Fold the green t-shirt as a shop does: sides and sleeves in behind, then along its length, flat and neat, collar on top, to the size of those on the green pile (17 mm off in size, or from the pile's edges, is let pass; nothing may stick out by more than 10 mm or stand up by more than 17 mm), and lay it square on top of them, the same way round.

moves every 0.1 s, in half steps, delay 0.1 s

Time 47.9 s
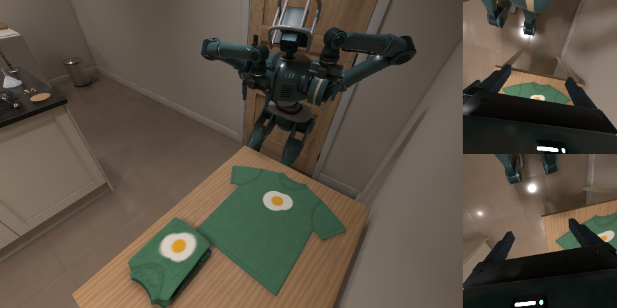C543 R529630479500600500579500439110e475587531 L592612465500600501579500438110e665570479

hold
R496488498498500502500
R490470497494500506500
R484452495487500509500
R479440492485500511500
R475430490485500513500
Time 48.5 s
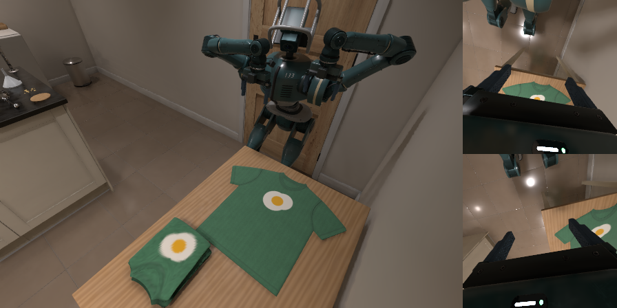C543 R526621478494600493579500439110e476583534 L592612465500600501579500438110e665570479

R473424490483500515500e516456529
R473418490481500515500e521444542
R471414490479500514500e523448542
R471414490479500514500e521458534
R471416490481500517500e525458534
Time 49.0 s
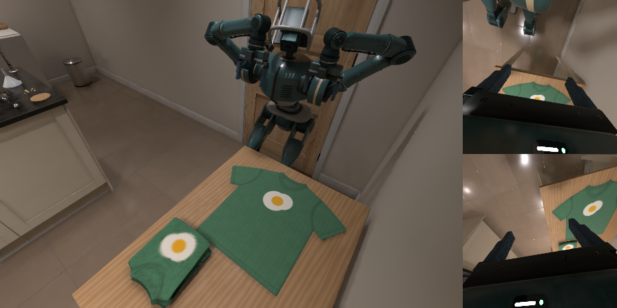C543 R518599475481595475579500439110e482571543 L592612465501600501579500438110e665571479

R473420490481500515500e527458534
R477428492483500513500
R479438492485502511500
R481448492487502511500
R488464495491500507500
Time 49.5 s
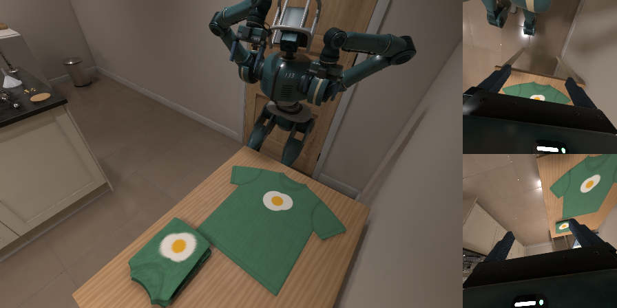C543 R512581473470588462579500438110e487564549 L592612465501600501579500438110e665570479

R494484498
hold
R500500500
hold
B500499501
B501497503
B501494506
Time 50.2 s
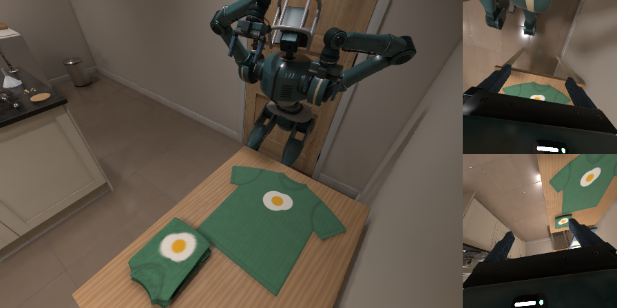C543 R511579473470587461579500439110e487563549 L592612465500600501579500439110e664570479

B502491509
B502488512
B503485514
B504482517
B505479520
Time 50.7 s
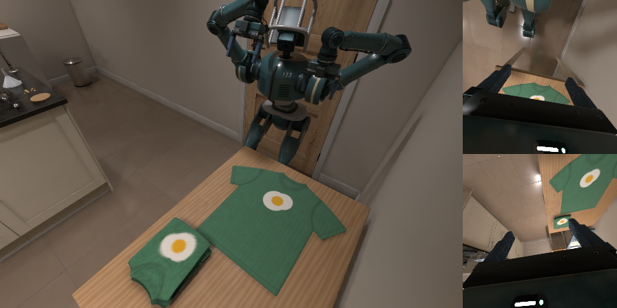C543 R509579473471587459582500442110e481563548 L590612468500600501581500442110e661570486

B505477523
B506475525
B506473527
B507470529
B507468531
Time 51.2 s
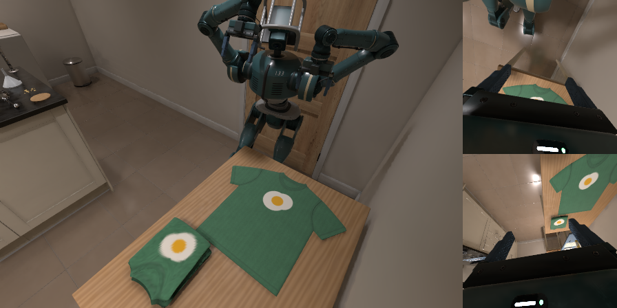C543 R504579472475587457586500450110e469563544 L585612475500600501586500450110e654570500

B508466533
B508465534
B509464536
B509463537
B509461538
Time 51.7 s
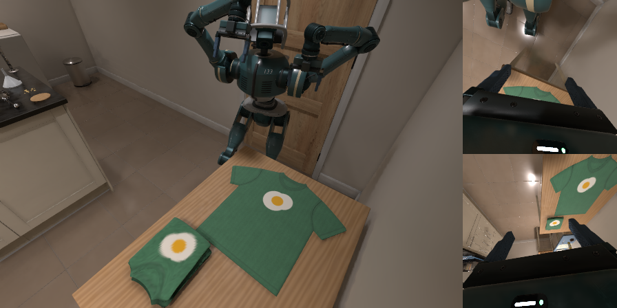C543 R497579471481587454592500461110e452563537 L578612484500600501592500461110e642570518

B509461538
B509460539
B509460539
B510460539
B510461539
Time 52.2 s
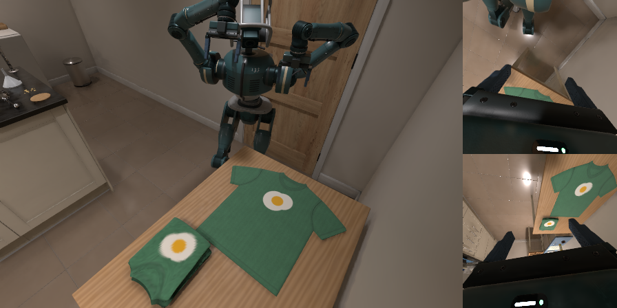C543 R489579468488587452597500475110e436563528 L567612493500600501597500475110e626570536

B509461539
B509461538
B509462537
B509463536
B508465535
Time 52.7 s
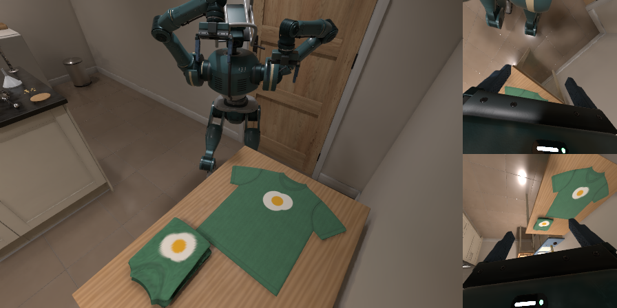C543 R482579464495587451599500489110e421563516 L556612500500600501599500489110e608570551

B508466533
B507468531
B507470530
B506472528
B506474525
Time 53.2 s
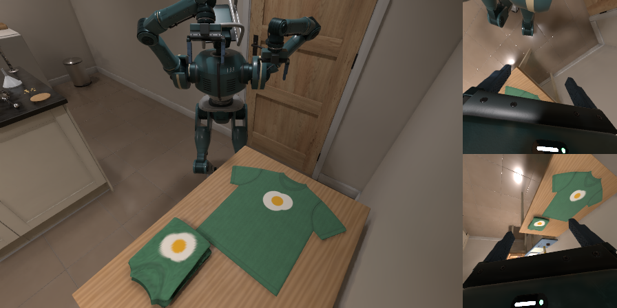C543 R477579461501587450600500501110e410563505 L546612504500600501600500501110e592570561

B505476523
B505479521
B504482518
B503485515
B502487512
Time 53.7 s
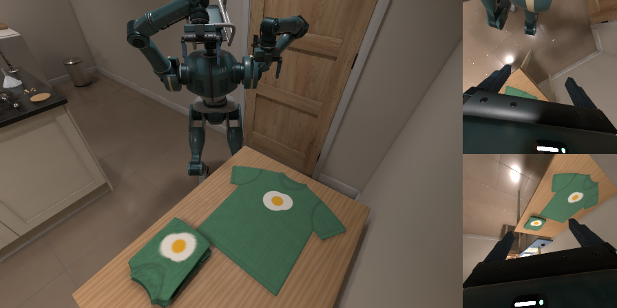C543 R474579458504587451600500509110e404563497 L539612507500600501600500508110e582570567

B502490510
B502493507
hold
hold
hold
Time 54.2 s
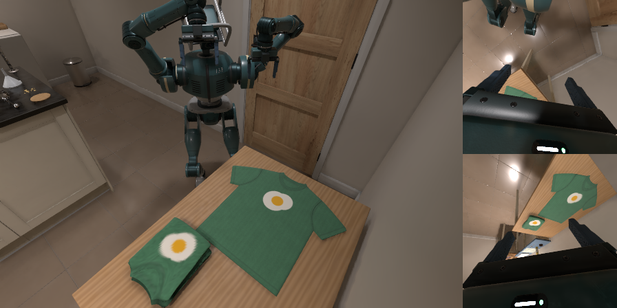C543 R473579456506587451599500511110e402563495 L536612507500600501599500511110e578570568

hold
hold
hold
B500499501
B501496504
B502493508
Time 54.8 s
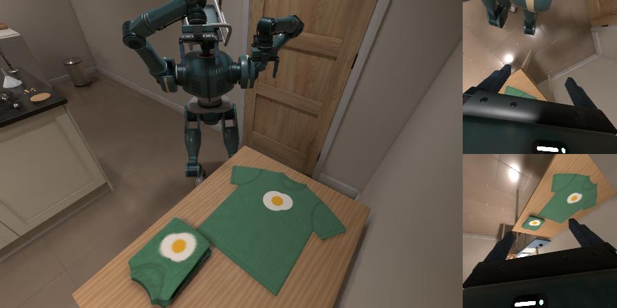C543 R473579457506587451599500511110e402563495 L537612508500600501599500511110e578570568

B504489511
B505486514
B505483517
B506481520
B507478523
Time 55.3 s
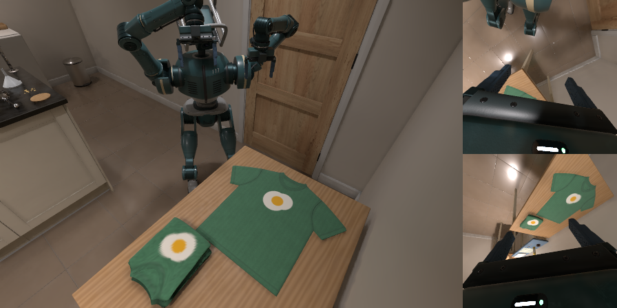C543 R471579454509587451599500517110e398563487 L532612508500600501599500517110e570570571

B508476526
B509473528
B510471531
B511469533
B511467535
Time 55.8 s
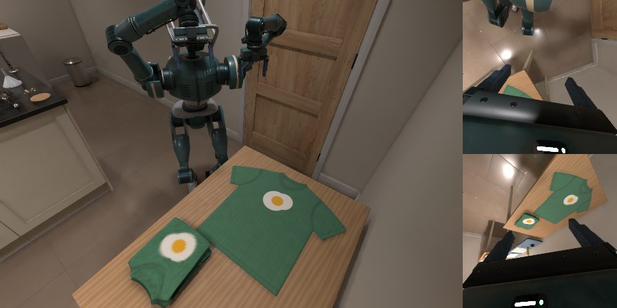C543 R469579448514587452596500528110e393563473 L523612509500600501596500528110e554570575

B512465536
B512464538
B513463540
B513462541
B514461541
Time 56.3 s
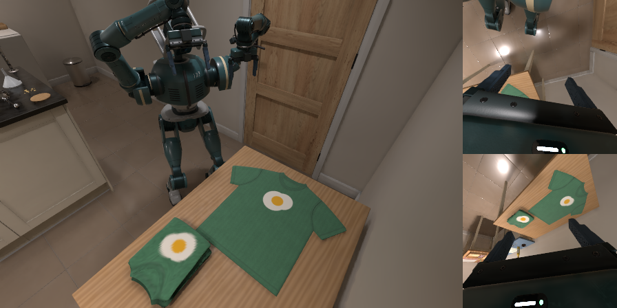C543 R467579440521587455591500541110e388563454 L512612508500600501591500541110e533570578

B514460541
B514460542
B513460542
B513461542
B513461541
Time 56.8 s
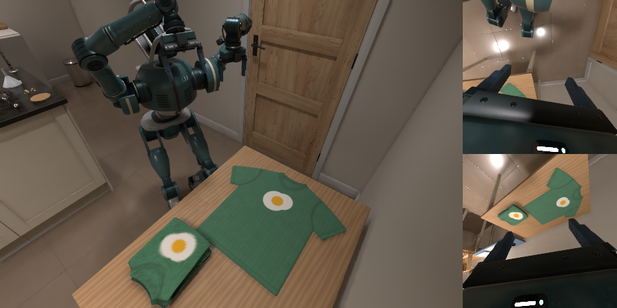C543 R465579431527587458584500555110e385563433 L499612505500600501584500555110e509570578

B514462540
B513463539
B512464538
B512466537
B511467535
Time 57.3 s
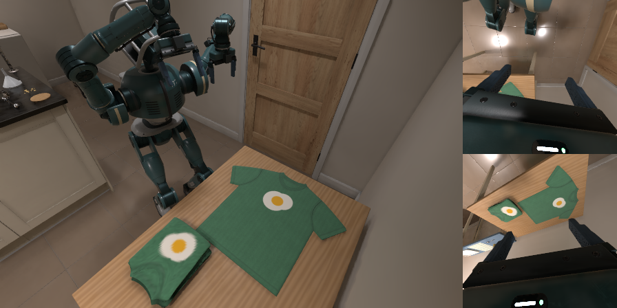C543 R466579423533587463575500566110e386563413 L488612501500600500575500566110e488570574

B510469532
B510471530
B509474528
B508476525
B507479522
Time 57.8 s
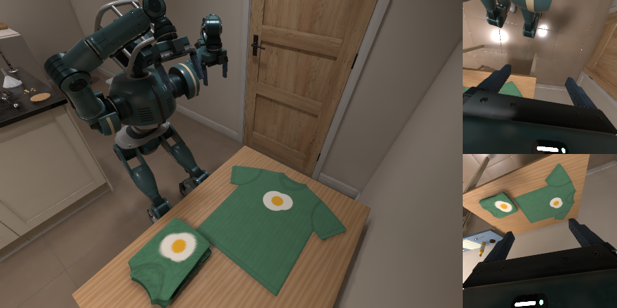C543 R467579416537587467567500574110e389563398 L481612496499600500567500574110e472570570

B506481520
B505484517
B504487514
B503490510
B502493507
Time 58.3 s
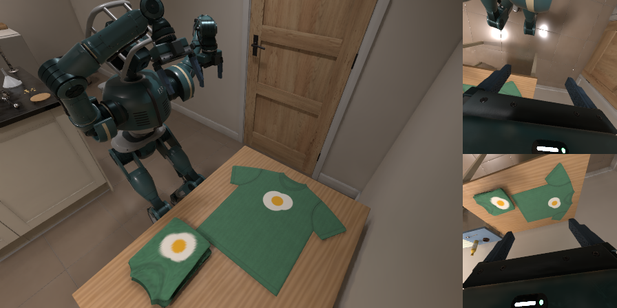C543 R468579413539587469563500578110e391563391 L477612494499600500563500578110e465570567

hold
B504499501
B513500500
B527500500
B541500500
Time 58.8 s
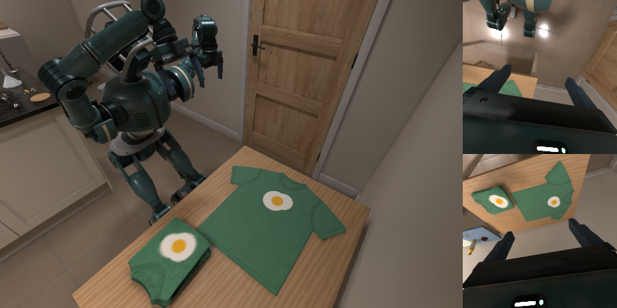C543 R471578410539587469562500578110e395563386 L480612491500600500562500578110e467570563

B553500500
B559500501
B561500501
B559500500
B554500500
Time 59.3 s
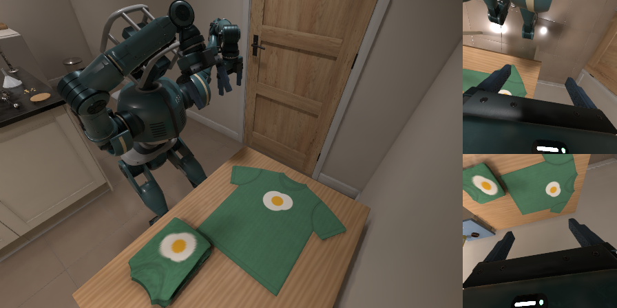C543 R496579390539587469562500579110e419563367 L505612472499600500562500578110e491570544

B544500500
B532500500
B518500500
hold
hold
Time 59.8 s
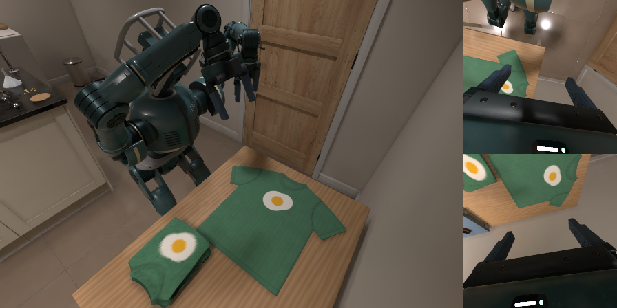C543 R508579381539587469562500579110e431563358 L517612462499600501562500578110e503570535

hold
hold
hold
hold
hold
hold
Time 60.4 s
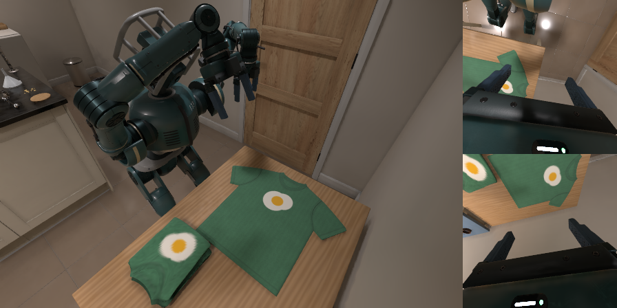C543 R507579381539587469562500579110e431563358 L516612463499600500562500578110e503570535

L502500500500498500500
L504500502498494500500
L506500504496488500500
L509500507496484502500
L511498507496478502500
L515498509494474502500e505516514
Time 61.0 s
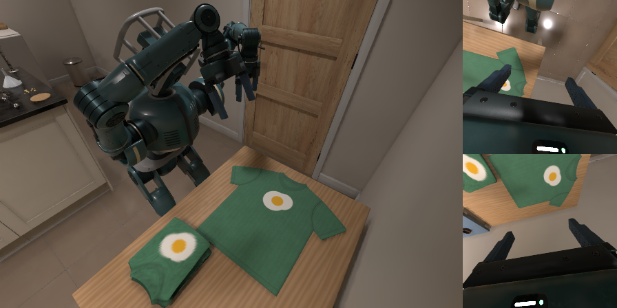C543 R507579381539587469562500579110e431563358 L518612463499600498554502584110e502572537

L517500511492468501500e507522519
L519500514492464503500e505524518
L521500514492460505500e505524518
L523502514492456505500e504526520
L525504516489452507500e506530523
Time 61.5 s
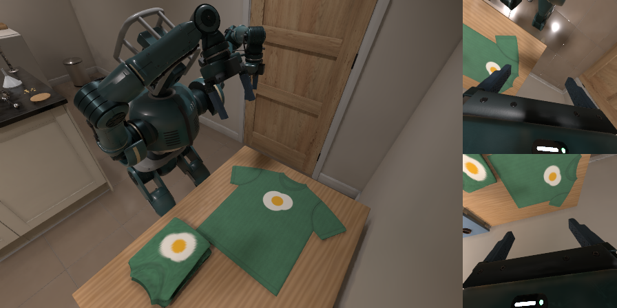C543 R507579381539587469562500579110e431563358 L523612467498599490524510597110e504578542

L527506516489450509500e506534523
L529508516489446511500e508536523
L529512516489442513500e510540521
L529514516489440517500e510542521
L531516515490438519500e515546519
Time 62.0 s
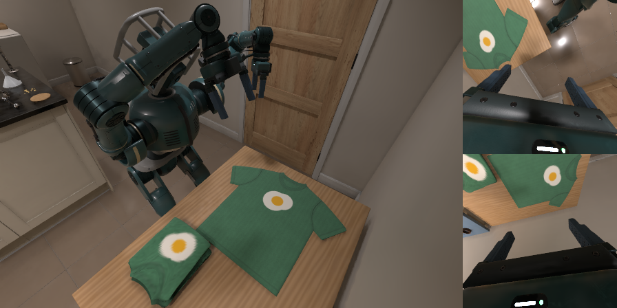C543 R507579381539587469562500579110e431563358 L530614471495598478473519594110e506589548

L531520513492438521500e517546515
L529524510492436523500e517548513
L530526506492434527500e519552512
L530528502494434530500e524550506
L530530498495436532500e526550502
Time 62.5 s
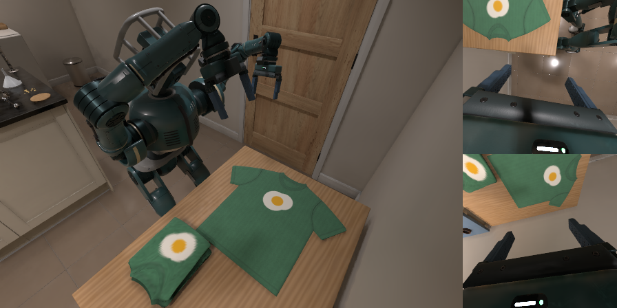C543 R507579381539587469562500579110e431563358 L538620473490594467421513560110e511602551

L529532494499436532500e530554498
L527536490501436534500e533552493
L525538484503436536500e533550489
L522538478505438537500e533544485
L520538474507440537500e536542481
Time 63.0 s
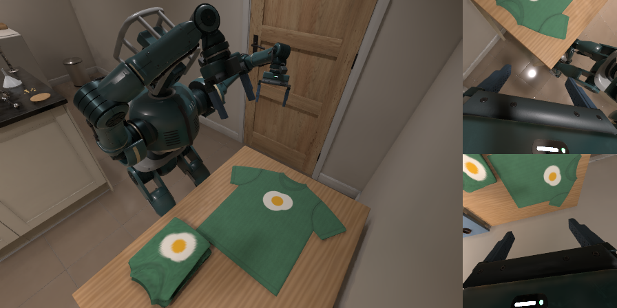C543 R507579381539587469562500579110e431563358 L545629471483590459401484506110e520616549

L519536467509440537500e538540475
L515536463513442537500e541540469
L511536459515444537500e541536465
Re500498498 L510534455517444535500e539528463
L508532452522446532500e539522461
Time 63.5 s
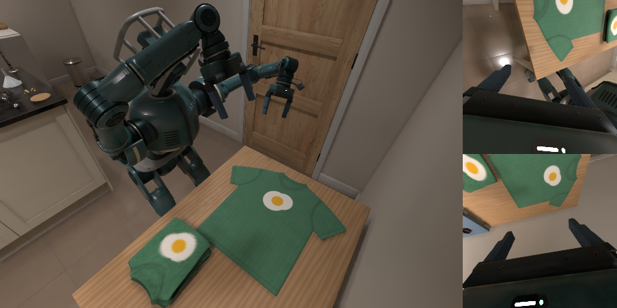C543 R507579381539587469562500579110e431563358 L549639461475587458424456453110e530626541

L506528450524448528500e540518457
L504528450524448526500e538512453
L502526450524450524500e534510455
L500524450524450520500e532506452
L498522450527450518500e530498454
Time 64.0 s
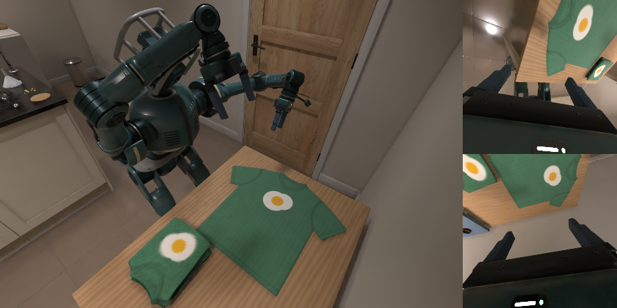C543 R507579381539587469562500579110e431563358 L550647448471589466467457416110e540629528

L496518452527452514500e528490454
L496516454527454510500e526492452
L495516457525454508500e524490450
L497514460524456504500e520488455
L497512462524456502500e520482455
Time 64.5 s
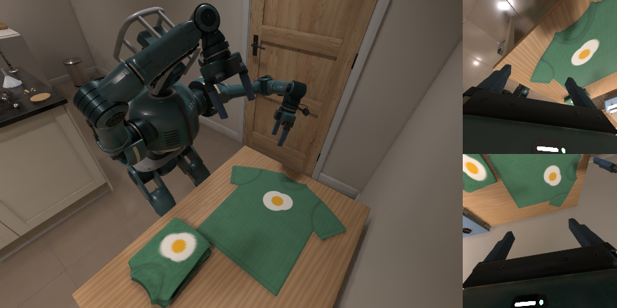C543 R507579381539587469562500579110e431563358 L549652435475594477511479403110e547626515

L497510466522458500500e517482457
L498508470520460496500e511480459
L500506472519462493500e511480461
L500506474517464493500e509480463
Re500502502 L500506478515466493500e507478468
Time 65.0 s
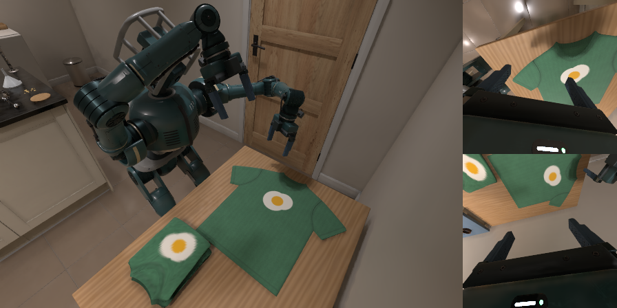C543 R507579381539587469562500579110e431562357 L549654427484598488546496411110e550621504

L502504480513468493500e504480470
L501502482511470493500e502478474
L501500484509474491500
L501502488509478491500
L503500490507480493500
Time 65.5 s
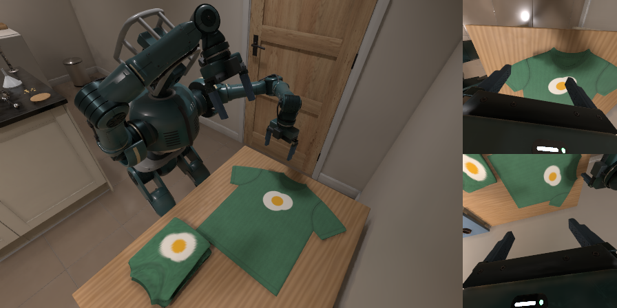C543 R507579381539587469562500579110e431563358 L549655422494600496568501427110e551616497

L503500492504482494500e501488488
L502500494504486494500e499482486
L502502494504492496500
L500502496502494498500
hold
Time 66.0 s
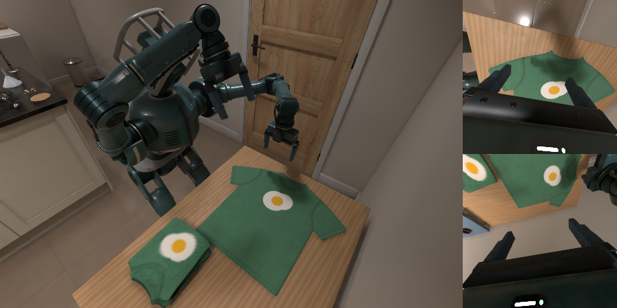C543 R507579381539587469562500579110e431563358 L550655420499600500577501437110e551614494

hold
hold
R494508494504514504500
R487516487506526506500e495490508
R483522483507532507500e489486511
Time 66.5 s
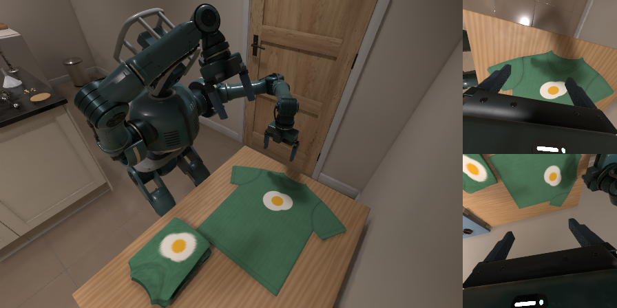C543 R507580381535588468567500574110e431563359 L550655420500600500578500437110e551613494

R481524480507534507500e492492505 L500500500
R482528478509534507500e496500498
R482530478509532507500
R478532476509532507500
R478534476509532507500e487500489
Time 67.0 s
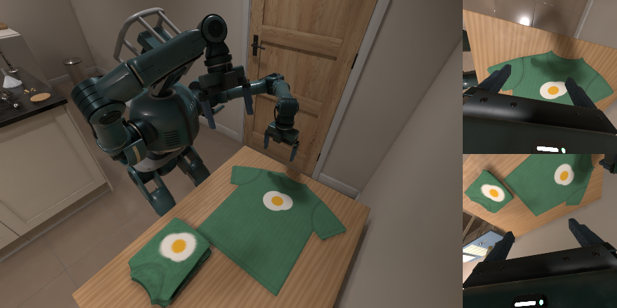C543 R502587375520592467586500551110e429562358 L550655420500600500578500437110e551613494

R478536474510532505500e480496494
R476536474510532503500e479500488
R476538472512532503500e483508481
R476538470512532503500
R476540472510532503500
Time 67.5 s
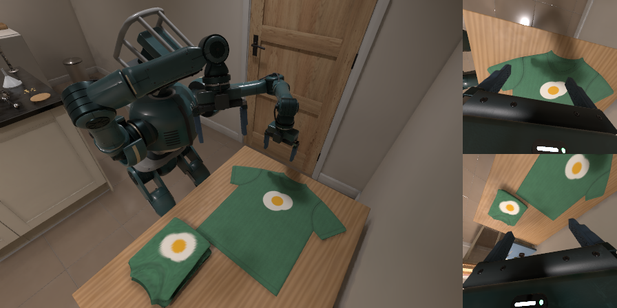C543 R495597368507596472597499523110e424563354 L550655420500600500578500437110e551613494

R476540472510532503500
R476538472512532501500
R476538472512532501500
R478538472510532499500
R480538474510532499500
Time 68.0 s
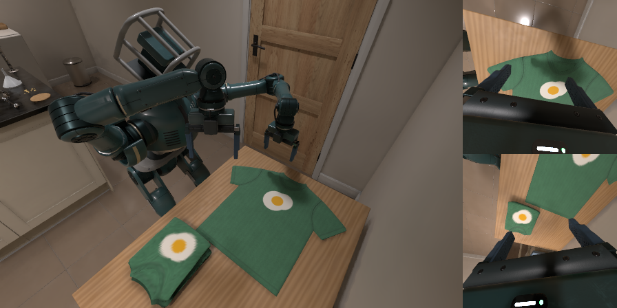C543 R489607360499598481600500493110e419568346 L550655420500600500578500437110e551613494

R480536476510532499500e476512480
R480532476510532499500e475510482
R482530478510532497500e476514480
R484530479510532497500e476516480
R485528481510534497500
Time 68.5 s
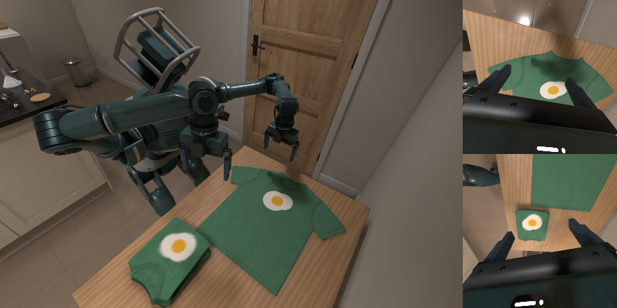C543 R484617354497599491593500463110e412572341 L550655420500600500578500437110e551613494

R487522485510534495500
R489520487510532495500e478522478
R491518487508530495500
R495512492504518496500
hold
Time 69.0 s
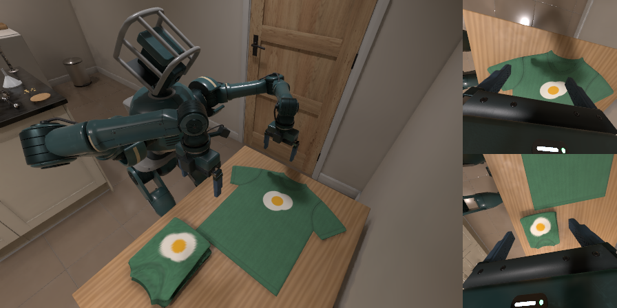C543 R481622350499600500578500438110e407576336 L550655420500600500578500437110e551613494

hold
R502500500500500500500
hold
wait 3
R500504500500516500460 L500502500500500500460
R500510498500532500460 L500504500500500500460
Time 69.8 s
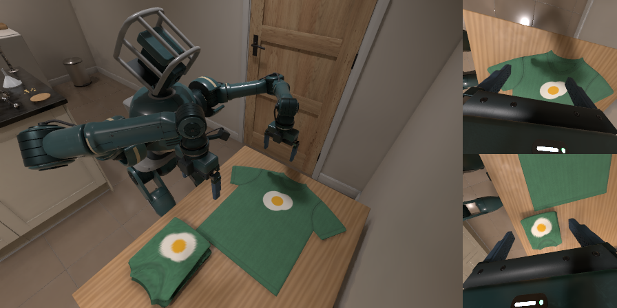C543 R481623350500600500577500436110e407576336 L550655420500600500578500437110e551613494

R500514498500540500460 L500504500500500500460
R502514498500540500460 L500504500500500500460
R502514498500540500461e500492506 L500506500500500500462
R502516496500540500500e499492508 L500506500
R502518496500540500500e500494506 L500506500
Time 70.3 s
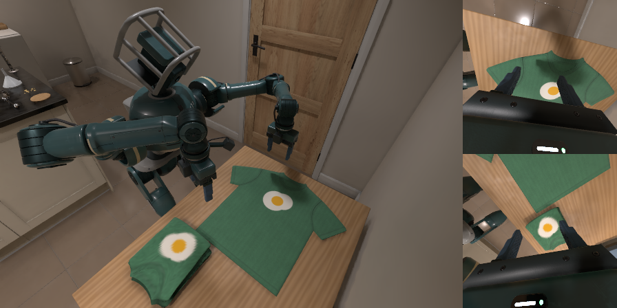C543 R481626349500600500549500413067e407574338 L550656420500600500578500437065e551614494

R502520496500540500500 L498506500
R502520496500540500500e503510490 L498508500
R502522496500540500500e503514488 L500508502
R502524496502540500500 L500508500
R504524496500540500500 L500508500
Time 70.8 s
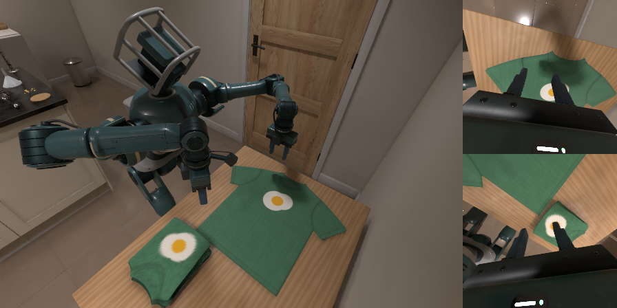C543 R482632348500600500514500401050e407576336 L549658420500600500578500437050e551615494

R504524496500540500500 L498508500
R502526496500540500500e503514488 L500510500
R502526496500540500500e503518486 L500510500
R502526494500540500500e504508494 L500510500
R502526494500540500500e504506496 L498508500
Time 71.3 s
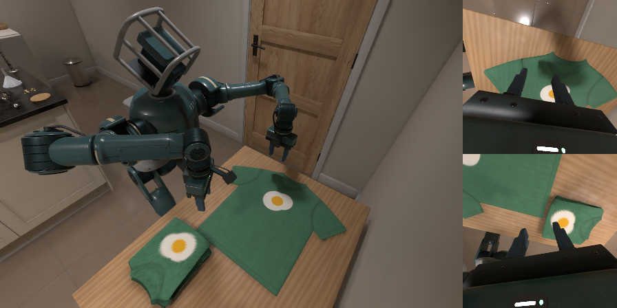C543 R483639347500600500476500403050e409578335 L549661420500600500578500437050e551616495

R504526496500540500500e505516488 L498508500
R504528496500540500500 L498510500
R504528494500538500500 L500510500
R502528496500538500500 L500510500
R502528496500540500500e505520488 L500510500
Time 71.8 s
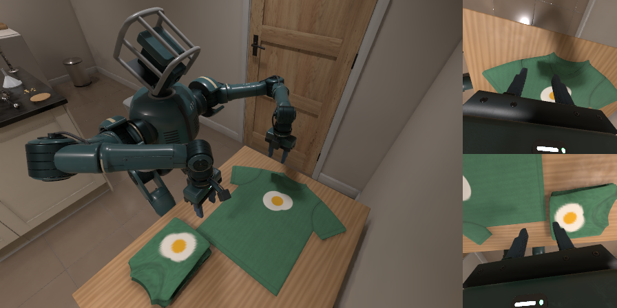C543 R484646346500600500443500418050e410580333 L549663420500600500578500437050e551617495

R502530494500540500500e505522486 L500510500
R502530494500540500500e505514492 L500510500
R504526494500540500500e505516490 L500510502
R504526496500540500500e505520488 L498510502
R504528494500540500500 L498510500
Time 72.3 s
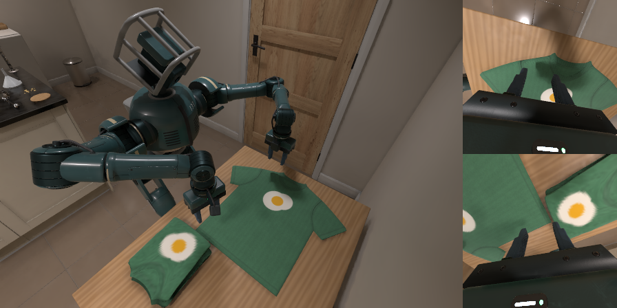C543 R484653345500600500419500441050e411585331 L549666420500600500578500437050e551618495

R502528496500540500500 L500510500
R502526496500540500500e505516490 L500508500
R502524496500540500500e503522488 L498508500
R502524494500540500500e504514494 L498510500
R504524496500540500500e506504498 L500510500
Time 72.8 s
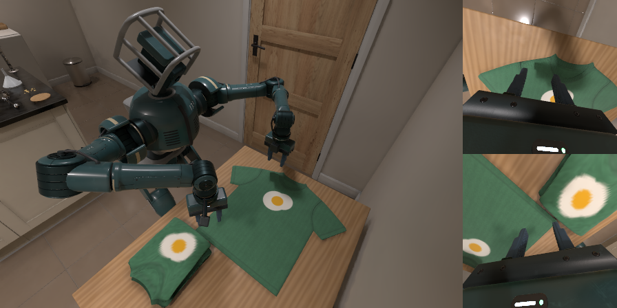C543 R485661344500600500402500479050e413589328 L548668420500600500578500437050e551619495

R504524496500540500500e506506496 L500508500
R502522496500540500500e503520490 L500506500
R502520496500540500500 L498508500
R502520496500540500500 L500506500
R502520496500540500500 L500506500
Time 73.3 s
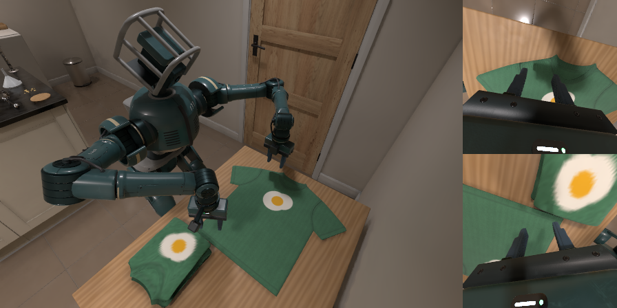C543 R486666343500600500401500513050e415592327 L548670420500600500578500437050e551620495

R502518498500540500500 L500506500
R502516498500538500500e502514494 L498506500
R502514498500540500500e501518492 L500506500
R500514496500540500500 L500504500
R502512498500536500500 L500504500
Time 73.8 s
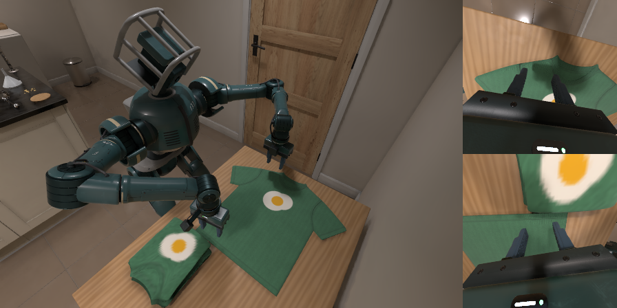C543 R487671342500600500412500548050e416595326 L548672420500600500578500437050e551620495

R502508500500524500500
R500502500
hold
hold
hold
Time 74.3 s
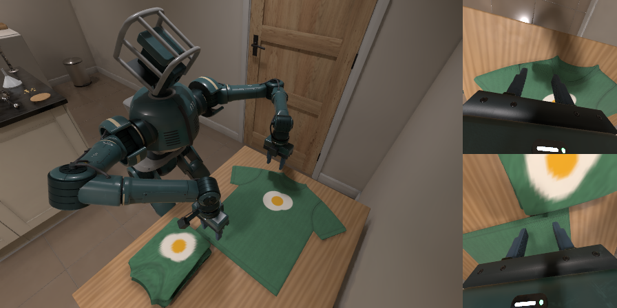C543 R487672342500600500422500563050e416595326 L548672420500600500578500437050e551620495

R502512498 L500512500
R502524496 L498524498
R502532496 L498532498
R502532496 L498532498
R502530498 L500532500
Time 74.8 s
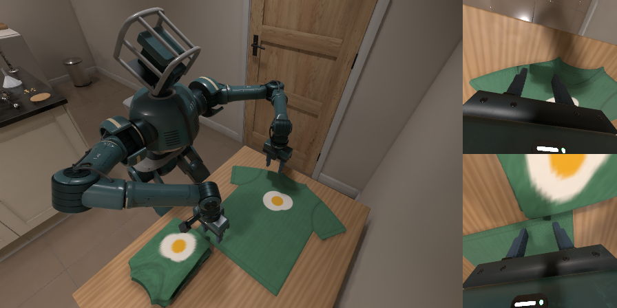C543 R487678341500600500422500563050e418597326 L548678420499600500578500437050e552623495

R500528500 L500528500
R500522500 L500522500
R500518500 L500516500
R500514500 L500512500
R500510500 L500510500
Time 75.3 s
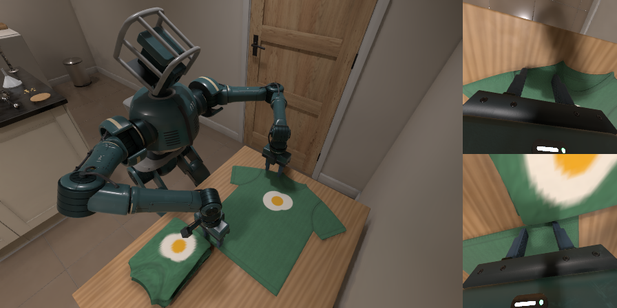C543 R487684341500600500422500563050e420600325 L548684420499600500578500437050e552625495

R500508500 L500510500
R500508500 L500508500
hold
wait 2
R500504500500500500492 L500504500500500500493
R500504500500500500490 L500504500500500500490
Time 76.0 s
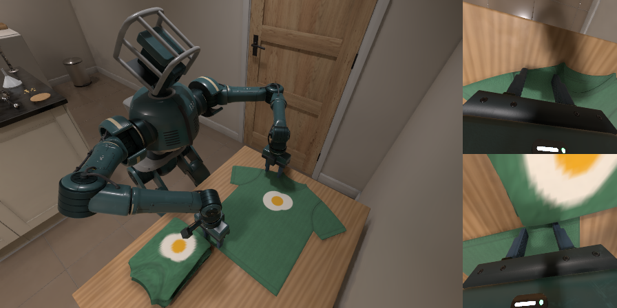C543 R487684341500600500422500563050e420600325 L548685420500600500578500437049e552626495

R500504500500500500490 L500504500502500500492
hold
hold
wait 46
R500504500502500500492 L500504502500500500494
hold
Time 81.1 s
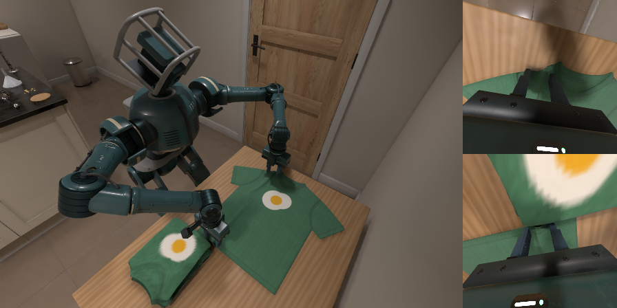C543 R487684341500600500422500563038e420600325 L548685419500600500578500437037e552626495

R500504500500500500500
hold
hold
R498504500500500500494 L500504500500500500494
hold
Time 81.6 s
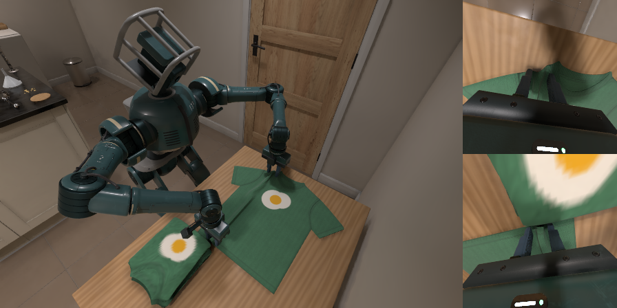C543 R487684341500600500422500563026e420600325 L548685420500600500578499437026e552626495

hold
hold
R500504500500500500494 L500504502502500502494
hold
L500504500
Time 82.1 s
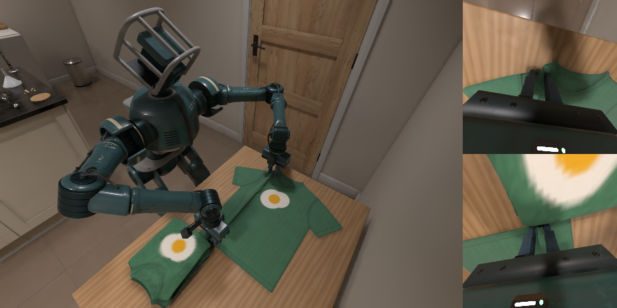C543 R487684341500600500422501563019e420600325 L548685420500600500578500437019e552626495

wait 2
R500504500500500500494 L500504500500500500493
hold
L500504502
hold
R498504500502500500495 L500504502502500500496
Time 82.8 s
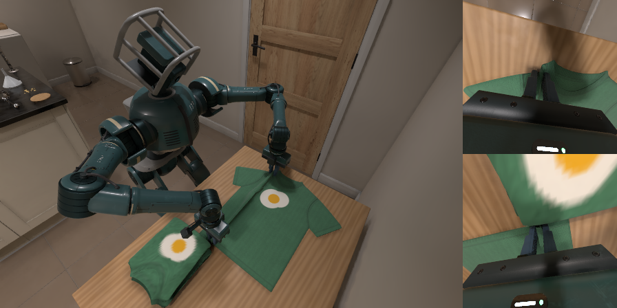C543 R487684341501600500422501563013e420600325 L548685419500600499578500437012e552626495

hold
hold
R500504500500500502500
R500504500500500502495 L500504500500500500495
hold
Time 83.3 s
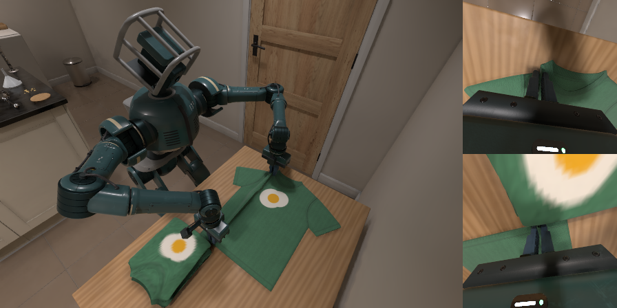C543 R488684341500600500422500563004e420600325 L548685419500600500578500437004e552626495

R498504500
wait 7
R498494500 L500496502
R500486500 L500486502
R504476496 L506476498
R508470495 L510470497
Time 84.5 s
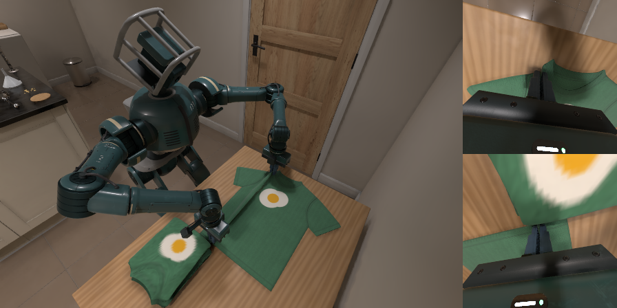C543 R487683341500600500422500563003e419599325 L548683420500600500578500437003e552625495

R512468495 L512468495
R512470495 L512468495
R512470495 L512470495
R510470495 L512470495
R512470495 L510470495
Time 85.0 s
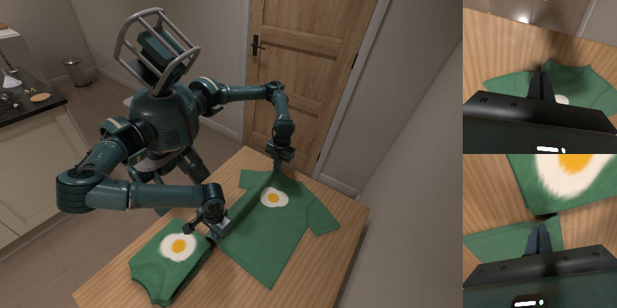C543 R491674340500600500422500563003e420597326 L551675418500600500578500437003e552622494

R510470495 L512470495
R513470493 L512470495
R510470495 L512470497
R512470495 L512470497
R512470495 L512468495
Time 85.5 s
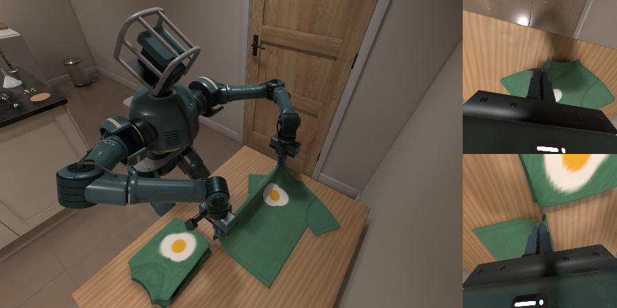C543 R493667338500600500422500563003e421595327 L554667417500600500578500437003e552619492

R512470495 L512470495
R510472495 L510472495
R506482496e504488506 L506482498
hold
L502500500
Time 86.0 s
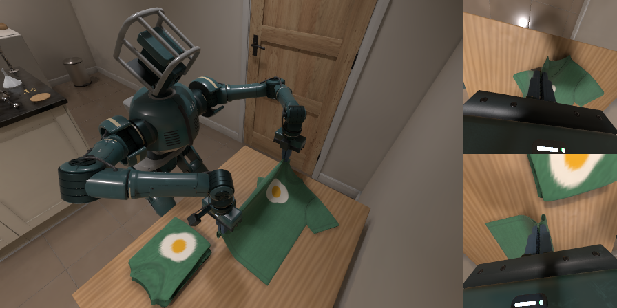C543 R496660337500600500422500563003e422592329 L557660416500600500578500437003e551616490

hold
hold
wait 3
R498488500 L500488500
R498476500498500498500 L502476500
R498468500 L500466502498500500500e498482502
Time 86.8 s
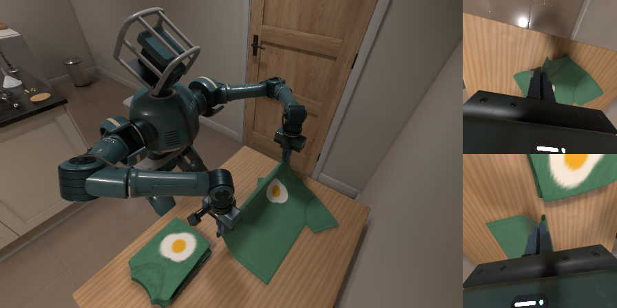C543 R496658337500600500422500563003e421591329 L557658416500600500578500437003e551615490

R498466502 L500464502e496476504
R500462504498500498500 L500464504498500498500e498482502
R498462504 L500462504e498486502
R498460504 L498460506
R498460506498500498500 L496460506500500498500
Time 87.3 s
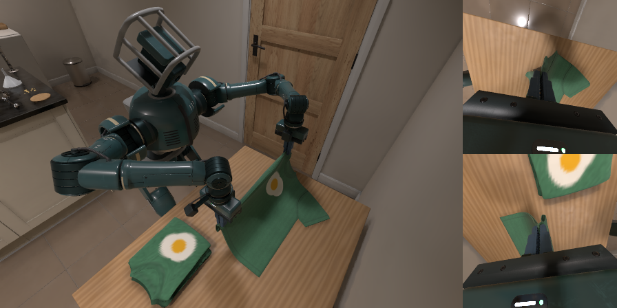C543 R495649338502600499422502563003e420587331 L557649417502600499578498437003e551610491

R496456506 L496458506498500498500
R493456507498500498500 L495456508498500498500e493472507
R493458507 L495456508498500498500e491466507
R493458507498500498500 L493456507498500498500e491470509
R491458509498500498500 L491458509498500498500e489468511
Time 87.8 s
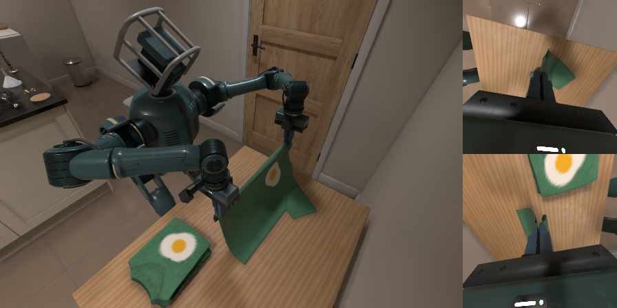C543 R494637340503600497422504563003e417583333 L556637418504600497578495437003e549603492

R489456511498500498500 L489458513498500496500e487462515
R485458515496500498500 L483458517498500496500e484462521
R480458521496500496500 L478458520498500498500e484464523
R474458524 L476458522496500498500e486472525
R470458526498500498500 L472458526e484472527
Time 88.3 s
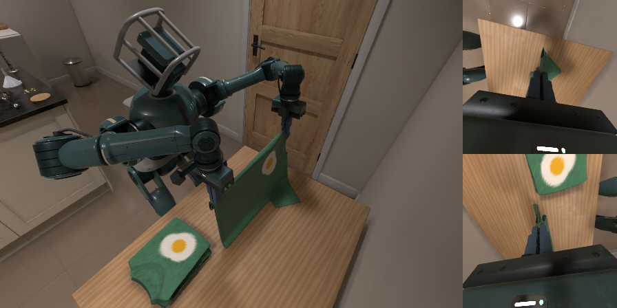C543 R490626344507600495422508563003e412578335 L552626423506600495578492437003e545594498

R468460530496500496500 L468460530498500496500e480470530
R465462531 L466462529498500496500e477468532
R463464531498500498500 L463462531498500498500e475470534
R463464531498500498500 L463464531498500498500e475472534
R466466529498500498500 L463466531498500498500e475474532
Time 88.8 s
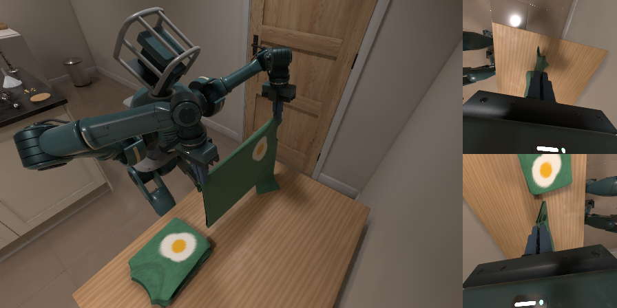C543 R481615352509599492423512562003e403575337 L543616430509599493577488438003e539586506

R466468527498500498500 L464466529498500498500e478480528
R466470527498500498500 L466470527498500498500
R468470528 L468472526
R468472528498500498500 L468472526
R468476526 L468474526498500500500
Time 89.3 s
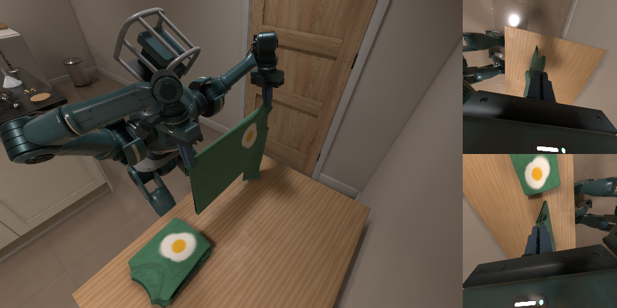C543 R472607359512599491423515562003e397573340 L534607438512599491577485438003e535583512

R468476526 L468476526498500498500
R470478526 L468478526
R470480524498500500500e477490512 L470480524
R470480522 L470482524498500500500
R472482522 L472482524
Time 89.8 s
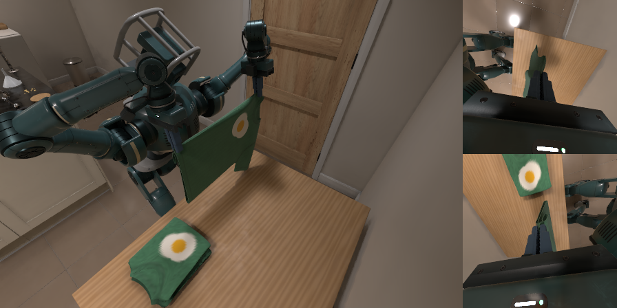C543 R464601366513599489423516562003e391570342 L525601445513599490577484438003e532581516

R474486522500500498500 L474484522
R474486520 L474486518500500498500
R474486520 L476486518
R476488518 L478488518
R481490515 L481490517
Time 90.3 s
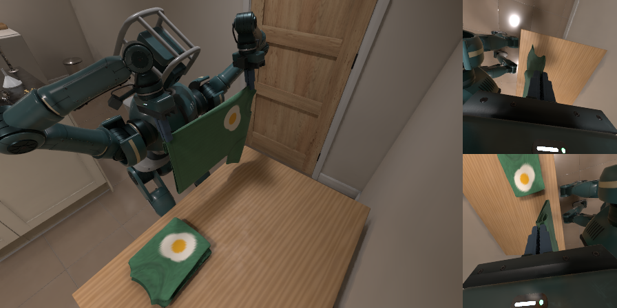C543 R457597372514599489423517562003e387570344 L518597450514598489577482438003e530581519

R489494509 L487494509
hold
hold
hold
hold
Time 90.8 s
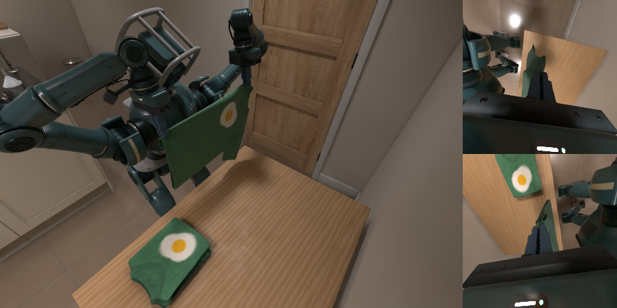C543 R455596373513599490423517562003e386570344 L516596452514598489577483438003e529580520

hold
hold
hold
hold
hold
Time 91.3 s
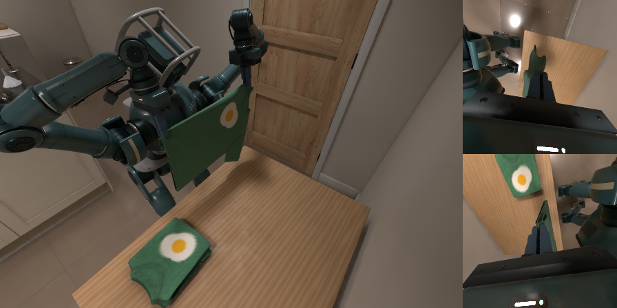C543 R455596373513599490423517562003e386570344 L516596452514599489577483438003e529580520

hold
hold
hold
hold
R502512496 L504512498
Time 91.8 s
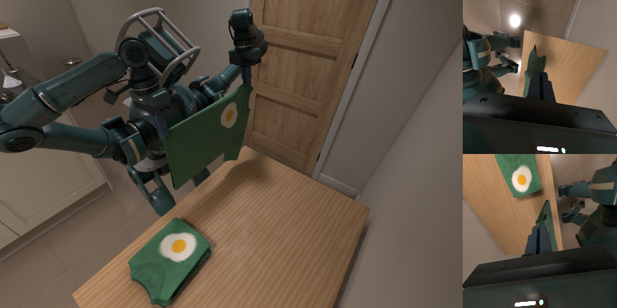C543 R455596373513599490423517562003e386570344 L516596452514599489577483438003e529580520

R509524493 L508524495
R513530489 L513530489502500502500
R515530489502500502500 L515530487e506508502
R517530485 L517530485
R521530484 L521530484500500502500
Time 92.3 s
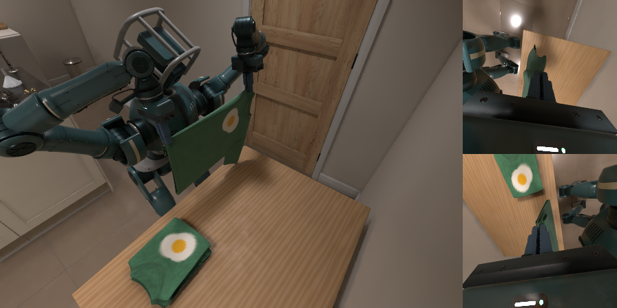C543 R457602371513599490423516562003e387572342 L519602450512599490577484438003e531582520

R526530480500500502500 L528530480502500502500
R530530474502500502500 L532530476502500502500
R534530473502500502500 L534530473502500502500
R534530471502500502500e521504494 L536530471
R536532471502500502500 L536532471502500502500
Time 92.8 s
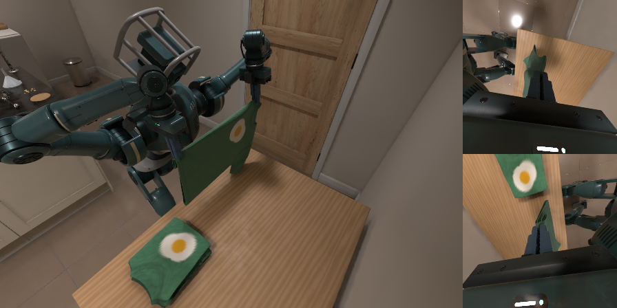C543 R465611365510599492423513562003e393574339 L527611443510599492577487438003e535585516

R534534471502500502500 L534534473502500502500
R534536471502500502500 L534536473502500502500
R534538473502500502500 L536538473502500502500
R536538473502500502500 L536538473502500502500
R536538471502500502500 L536538473502500502500
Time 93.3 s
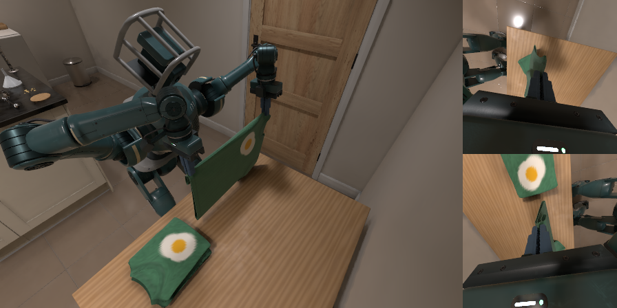C543 R475621357507600494422509562003e401577336 L536621436507600494578491438003e539588510

R534538473502500502500 L534538473502500502500e510504479
R532538472502500502500 L532538472502500502500
R530538474502500502500 L532536474502500502500
R530538474502500504500 L532538474504500502500
R530536476 L530536476502500504500
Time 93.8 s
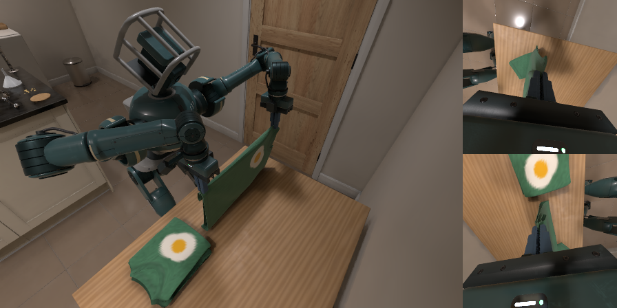C543 R484631350505600497422506563003e409580333 L545631429505600496578494437003e542590504

R530534476502500502500 L530534478502500502500
R526532478502500502500 L526532480502500502500
R524530480502500502500 L526532480502500502500
R522528482502500502500 L524528482502500502500
R521526484502500502500 L521526484502500502500
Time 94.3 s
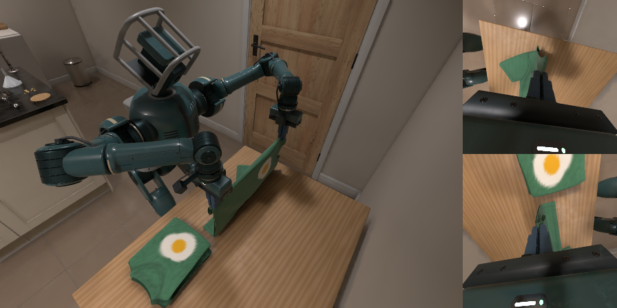C543 R491640344502600499422502562003e416584332 L553640423502600499578498437003e545593498

R519526485502500502500 L517524485502500502500
R515522487502500502500 L515520487
R509512493 L511512493
L504504498
hold
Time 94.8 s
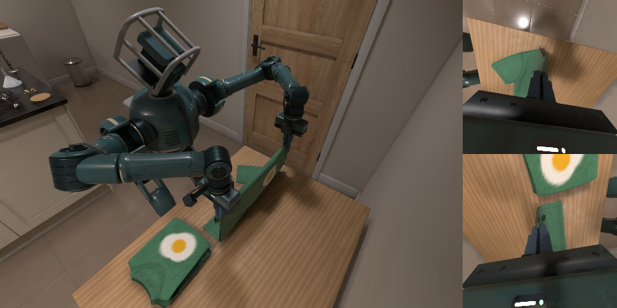C543 R495645341500600500422500562003e420586331 L556645420500600500578499437003e546595495

hold
hold
hold
hold
hold
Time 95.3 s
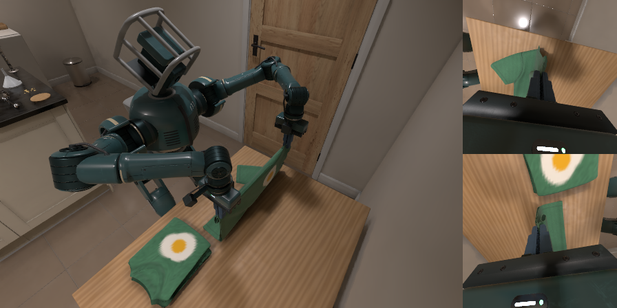C543 R495645341500600500422500562003e420586331 L556645420501600499578499437003e546595495

hold
hold
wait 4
R507506493 L508506495
R515514485 L517514487
R522520482e522504504 L522520482
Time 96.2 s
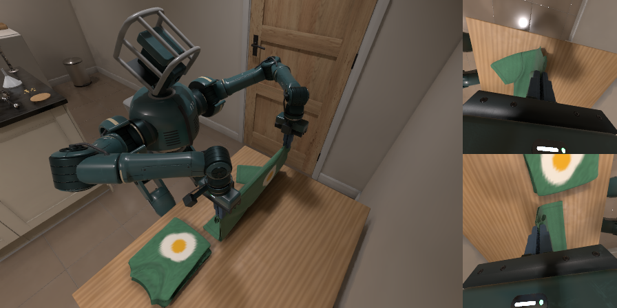C543 R496645340500600500422500563003e421587331 L557646419500600499578499437003e546596493

R526520480 L524520482502500500500
R526522480 L526522480
R528526476 L528526478
R530528476 L532528476
R530530476 L532530476
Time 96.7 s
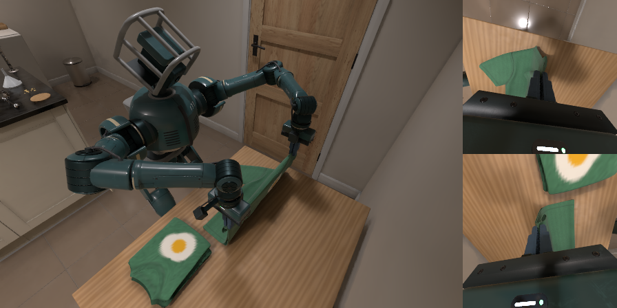C543 R503652335500600500422500562003e428590332 L564652413500600500578500437003e548599486

R530532474 L532532474
R532534472 L532534472
R532536472500500500500 L534536475
R532536472500500502500 L534536475500500502500
R532538474 L532536474502500502500
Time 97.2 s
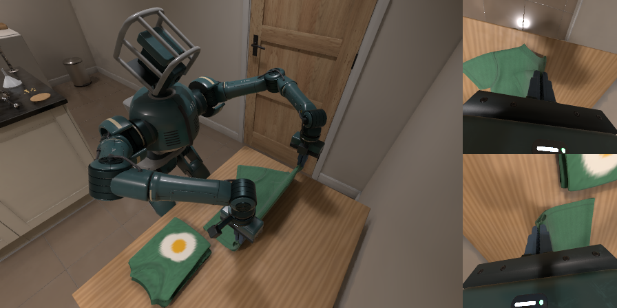C543 R511661328500600501422499562003e438597333 L573661407500600500578501437003e549604477

R530538474 L530538476
R528536476500500500500 L530538478
R528536478502500502500 L528536480500498500500
R526536480 L526534480502498502500
R524534480 L524534480502500502500
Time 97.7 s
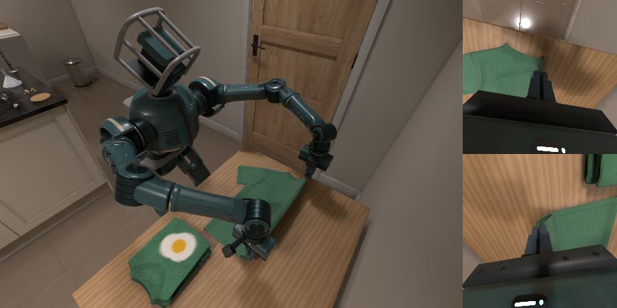C543 R519671322498600502422497562003e448606336 L581671400498600501578502438003e548611465

R522530482500500502500 L521532484
R519528485502500502500 L519528485502500500500
R517526487 L517526487502500502500
R513524487500500502500 L513522489
R507514493 L508512495
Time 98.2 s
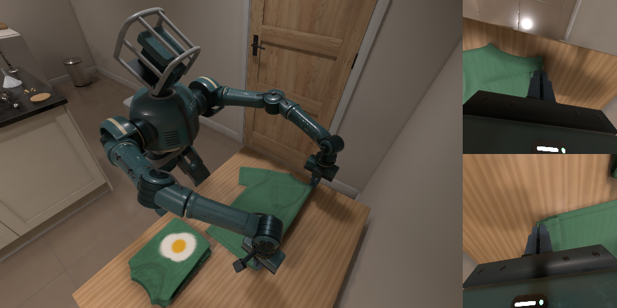C543 R524679317496600503422495562003e457615341 L586679396496600503578505437003e545617455

L504504498
hold
hold
hold
R500500500500500500540 L500500500502500500540
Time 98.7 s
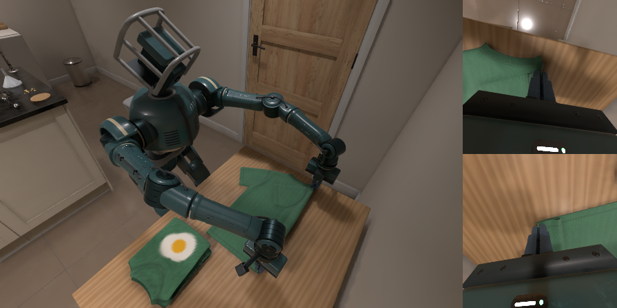C543 R525680317496600503422495562003e457616342 L586680395496600503578505437003e545618455

R500500500500500500540 L500500500500500500540
R500500500500500500540 L500500500500500500540
L500498500500500500534
hold
L500500500
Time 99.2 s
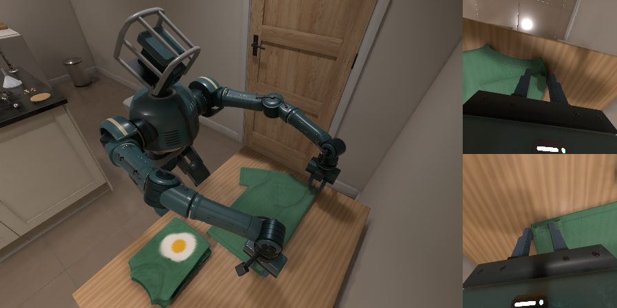C543 R525680317496600503422495562045e457616342 L586680395496600503578505437043e545618454

hold
hold
R500498500 L500498500
R500484500 L500486500
R500470500500500498500 L500470500
R500460500 L500458500498500498500
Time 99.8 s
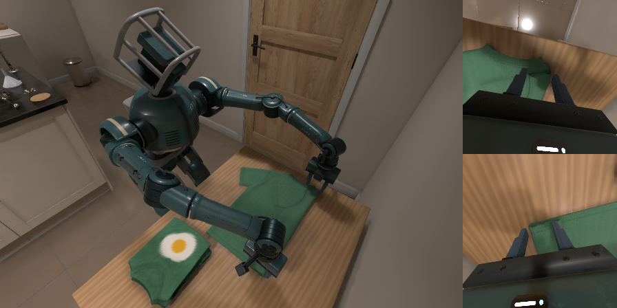C543 R525677317496600503422495562049e457614341 L587678395496600503578505437050e545617455

R500456500498500498500 L498454500
R498450504 L496452504498500498500
R489450507498500498500 L490448505498500498500
R479448512 L479446510498500498500
R470446520498500496500 L469448518496500498500e508454551
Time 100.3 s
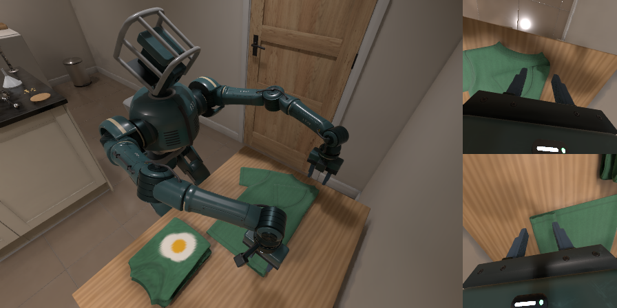C543 R524665318498600501422498562049e452605339 L585665396498600502578502437050e546609460

R464450527 L462452525
R460454529498500498500 L458456527498500498500
R460462529 L456462527
R459468531e455464490 L458468527
R459474531e456468493 L458472529
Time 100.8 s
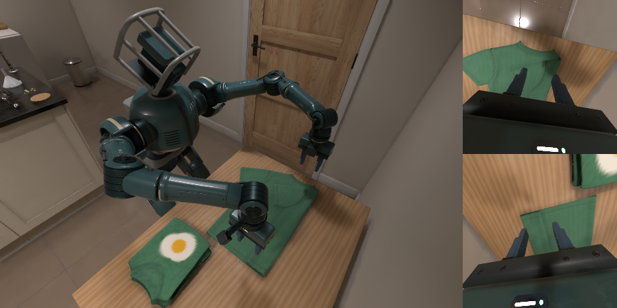C543 R513653325500600500422501562049e437594334 L574653403501600500578499437050e547599475

R459478531e456474493 L457478531
R459482531 L458482529
R462486529 L460486527
R466490525 L464490525
R470494522 L470494522
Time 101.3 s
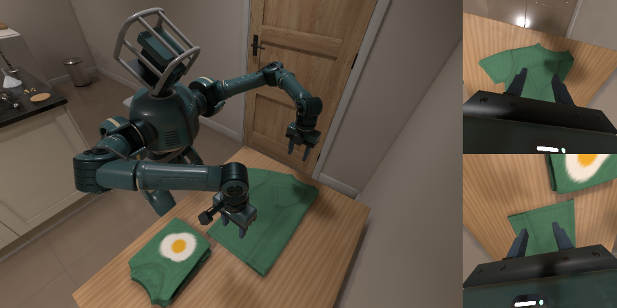C543 R503648333500600500422501562049e426588332 L564648411501600500578499437050e546596485

R483496515 L483496513
L494498504
hold
hold
hold
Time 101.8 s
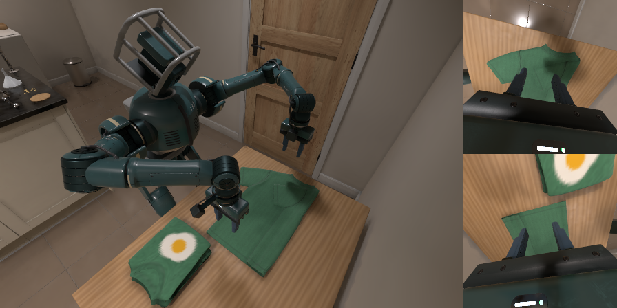C543 R500647335500600500422500562049e424588332 L560647413500600500578500437050e546595487

R496508504500500500482 L488508503500500500486
R491518507 L475518506
R487524509 L465524507
R487526511 L461526509
R485530513 L455530510
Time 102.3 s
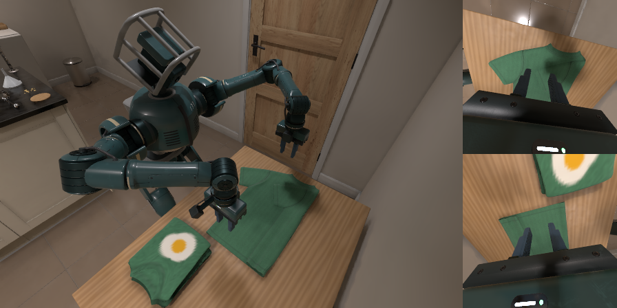C543 R498651337500600500422500562031e423589331 L555651414500600500578500437036e547596490

R485534515 L451534512
R483536515 L447536512
R483538515 L445538514
R483538517 L443538513
R481538517 L443540513e500500502
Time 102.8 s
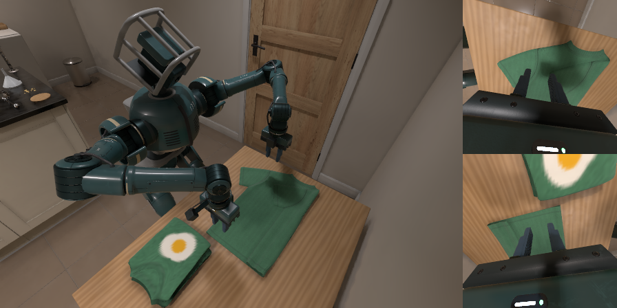C543 R494659340500600500422500562031e420591329 L542660417501600500578499437036e547598492

R481538517 L441540513
R483538517 L443538513
R483538517 L445536514
R483536515 L449534512
R485530513e498502498 L453532510
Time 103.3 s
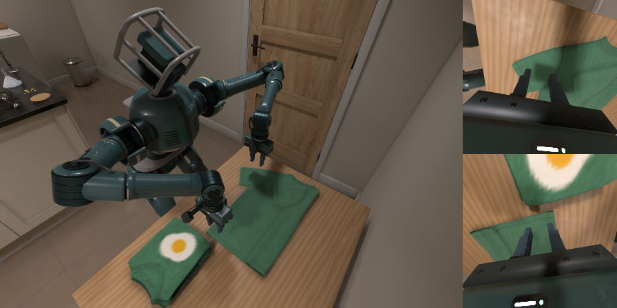C543 R488671345500600500422500562031e418594327 L526671421501600500578499437036e548599491

R487528511 L457528509
R489524509 L463524509
R489520509 L471520508
R494512506 L484512503
L494504500
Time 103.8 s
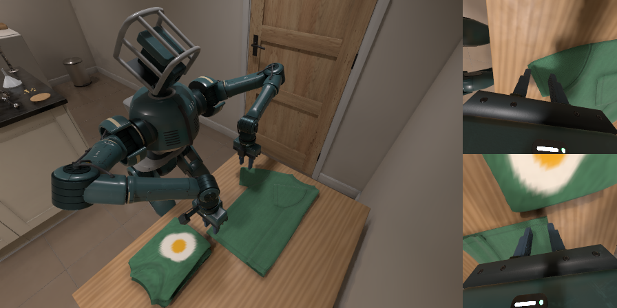C543 R485677348500600500422500562031e418595326 L516677424501600500578500437036e548601488

hold
hold
hold
R502510498 L502510500
R502520496 L504522500
R502526496 L504528500
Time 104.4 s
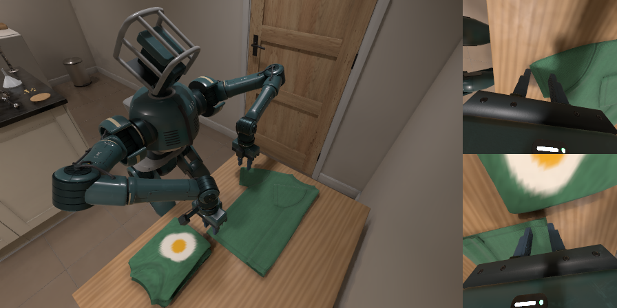C543 R485679348500600500422500562031e418596326 L516679424500600500578500437036e548601488

R502524496 L504524500
R502520498 L502520500e500500496
R502514498 L502516500e497492492
R500510500 L500510500e496488494
R500508500 L500506500e496488494
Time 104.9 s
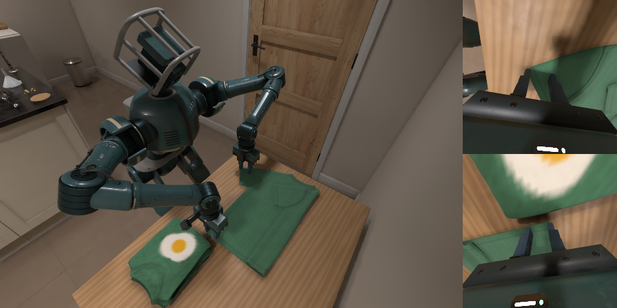C543 R486684347500600500422500562031e420599326 L517685424500600500578500437036e549602486

Le496492496
hold
hold
hold
R500502498500500500494 L502504498500500500494
R502502496500500500490 L504504496500500500490
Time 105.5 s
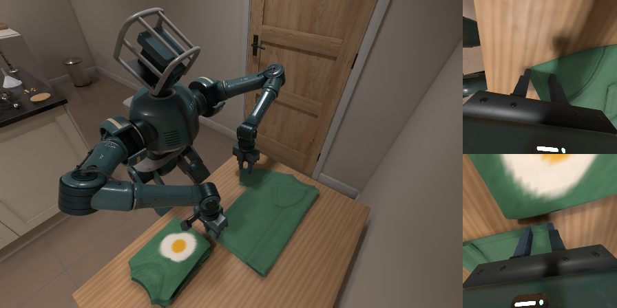C543 R486684347500600500422501562031e420599326 L517685424500600500578500437036e548600486

R504502496 L506504496
R504502498502500502494 L506504496500500500493
R504502496 L506504496
R504502496500500500496 L504504496500500500495
R504502496 L506504496
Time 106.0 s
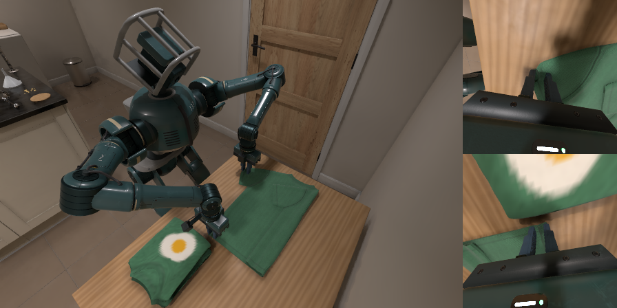C543 R487684346500600500422500562013e421599326 L518685423500600500578500437015e548601486

R504502496500500500496 L506504496502500500495
R506504496 L506504496
R504504496500500500497 L506504496500500500497
R504502496 L506504496
R504502496500500500505 L504504496500500500503
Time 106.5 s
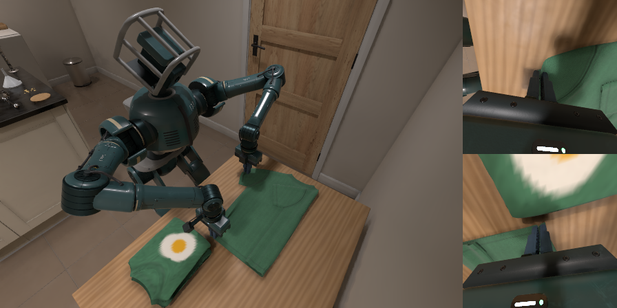C543 R488684345500600500422500563002e422599326 L519685422500600500578500437005e548601485

hold
R502504498500500500497 L502504500500500500497
hold
hold
L500504500
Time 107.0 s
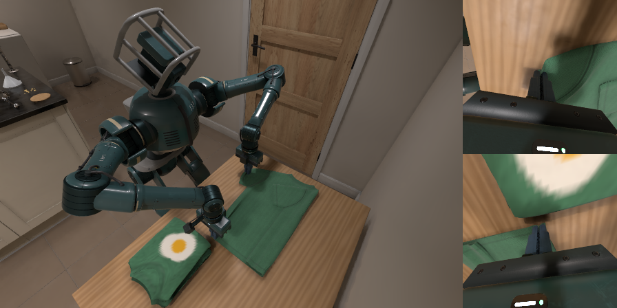C543 R488684345500600500422500563002e422600326 L520685421500600499578500438003e548601485

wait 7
R502500500 L502496498
R502496498 L504486496
R502492498 L506478496
R502488498 L506474494
R502488498 L509474493
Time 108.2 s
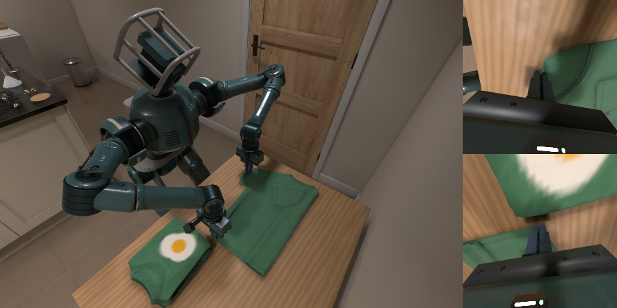C543 R489683345500600500422500563002e422599326 L521681421500600500578500437003e548600486

R502488498 L511474491
R502488498 L513474489
R504488498 L517472487
R504488496502500502500 L519472485
R506486496504500504500 L521472484
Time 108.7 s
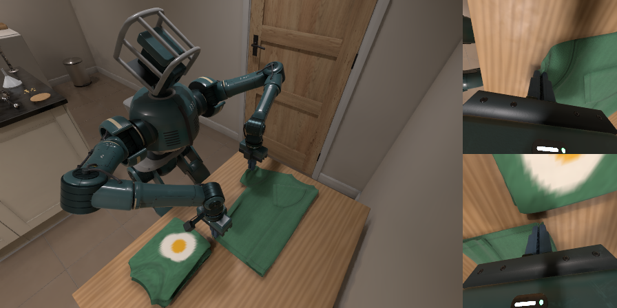C543 R490680344500600500422500563002e422598326 L524674418500600500578500438003e547597486

R508486497506500506500 L524474482
R508488495506500506500 L526474480
R509490493505500508500 L526476480
R509490493507500509500 L526476478e495488488
R509492493507500507500 L526478480
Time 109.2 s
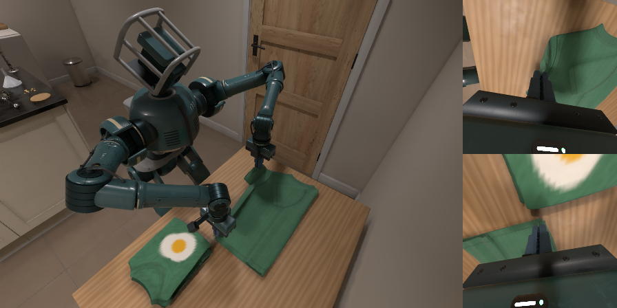C543 R492677343494600505422492563002e425598327 L531667413500600500578500437003e546595484

R509492493506500506500 L526480480502500500500
R508494495506500506500 L526484480502500502500
R511494493506500506500 L526484480502500504500
R509496493506500506500 L524486480502500504500
R509496493506500506500 L524488482504500502500
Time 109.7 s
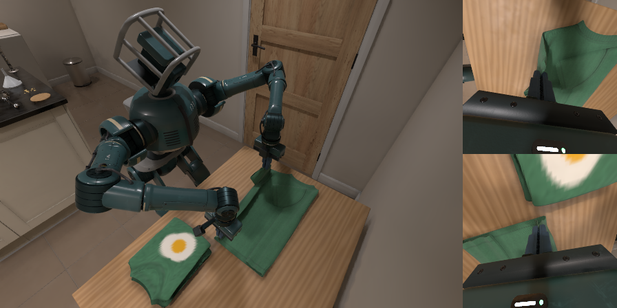C543 R494675341488599511423484562002e429600328 L538662407498600501578503437003e546595480

R509498493506500506500 L521490484504500502500
R511498493504500506500 L519490483
R509498493504500506500 L519492485502500502500
R506498494504500504500 L517492489502500504500
R504500496502500502500 L509496493
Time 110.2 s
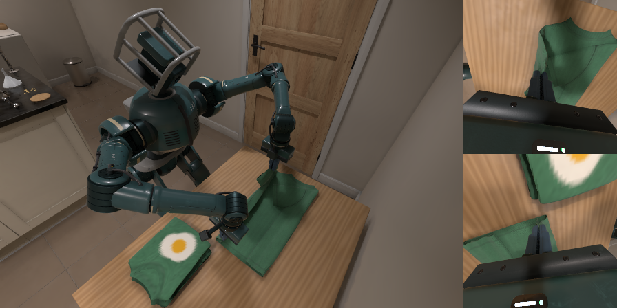C543 R497674339482597515424477561002e434602329 L543660403495600504578506438003e545596475

hold
hold
hold
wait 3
R502500498502500502500 L506502494502500500500
R504500494504500504500 L513504489
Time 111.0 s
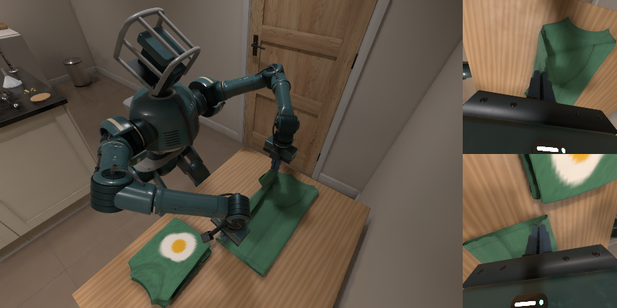C543 R497674339481597515424476561002e434602329 L544659402494600504578507438003e545596474

R509502493504500504500 L517508487502500502500
R511502493504500504500 L519510485502500504500
R511502493504500504500 L519510483
R511502491504500504500 L521512484502500502500
R511500491504500506500 L521514484504500502500
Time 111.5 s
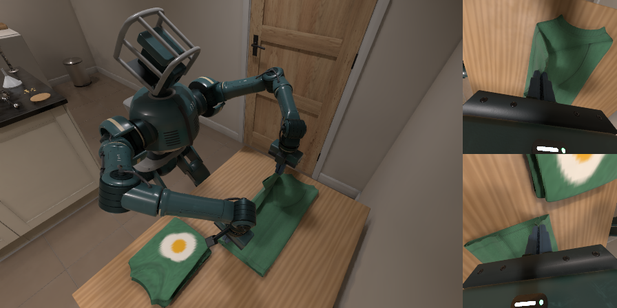C543 R499674337478596519426471560002e439604331 L549661398492600506578510438003e545599469

R511502491504500506500 L524514482504500502500
R513504489504500504500 L524516482504500502500
R513504489504500504500 L524518482502500504500
R513504491504500504500 L524520482502500504500
R513506491502500504500 L524522482502500502500
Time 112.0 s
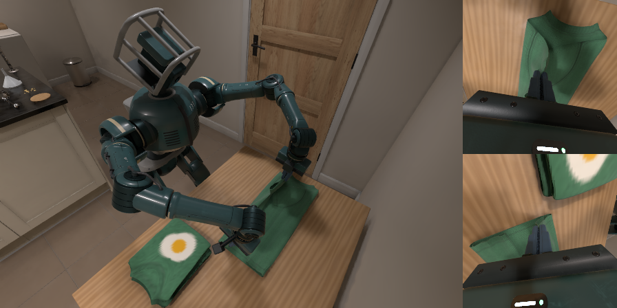C543 R503675334473594522427465559002e445608334 L555666393489599509577514438003e544604461

R511508489502500504500 L522524482504500502500
R511510491 L522524482
R511510491502500502500 L521524484502500502500
R511510493504500502500 L519524485502500502500
R511510493 L517524487502500502500
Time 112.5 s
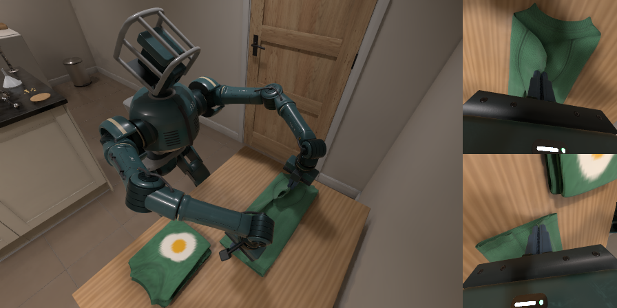C543 R506677332470592524428462558002e451612337 L561672389486598511577518438003e542610452

R509508493502500502500 L515522487502500502500
R508508495 L515520489
R506508494 L511520491502500502500
R506508494500500502500 L511518493
R504508496 L509516493
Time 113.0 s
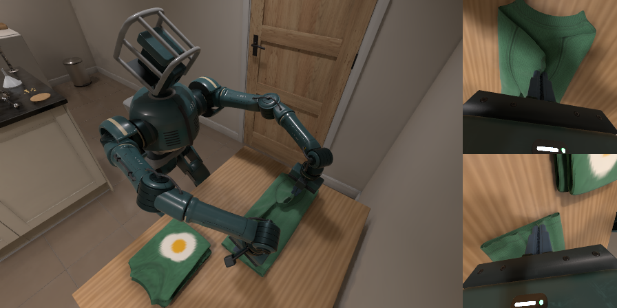C543 R508679330469592525429460558002e455616339 L564678386484598513576521439003e539616445

L504510496
hold
R500500500
hold
hold
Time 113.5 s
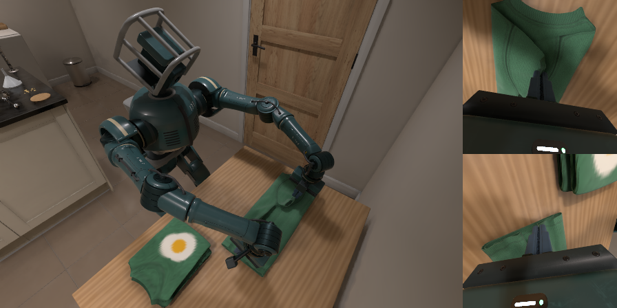C543 R508680330469591525429460558002e456617340 L565679385484598513576520439003e539617444

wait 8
R502498498500500500538 L502498498500500500540
R502496498 L502496498500500500540
R502496498 L502496498500500500540
R502494498 L502496498500500500535
L500496498
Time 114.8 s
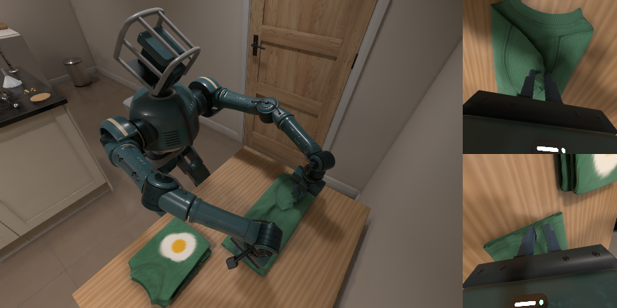C543 R509679329469591525429460558030e456617340 L566679385484598513576520439029e538617443

R502496498 L500496498
R502494498 L502494498
R502494498 L502492498
R502490498498498498500 L502484498
R502484498496498496500 L504474498498500498500
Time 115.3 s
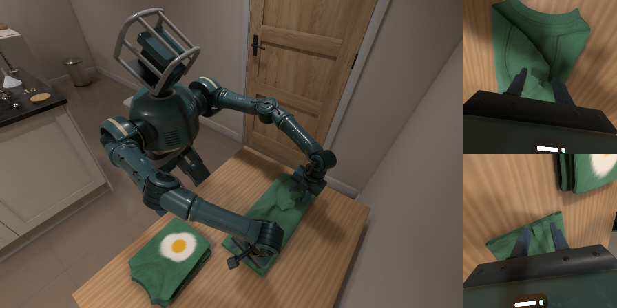C543 R509678329469591525429460558040e457617341 L566677384484598513576520439050e538617442

R504478496494500494500 L504466498496500496500
R504476496495502492500 L502462500496500496500
R504474496495500492500 L500458500496500496500
R504472496493500491500 L500456504494500494500
R502470498491500489500 L499454512495500492500
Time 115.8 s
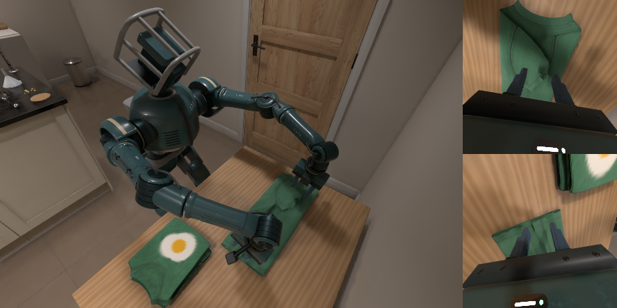C543 R510672328475595520426467559040e452610338 L567667384488599510577516438050e539609446

R500468500491500487500 L494452520493500491500
R498466500491500487500e469458489 L488452527493500491500
R500466500489500487500 L487454533493500491500
R500466498489500487500 L487458535494500494500
R498468498491500487500 L487462535496500496500e506466553
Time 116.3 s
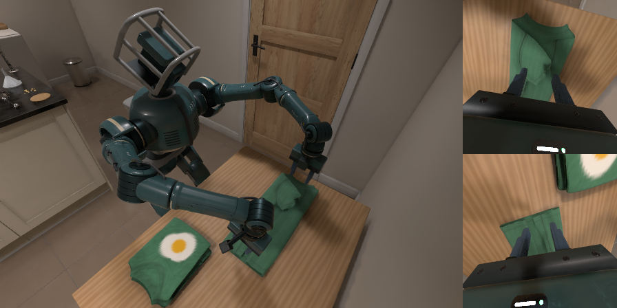C543 R511663328486598511423482561040e444600335 L564655391496600503578505437050e543599462

R498468498491500487500 L489468535496500496500e504468548
R498470500491500489500 L491472537
R496472500493500491500 L491476535498500498500
R496476502493500491500 L491480533
R496478500495500492500 L491484531
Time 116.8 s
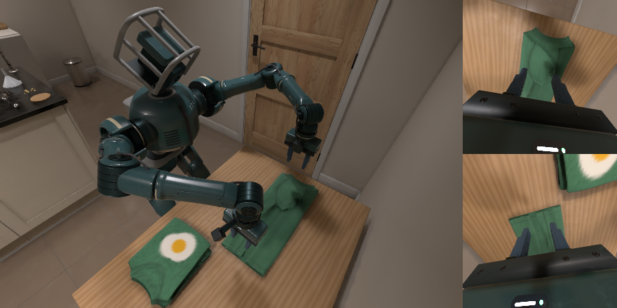C543 R510655328496600503422495562040e437593334 L562647400500600500578500437050e544593474

R498482500494500494500 L492488527500500500500
L495494518
hold
R500500500
hold
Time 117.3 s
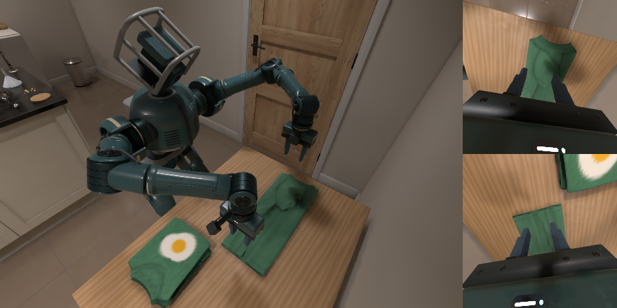C543 R509652328500600500422500562040e434591334 L560645405500600500578500437050e544592479

hold
R500500500
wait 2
L500510494500500500460
L499522488500500500460
L497530484500500500460
L497532482500500500463
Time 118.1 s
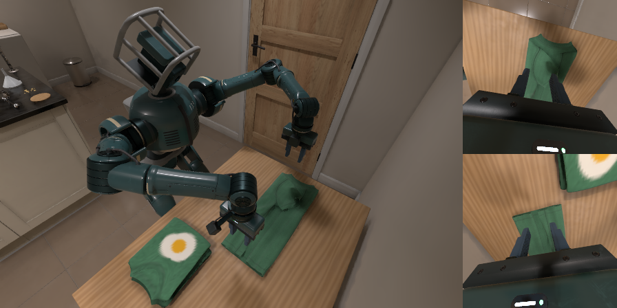C543 R509652328500600500422500562040e434591334 L560648403500600500578500437032e545593477

L498536480
L498540478
L498544478
L498544478
L498546476
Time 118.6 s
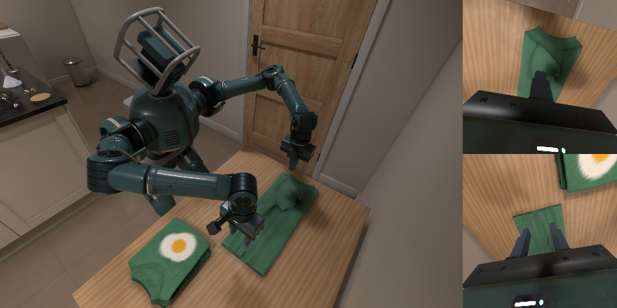C543 R509652328500600500422500562040e434591334 L560657398500600500578500437000e545597472

L498548476
L498548476
L500548478
L500546478
L500542480
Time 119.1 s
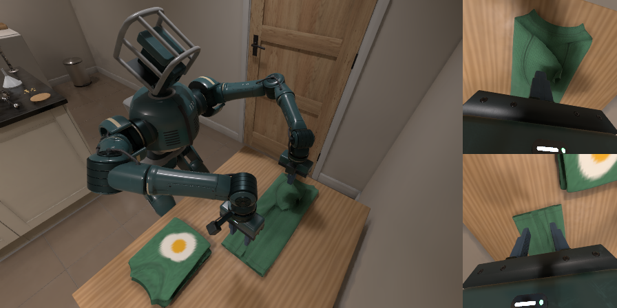C543 R509652328500600500422500562040e434591334 L559671391500600501578501437000e546604464

L501536482
L507532483
L511526483
L513522485
L515510485498500498500
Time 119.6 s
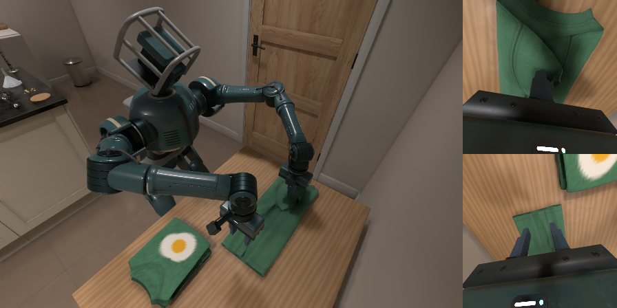C543 R509652328500600500422500562040e434591334 L561680387500600500578501437000e545610458

L515504485
L515500487498500498500
L513500487
L515498487498500498500
L515500487
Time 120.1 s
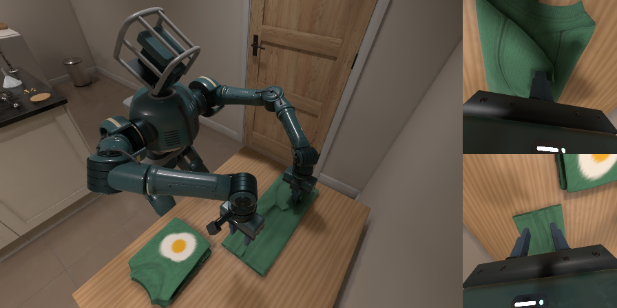C543 R509652328500600500422500562040e434591334 L564681383501600499578499437000e544611454

L515500487498500498500
L513500487
L515500487498500498500
L515500485
L515500485498500498500
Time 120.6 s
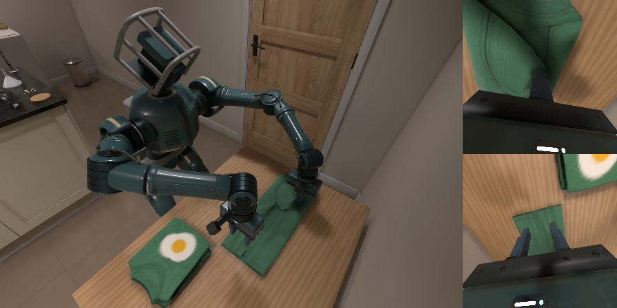C543 R509652328500600500422500562040e434591334 L568681379502600498578497437000e542613450

L513500487
L515500487498500498500
L515498487
L513488489498500496500
L509476491496500494500
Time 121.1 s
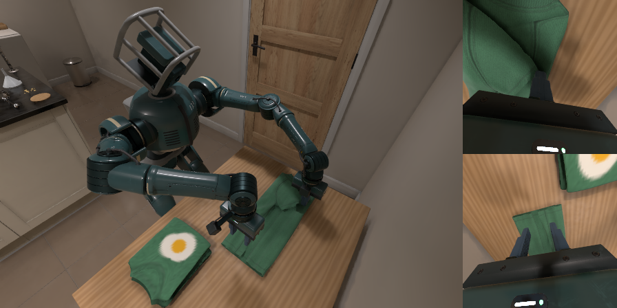C543 R509652328500600500422500562040e434591334 L572680376504600497578495437000e540615446

L506464494494500494500
L502458498494500496500
L500454500496500496500
L496452502496500496500
L490454503496500496500
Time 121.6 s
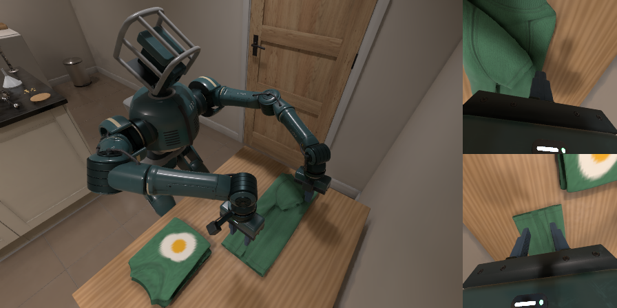C543 R509652328500600500422500562040e434591334 L573671375508599493577489438000e540610448

L488456505
L485462507
L485470507500500500500
L492484505
hold
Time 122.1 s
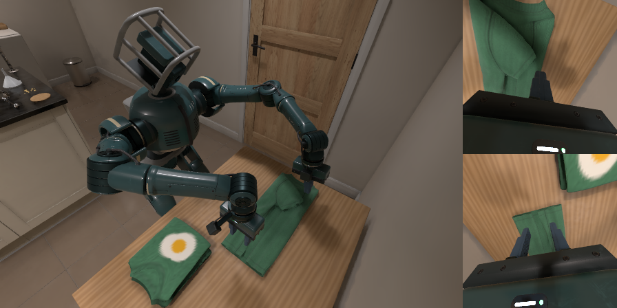C543 R509652328500600500422500562040e434591334 L570660376511599491577486438000e541603453

L500500500
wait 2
B504498500
B515493500
B529487500
B538483499
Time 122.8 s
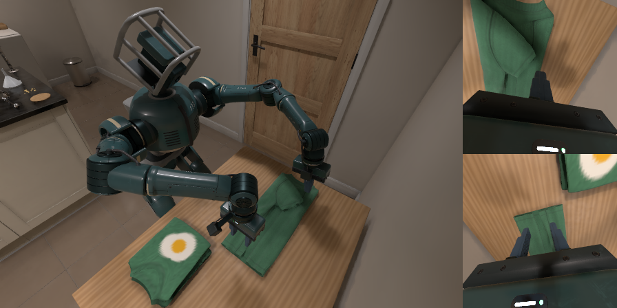C543 R511652324500600500422500562040e437591328 L571659373511599491577486438000e544603447

B538483499
B527488500
B511495500
hold
hold
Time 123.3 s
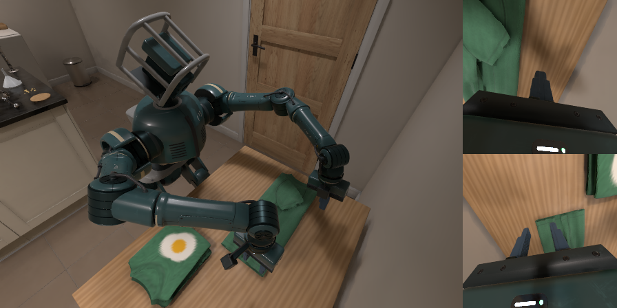C543 R518653310500600500422500563040e443591317 L579660359510599491577487438000e550603436

hold
hold
hold
R500500500500498500506 L498500500500502500540
R498504504498494500500 L493502493500506498540
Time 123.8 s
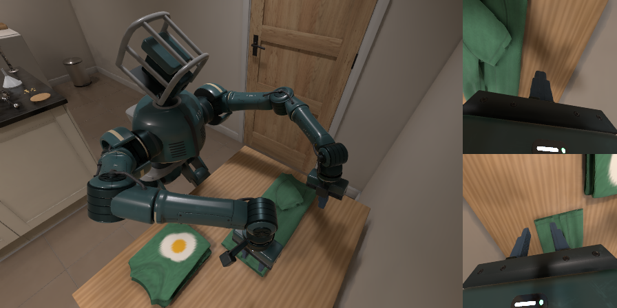C543 R518652311500600500422500562040e443591317 L578660360510599491577486437000e549603436

R495506508494488500500 L485504489502512498540
R493508509492482499500 L479504484502518496538
R493508511492480499500 L479504482502520496500
R493510511492478499500 L476506480502522496500
R493510513490476499500 L474508478502524494500
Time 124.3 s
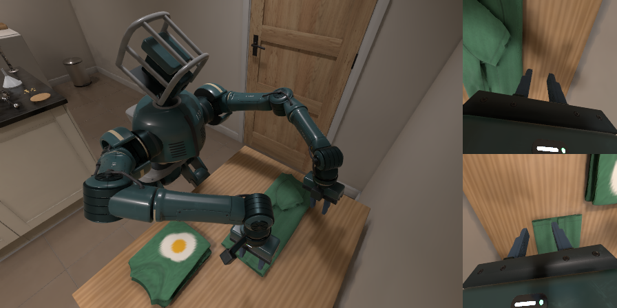C543 R517654313501600494414504551046e441590317 L574661356512599491567486427040e548603433

R491512515490474499500 L470508476502526494500
R491512515490474499500 L470506476504526494500
R491512515488472499500 L468506473504528494500
R493512517486470497500 L466508473504530494500
R492514519486468497500 L464510471503532492500
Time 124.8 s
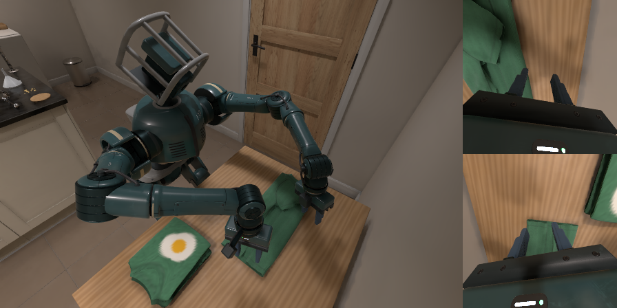C543 R514657317504599485404509527046e438589316 L566663349515599491546485412046e545603428

R490514519488466499500 L464510469503534492500
R490514519488466499500 L462508469505534492500
R490514519486466499500 L460508469505534492500
R490516521486466499500 L460510469505534492500
R490514521486466499500 L462510469504534494500
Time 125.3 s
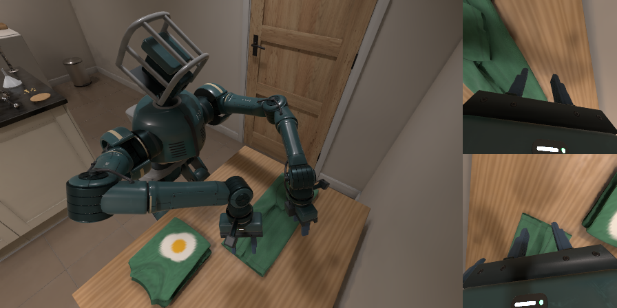C543 R512661322512596475401511495046e435588315 L555665341519598489515487402046e540604421

R490514521486466499500e492492501 L462510469504534494500
R490514521486466499500e492490503 L462508469503534492500
R492516521486466499500 L460508469503534492500
R492514519486468499500 L462508469505534492500
R490514519488468499500 L464508469504532494500
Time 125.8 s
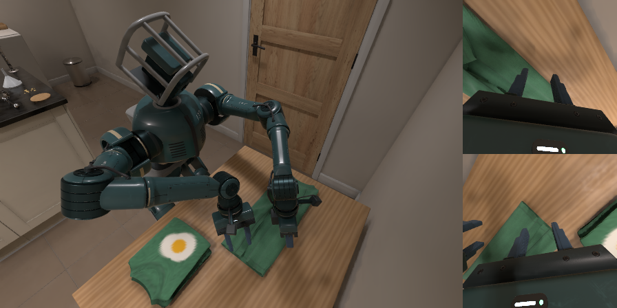C543 R509665328523592468408510463046e433587316 L545668333521597487483490402046e534607414

R490512519488468499500 L464508471502530494500
R492512519488470497500 L466508473502530494500
R494512520488472497500 L468508473502528494500
R493512517490474499500 L472508476502526494500
R493512515490476501500 L474506478502524494500
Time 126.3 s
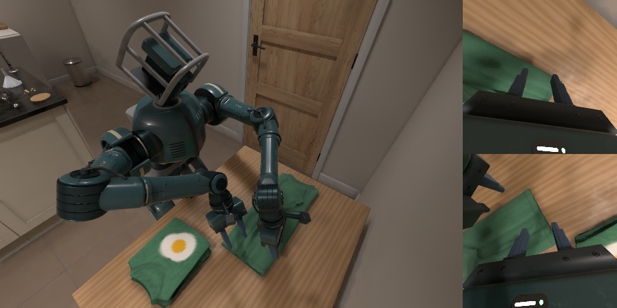C543 R507668333534588466422506438046e432587315 L536670325522596484456495410046e528609409

R495510516492478499500 L474506480502522494500
R495508514492480499500e495518488 L476506480502520496500
R495508512492482499500e495520488 L479506482502518496500
R495506510494484500500 L483504485502516496500
R498504506 L491502491500510498500
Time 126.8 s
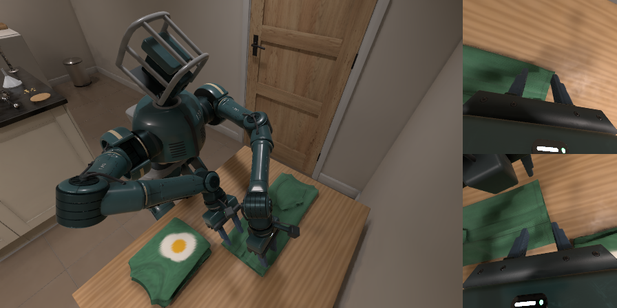C543 R506671337540585466435500424046e431590313 L530672320523596482440499420046e523611405

R500500502 L496500498
R500500500500500500500 L500500500500500500500
hold
R500500500
hold
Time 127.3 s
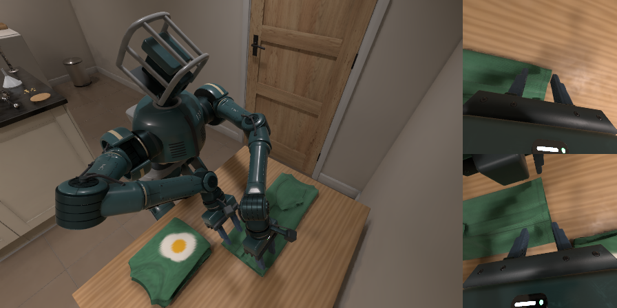C543 R505671337541585467437500422046e431590313 L529672320523596482437500422046e523611404

hold
R502512502 L500512504
R504524504 L498524506
R504532504 L497532508
R502532504 L496532506
R502530502 L496530502
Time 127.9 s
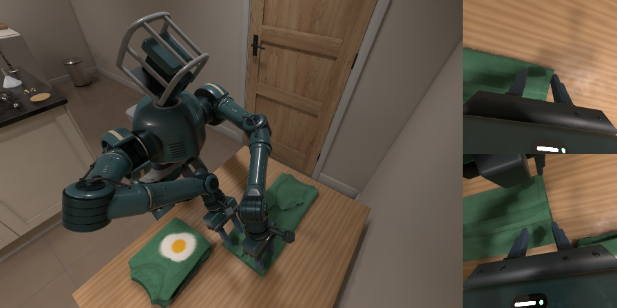C543 R506676338541585467437500422046e434594312 L528677321523596482437500422046e524613405

R500528500 L498528500
R500524500 L500524500
R500518500 L500518500
R500512500e503522492 L500512500
R500510500e499524490 L500508500
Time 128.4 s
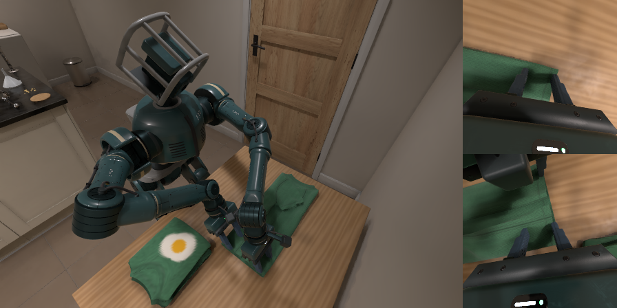C543 R506682338541585467437500422046e436598311 L528683321523596481437500422046e524616405

Re498516494
L500502500
L500502500
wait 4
L500502500
R500504500500500500495 L500504500500500500494
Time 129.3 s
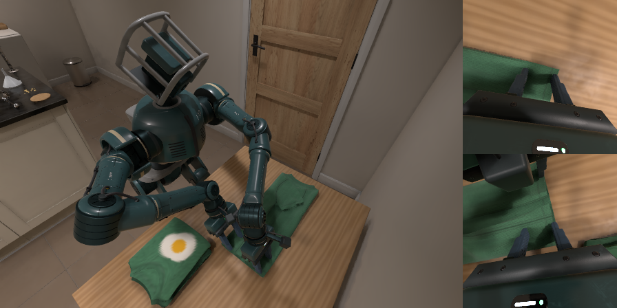C543 R506683338541585467437500422046e436600310 L528684321523596481437500422046e524616405

hold
L500504498500500500490
R498504500
L500502500502500500510
hold
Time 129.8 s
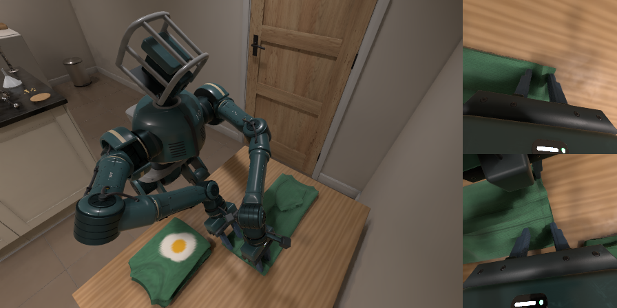C543 R506683338542584466437500422041e436600310 L528684321523596482438500422037e524616404

hold
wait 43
R500504500500500502496 L500504500500500500494
hold
hold
R498504498502500500500 L500502498
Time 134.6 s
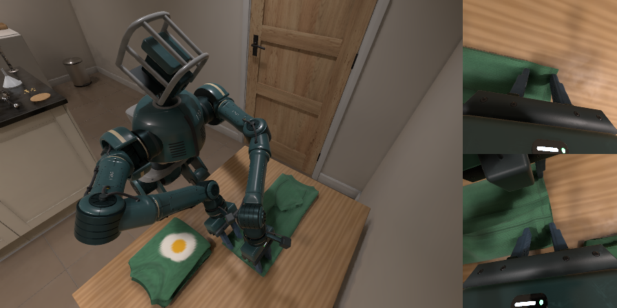C543 R506683338541584466437499422037e436600310 L528684321523596482438500422042e524616404

hold
hold
R500504500
hold
R500504500500500500495 L500504500500500500497
L500504500500500500497
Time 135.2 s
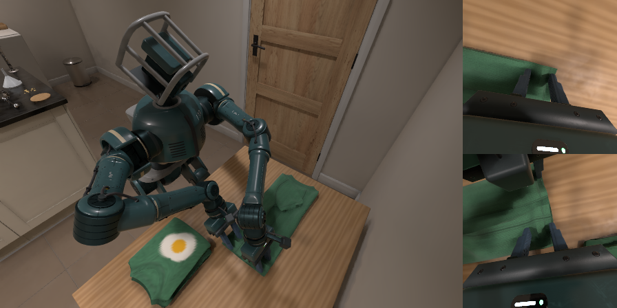C543 R506683338542585467437500422036e436600310 L528684321523596482438500422033e524617404

R498504500
hold
hold
R500504500502500502496 L500502500500500500495
hold
hold
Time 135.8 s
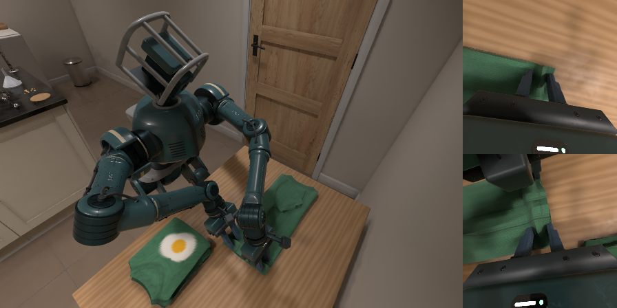C543 R506683338542585467437500422029e436600310 L528684321523596481438500422029e524616404

R498504500500500500500
R498504500500500500496 L500504498500500500496
hold
hold
hold
R500504498500500502495 L500502500502500500495
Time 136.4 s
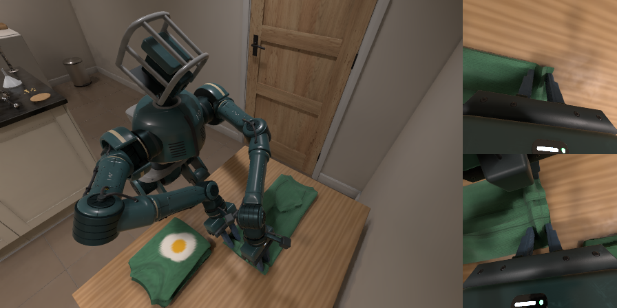C543 R506683338542584466437500422025e436600310 L528684321523596481438500422025e524617404

hold
hold
hold
R500504500502500500496 L500504498500500500496
hold
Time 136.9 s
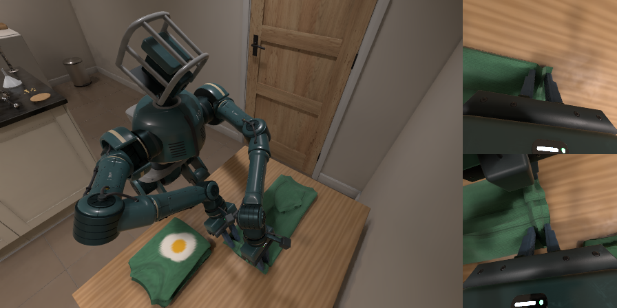C543 R506683338541585467437500422016e436600310 L528684321523596482438500422016e524617404

R498504498500500500500
R498504498500500500495 L500504500500500500495
hold
hold
R498504500500500502497 L500504498500500500497
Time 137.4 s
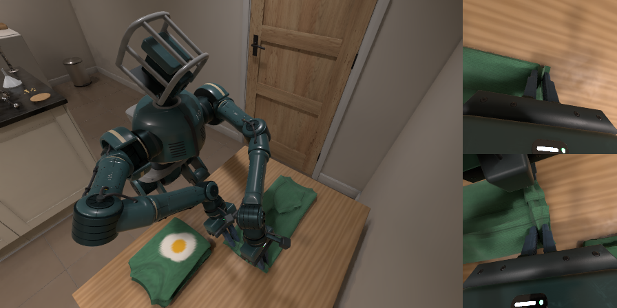C543 R506683338542585467437500422012e435600310 L528684321523596481438500422012e524617404

R498504498500500502497 L500504498500500500497
hold
hold
R498504500500500500497 L502504500500500500497
hold
hold
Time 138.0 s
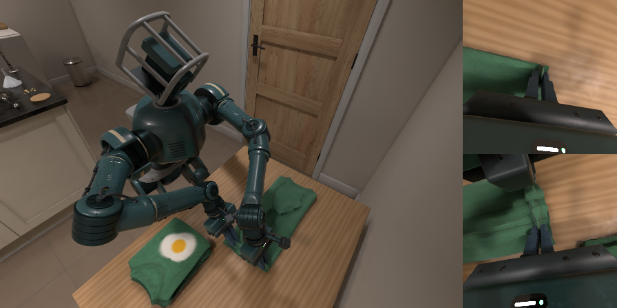C543 R506683338542584467438500422006e435600310 L527684320523596481438500422008e524617404

hold
L500504498
R498504498
hold
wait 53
R496498496498500504500 L498496496498500502500
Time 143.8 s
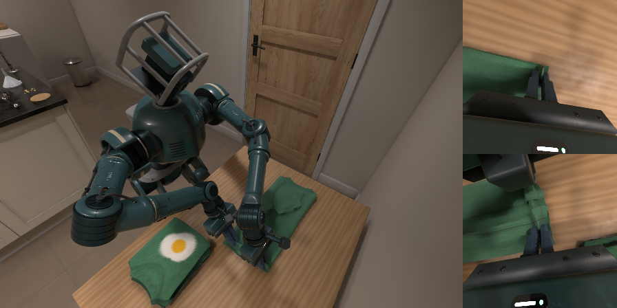C543 R506683338542584467438500422006e435601310 L527684320523596481438500422008e524617404

R495494492496500506500 L495490492496500504500
R493490489493500507500 L493488489494500506500
R489488487491500507500 L491488487491500507500
R487488485489502507500 L489488483489500509500
R485490483489502509500 L485490481489500509500
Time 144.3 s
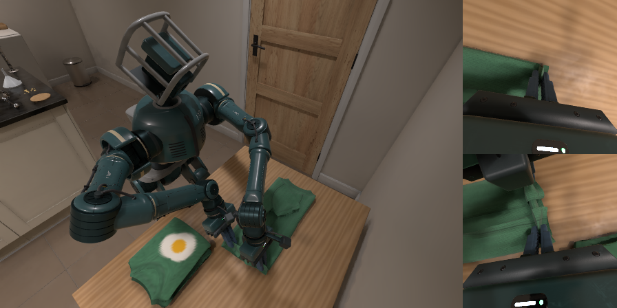C543 R503680335537584461438491422006e435598311 L525681317517595475438491422008e525616405

R489488487491500507500 L489488487492500505500
R494484494e496482506 L494484494494500504500
R500478500 L500476498
R504472502 L504472502
R504472506 L506470506
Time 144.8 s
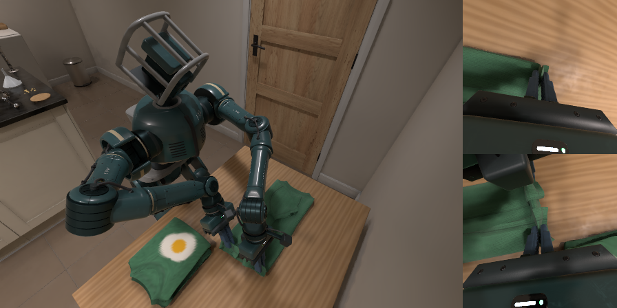C543 R502675333534584458438486423006e434594312 L524676316514595471438485423008e526614406

R505472508 L505472508
R509472513 L509474513
R513474515 L513474515
R515474517 L513474517
R515474517 L515474519
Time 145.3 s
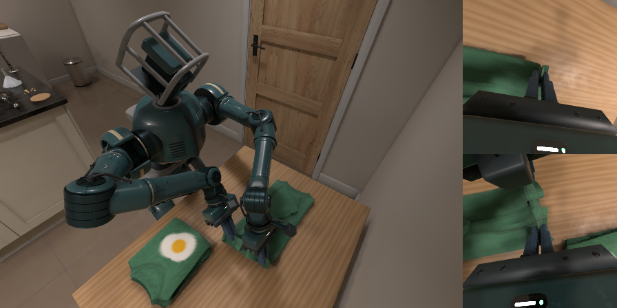C543 R505668337534584458438486423006e435590314 L527668319514595471438486423008e529609410

R515474519 L515474519
R514476521e517480517 L515476519
R516476521 L515474519502500500500
R517474519 L516474521
R517474519502500498500 L516476521502500498500
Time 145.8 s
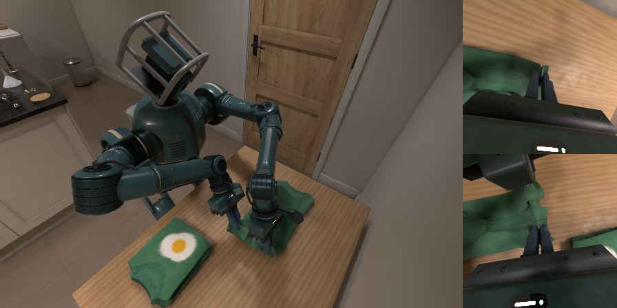C543 R509661342534584458438486423006e439585318 L531662325515595472438486423008e534604415

R516474521 L516476521
R516476521502500498500 L516476521502500498500
R518478522 L516478521
R518482522502500498500 L516480521502500498500
R516484523502500498500 L516482521
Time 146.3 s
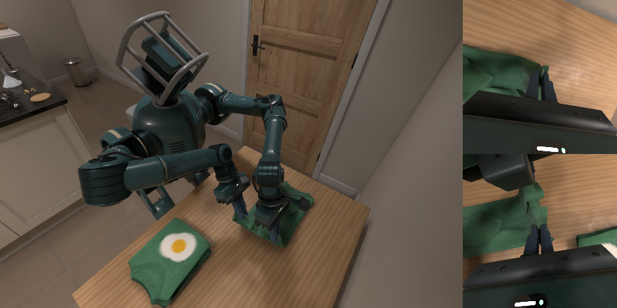C543 R514655348536584459438489423006e442583322 L535655330516595473438489422008e537600420

R516484521502500498500 L518484522502500498500
R518484522 L518486524
R518486522 L518488524502500500500
R516488523502500500500e515490519 L516488521502500500500
R516488523502500498500 L516488521e508486521
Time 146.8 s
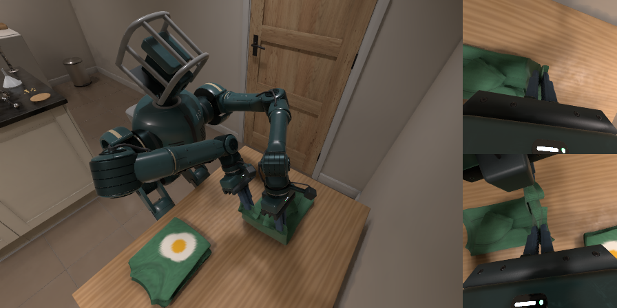C543 R518651354536585461438490422006e447581326 L540652336517595475438490422008e541598425

R516490521 L514488521502500498500
R517490519 L516490521
R515492519502500500500 L515494519
R515492519 L515492519
R515494519 L515492519
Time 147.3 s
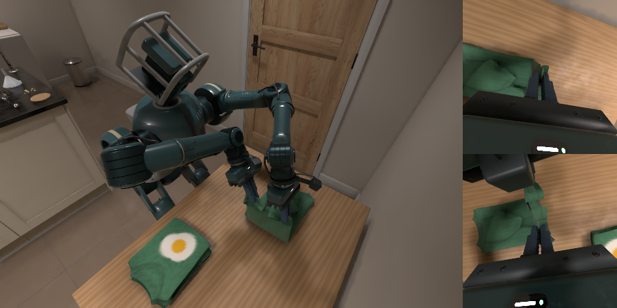C543 R522648359537585461438492422006e451580330 L544649342518595476438492422008e543595430

R515494517500500498500 L515494517502500498500
R513496515 L515496515
R511496515 L511496515
R511496515502500500500 L511496515
hold
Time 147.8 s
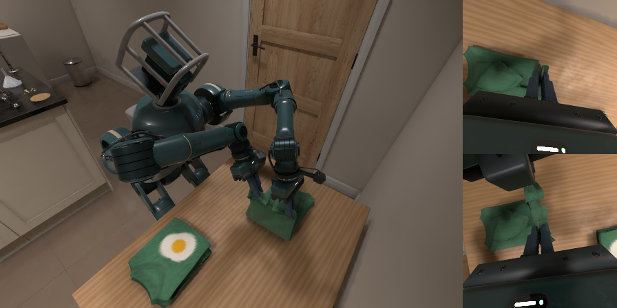C543 R525647363537584462437492422006e454580332 L547648346519595476438493422008e545594433

L502500502
hold
hold
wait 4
R507502509 L506502506
R513504515 L511502513
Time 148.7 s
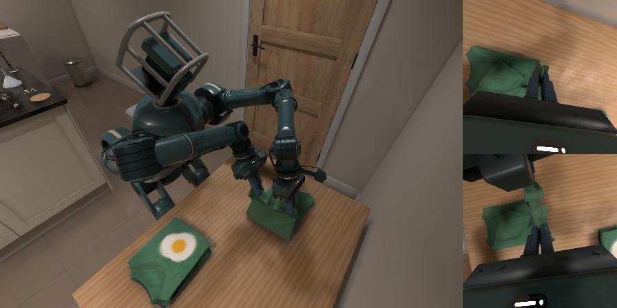C543 R526647364537585462437493422006e455580333 L548648346519595477438493422008e546594435

R516504521 L515504517
R518506522 L517506519
R518508522 L518508522
R518510524 L520510524
R520510526 L520512526
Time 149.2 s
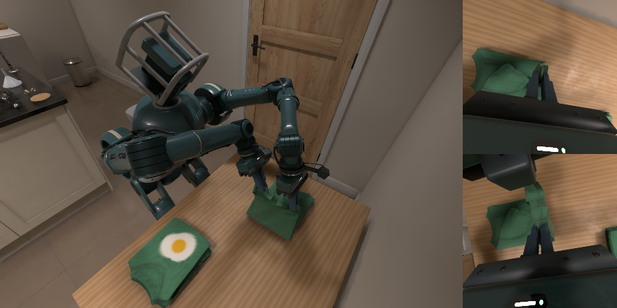C543 R531649369537585462437493422006e461581338 L552649351519595476438493422008e549595440

R522512526 L520514526
R522514526 L522514526
R522516526 L522516526
R520520526 L522518526
R522522526 L522522526
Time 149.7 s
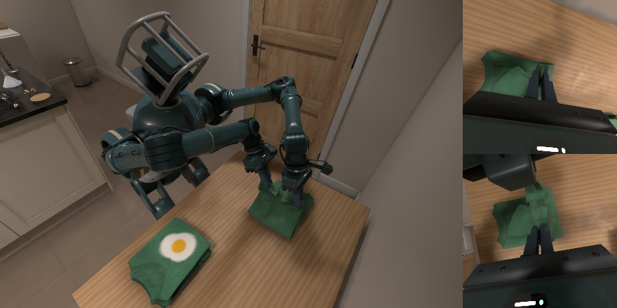C543 R536652376537585462437493422006e467583343 L557653358519595476438493422008e552597446

R522526524 L522526526
R520528526 L520528526
R518530526 L520530524
R520530524 L520530524
R518528522 L518530522
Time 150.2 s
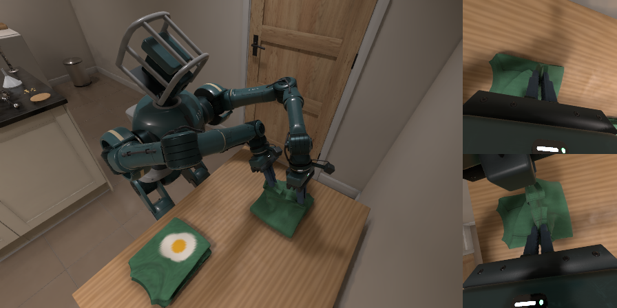C543 R542660383537585462437493422006e475589351 L563661365519595476438493422008e555601454

R517528519 L517530519
R515528519e516512523 L515530519
R513530517 L515528517
R513528515 L513526517
R511526515 L511526515
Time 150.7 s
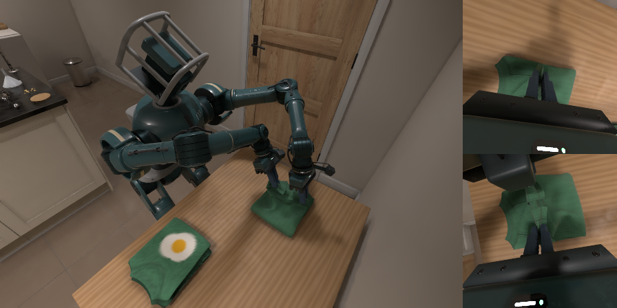C543 R546668388537585462437493422006e479594357 L568668370518595476438493422008e557605458

R511524513 L511526513
R509524513 L509524511e502504506
R507522509 L507522509
R505518508 L505516508
R504510504 L504512506
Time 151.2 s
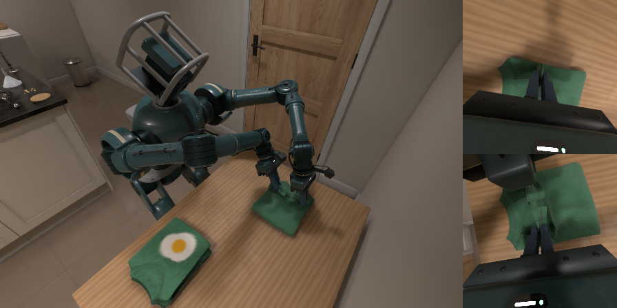C543 R548674391537585462437493422006e482598360 L570675373518595476438493422008e558607460

R502504502
hold
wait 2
R502500502 L502498500
L504498502
R504500504 L504500504
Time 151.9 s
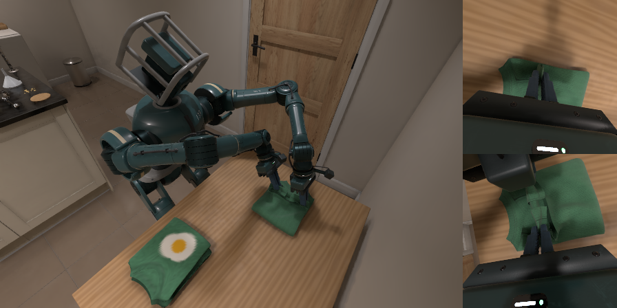C543 R549675392537585462438493422006e483598360 L570676374518595476438493422008e558607461

L502500504
R504500504 L502500504
L504500504
R502500502
hold
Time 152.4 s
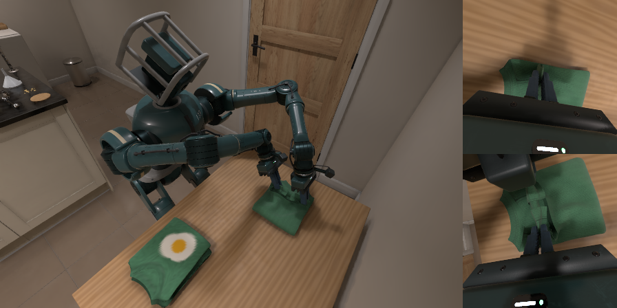C543 R550675393537585462438493422006e483599361 L571676375518595476438493422008e558607462

hold
hold
R500498500500500500540 L500498500500500500540
R500496500500500500540 L500496500500500500540
R504492504500500498540 L504492504502500498540
R507490511502500498540 L507490511502500498540
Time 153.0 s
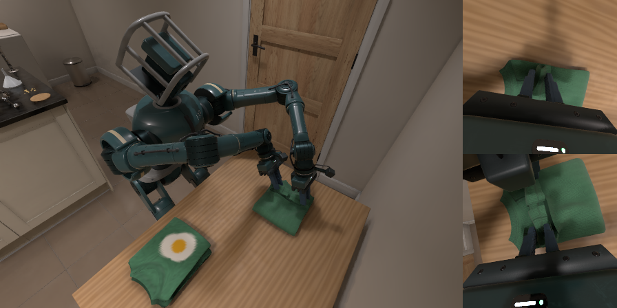C543 R550674393538585462438493422026e483599362 L572675375519595477438493422030e558607462

R511488513502500498540 L511488513502500498540
R511486513502500496540 L511486513502500496536
R507482509502500496500 L507482511504500496500
R506480506504500498500 L504480506
R504478504 L504478504502500498500
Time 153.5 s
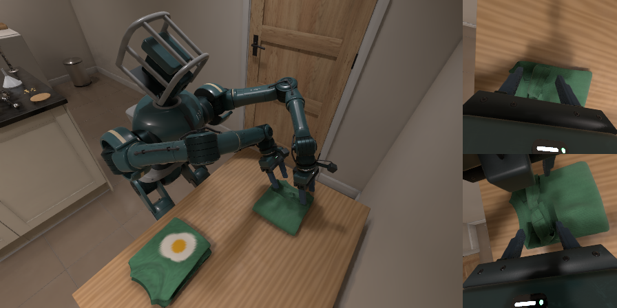C543 R552670396540585465437497422071e483598363 L574671378521596479438497422075e558605464

R504476504502500498500 L504476504502500498500
R502474502 L502474502
R500472502502500498500 L500474502502500498500
R502470502 L502472502
R502472502502500498500 L502470502
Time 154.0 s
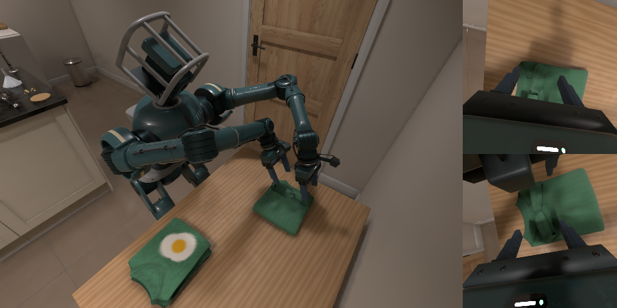C543 R553663397541585466437499422075e481594362 L574664379523595481437499422075e557602464

R500474502 L502472500502500500500
R500474500 L500476500
R500476500 L498478500
R500480500 L500480500
L500488500
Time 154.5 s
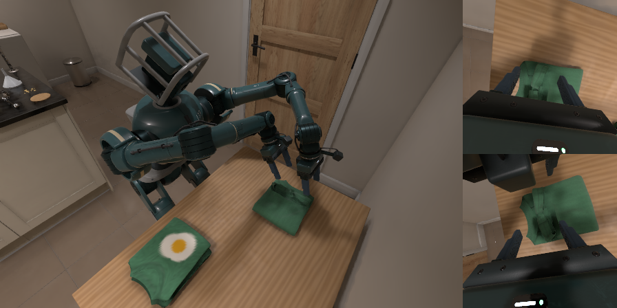C543 R553657397541585467437500422075e480592362 L574658379523596482437500422075e557600464

hold
hold
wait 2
R496504494500500500460 L496504494500500500460
R489508487500500500460 L491508487500500500460
R485512483500500500460 L485512483500500500460
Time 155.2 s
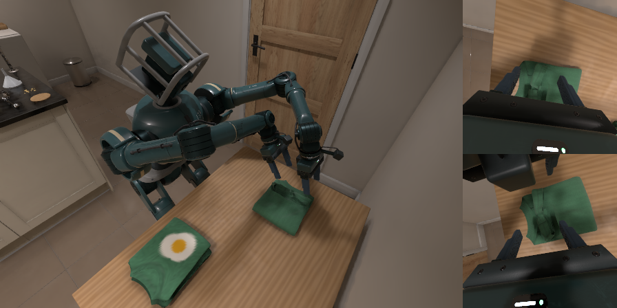C543 R552657396541585467437500422071e480592361 L574657378523596482437500422071e556599464

R483514483500500500460 L483514483500500500460
R483516481500500500460 L483518481500500500460
R483520481500500500460 L483520481500500500460
R483524481500500500460 L483522481500500500460e498502480
R483524483 L483524481e496498480
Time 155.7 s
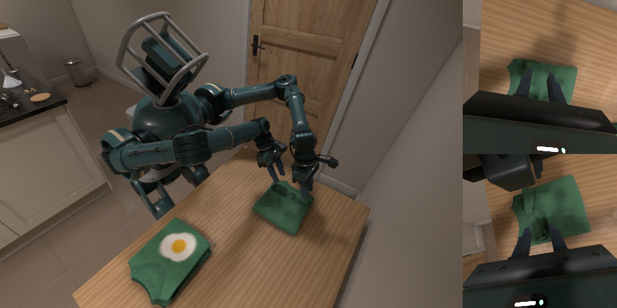C543 R548661391541585467437500422035e478591356 L569662373523596482437500422026e556600459

R483526483 L483526481e498504480
R485528483 L483528483
R485530483 L485530485
R487532483 L485532485
R489532487 L489532489
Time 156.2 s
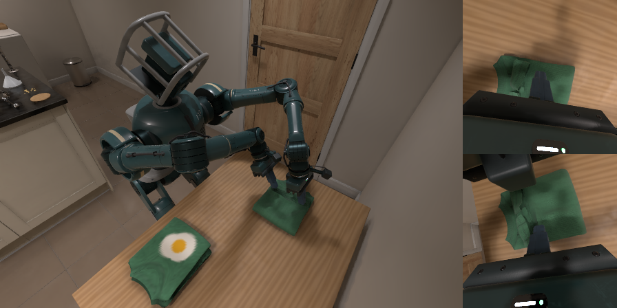C543 R544668386542585467437500422000e477593351 L565669369523596482437500422000e556602453

R493532493 L493530491
R496528498 L498528498
R500526500 L502526502
R504522504e507508511 L504522504
R507518509 L505520508
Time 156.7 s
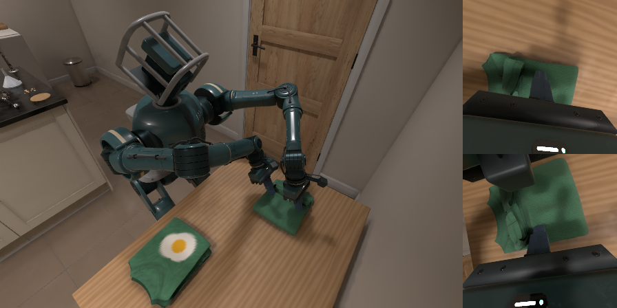C543 R543677385541585467437500422000e478597350 L564677367522596482437500422000e556606451

R509510511 L509512513
R511506515 L513504515
R513502517 L513500515
R515500517 L513500517
R513500517 L513498517500500498500
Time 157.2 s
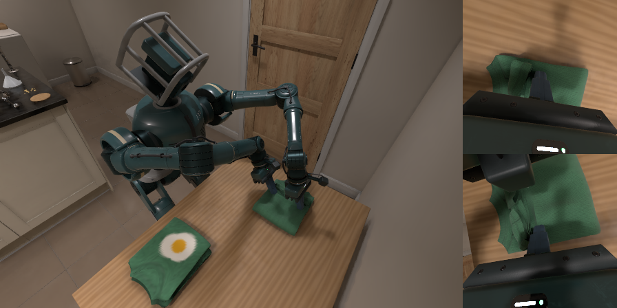C543 R546678389541585467437500422000e481599354 L567679371522596482437500422000e557607455

R513500517502500498500 L513498517502500498500
R513500517504500496500 L513500517504500496500
R513500517506500496500 L513502515506500496500
R513500515506500494500 L513500515506500494500
R515500515506500494500 L515500517506500494500
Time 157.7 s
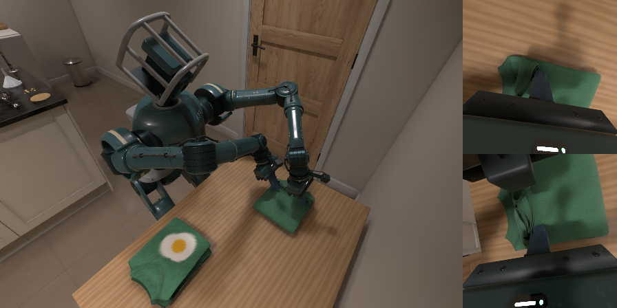C543 R549678393544585470437505422000e482600357 L571679376526596485437505422000e557606457

R515500517506500494500 L515500517506500496500
R513500517504500494500 L513500515506500496500e498488504
R513502515504500496500 L513502515504500494500
R513502515506500496500 L513502517504500494500
R513504517506500494500 L513504517506500496500
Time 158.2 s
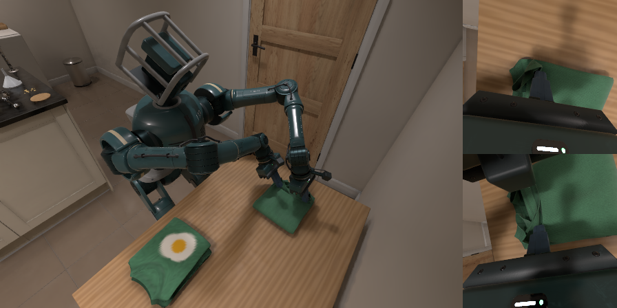C543 R553679398547584474437511423000e483602358 L574679380530595490438511423000e557605458

R513502517506500494500 L513502517506500496500
R515502515506500494500 L513502517506500494500
R515502515 L513504517506500494500
R513504517504498496500 L513502515506500496500
R513502517506498494500 L515500517504500496500
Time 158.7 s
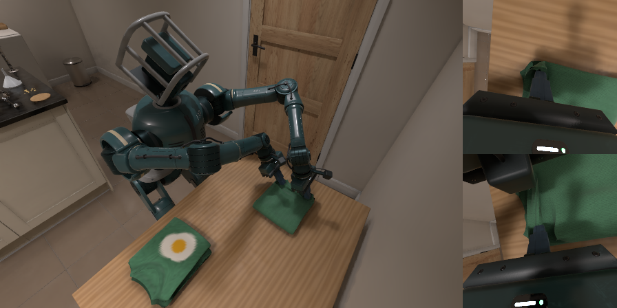C543 R556679402551584479438518423000e484605360 L578680384534594495438518424000e557605459

R513500515 L515500517504500496500
R511500515 L511502515
R507500511e504512504 L507500509
hold
hold
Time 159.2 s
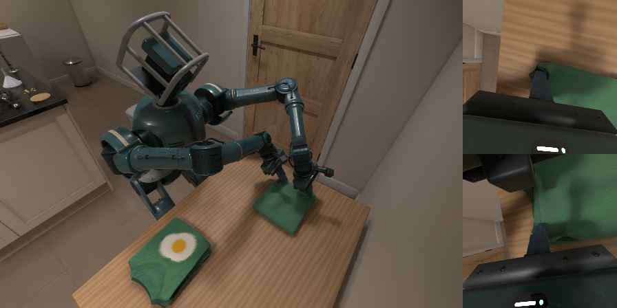C543 R559679405552583480439520423000e485607361 L580680388535594497438521424000e558604461

hold
R500486500 L500488500
R502474500 L502476502
R500466502 L500466500
R498464500 L498464500
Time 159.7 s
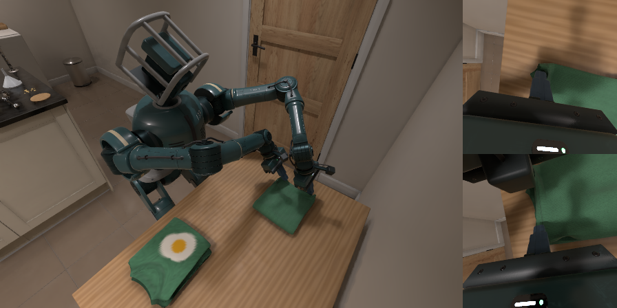C543 R559675405552583480439520423000e485605361 L580675388535594497438521424000e557603462

R494460494498500502500 L494460494498500502500
R491458487496500504540 L491458487494500506540
R487456483491502507540 L485458483491500507540
R482458478489500509540 L482458478489500507540
R480460476491500507537 L480458474489500507535
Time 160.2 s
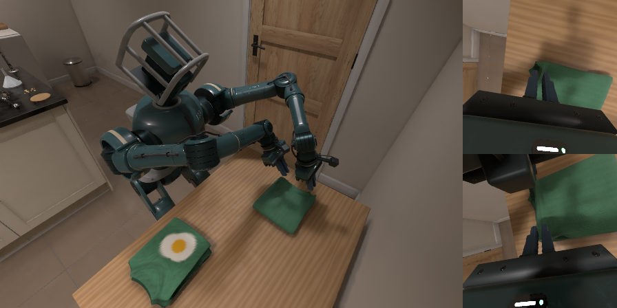C543 R556664402548584476438513423017e482598360 L577664384531595491438513423019e556599463

R480464472491500507500 L480462474491500507500
R480466472491500507500 L480468472493500507500
R478470472491500507500 L480472472494500506500
R480474472494500506500 L478474470494500506500e493486485
R480480472494500506500 L478478472494500506500
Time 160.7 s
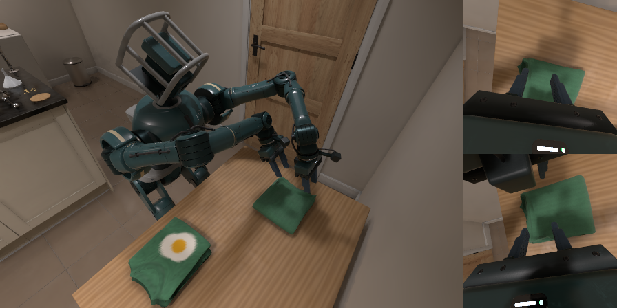C543 R550655395543585470438504422045e478592355 L572656377525596485437504422045e555597460

R482484474 L482482474494500504500
R484488479496502504500 L486488479496500504500
R491492487 L491494487
L496498496
hold
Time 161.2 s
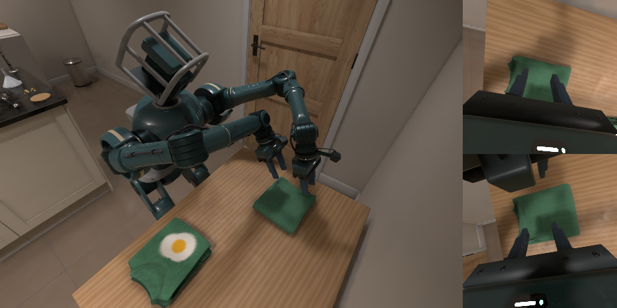C543 R547652390541585467437500422045e476590353 L569653372523596482437500422045e554595458

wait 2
R498508500502500502540 L498508500502500502540
R498518498504500504540 L498518498504500506540
R496526496506500506540 L496526498505500508540
R496528496505500508540 L494528498507500509540
R496530496507498509540 L492532497509500511540
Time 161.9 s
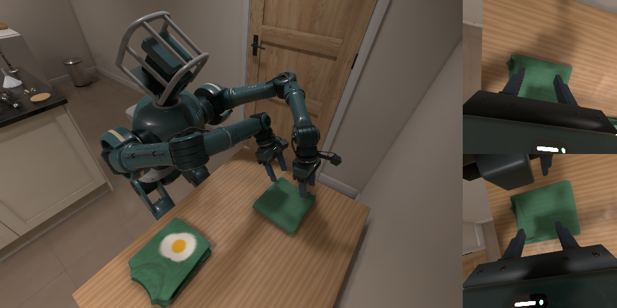C543 R547655390539587469437500422065e477592352 L568656372519597484437500422063e555597456

R496534496509498509534 L492534495509500511536
R494538494509500511500 L494536496509500513500
R493538493507500511500 L492538495509500513500
R494536494507500511500 L492538495509500513500
R494534496509500511500 L492534495509500511500
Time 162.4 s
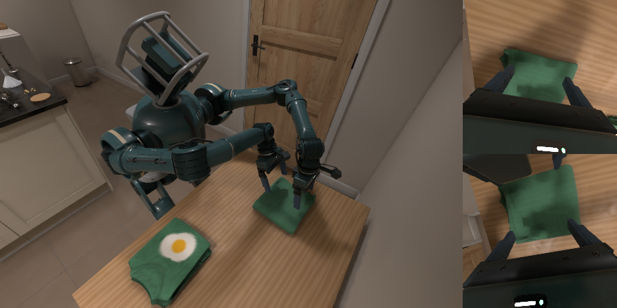C543 R545666388530592476438500422108e478599348 L566666371507600493437500422107e555604449

R494532496507500509500 L494532498509500511500
R496528496507500509500 L494528498509500511500
R496524498506500506500 L494524498507500509500
R496522498504500506500 L496522498506500506500
R498526500502500504500 L498524500
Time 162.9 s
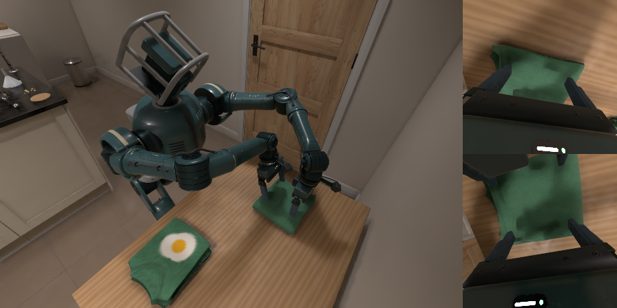C543 R544673387523596482438500422108e479604346 L564674370498600501437500422108e554609443

R500530500 L500530500
R500528500 L502530500
R500524500 L502524500
R500518500 L500518500
R500514500 L500514500
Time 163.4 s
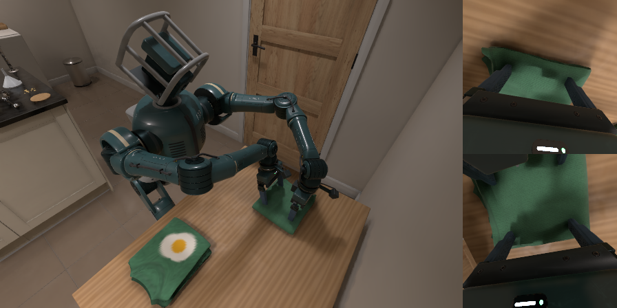C543 R544680387521596482438500422108e480608346 L564681370497600502437500422108e555612442

R500510500 L500510500
R500508500 L500508500
hold
hold
hold
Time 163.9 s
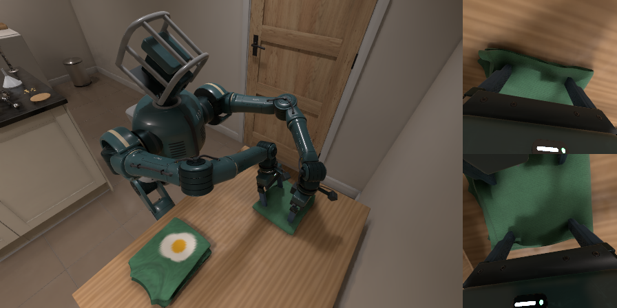C543 R544682387521596482438499422108e480608346 L564683370497600502437500422108e555613442

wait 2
R500504498 L500502500
R498504494500496500500 L500502498500496500500
R495502490500492500500 L500502498500490500500
R493502487500488500500 L500502496500488500500
R493502487502486500500 L500502496500488500500
R493502485502486500500 L500502496500486500500
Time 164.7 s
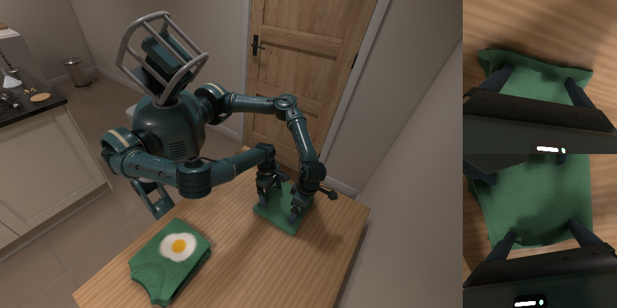C543 R543682385522596484443500418108e479608344 L564683370497600502443500418108e555613442

R493502485500486500500e487492483 L500502496500486500500
R493502483500486500500 L500502496500486500500
R491502483500484500500 L500502496500484500500
R491502481500484500500 L500502494500484502500e496494494
R493502481500484500500 L500502496500484502500
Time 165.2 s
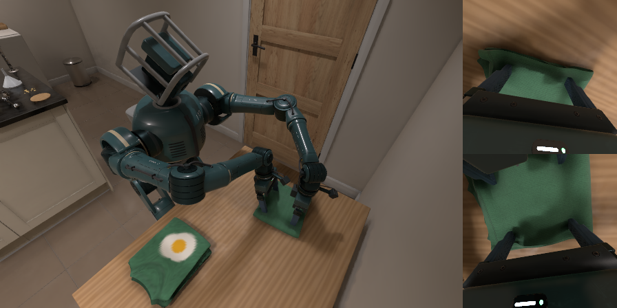C543 R541682381525596488456500410108e475607338 L564683368497600501455500410108e554612441

R494504479500484500500 L500500496500482500500
R492504479500482500500 L500502496500482500500
R492502479500480500500 L498502496500482500500
R494502479500480500500 L498502496500480500500
R494502477500482500500 L498502496500480500500
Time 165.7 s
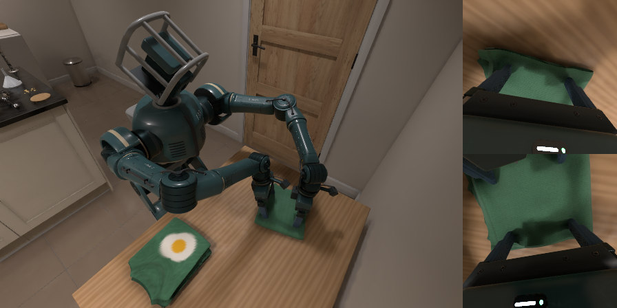C543 R539682376527596492471500404108e470607332 L564683367497600501471500404108e554612440

R494502477500482500500 L498502496500482500500
R495502486
L500502498500496500500
hold
hold
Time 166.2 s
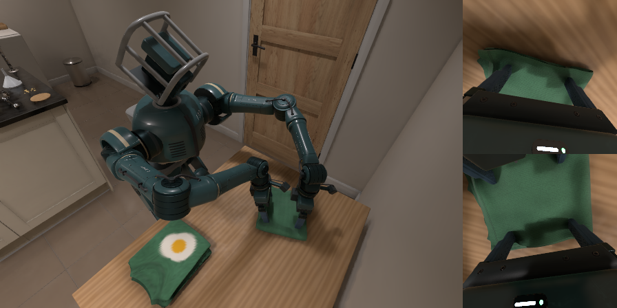C543 R538682373527596494479500402108e468608329 L564683367497600500479500402108e553612439

R497502490500490500500 L498502498500492500500
R495502482500482500500 L496502496500482500500
R494502475500480500500 L496500496500480500500
R494502475500480502500 L496502496500480500500
R494502475500480502500 L496502496500478500500
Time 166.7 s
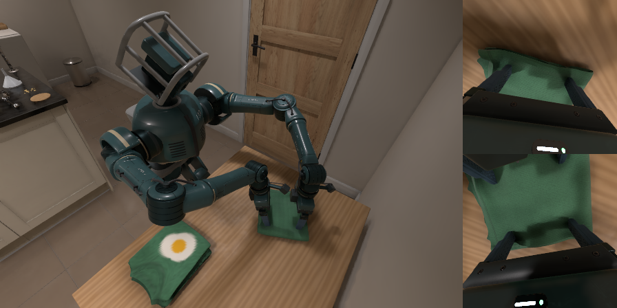C543 R537682368528596498493499400108e464609325 L563683366497600500493500400108e553611439

R494504475502478500500 L496502496500478500500
R494502475502478500500 L496502496500478500500
R494502475500478500500 L494502496500478502500
R496502476500480500500 L494502496500478502500
R496502476500480500500 L494502496500478500500
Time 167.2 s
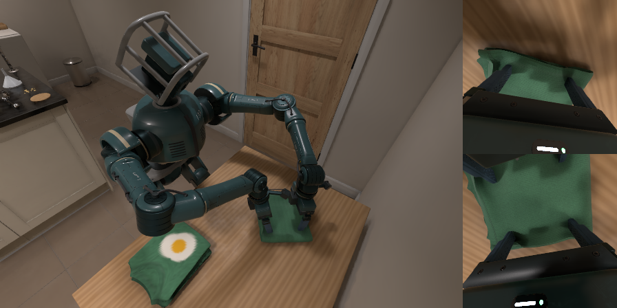C543 R535682362528596504513500401108e459611320 L561683365496600499513500401108e553611438

R496502476500478500500 L494502496500478500500
R498502476500478500500 L492500495500478500500
R498502476500480500500 L492500495500478500500
R498502476500480500500 L492502495500480500500
R498502476500480502500 L492502495500480500500
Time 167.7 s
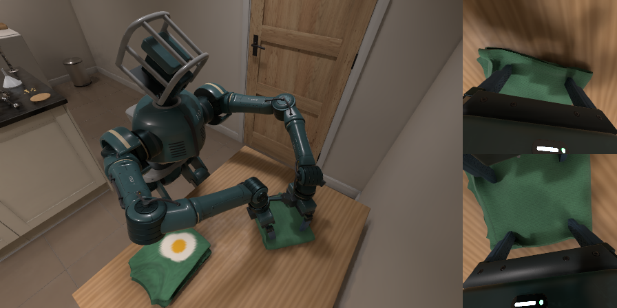C543 R534682356527596509532500405108e455613316 L559683364497600499532500405108e552610438

R498502478500480502500 L492502495500480500500
R498502478500480500500 L490502495500480500500
R498502478500480500500 L490502495500480500500
R500502478500480500500 L492502495500480500500
R502502480500482500500 L492502495500480500500
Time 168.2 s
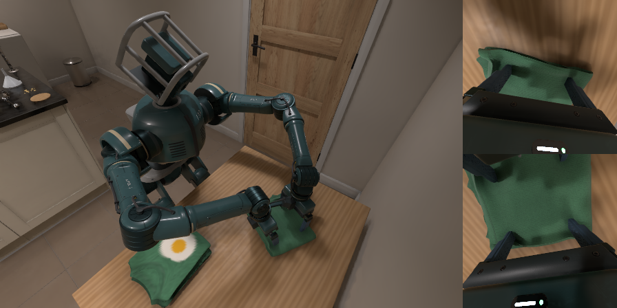C543 R534682350524596513550500413108e452616314 L557683363497600498549500413108e552609437

R500502480500482500500 L490502495500482502500
R500502480500482500500 L490502495500482502500
R500502480500484502500 L491502493500482500500
R501502482500484502500 L491502493500484500500
R501502484500484500500 L492502495500484500500
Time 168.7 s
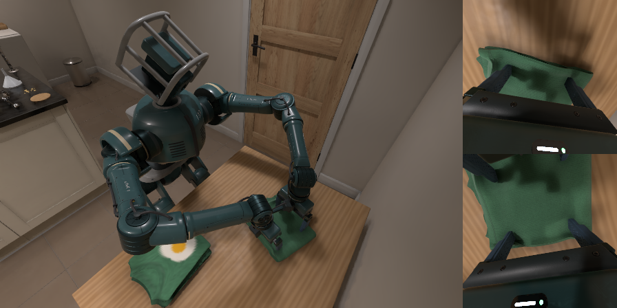C543 R534682345521596517563500422108e451618313 L555683361497600498563500422108e551608435

R501502484500484500500 L492502495500484500500
R501502484500486500500 L490500495500484500500
R501502484500486500500 L492500495500486500500
R501502486500486502500 L492502495500486500500
R501502486500488502500 L492502495500486502500
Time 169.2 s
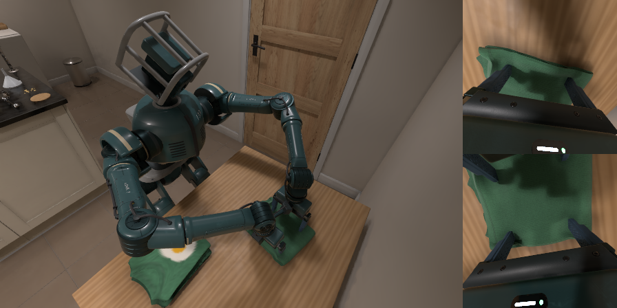C543 R534682341519596520573500432108e451619313 L552683360498600497573500432108e550607434

R501502488500488500500 L492502495500488502500
R501502488500490500500 L494502496500490500500
hold
R502502498 L500500498500498500500
hold
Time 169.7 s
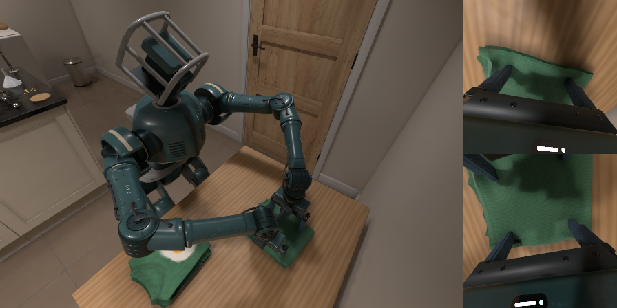C543 R534682339518596521578500437108e451620313 L551683360498600497578500437108e550607434

R500502498500500500500
L500502500
hold
R502502500 B497500500
B489500500
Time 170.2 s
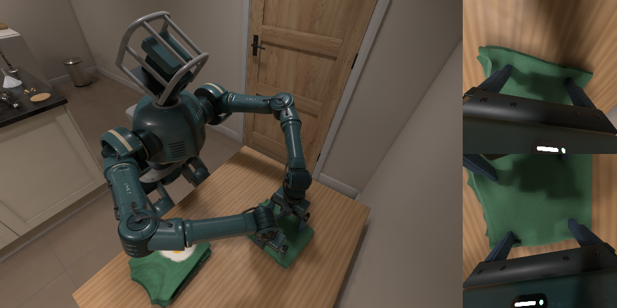C543 R534682339518596521578500437108e450620313 L551683360498600497578500437108e549607434

B481500500
B480500500
hold
hold
B501500500
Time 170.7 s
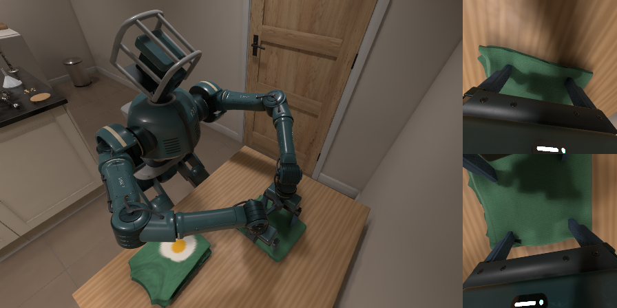C543 R528682344518596521578499437108e445620317 L545683364498600497578500437108e544607438

B499500500
B498500500
R500502500 B497500500
B496500500
B495500500
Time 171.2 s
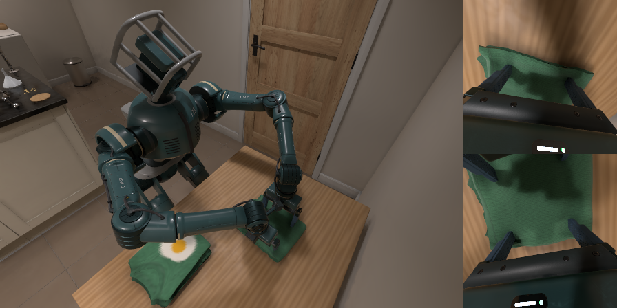C543 R528682344518596521578500437108e444620318 L545683365498600497578500437108e543607439

B495500500
B495500500
B494500500
B493500500
B493500500
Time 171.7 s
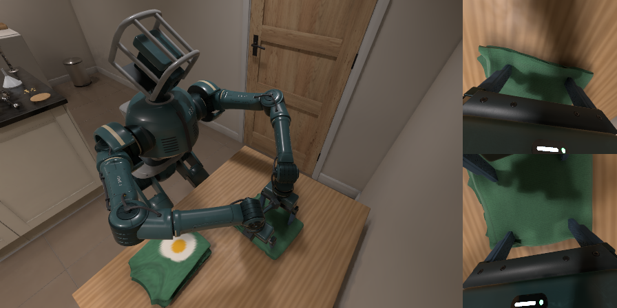C543 R525682346518596521578500437108e442620320 L542683367498600497578500437108e541607441

B493500500
B492500500
B492500500
B491500500
B491500500
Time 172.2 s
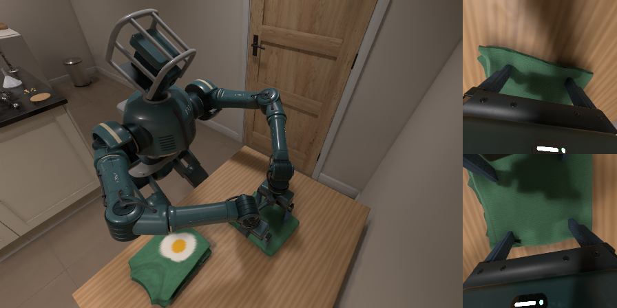C543 R522682349518596521578500437108e439620323 L539683369498600497578500437108e538607443

B490500500
B490500500
B490500500
B490500500
B489500500
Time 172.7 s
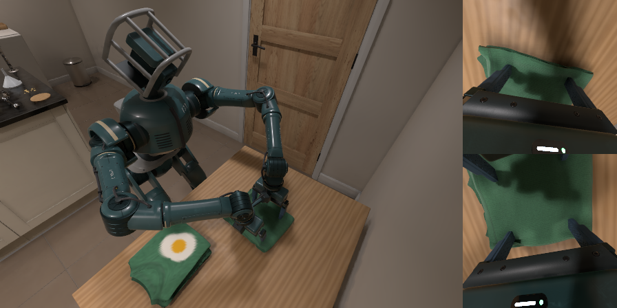C543 R518682352518596521578500437108e435620326 L535683372498600497578500437108e533607447

B489500500
B489500500
B489500500
B489500500
B489500500
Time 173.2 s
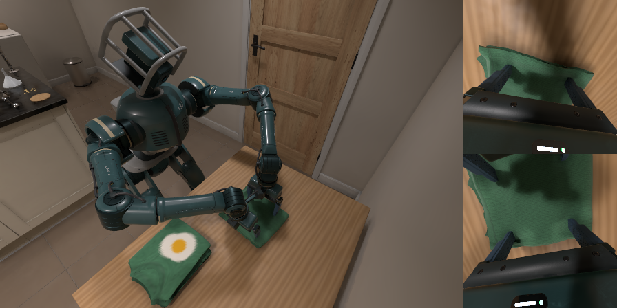C543 R513682356518596521578500437108e430620330 L530683376498600497578500437108e529607450

B489500500
B489500500
B489500500
B489500500
B489500500
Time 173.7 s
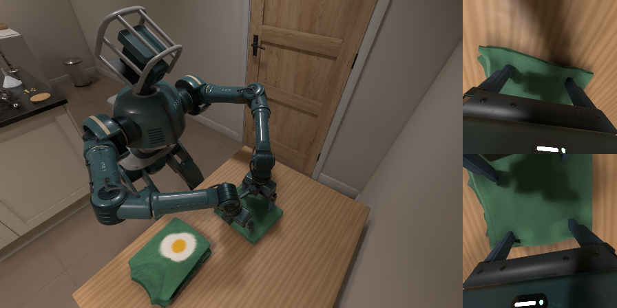C543 R509682359518596521578500437108e425620333 L526683380498600497578500437108e524607454

B489500501
B490500501
B490500500
B490500499
B490500500
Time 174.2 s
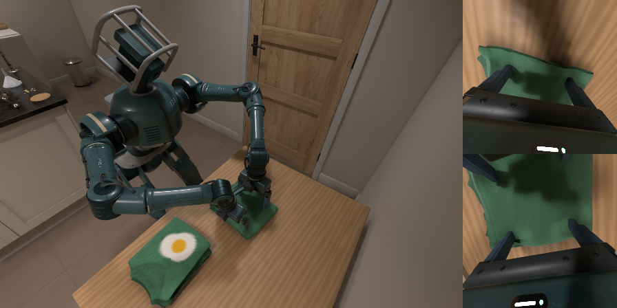C543 R504682363518596521578500437108e421620337 L521683383498600497578500437108e520607457

B491500500
B491500500
B492500500
B492500500
B493500500
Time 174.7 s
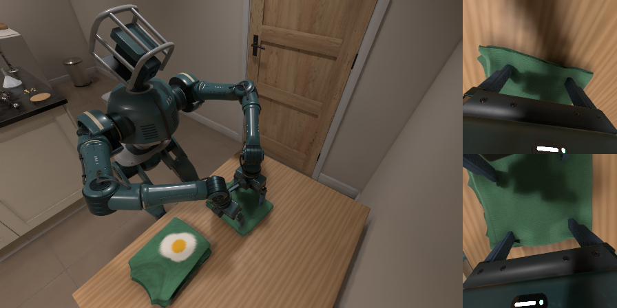C543 R501682366518596521578500437108e417620340 L518683386498600497578500437108e516607460

B493500500
B494500500
B494500500
B495500500
B495500500
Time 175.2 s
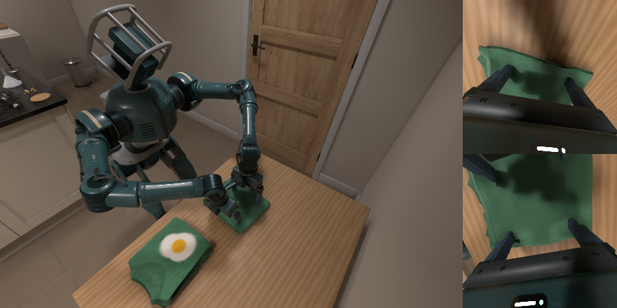C543 R498682368518596521578500437108e415620342 L515683388498600497578500437108e514607462

B496500500
B496500500
hold
B498500500
hold
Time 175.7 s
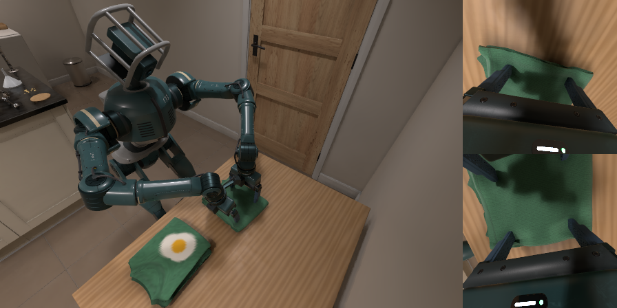C543 R497682369518596521578500437108e413620343 L514683389498600497578500437108e512607463

hold
B499500500
hold
B498500500
B496500500
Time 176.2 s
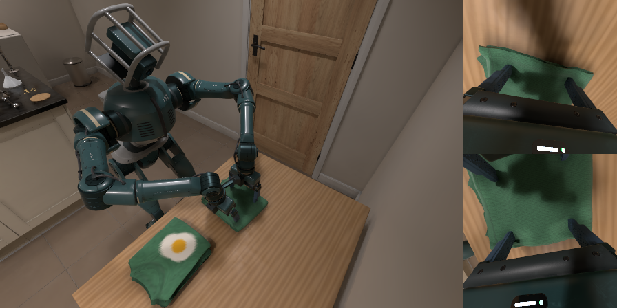C543 R496682369518596521578500437108e413620343 L513683390498600497578500437108e512607464

B495500500
B494500500
B493500500
B492500500
B491500500
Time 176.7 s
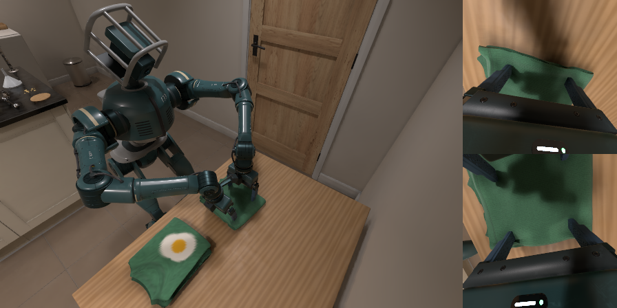C543 R494682371518596521578500437108e410620345 L511683392498600497578500437108e509607466

B491500500
B490500500
B490500500
B489500500
B489500500
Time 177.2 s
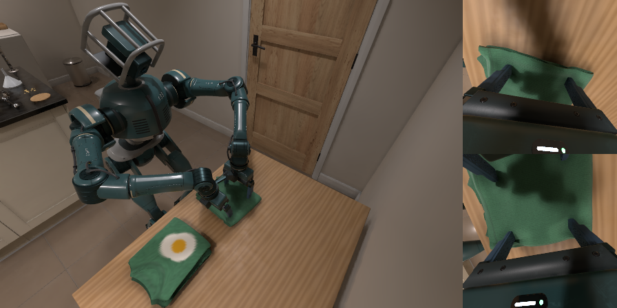C543 R490682374518596521578500437108e407620348 L507683395498600497578500437108e506607469

B490500500
B490500500
B490500500
B490500500
B491500500
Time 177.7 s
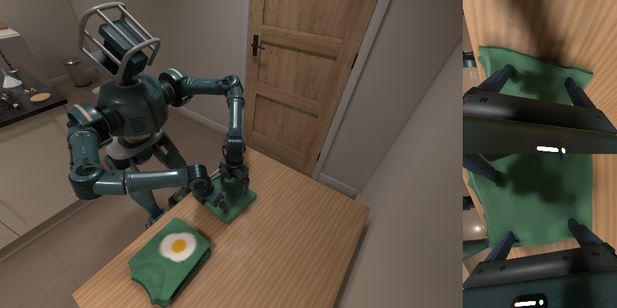C543 R485682378518596521578499437108e402620352 L502683399498600497578500437108e501607473

B492500500
B493500500
B494500500
B495500500
B496500500
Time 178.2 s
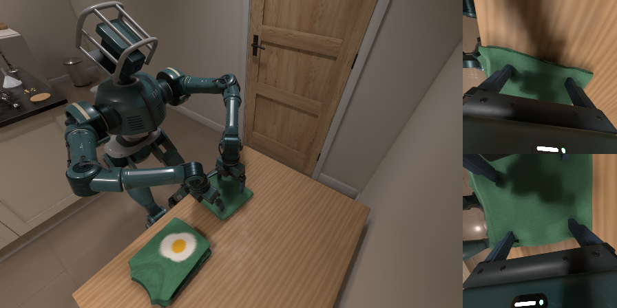C543 R482682380518596521578500437108e399620354 L499683401498600497578500437108e498607475

hold
hold
hold
R498500502500498500500 L496500504
R494500506 L491500507500498500500
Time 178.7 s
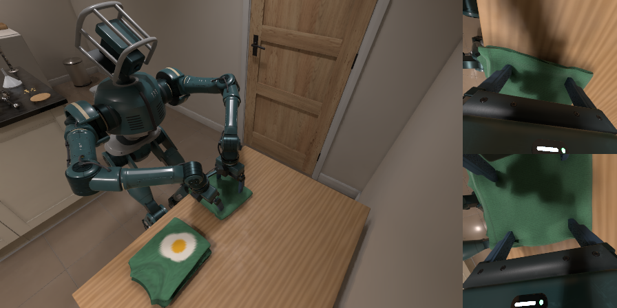C543 R482682381518596521578499438108e398620354 L499683401498600497578500437108e497607475

R491500507500498500500 L489500509500496500500
R491502507500496500500 L489502507500496500500
R492502505 L489502507500496500500
R492502505500498500500 L491500509
R493500507500496500500 L491500509500498500500
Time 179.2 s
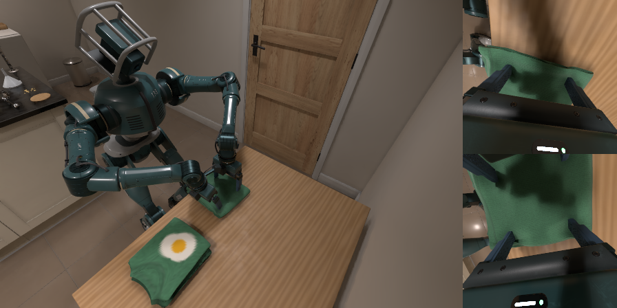C543 R479682382518596521580499440108e397620353 L496683404498600497580500440108e498605477

R493500507 L489502509500496500500
R491500507502498502500 L489502509
R491502507502498502500 L489500507500496502500
R493502507500496500500 L489502507
R494502506 L489502507500496500500
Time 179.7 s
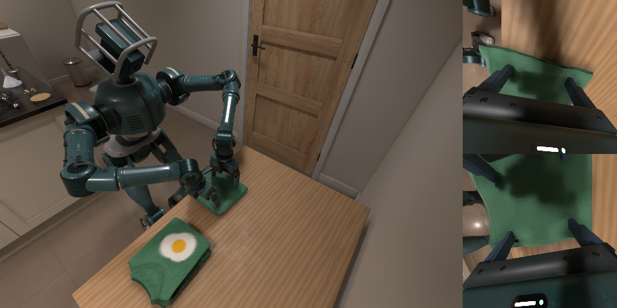C543 R478682384516596522581500442108e396620353 L493683406498600497581500442108e499604479

R494500504500498500500
L498500502
R500502500
hold
R500500500500500500490 L500500500500500500490
R500494500500500500490 L500494500500500500490
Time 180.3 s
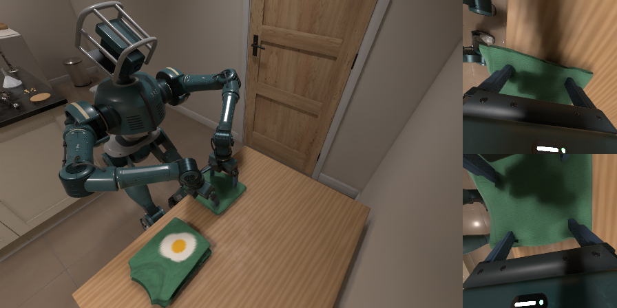C543 R477682385517596522582499443108e395620353 L492683406498600497582500443108e499604480

R500484500500500500490 L500484500500500500490
R500474500500500500490 L500474500500500500490
R500464500 L500466500
R498458502 L496458502
R494454506 L494452506
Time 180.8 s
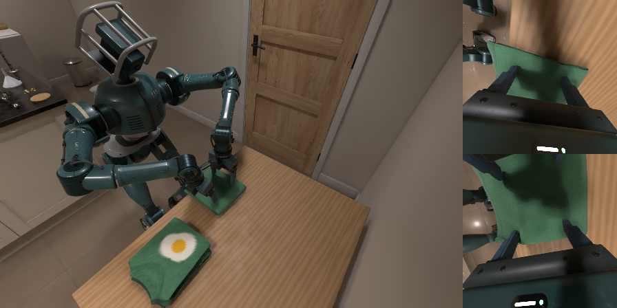C543 R477677385517596522582499443088e395617353 L492678407498600497582500443088e498601481

R485452513 L485452511
R476456520 L476456518
R470462526500500500503 L468464526500500500503
R464470529 L464470529
R461480531 L461480531
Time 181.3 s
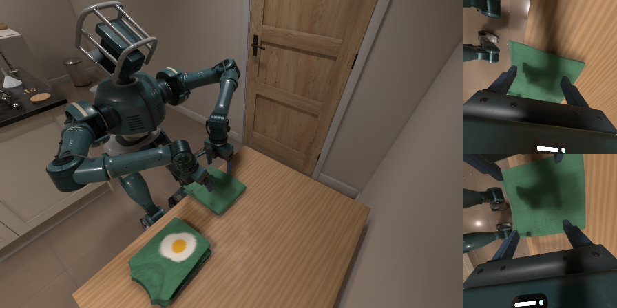C543 R471664390517596522582499443091e390611351 L486665411498600497582499443091e498593487

R466488527 L464488527
R481494517 L479496516
L494500506502500502500
hold
R500502500 L500500500
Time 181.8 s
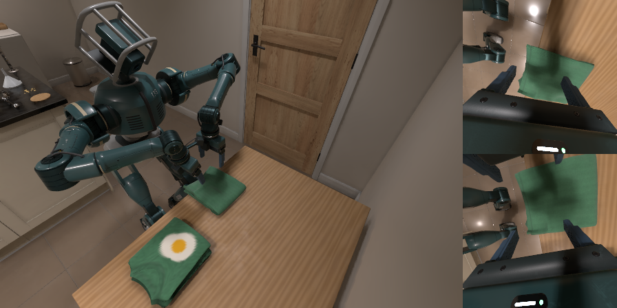C543 R465662394517596522582499443091e387610350 L481663416498600497582500443091e498591489

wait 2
R500500500
hold
B499500500
B491500500
B477500500
R498498502500500500500 B461500500
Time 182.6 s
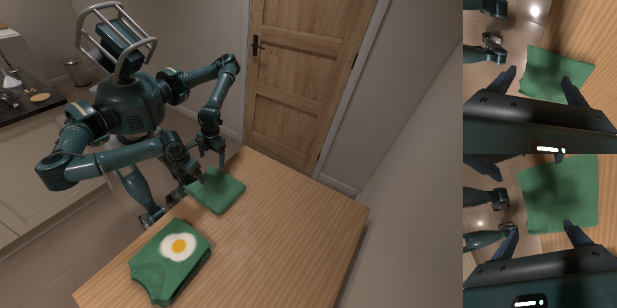C543 R464662395516596522582499443091e386610351 L480663416498600497582501443091e497591490

B450500501
B444500501
B446500501
B452500500
B464500500
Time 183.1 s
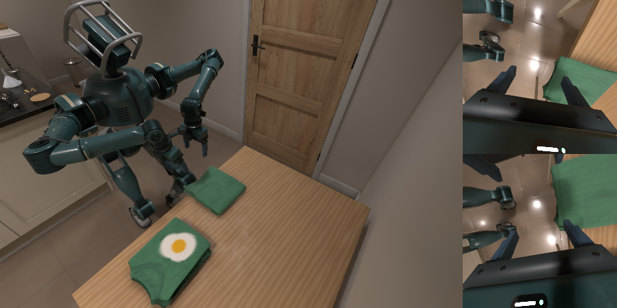C543 R442662413517596522582499443091e363610370 L458663434498600497582500443091e473591509

B479500500
hold
R502502498
hold
hold
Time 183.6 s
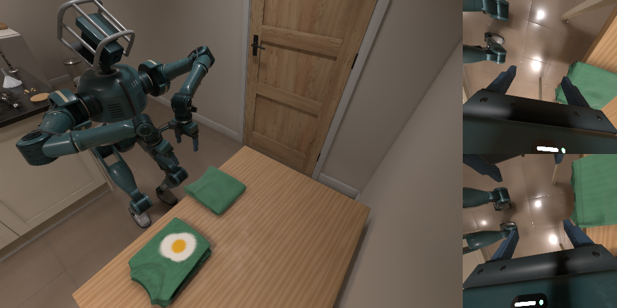C543 R437662417516596522582499443091e359610373 L452663439498600497582500443091e469591512

hold
hold
R489498489511502493484 L501504512489504509484
R478496480519506487500 L502506522480510519500
R474496476523508486500 L504506528476512524500
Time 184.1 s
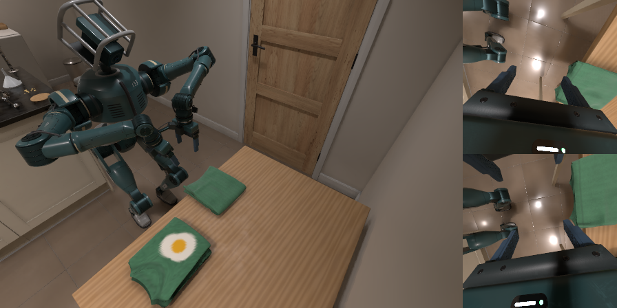C543 R435662416520594527581499442085e353612371 L452663441493599492581501442086e472594519

R476496476523508484500 L502506526476512524500
R483494481523508484500 L499502518474510522500
R489492489523508484500 L493496507474508522500
R494490494525510486500 L492494503472508522500
R496488494525510486500 L494492502472508522500
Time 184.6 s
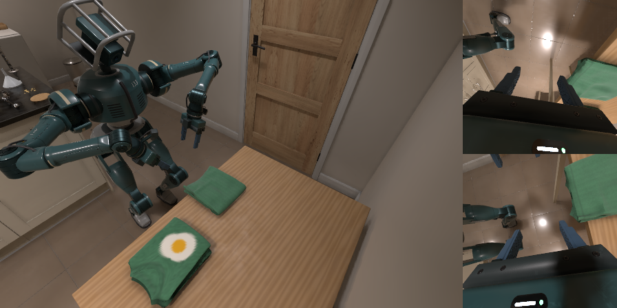C543 R430660411536583544577501436075e337620367 L451663445471591472575503433075e477605537

R500486496523512484500 L496488500470506520500
R500486496523512484500 L498484496469502516500
R502484494525512484500 L500482496469500514500
R502482494525514486500 L502480496467502513500
R504482494523516486500 L506480494467500513500
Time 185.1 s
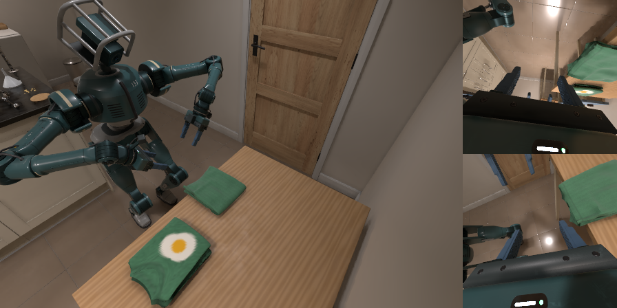C543 R430657410550567555570506429075e328625367 L451660445457576451572496431075e478613547

R506482494523516486500 L511478493467498511500
R508482495523516484500 L513476491465496507500
R511480493523516484500 L515476491465494505500
R511480493523516486500 L515476491466492503500
R512480495523516486500 L517476491466492503500
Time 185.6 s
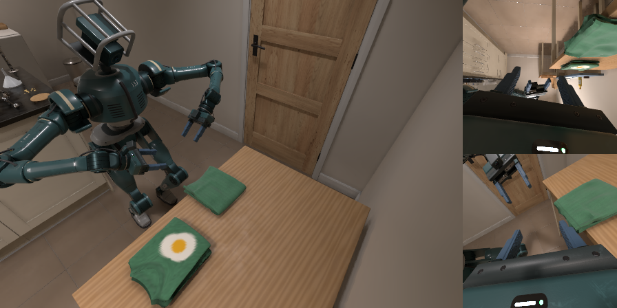C543 R432651408568544559559514421075e320630368 L454653442453551428575480437075e476623558

R512482495525518486500 L519476491466490501500
R512482495523518486500 L521478490466488497500
R515482493523518486500 L521478490466488493500
R517482493523518488500 L521480490469486491500
R515484493521518488500 L521480490471484492500
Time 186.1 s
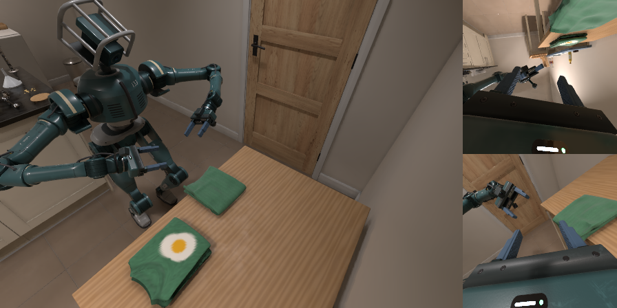C543 R436646407581522554549525416075e316635369 L459647440462526411580461454075e473631564

R514484495521518488500 L521482490471484490500
R514486495521518488500 L521484490471484486500
R517488493521518488500 L519484489473482486500
R517490491521518488500 L519486489475480484500
R517490493521518488500 L519488489475480484500
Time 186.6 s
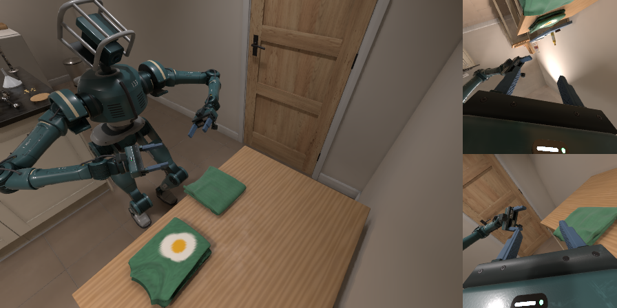C543 R440642405591503542538537415075e316643370 L464642437479505402580443480075e471641566

R517490491521518490500 L519490489475480482500
R515492491521516490500 L519490491477478482500
R513494489521516488500 L519492491479478482500
R511496487521516488500 L521494494481478480500
R505498484521516490500 L520496500483476481500
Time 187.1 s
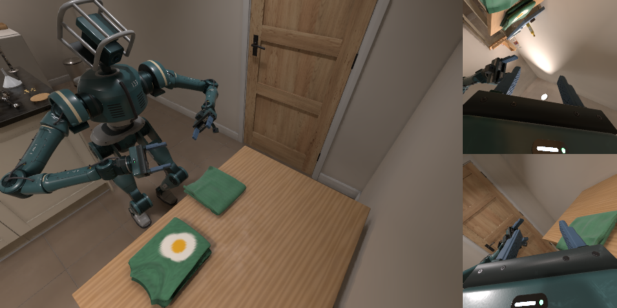C543 R444640402596487526529550419075e318657375 L469640434497486401570429508075e466657563

R499500486521516492500 L518498505483474481500
R493504489523514492500 L515502511485472483500
R491510489525514490500 L515506515487472483500
R489514491525514490500 L513508517489472483500
R487518493525512492500 L509512517489470483500
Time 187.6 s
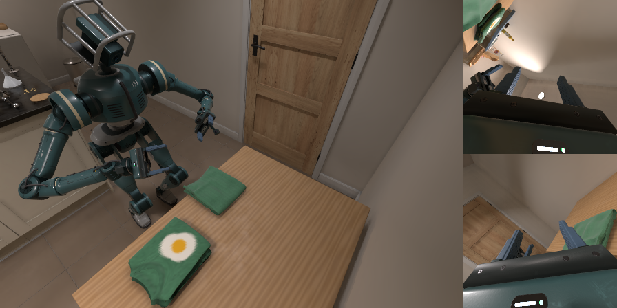C543 R443641399596475509523565427075e317673386 L474640437518472406552421533075e456672562

R486522495527512494500 L507516519491468483500
R486528497529512494500 L504522520495468486500
R488532503526512496500 L500528520499468488500
R488536505526512496500 L495534518501468490500
R487540507528512496500 L491540513505468490500
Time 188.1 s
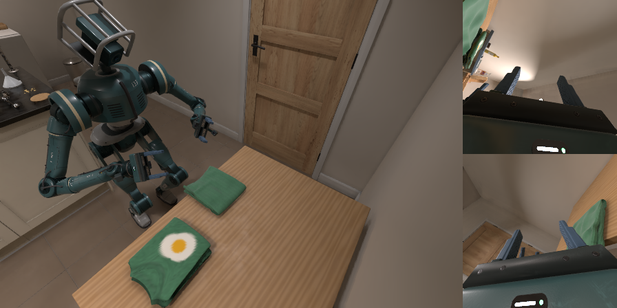C543 R439648398595471491519580443075e315688403 L476646442540464416528417548075e444684561

R489544509528510498500 L491544511507466491500
R493548511528510500500 L487550509511466493500e465526489
R497552514528510500500 L486556505514468495500
R503554516528508502500e509530591 L484560497518470495500
R507552515524506502500e512522579 L487558489520474496500
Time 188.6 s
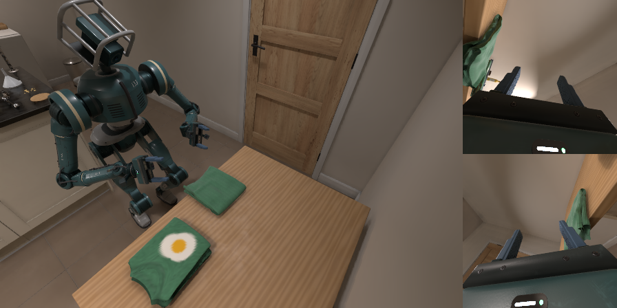C543 R437659400593473476516591461075e314696421 L473657445560467427509412547075e436690559

R505534508516504501500 L491536491514484497500
L498514496
R500502500
hold
hold
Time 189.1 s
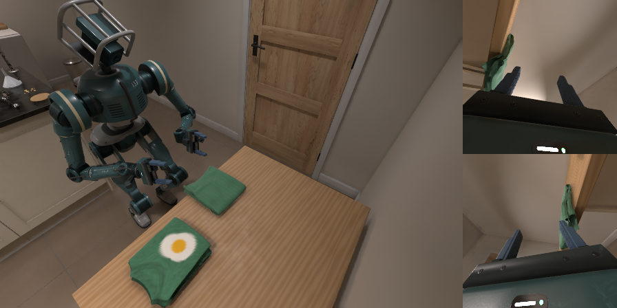C543 R438667402593478470514595472075e316699432 L471665443568473432502408538075e431693554

hold
hold
R502498498 L502500500
hold
hold
hold
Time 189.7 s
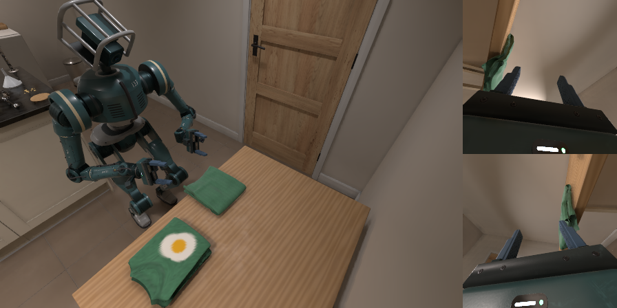C543 R438666402593478470514595472075e316699432 L471665443568473432502408539075e431693554

hold
Re496498494
Re495496486
Re496496480 L500500500
R500504500e496496480 L500502498
R506522506508502503500 L493522491510492499500
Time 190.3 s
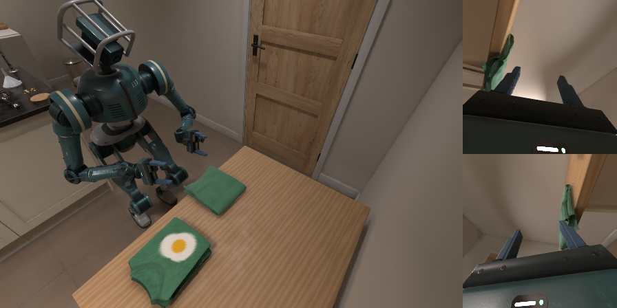C543 R438667402593478470514595472075e315699428 L471665443568473432502408538075e431693554

R511544515518504503500 L483548481520484498500
R515556519522506504500 L478562474528480498500
R514558521522506506500 L476564472530480496500
R514558525521504508500 L470562470532484497500
R514554525519504508500 L470556470530486496500
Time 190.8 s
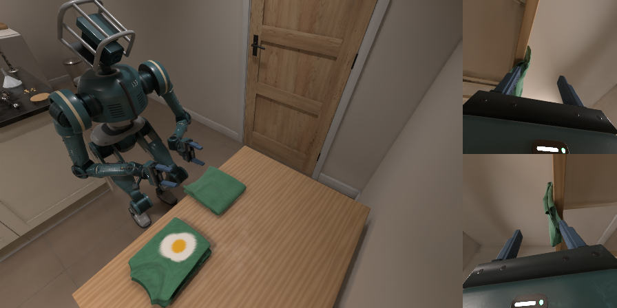C543 R441679406592487463509599488075e318701439 L467679437577485438495402518075e424698547

R511534517 L479536480520492498500
R504512506504500500500
R500502502 L500502500
L500500500
hold
hold
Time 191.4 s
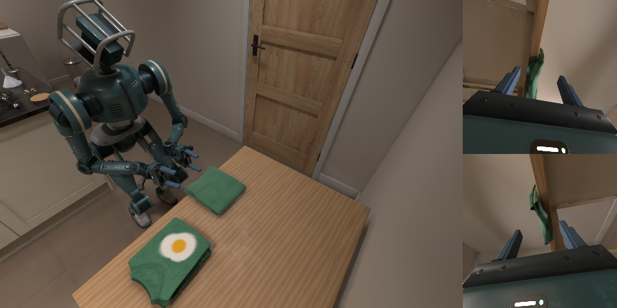C543 R443685409592491462507600495075e320701446 L463685434580491440493400506075e419700541

Re497500488
Re496498474
Re493498463
R500500498e493498457
R502500496e497498466 L502502498
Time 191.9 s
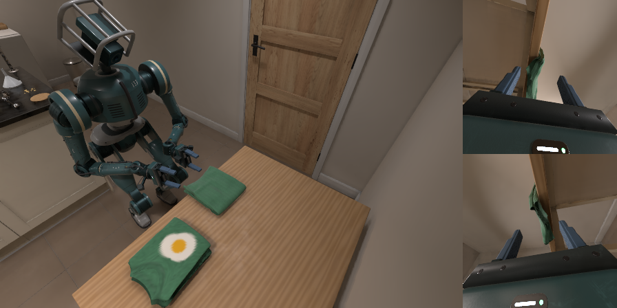C543 R443685409592491462507600495075e319701440 L463685434580491440493400506075e419700541

R504502494496500496500e504500494 L505504492496500496500
R509504493493502491500e514504525 L507506489495500492500
R513504489493502489500e522504546 L511508489493500491500
R517510489494500494500e524504528 L515506489493500491500
R519512489494498494500e515500469 L517504487493500489500
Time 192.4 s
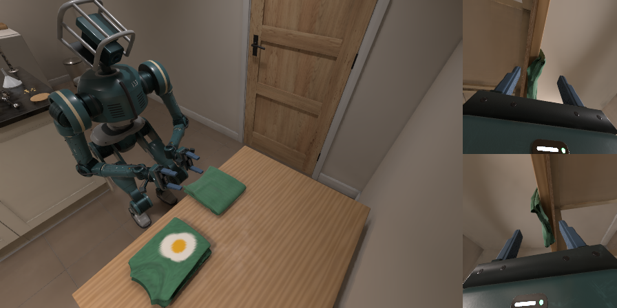C543 R446686407591484462513599490075e323701444 L465686431579483441487401511075e421699539

R517506485493500491500 L517502483493500489500
R518500481491500489500 L519500483491500491500
R520496481491500489500 L521498484491500491500
R522494482493500491500 L523498484495500492500
R521494484496500494500 L523496484496500494500
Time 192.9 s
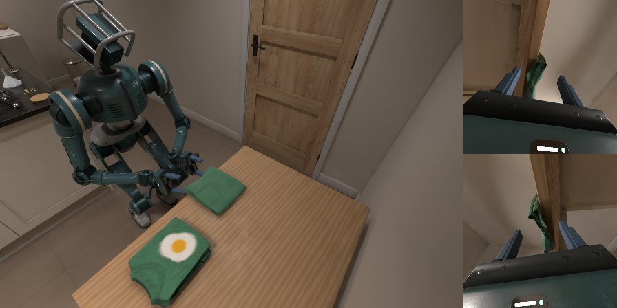C543 R451686402589473463522596482075e327700426 L471686427577472443478404517075e426698534

R521494484 L521494484
R519494483 L519492483
R519494483 L519492483
R517492485 L517492485
R515492487 L515494489
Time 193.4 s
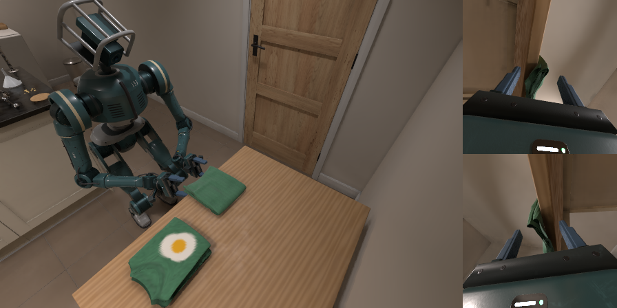C543 R456684398589472464523596482075e332699423 L476684423577471443477404518075e429697529

R511494493 L511494493
L506498496
R500500498 L502498498
hold
hold
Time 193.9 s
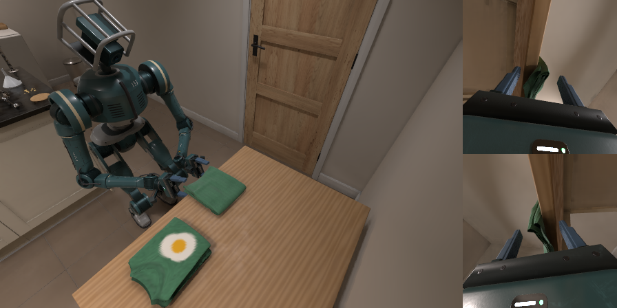C543 R458684397589472464523596482075e334699422 L478684422577471443477404518075e430696528

hold
R502496498498500500493 L502498498500500500493
R504492498498500500485 L502494498500500500485
R504492498500500500500 L502492498
R502492498502500500492 L502490498500500500489
R500492498 L504488498
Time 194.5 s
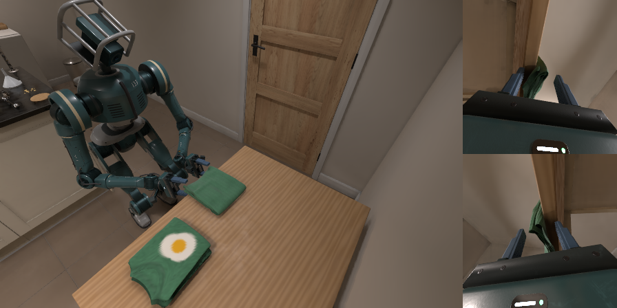C543 R458682397589472464523596482056e334699423 L478683421577471443477404518056e430696528

R502490498500500500493 L504486498498500500492
R502490498 L504482496
R502492498500500500493 L504486496498500498492
R504498498 L504492494
R504504498500500500492 L504500494500500500493
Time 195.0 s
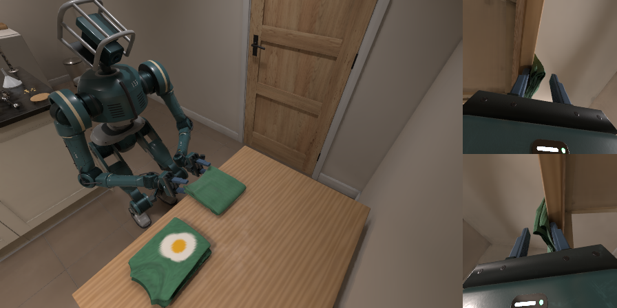C543 R459680396589472464522596482039e335699424 L478681421577472443478404518039e430696527

R504508498 L506506494
R502510498502500502490 L506506494500500500492
R504514496502500502490 L506510494
R502510498500500502492 L506506496500500500490
R504510498 L506510494500500502490
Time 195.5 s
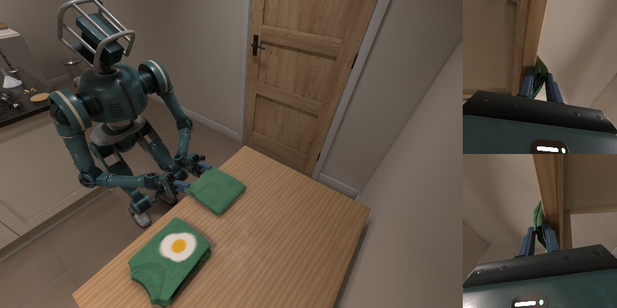C543 R459682396589473463522596483016e336699423 L479682421577472443478404517019e430696527

R502508498502500500495 L506506496500500502493
R504510496 L506508494
R502508496502500502495 L504508496
R502508498 L506508494502500500500
R502506498
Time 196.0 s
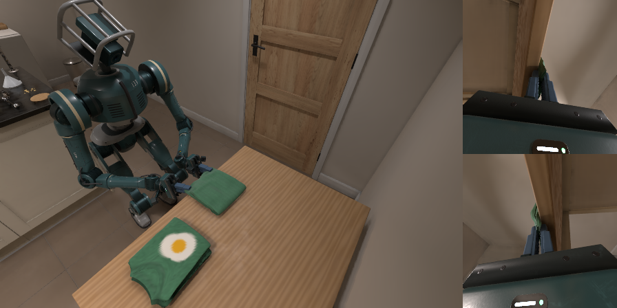C543 R460684396589474463521596484005e336698423 L479684420577473443479404518008e430696527

L506508496502500502500
R502504498
hold
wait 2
Le518492497
L506508494e546480498
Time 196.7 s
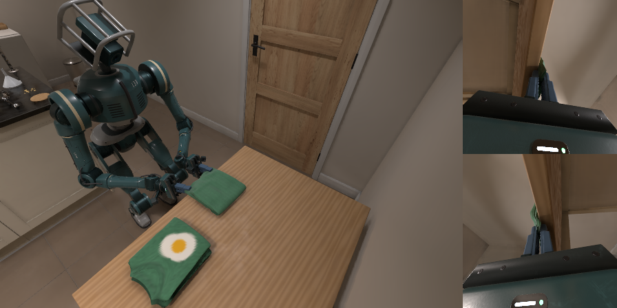C543 R460684396589474463521596484005e336698423 L479684420577473442479404517008e431696527

Le564470497
Le567464493
L506506494e565458489
Le561456485
Le560454481
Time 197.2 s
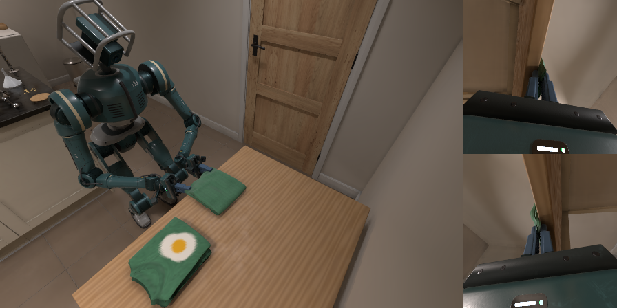C543 R460684396589474463521596484005e336698423 L479684420577473442480404517008e447686525

L506504494e554452478
Le550448474
Le547446470
Le541446467
L506502494e535446465
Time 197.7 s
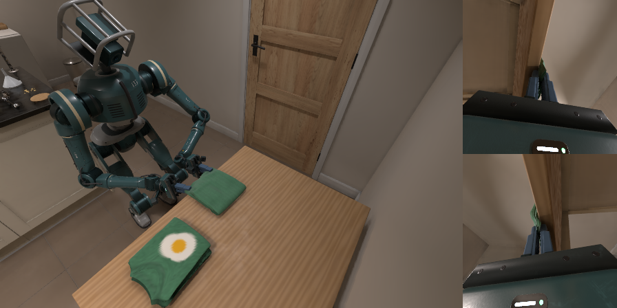C543 R460684396589474463521596484005e336699423 L479684420577474442480403517008e460673519

L506502494500500500500e531444460
Le527444458
Le522442456
Le516442453
L507500493e509448457
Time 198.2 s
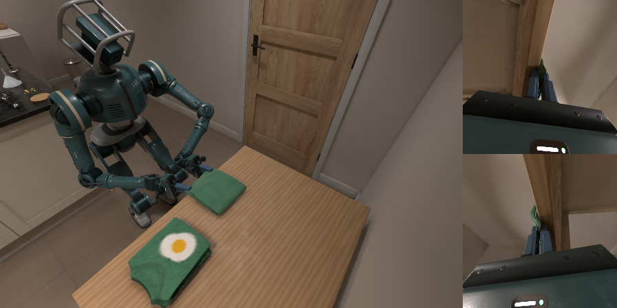C543 R460684396589474463521596484005e336698423 L479684420578474442480403517008e466659509

Re500494480 Le504468472
Re497486458
Re499480442
R502502498e501474436
Re505470436
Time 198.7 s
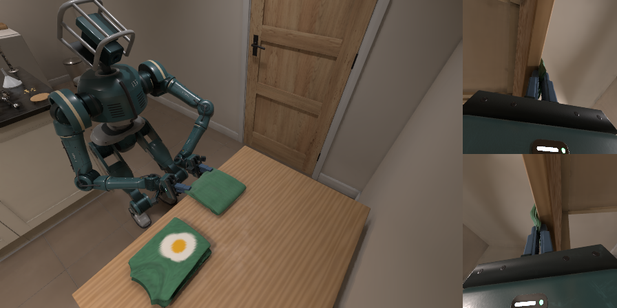C543 R460684396589474463521596484005e336695412 L479685421578474442480403516008e467655506

Re509466439
Re511464441
R502502496e514462445
Re518460447
R502502496e520458449
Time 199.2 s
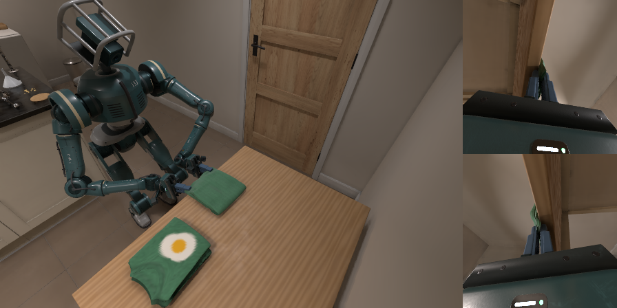C543 R460684396589475463521597484005e339685397 L479685421578474442480403516008e467655506

Re524456454
Re527456458
R502500496e525458464
R500496498504500504500e512472477 L504494494502500502500
R500490500505500508500 L502488496506500506500
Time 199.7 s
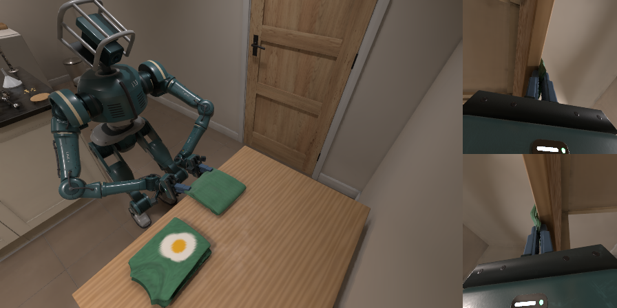C543 R460684396590475463520597484005e344675387 L479685421578475442480403516008e467655506

R498484502507500511500 L500480498507500509500
R498480504509500511500 L502478500507500511500
R500478502511500513500 L502480500511500513500
R502476498513500515500 L502480498513500515500
R504476498515500517500 L502478498513500517500
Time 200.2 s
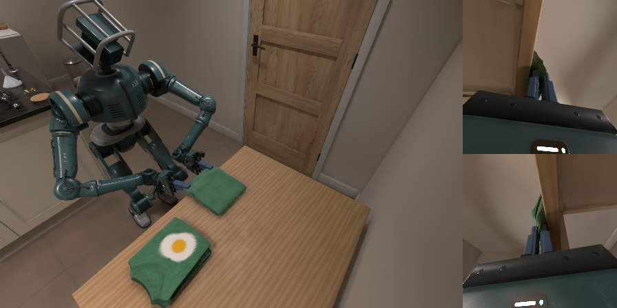C543 R459680396592488462510599492005e342672384 L479680420579487441490401508008e471649509

R504476498515500517500 L504478498515500519500
R504474496515500519500 L504476498515500519500e515462511
R504474496517500519500 L504474496515500519500
R504472496517500519500 L504474496517500519500
R504472496516500521500 L506474496516500521500
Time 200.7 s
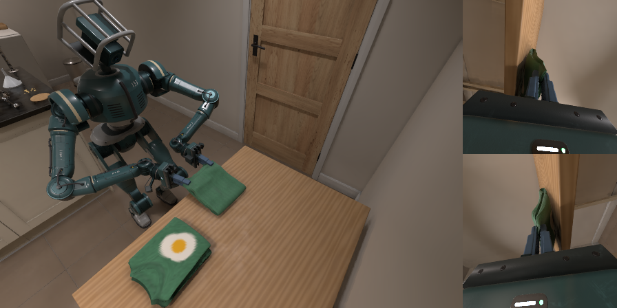C543 R461673395592509462493600506005e344664379 L480673419580509440507400495008e475640512

R506472494516500521500 L506470494516500521500
R506472494516500521500 L506470494516500521500
R506472494516500521500 L504470494517500519500
R504468496517500519500e521450484 L506468496517500519500
R504468498519500520500 L506468496516500521500
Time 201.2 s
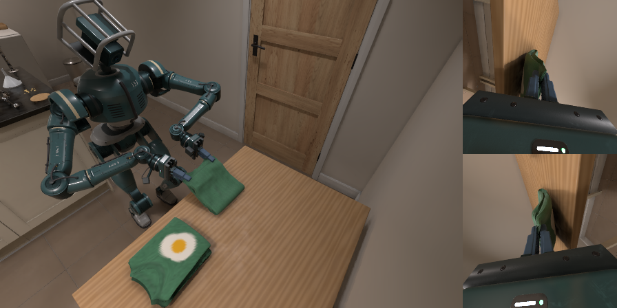C543 R462665394588531465474595520005e349652374 L482665418576533443525406479008e476631514

R504468496516500521500 L506468496514500521500
R506468496516500521500 L504468496515498519500
R504468496517500519500e516476497 L504468496515498519500e498462494
R504466496517500519500e522462498 L504466496517500519500
R504468496517500519500e520454496 L504464496515500519500
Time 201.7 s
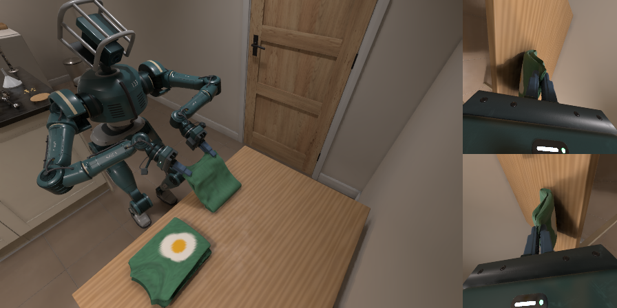C543 R463657393581552471458584534005e355642373 L483656417568554450542416467008e476621513

R504466498515500517500 L502468498515500519500
R502466498515500517500 L502468498515500517500
R502466498515502517500 L502466498513500517500
R502466498513500517500 L502466498513500517500
R500468498513500517500 L500468500513500517500
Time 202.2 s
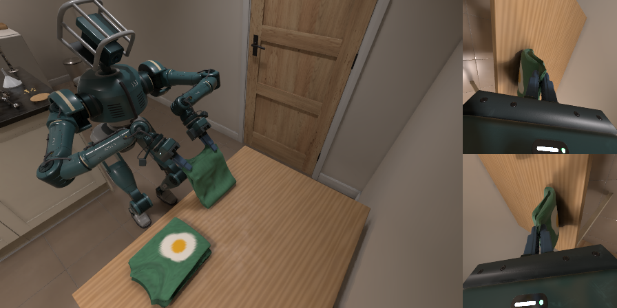C543 R464648392571567479445571544005e361632373 L484647417558570458555429456008e475615511

R500468500513500515500 L500468500513500515500
R500468502513500515500 L500468500511500515500
R500470502511500515500 L500470500511500515500
R500470500511500513500 L498470500511500513500
R500472500511500513500 L500472500511500513500
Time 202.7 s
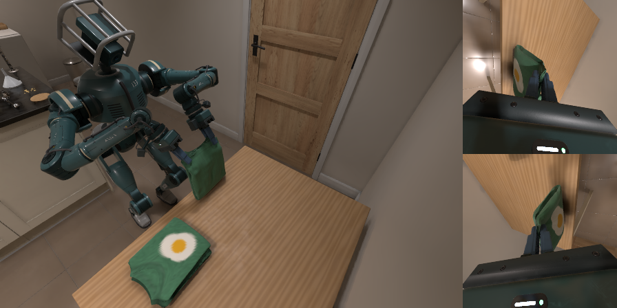C543 R464640392561578486437559550005e366627375 L484640416548581466563441450008e473611508

R500472498511500513500 L500472500509500511500
R502472500509500511500 L500474500509500511500
R500474500509500511500 L500474500509500511500
R500476500509502511500 L500474500507500511500
R500476500507502511500 L500478500507500511500
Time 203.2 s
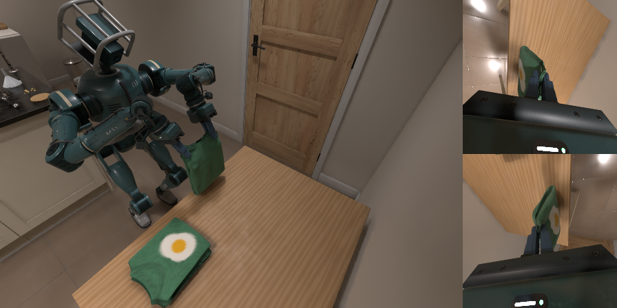C543 R464632392552586494431546556005e372619378 L484632416538589474569454444008e470605502

R500478500507500509500 L500478500507500509500
R500480500507500509500 L500478500505500508500
R500482500506500506500 L500480500506500506500
R500482502506500506500 L500484502506500506500
R498484500506500506500 L498486500506500506500
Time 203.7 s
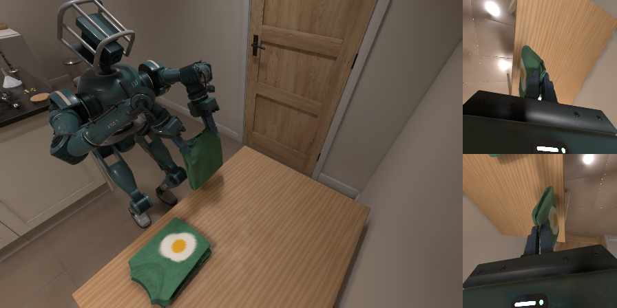C543 R464627392545589499428537558005e375615381 L484627416531593479572462442008e467602498

R498490500 L500490500
hold
L500500500
hold
hold
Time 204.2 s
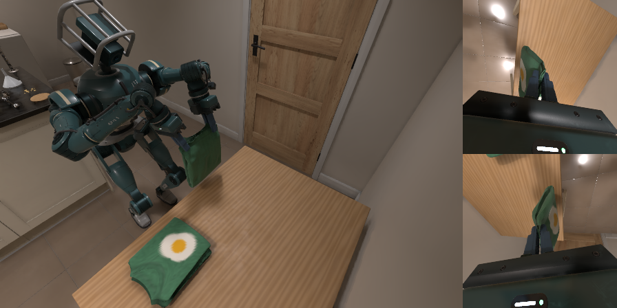C543 R464625392543590501427534559005e376613382 L484625416529594481573466441008e466601497

hold
hold
hold
hold
hold
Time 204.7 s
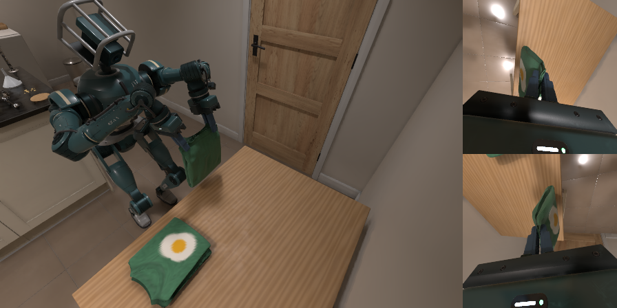C543 R464625392543590501427534559005e376613382 L484625416529594481573466441008e466601497

hold
hold
hold
hold
hold
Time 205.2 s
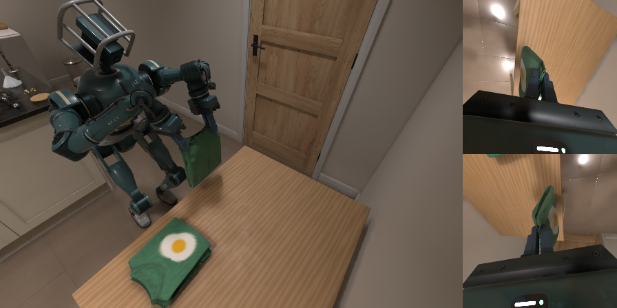C543 R464625392543590501427534559005e376613382 L484625416529594481573466441008e466601497

hold
hold
hold
hold
hold
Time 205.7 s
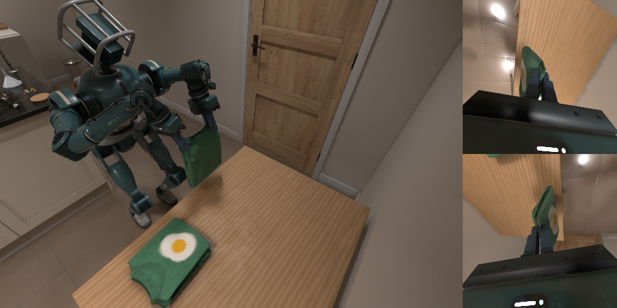C543 R464625392543590501427534559005e376613382 L484625416529594481573466441008e466601497

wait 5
B502498500
B505494500
B508488500
B511482500
B515477499
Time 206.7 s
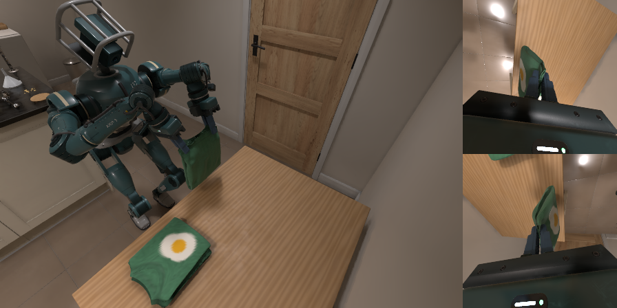C543 R464625387543590501427534559005e376613377 L484625411529594481573466441008e465601491

B518474499
B520470500
B521467500
R500500500 B523465499
B524464499
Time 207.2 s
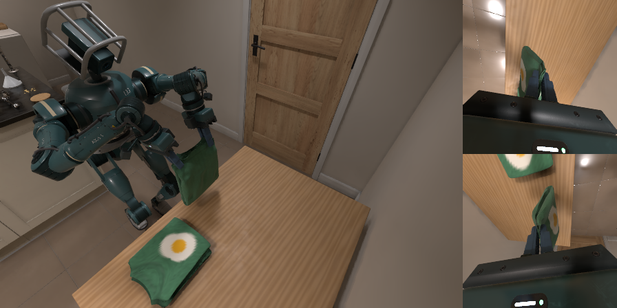C543 R462625367543590501427534559005e374613357 L482625391529594481573466441008e464601471

B524463500
B524463500
B523464499
B522467499
B520470500
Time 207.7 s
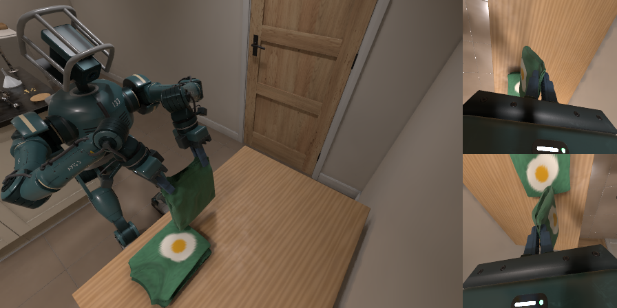C543 R460625343543590501427534559005e372613334 L479625368529594481573466441008e462601448

B518473500
B515477500
B512482499
B509487499
B505492500
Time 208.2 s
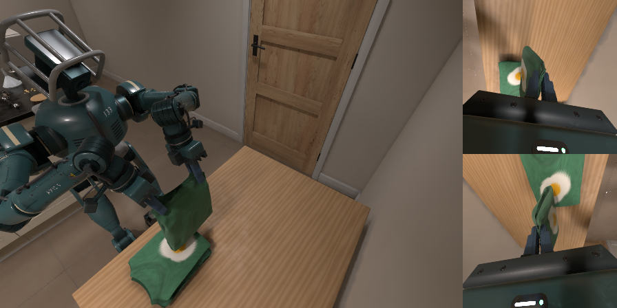C543 R458625330543590501427534559005e371613321 L478625354529594481573466441008e460601434

hold
hold
hold
hold
hold
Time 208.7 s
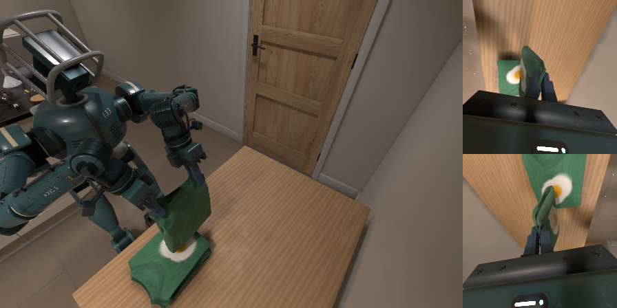C543 R458625329543590501427534559005e370613320 L478625353529594481573466441008e460601434

hold
hold
hold
R500500502 L500500502
R500500504 L500500504 B501500499
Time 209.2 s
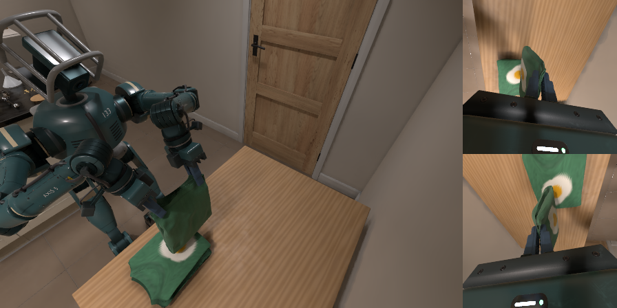C543 R458625329543590501427534559005e370613320 L478625353529594481573466441008e460601434

R499500508 L499500508 B502499498
R499500510 L499500510 B503499498
R499500512500498500500 L499500514500498500500 B504498497
R501500516 L499500518 B506498496
R500500520502498500500 L496500520500498500500 B507497495
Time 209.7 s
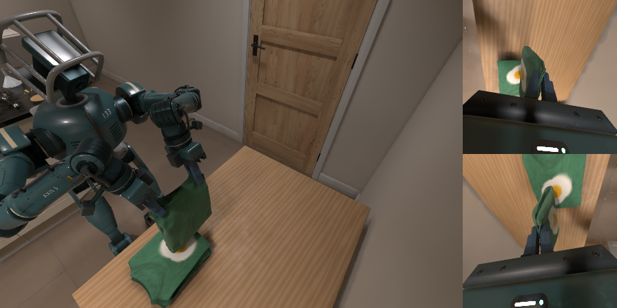C543 R458625329543590500427535559005e371614319 L478625354529594481573466441008e462601434

R500502522502498502500 L498500522 B507497495
R500500524500496502500 L498500526502498500500 B508497495
R500500526 L498500530502496500500 B509497494
R500500530500498500500 L497500532500496502500 B510496493
R497500532502498500500 L495500534500496502500 B511495492
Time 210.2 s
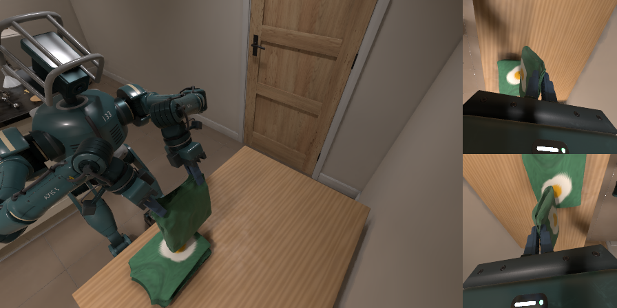C543 R459625330543590500427534559005e372614314 L478625354529594481573466441008e469602433

R497500534502496500500 L495500536 B512495492
R499500534500496500500 L495500538500496500500 B512495491
R501500538500496500500 L497500542 B513495491
R499500542500496500500 L495500544500496500500 B514495491
R499500542500496500500 L497500544502496500500 B514495490
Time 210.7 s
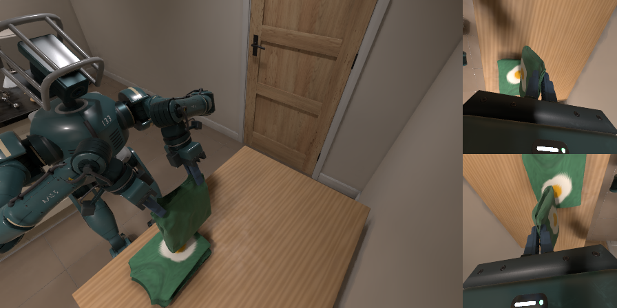C543 R458625330543590501427534559005e374614309 L478625354529594481573465441008e477604432

R501500542502496502500 L497500544502496500500 B514494489
R498500544502496502500 L494500548500496500500 B515494489
R498500546500494500500 L494500548500496502500 B516494489
R498502546500494500500 L496500550502496502500e509498541 B516494489
R498500546 L494500550502494500500 B516493489
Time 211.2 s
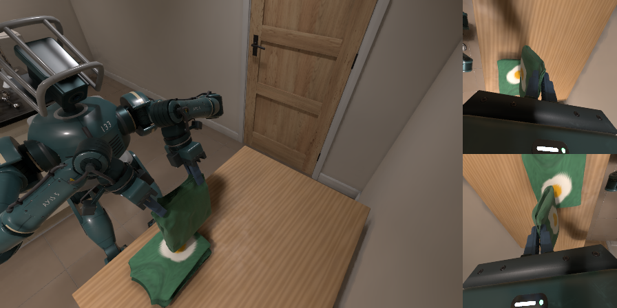C543 R459625330543590501427534559005e376614303 L478625354528594481573466441008e484605429

R498498548502496500500 L494500550500494500500 B516493489
R498500548500494500500 L494500550500496500500 B516494489
R500502548 L494500552500496500500 B516494489
R498500548500496502500 L494500552500496500500 B516493488
R498498546502494500500e513492511 L494500550502494502500 B516493488
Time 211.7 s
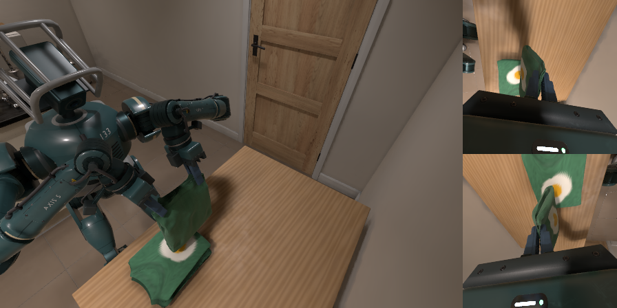C543 R458625330543590501427534559005e379614297 L478625354529594480573465441008e491606427

R498500546502494500500e513492511 L494500548502494502500 B516494489
R498500546500496500500e515492513 L494500548 B516494490
R498500546500496500500 L496500550500496500500 B515494490
R499500542500496500500 L494500546 B514494489
R499500542500496500500 L495498544500496500500 B514494489
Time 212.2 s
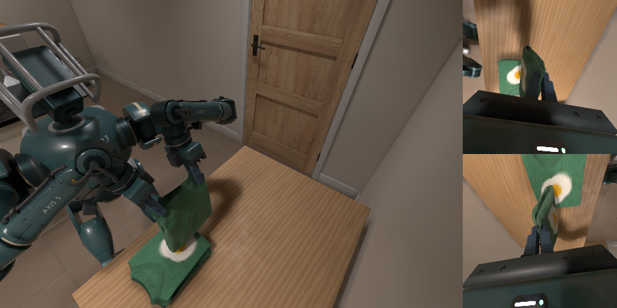C543 R458625330543590501427534559005e381612291 L478625354529594481573466441008e496607423

R499500542500496502500 L495500544502496500500 B514494490
R499500538502496502500 L495500542502496500500 B514495491
R499500536502496500500 L495500540500496500500 B513495491
R499500536500496500500 L497500538500496502500e497496536 B512495492
R499500534500496500500 L497500534e497496536 B511496492
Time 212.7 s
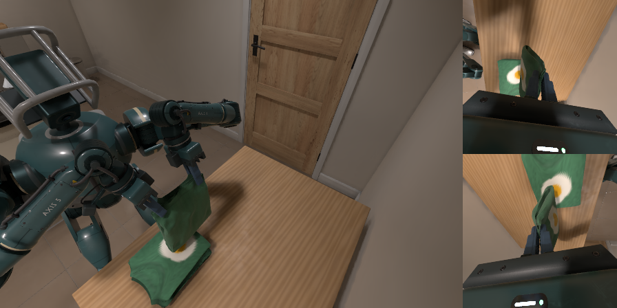C543 R458625330543590501427534559005e384611287 L478625354529594481573466441008e499608421

R499500532 L495500532500496500500e496494530 B510496493
R500500528500498500500 L496500530 B509496493
R498498524 L496500528502498500500 B509496494
R498498522500498500500 L498500524502498500500 B508497494
R500500520 L498500520 B507498495
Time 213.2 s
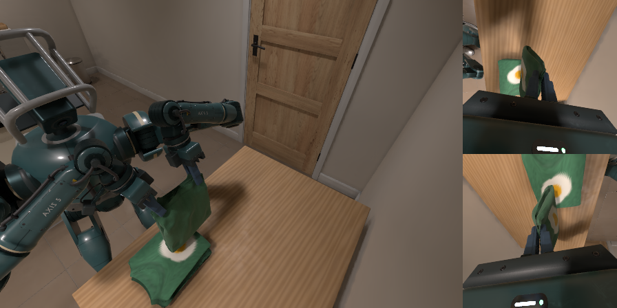C543 R458625330543590501427534559005e386610284 L478625354529594481573466441008e500607420

R501500518502498500500 L499500518500498500500e496496522 B506498496
R499500514 L499500516 B505498497
R499500510500498500500 L499500512 B504498497
R499500508 L497498508
R500500506 L500498506500498500500 B502499499
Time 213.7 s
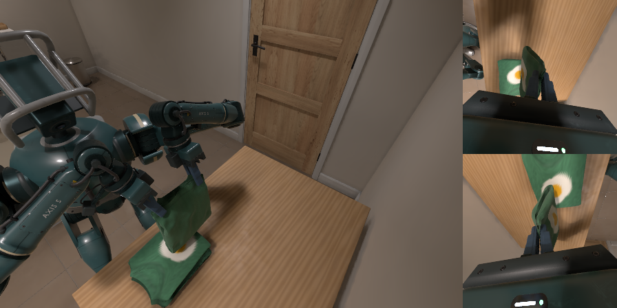C543 R458625330543590501427534559005e387610283 L478625354529594481573466441008e501607419

hold
hold
hold
hold
hold
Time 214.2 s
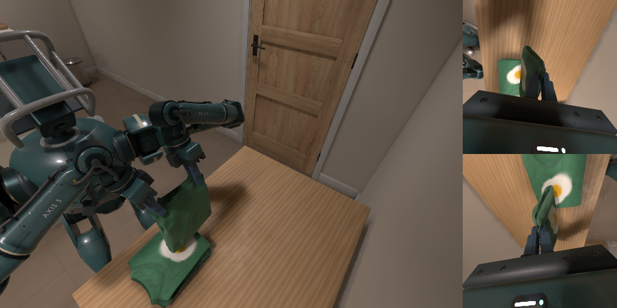C543 R458625330543590501427535559005e387610282 L478625354529594482573466441008e501607419

R500502500 L500502500
Re498496498 Le499492508
Re498492496 Le499484510
Re498490494 Le501482510
Re496488494 Le501482510
Re496486494 Le501480512
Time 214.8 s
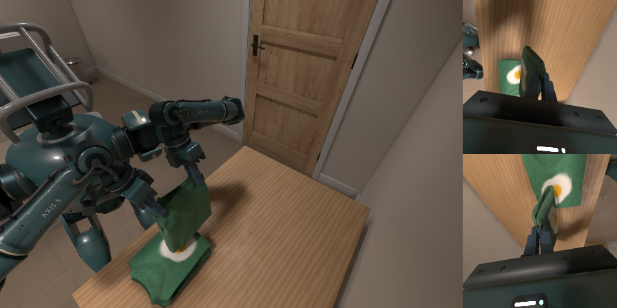C543 R458625330543590501427535559005e386608281 L478625354529594482573466441008e501604421

Re496486494 Le501478512
Re496484494 L500500500e501476512
Re496486494 Le501478510
Re496488496 Le499480508
Re498490496 Le498482506
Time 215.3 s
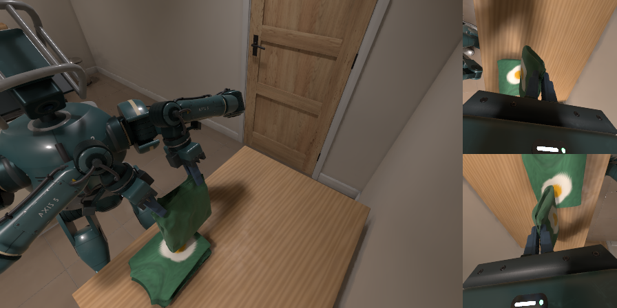C543 R458625330543590501427535559005e386605280 L478625354529594482573466441008e501599423

R500498500 L500498500
hold
hold
R500498500
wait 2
R498500502502508502500 L504500496500508502500
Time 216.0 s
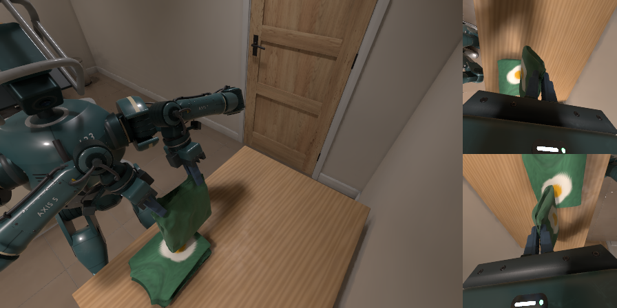C543 R458625330543590501427535559005e385603279 L478625354529594482573466441008e501597424

R496500506502514504500 L506500494502516502500
R493500507502518504500 L508498495504518502500
R491500507504520504500 L509498493504520504500
R493500509506522504500 L509500491504522504500
R493500511504524504500 L511500491504524502500
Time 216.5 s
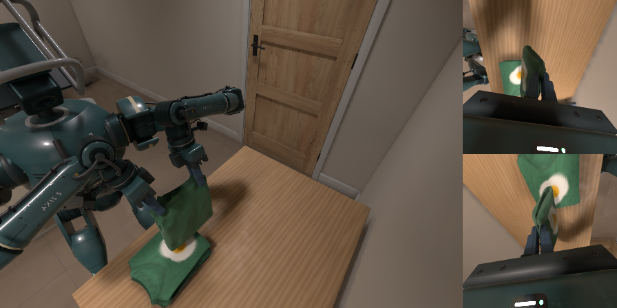C543 R457625331540591497435531570005e388602281 L480625353523595480565469430008e501598426

R493498511504524504500 L509500491504524502500
R493498511506524502500e505474508 L509500491504524504500
R493500511506526502500e502466506 L509500489504526504500
R493500513506528502500e507476511 L509500489506528502500
R495500516506528504500e513488515 L507500489506528502500
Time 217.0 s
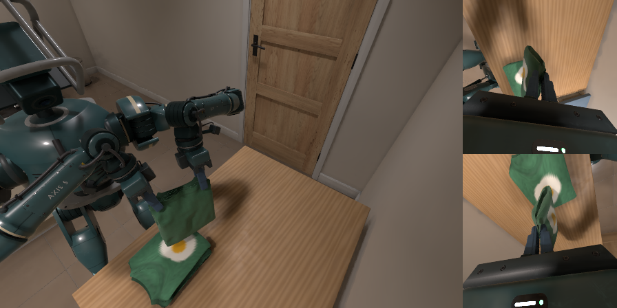C543 R455625335536593492452526584005e389596284 L482625350516596479548474416008e501599426

R495500516506530502500e509476515 L507498487506528502500
R495500516508530503500e503466512 L507498487506530502500
R497498516508530503500e505470514 L507500485506530500500
R499498516508530503500e507472517 L505500484506530500500
R499498518508530501500e505470516 L505500484508530501500
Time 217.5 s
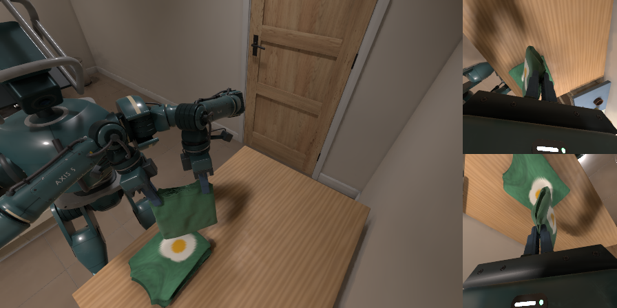C543 R454625339531594488476520595005e391589288 L484625346508598481523480405008e502599422

R499498518506530500500e507478517 L503500484508530501500
R499500516506530500500e511490517 L503500484506530500500
R501500516508532501500e513496517 L503500486506530500500
R501500518508532499500e507482517 L501498486506530498500
R503500518506530498500e503470518 L499498484506530498500
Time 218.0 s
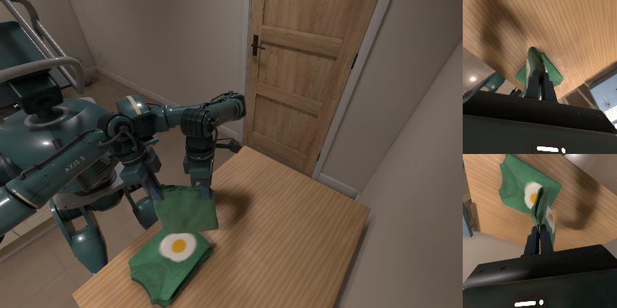C543 R454625343526595486504513599005e394585293 L485625342503599486496486401008e503598416

R503500516506528498500e505476518 L499498484506528498500
R505498516508528499500 L497500486508528499500
R505500514506528498500 L497500486506528498500
R505500514506526498500 L497500486506526498500
R507500515506526496500 L497500488506526498500e499488482
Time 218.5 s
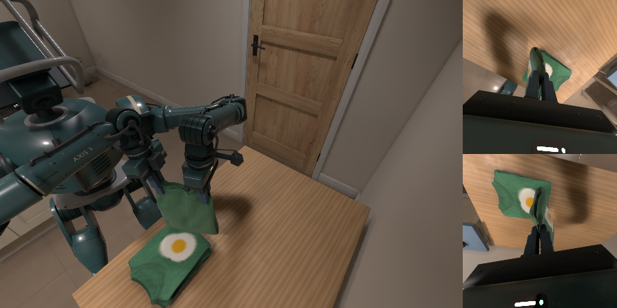C543 R455625348524596485530508595005e396581297 L485624338501600492470492405008e504598409

R507498513504526496500 L497500490506524498500e497478486
R507498511504524496500 L495498490504524496500
R505500512504522498500 L495498490504522496500
R505500510504520498500 L497500490504520498500e497488484
R507500509504520496500 L497500492504520498500e497484490
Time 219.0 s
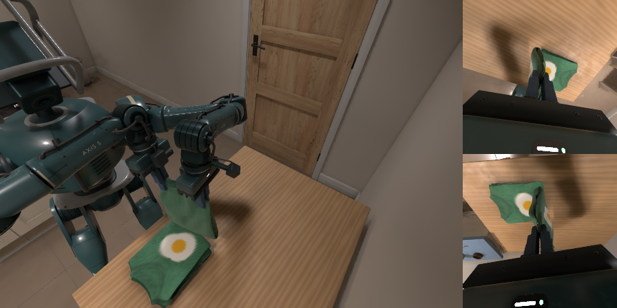C543 R456624351522596484550503586005e398581301 L483624335502600497450498413008e503594405

R507500509504518496500 L494500494502518498500e497484492
R504500506502510498500 L496500496
L498500498500504500500
hold
hold
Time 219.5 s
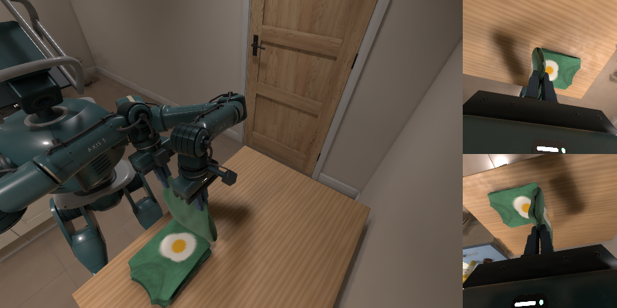C543 R457625352522596484558500581005e399581303 L483624334503600498441500419008e503592404

hold
hold
hold
R500500498500502500500
hold
R500500500
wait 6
R502506504 L500506504
R503514508 L501514508
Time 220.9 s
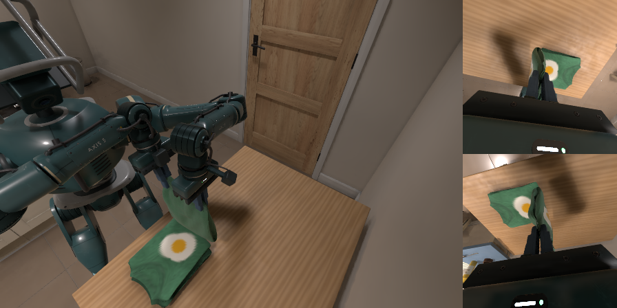C543 R457625353522596484559500581005e399581303 L483625334503600498441500419008e503592404

R503518508502500498500 L503518510502500498500
R502518506 L504518506
R500518502504502498500 L500518502504500498500
R498520502504502498500 L496520500504502496500
R494522496506500496500 L492522495506502494500
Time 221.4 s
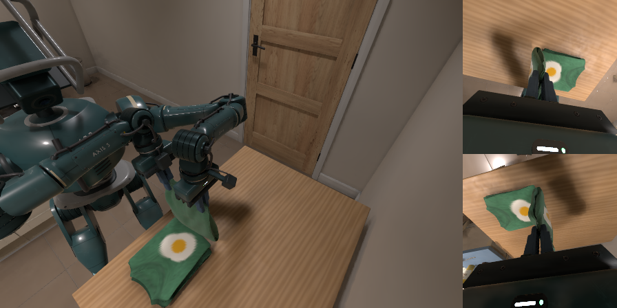C543 R458630354523596486559498580005e399584302 L483630335504600500441503419008e503594405

R489522489509500493500 L491522491506500494500
R487522485509500493500 L487522487508500495500
R487522485511500493500 L485522485511500493500e495486465
R487522485511500493500 L487522483511500493500e493476467
R485522483511502493500 L487520481511500493500e491478463
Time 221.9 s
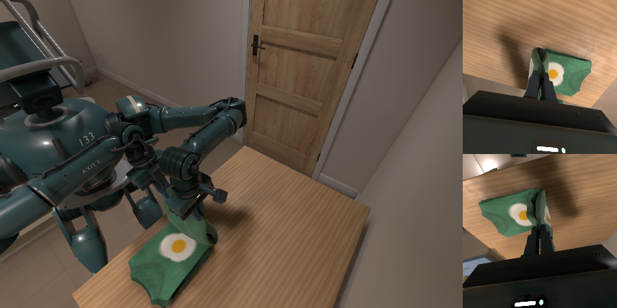C543 R455636351530595494558487580005e395589292 L480636332510599508441513420008e502592397

R485520483511500493500 L485520481511500491500e489482457
R485520481513500493500 L486520479511500491500e487480457
R484520479513500491500 L486520479511500491500e486482455
R484522477513500491500 L484520479511500491500e482482450
R484522477511500491500 L484520479513500491500e478480448
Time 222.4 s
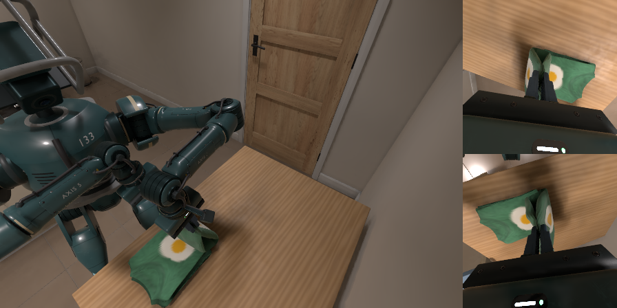C543 R450642345537593504557474578005e387596281 L476641327518597519443526422008e498587384

R484522477511500491500 L484520477513500491500e478486448
R484522479513500491500 L484522477511500493500e478496448
R484522477513500493500 L482522476511500493500e474490450
R484520477511500493500 L482522476511500493500e470486449
R484520477511500491500 L484520477511500491500e470494449
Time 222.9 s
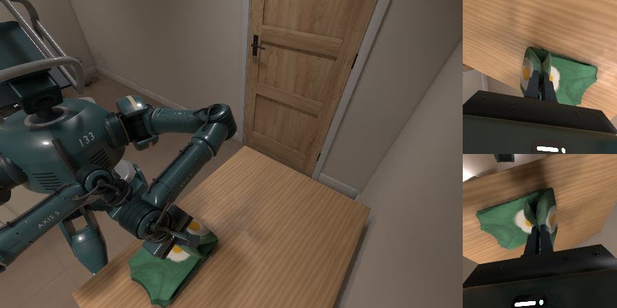C543 R446647339544589513554462575005e376604272 L471647321525592529446538425008e492584371

R484522479513500491500 L484522479511500491500e472504452
R484524479513500491500 L484522479513500491500e466498451
R484522479511500491500 L486522479511500493500e462490453
R483522481511500491500 L486522479511500493500e463498455
R485524481513500493500 L485522481511500491500
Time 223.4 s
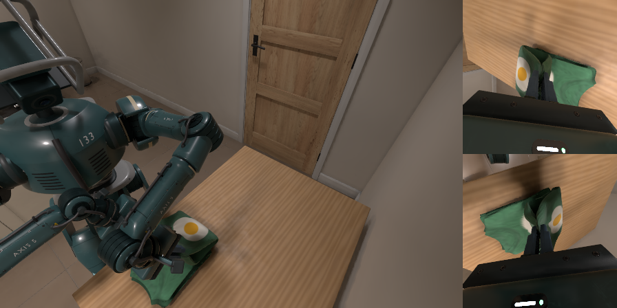C543 R442653333551583523551450570005e363613266 L467653315532586539449550430008e482583358

R487524481513500493500 L485524481511502491500
R487522481511500491500e453524490 L487522483511502493500
R487522483511500491500 L487522483511500493500
R487522483511502493500 L489522483511500493500
R487522483511500493500 L489522483511500493500
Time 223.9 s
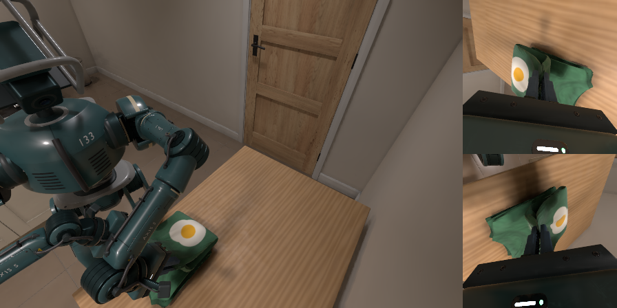C543 R438659329557577531547439564005e350621263 L464659310539580547453561436008e474589348

R489520485511500493500 L489520485509500493500
R489520487509500493500 L489520487509500493500
R489518487509500493500 L491518487509500493500
R491518487508500495500 L491518487508500495500
R491518487508500495500 L491516487506500494500
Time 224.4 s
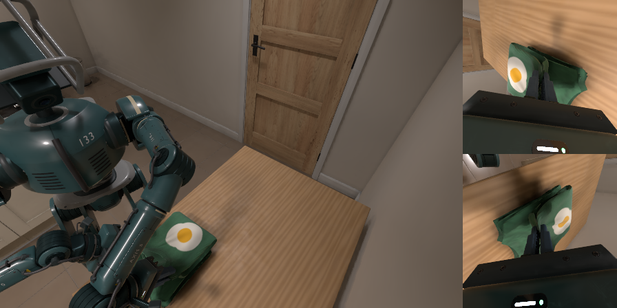C543 R436664325561571536543432559005e341625263 L461664307543573553457568441008e468594342

R493516487506500494500 L493514489506500494500
R493514489506500494500 L493514491506500494500
R495512492506500496500 L493514491506500496500
R496508494
hold
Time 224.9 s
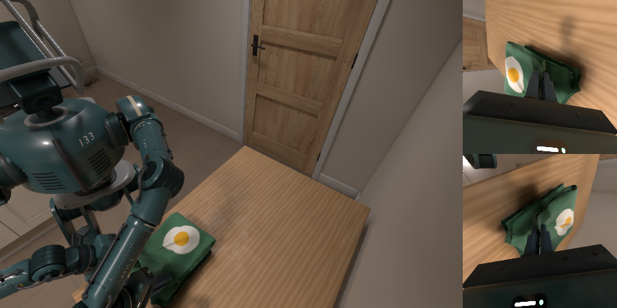C543 R434668322563566541540427555005e333629264 L459668304546568557460573445008e460601337

hold
hold
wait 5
R500500502
hold
R498500502
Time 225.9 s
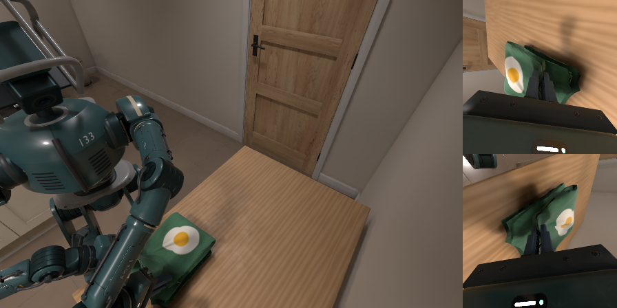C543 R434668322563566540540427555005e333629264 L459668304546568557460573445008e461600337

hold
hold
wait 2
R498502498502500498500 L498502496502500498500
R494504494 L496504494
R493508491504500498500 L495508492502500498500
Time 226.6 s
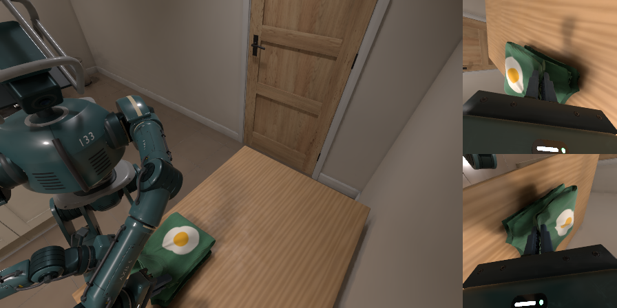C543 R433668322564565541540427555005e332629264 L459668303546568557460574445008e459601336

R493510491504500496500 L495508492504500496500
R493510491504500496500 L495510490504500496500
R493508493 L495508492504500496500
R494508496504502498500 L496508494
R494506498 L498506496
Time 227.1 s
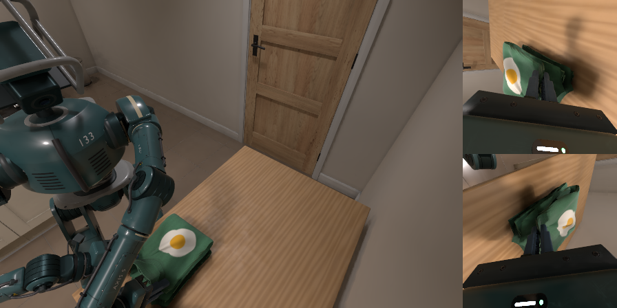C543 R432670320566562543538424552005e328630264 L457670301548564560462576448008e454605334

R496504498
L498502498
hold
L500500500
hold
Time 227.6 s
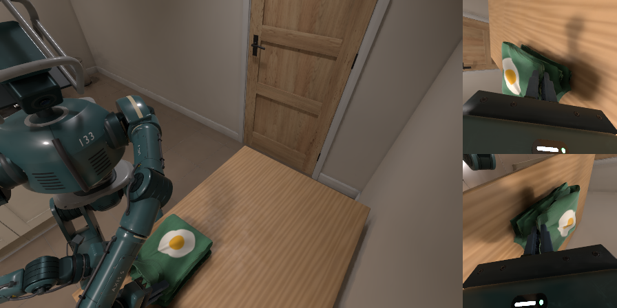C543 R431671320566562543538423552005e327630264 L457671301548564560462576448008e454606334

hold
R500500500500500500521 L500500500500500500518
R502494502 L502494502
R504490504 L504490504
R504494504 L504492504
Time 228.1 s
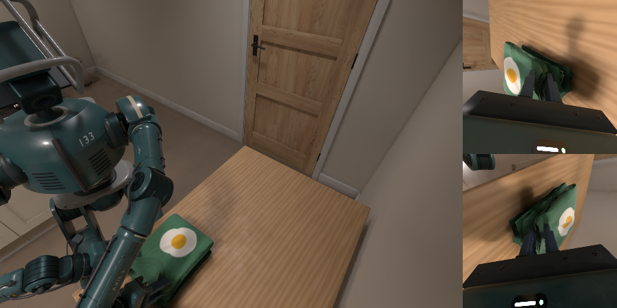C543 R432670321566561543538423552025e327630264 L458670301548565559462576448026e455605334

hold
hold
R500498498 L500500498
R495500492 L495500492
R487500483498500502500 L487502485
R482502476 L482502478498500502500
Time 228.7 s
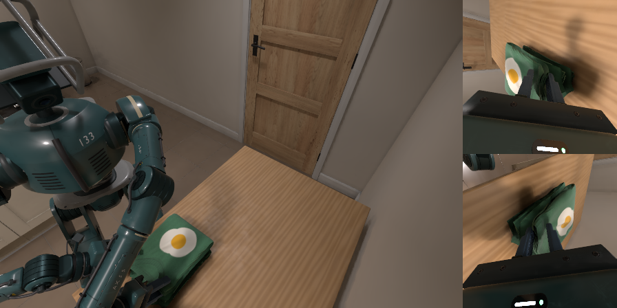C543 R431669320566562543538423552026e326629264 L457669300548565560462576448026e453606333

R480502472496500504500e478478496 L482500474496500504500
R478500470492500505500 L478500470494500506500
R476498468489498507503 L476498468492500505503e469500491
R476492470489500509500 L478494470487502507500
R480486476487500511506 L482486472485500509505
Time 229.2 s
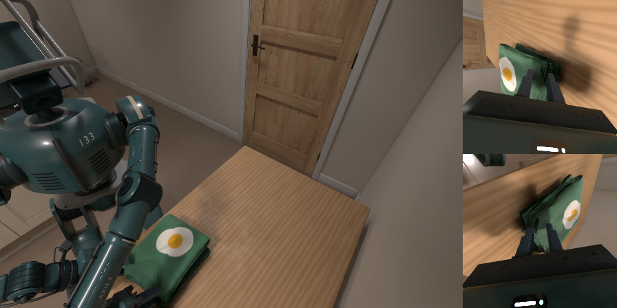C543 R425669312563568539541429557029e320624263 L451669293545570556459572444029e446607331

R485472485483500513500 L488474479483500513500
R487458491483500513507 L493462485483500513508
R488450497483500513500 L497452490483500513500
R492448503485500511509 L500448494483500511508
R497452512487498511500 L506450500485500511500e540448523
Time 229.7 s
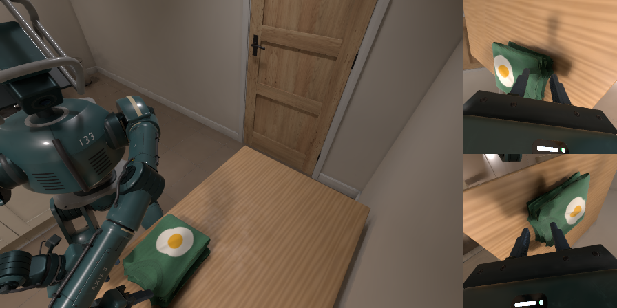C543 R421660309555579528549443566046e323614262 L449660288537582544452557434046e453596334

R502456520489498513509 L511454507487500509509
R508458527493496513500 L519456514487502507500
R511458533495496516510 L523458518487502507510
R513460537495496516500 L526460522487500507500
R515462539495494516510e566454503 L528462524488500505511
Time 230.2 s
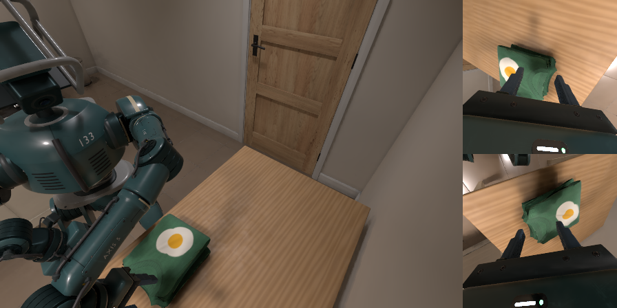C543 R423648315544587522553455572069e339604260 L453648291531589533447545428068e466585343

R515464537497494516500 L526462524488502505500
R515464535497496516509 L524464524490502505510
R513466533497496516500 L524466520490500505500
R512468529497496516509 L522468520490500505509e531474543
R510470527497496516500 L521470520488502505500
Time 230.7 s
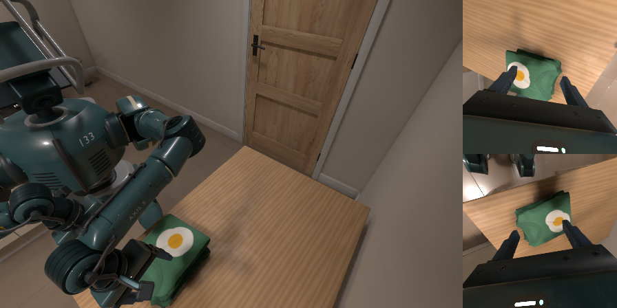C543 R426638325529593520556466576091e355594264 L460638297527594522445534424092e477578355

R510474527497496516508 L521474518488502505508
R512476525497496516500 L521476516490500505500
R510478523497496514506 L519478516492500503506
R508480521497498512500 L517480515492500503500
R509482517499498512500 L513484513492500503500
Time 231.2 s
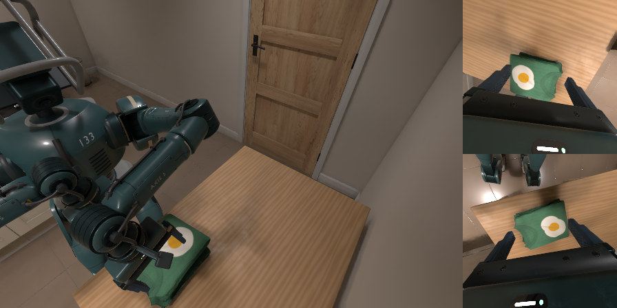C543 R429632331515597518557476579109e367587270 L465632302523596513443524422110e484574365

R507490511 L507490509
R502498504500500502500
hold
L500500500
hold
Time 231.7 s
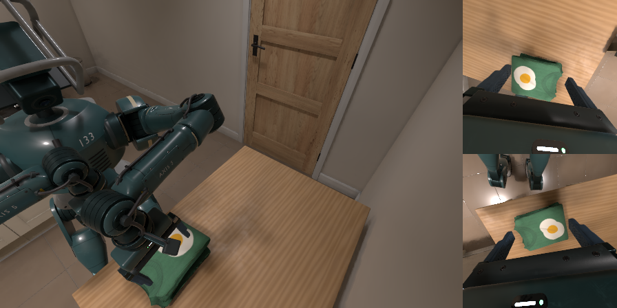C543 R430630333511598518558479579109e370586272 L467630303522597510443521421110e485574367

hold
R510506505496500500486 L501506510500500504486
R519514510492500497469 L504514522501498508470
R525518516490500497500 L505520533501496512500
R527522516490500497466 L505520535501496514467
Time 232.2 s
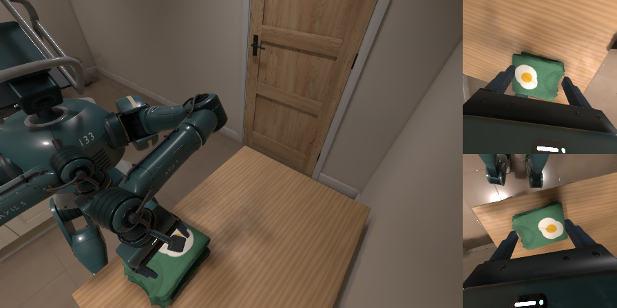C543 R432632335512598514557482580090e372586273 L467632307518598511443519420090e487575369

R529526516488500495500 L505524537501496514500e525512536
R531528516488500495470 L505528541503498514470
R531530518488500495500 L505530541503498516500
R531534518488500497479 L507534543501496516479
R531538516488500497500 L507536541499496514500
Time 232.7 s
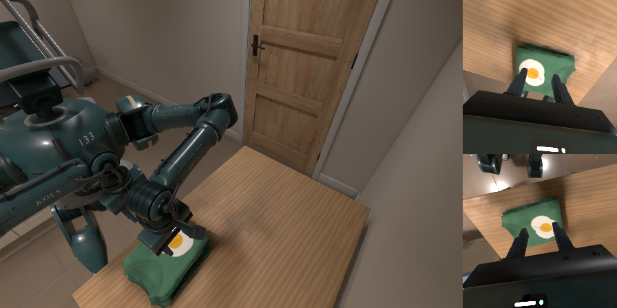C543 R440639339515599504557488581045e381585280 L469639317504599512443512419045e494580379

R531540516488500497491 L507540541499498514491
R531542516488498497500e535502535 L507542541499498514500
R531544515488498499496 L507544543499498514496
R527544512488498499500 L507544539499498512500
R523546512490498499500 L505546535499498510500e513524541
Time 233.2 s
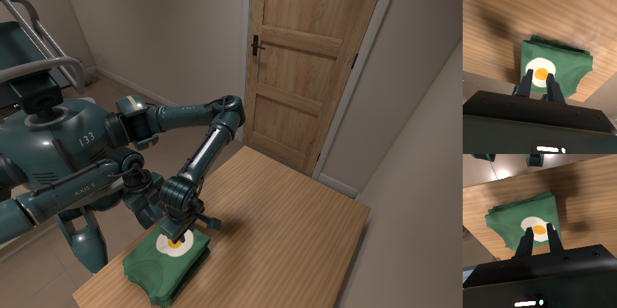C543 R449652344517598492556497583027e393587290 L471651329490599511444503417028e501590394

R517544509 L504546526497498508500e508518531
R511542507496500500500 L503544518
R506540502 L501542508500500502500
R502538500 L502540502
R500534500 L502536500
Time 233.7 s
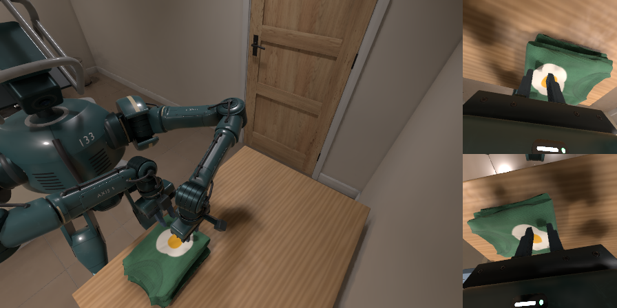C543 R452662345517598489556500583027e397591294 L471662333486599510444500417028e503594398

R498530500 L500532498
R500522500 L500524498
R500518500500500500497 L500518500
R500514500 L500514500
R500512500 L500512500
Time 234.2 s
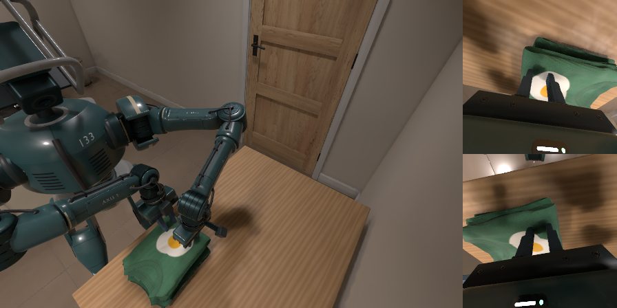C543 R452669345517598489555500583024e398595294 L471669333486599510444500417028e503598397

R500510498 L500510500500500500497
R500508500 L500508500
hold
R500502500
hold
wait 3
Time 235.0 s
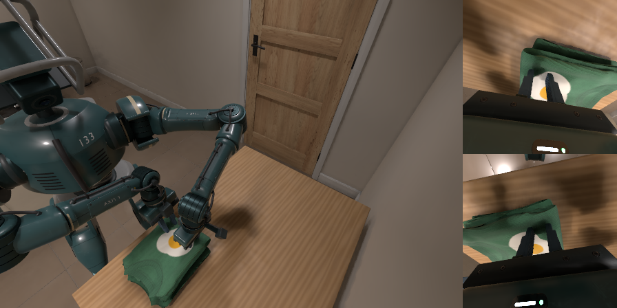C543 R452671345517598489556500583024e398596294 L471670333486599510444500417025e503598397

R500504500 L500504500
R500508500 L500508500
R500510500e502494504 L500510500
R500508500e502498502 L500508500
R500506500e500500500
Re500502500
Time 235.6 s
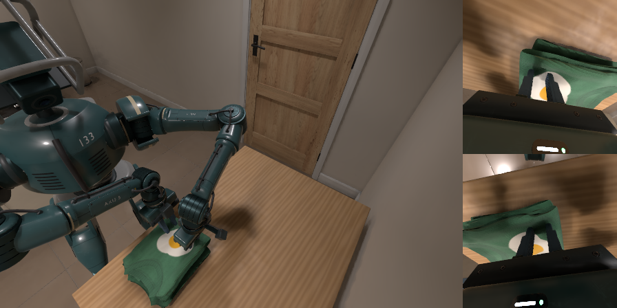C543 R452672345517598489556500583024e398596295 L471672333486599510444500417025e503599397

hold
hold
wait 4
R500494500 L500490500
R498480500 L500476500
R500470498 L500466500
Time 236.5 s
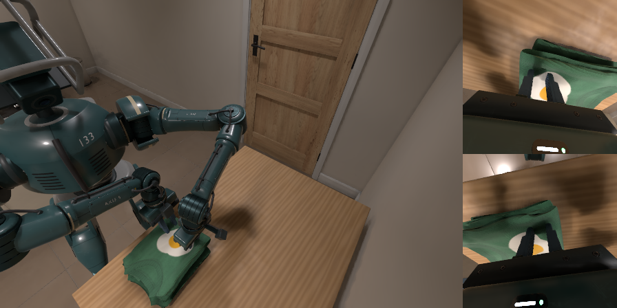C543 R452671345517598489556500583024e398596295 L471671333486599510444500417025e503599397

R500462498500500500505 L500462500500500500507e498478504
R500458500 L500456500
R498456500500500500516 L500452498500500500517
R496454500502500502500 L498450494498500498500
R492450497502500502522 L499450488498500496523
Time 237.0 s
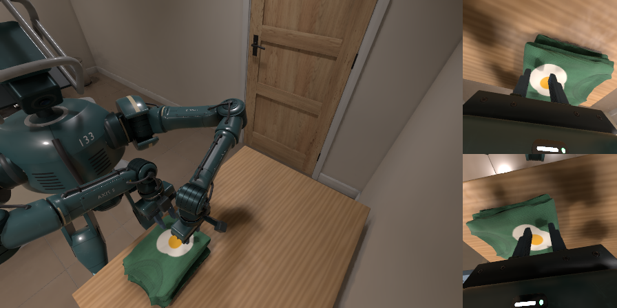C543 R451660345517598489556500583042e396590293 L471659333486599509445500417045e503593398

R486450495504500502500 L496450480498500494500
R481450490506500502527 L494450471501500490528
R477452486510502501500 L493452465503502488500e483462457
R473454484512502501523 L491454459503504486521
R469456484512502501500 L491458457501504486500
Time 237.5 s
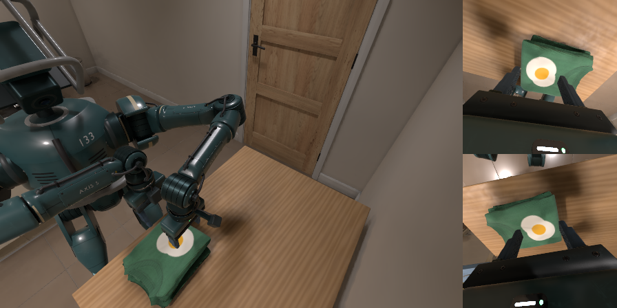C543 R447647343515599495556496583082e389585287 L470646326495599510444505417086e499585389

R469460482512502501513e461486467 L491460457501502486511
R469464482512500501500 L493464457501502486500
R469466482512500503505 L493468457501504486505
R467468483514500503500 L495470459499504486500
R469472484514500503504 L495472459499502486503
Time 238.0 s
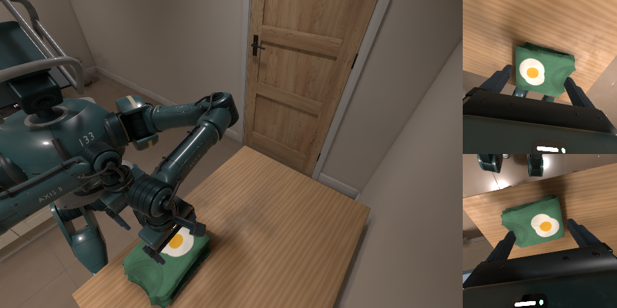C543 R439636338514599506557487581105e379584278 L468636314508599511443513419106e493578377

R469476484512500503500 L495476461499502486500
R471480484512500505500 L497480464499504486500
R475484486510500505500 L497484468499504488500
R479486488508500503500 L498488472499504490500
R487492491 L499492484500502494500
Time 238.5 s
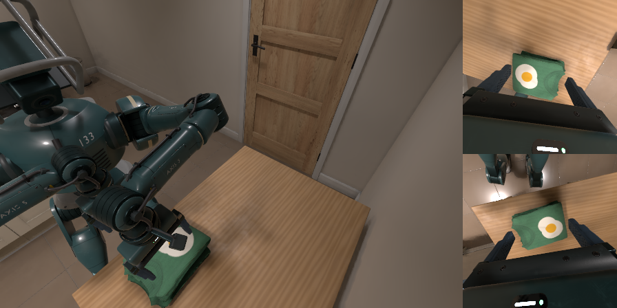C543 R431631334511598516557480579109e370586272 L467630305520597510442520421109e486575368

R494496498502500500500
L500500500
hold
hold
hold
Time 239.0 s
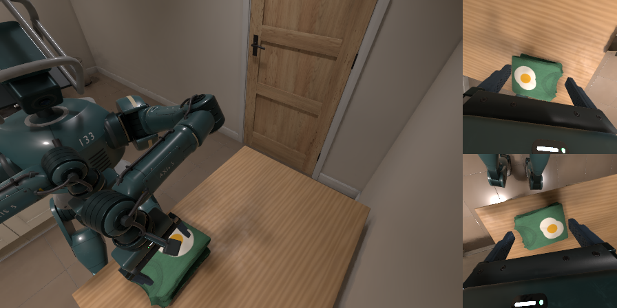C543 R430630333511598518557479579109e369586272 L467630303522597510442521421109e485574367

hold
hold
hold
hold
hold
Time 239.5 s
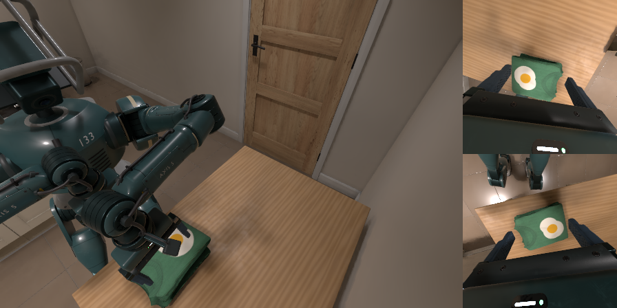C543 R430630333511598518557479579109e369586272 L467630303522597510442521421109e485574367

done
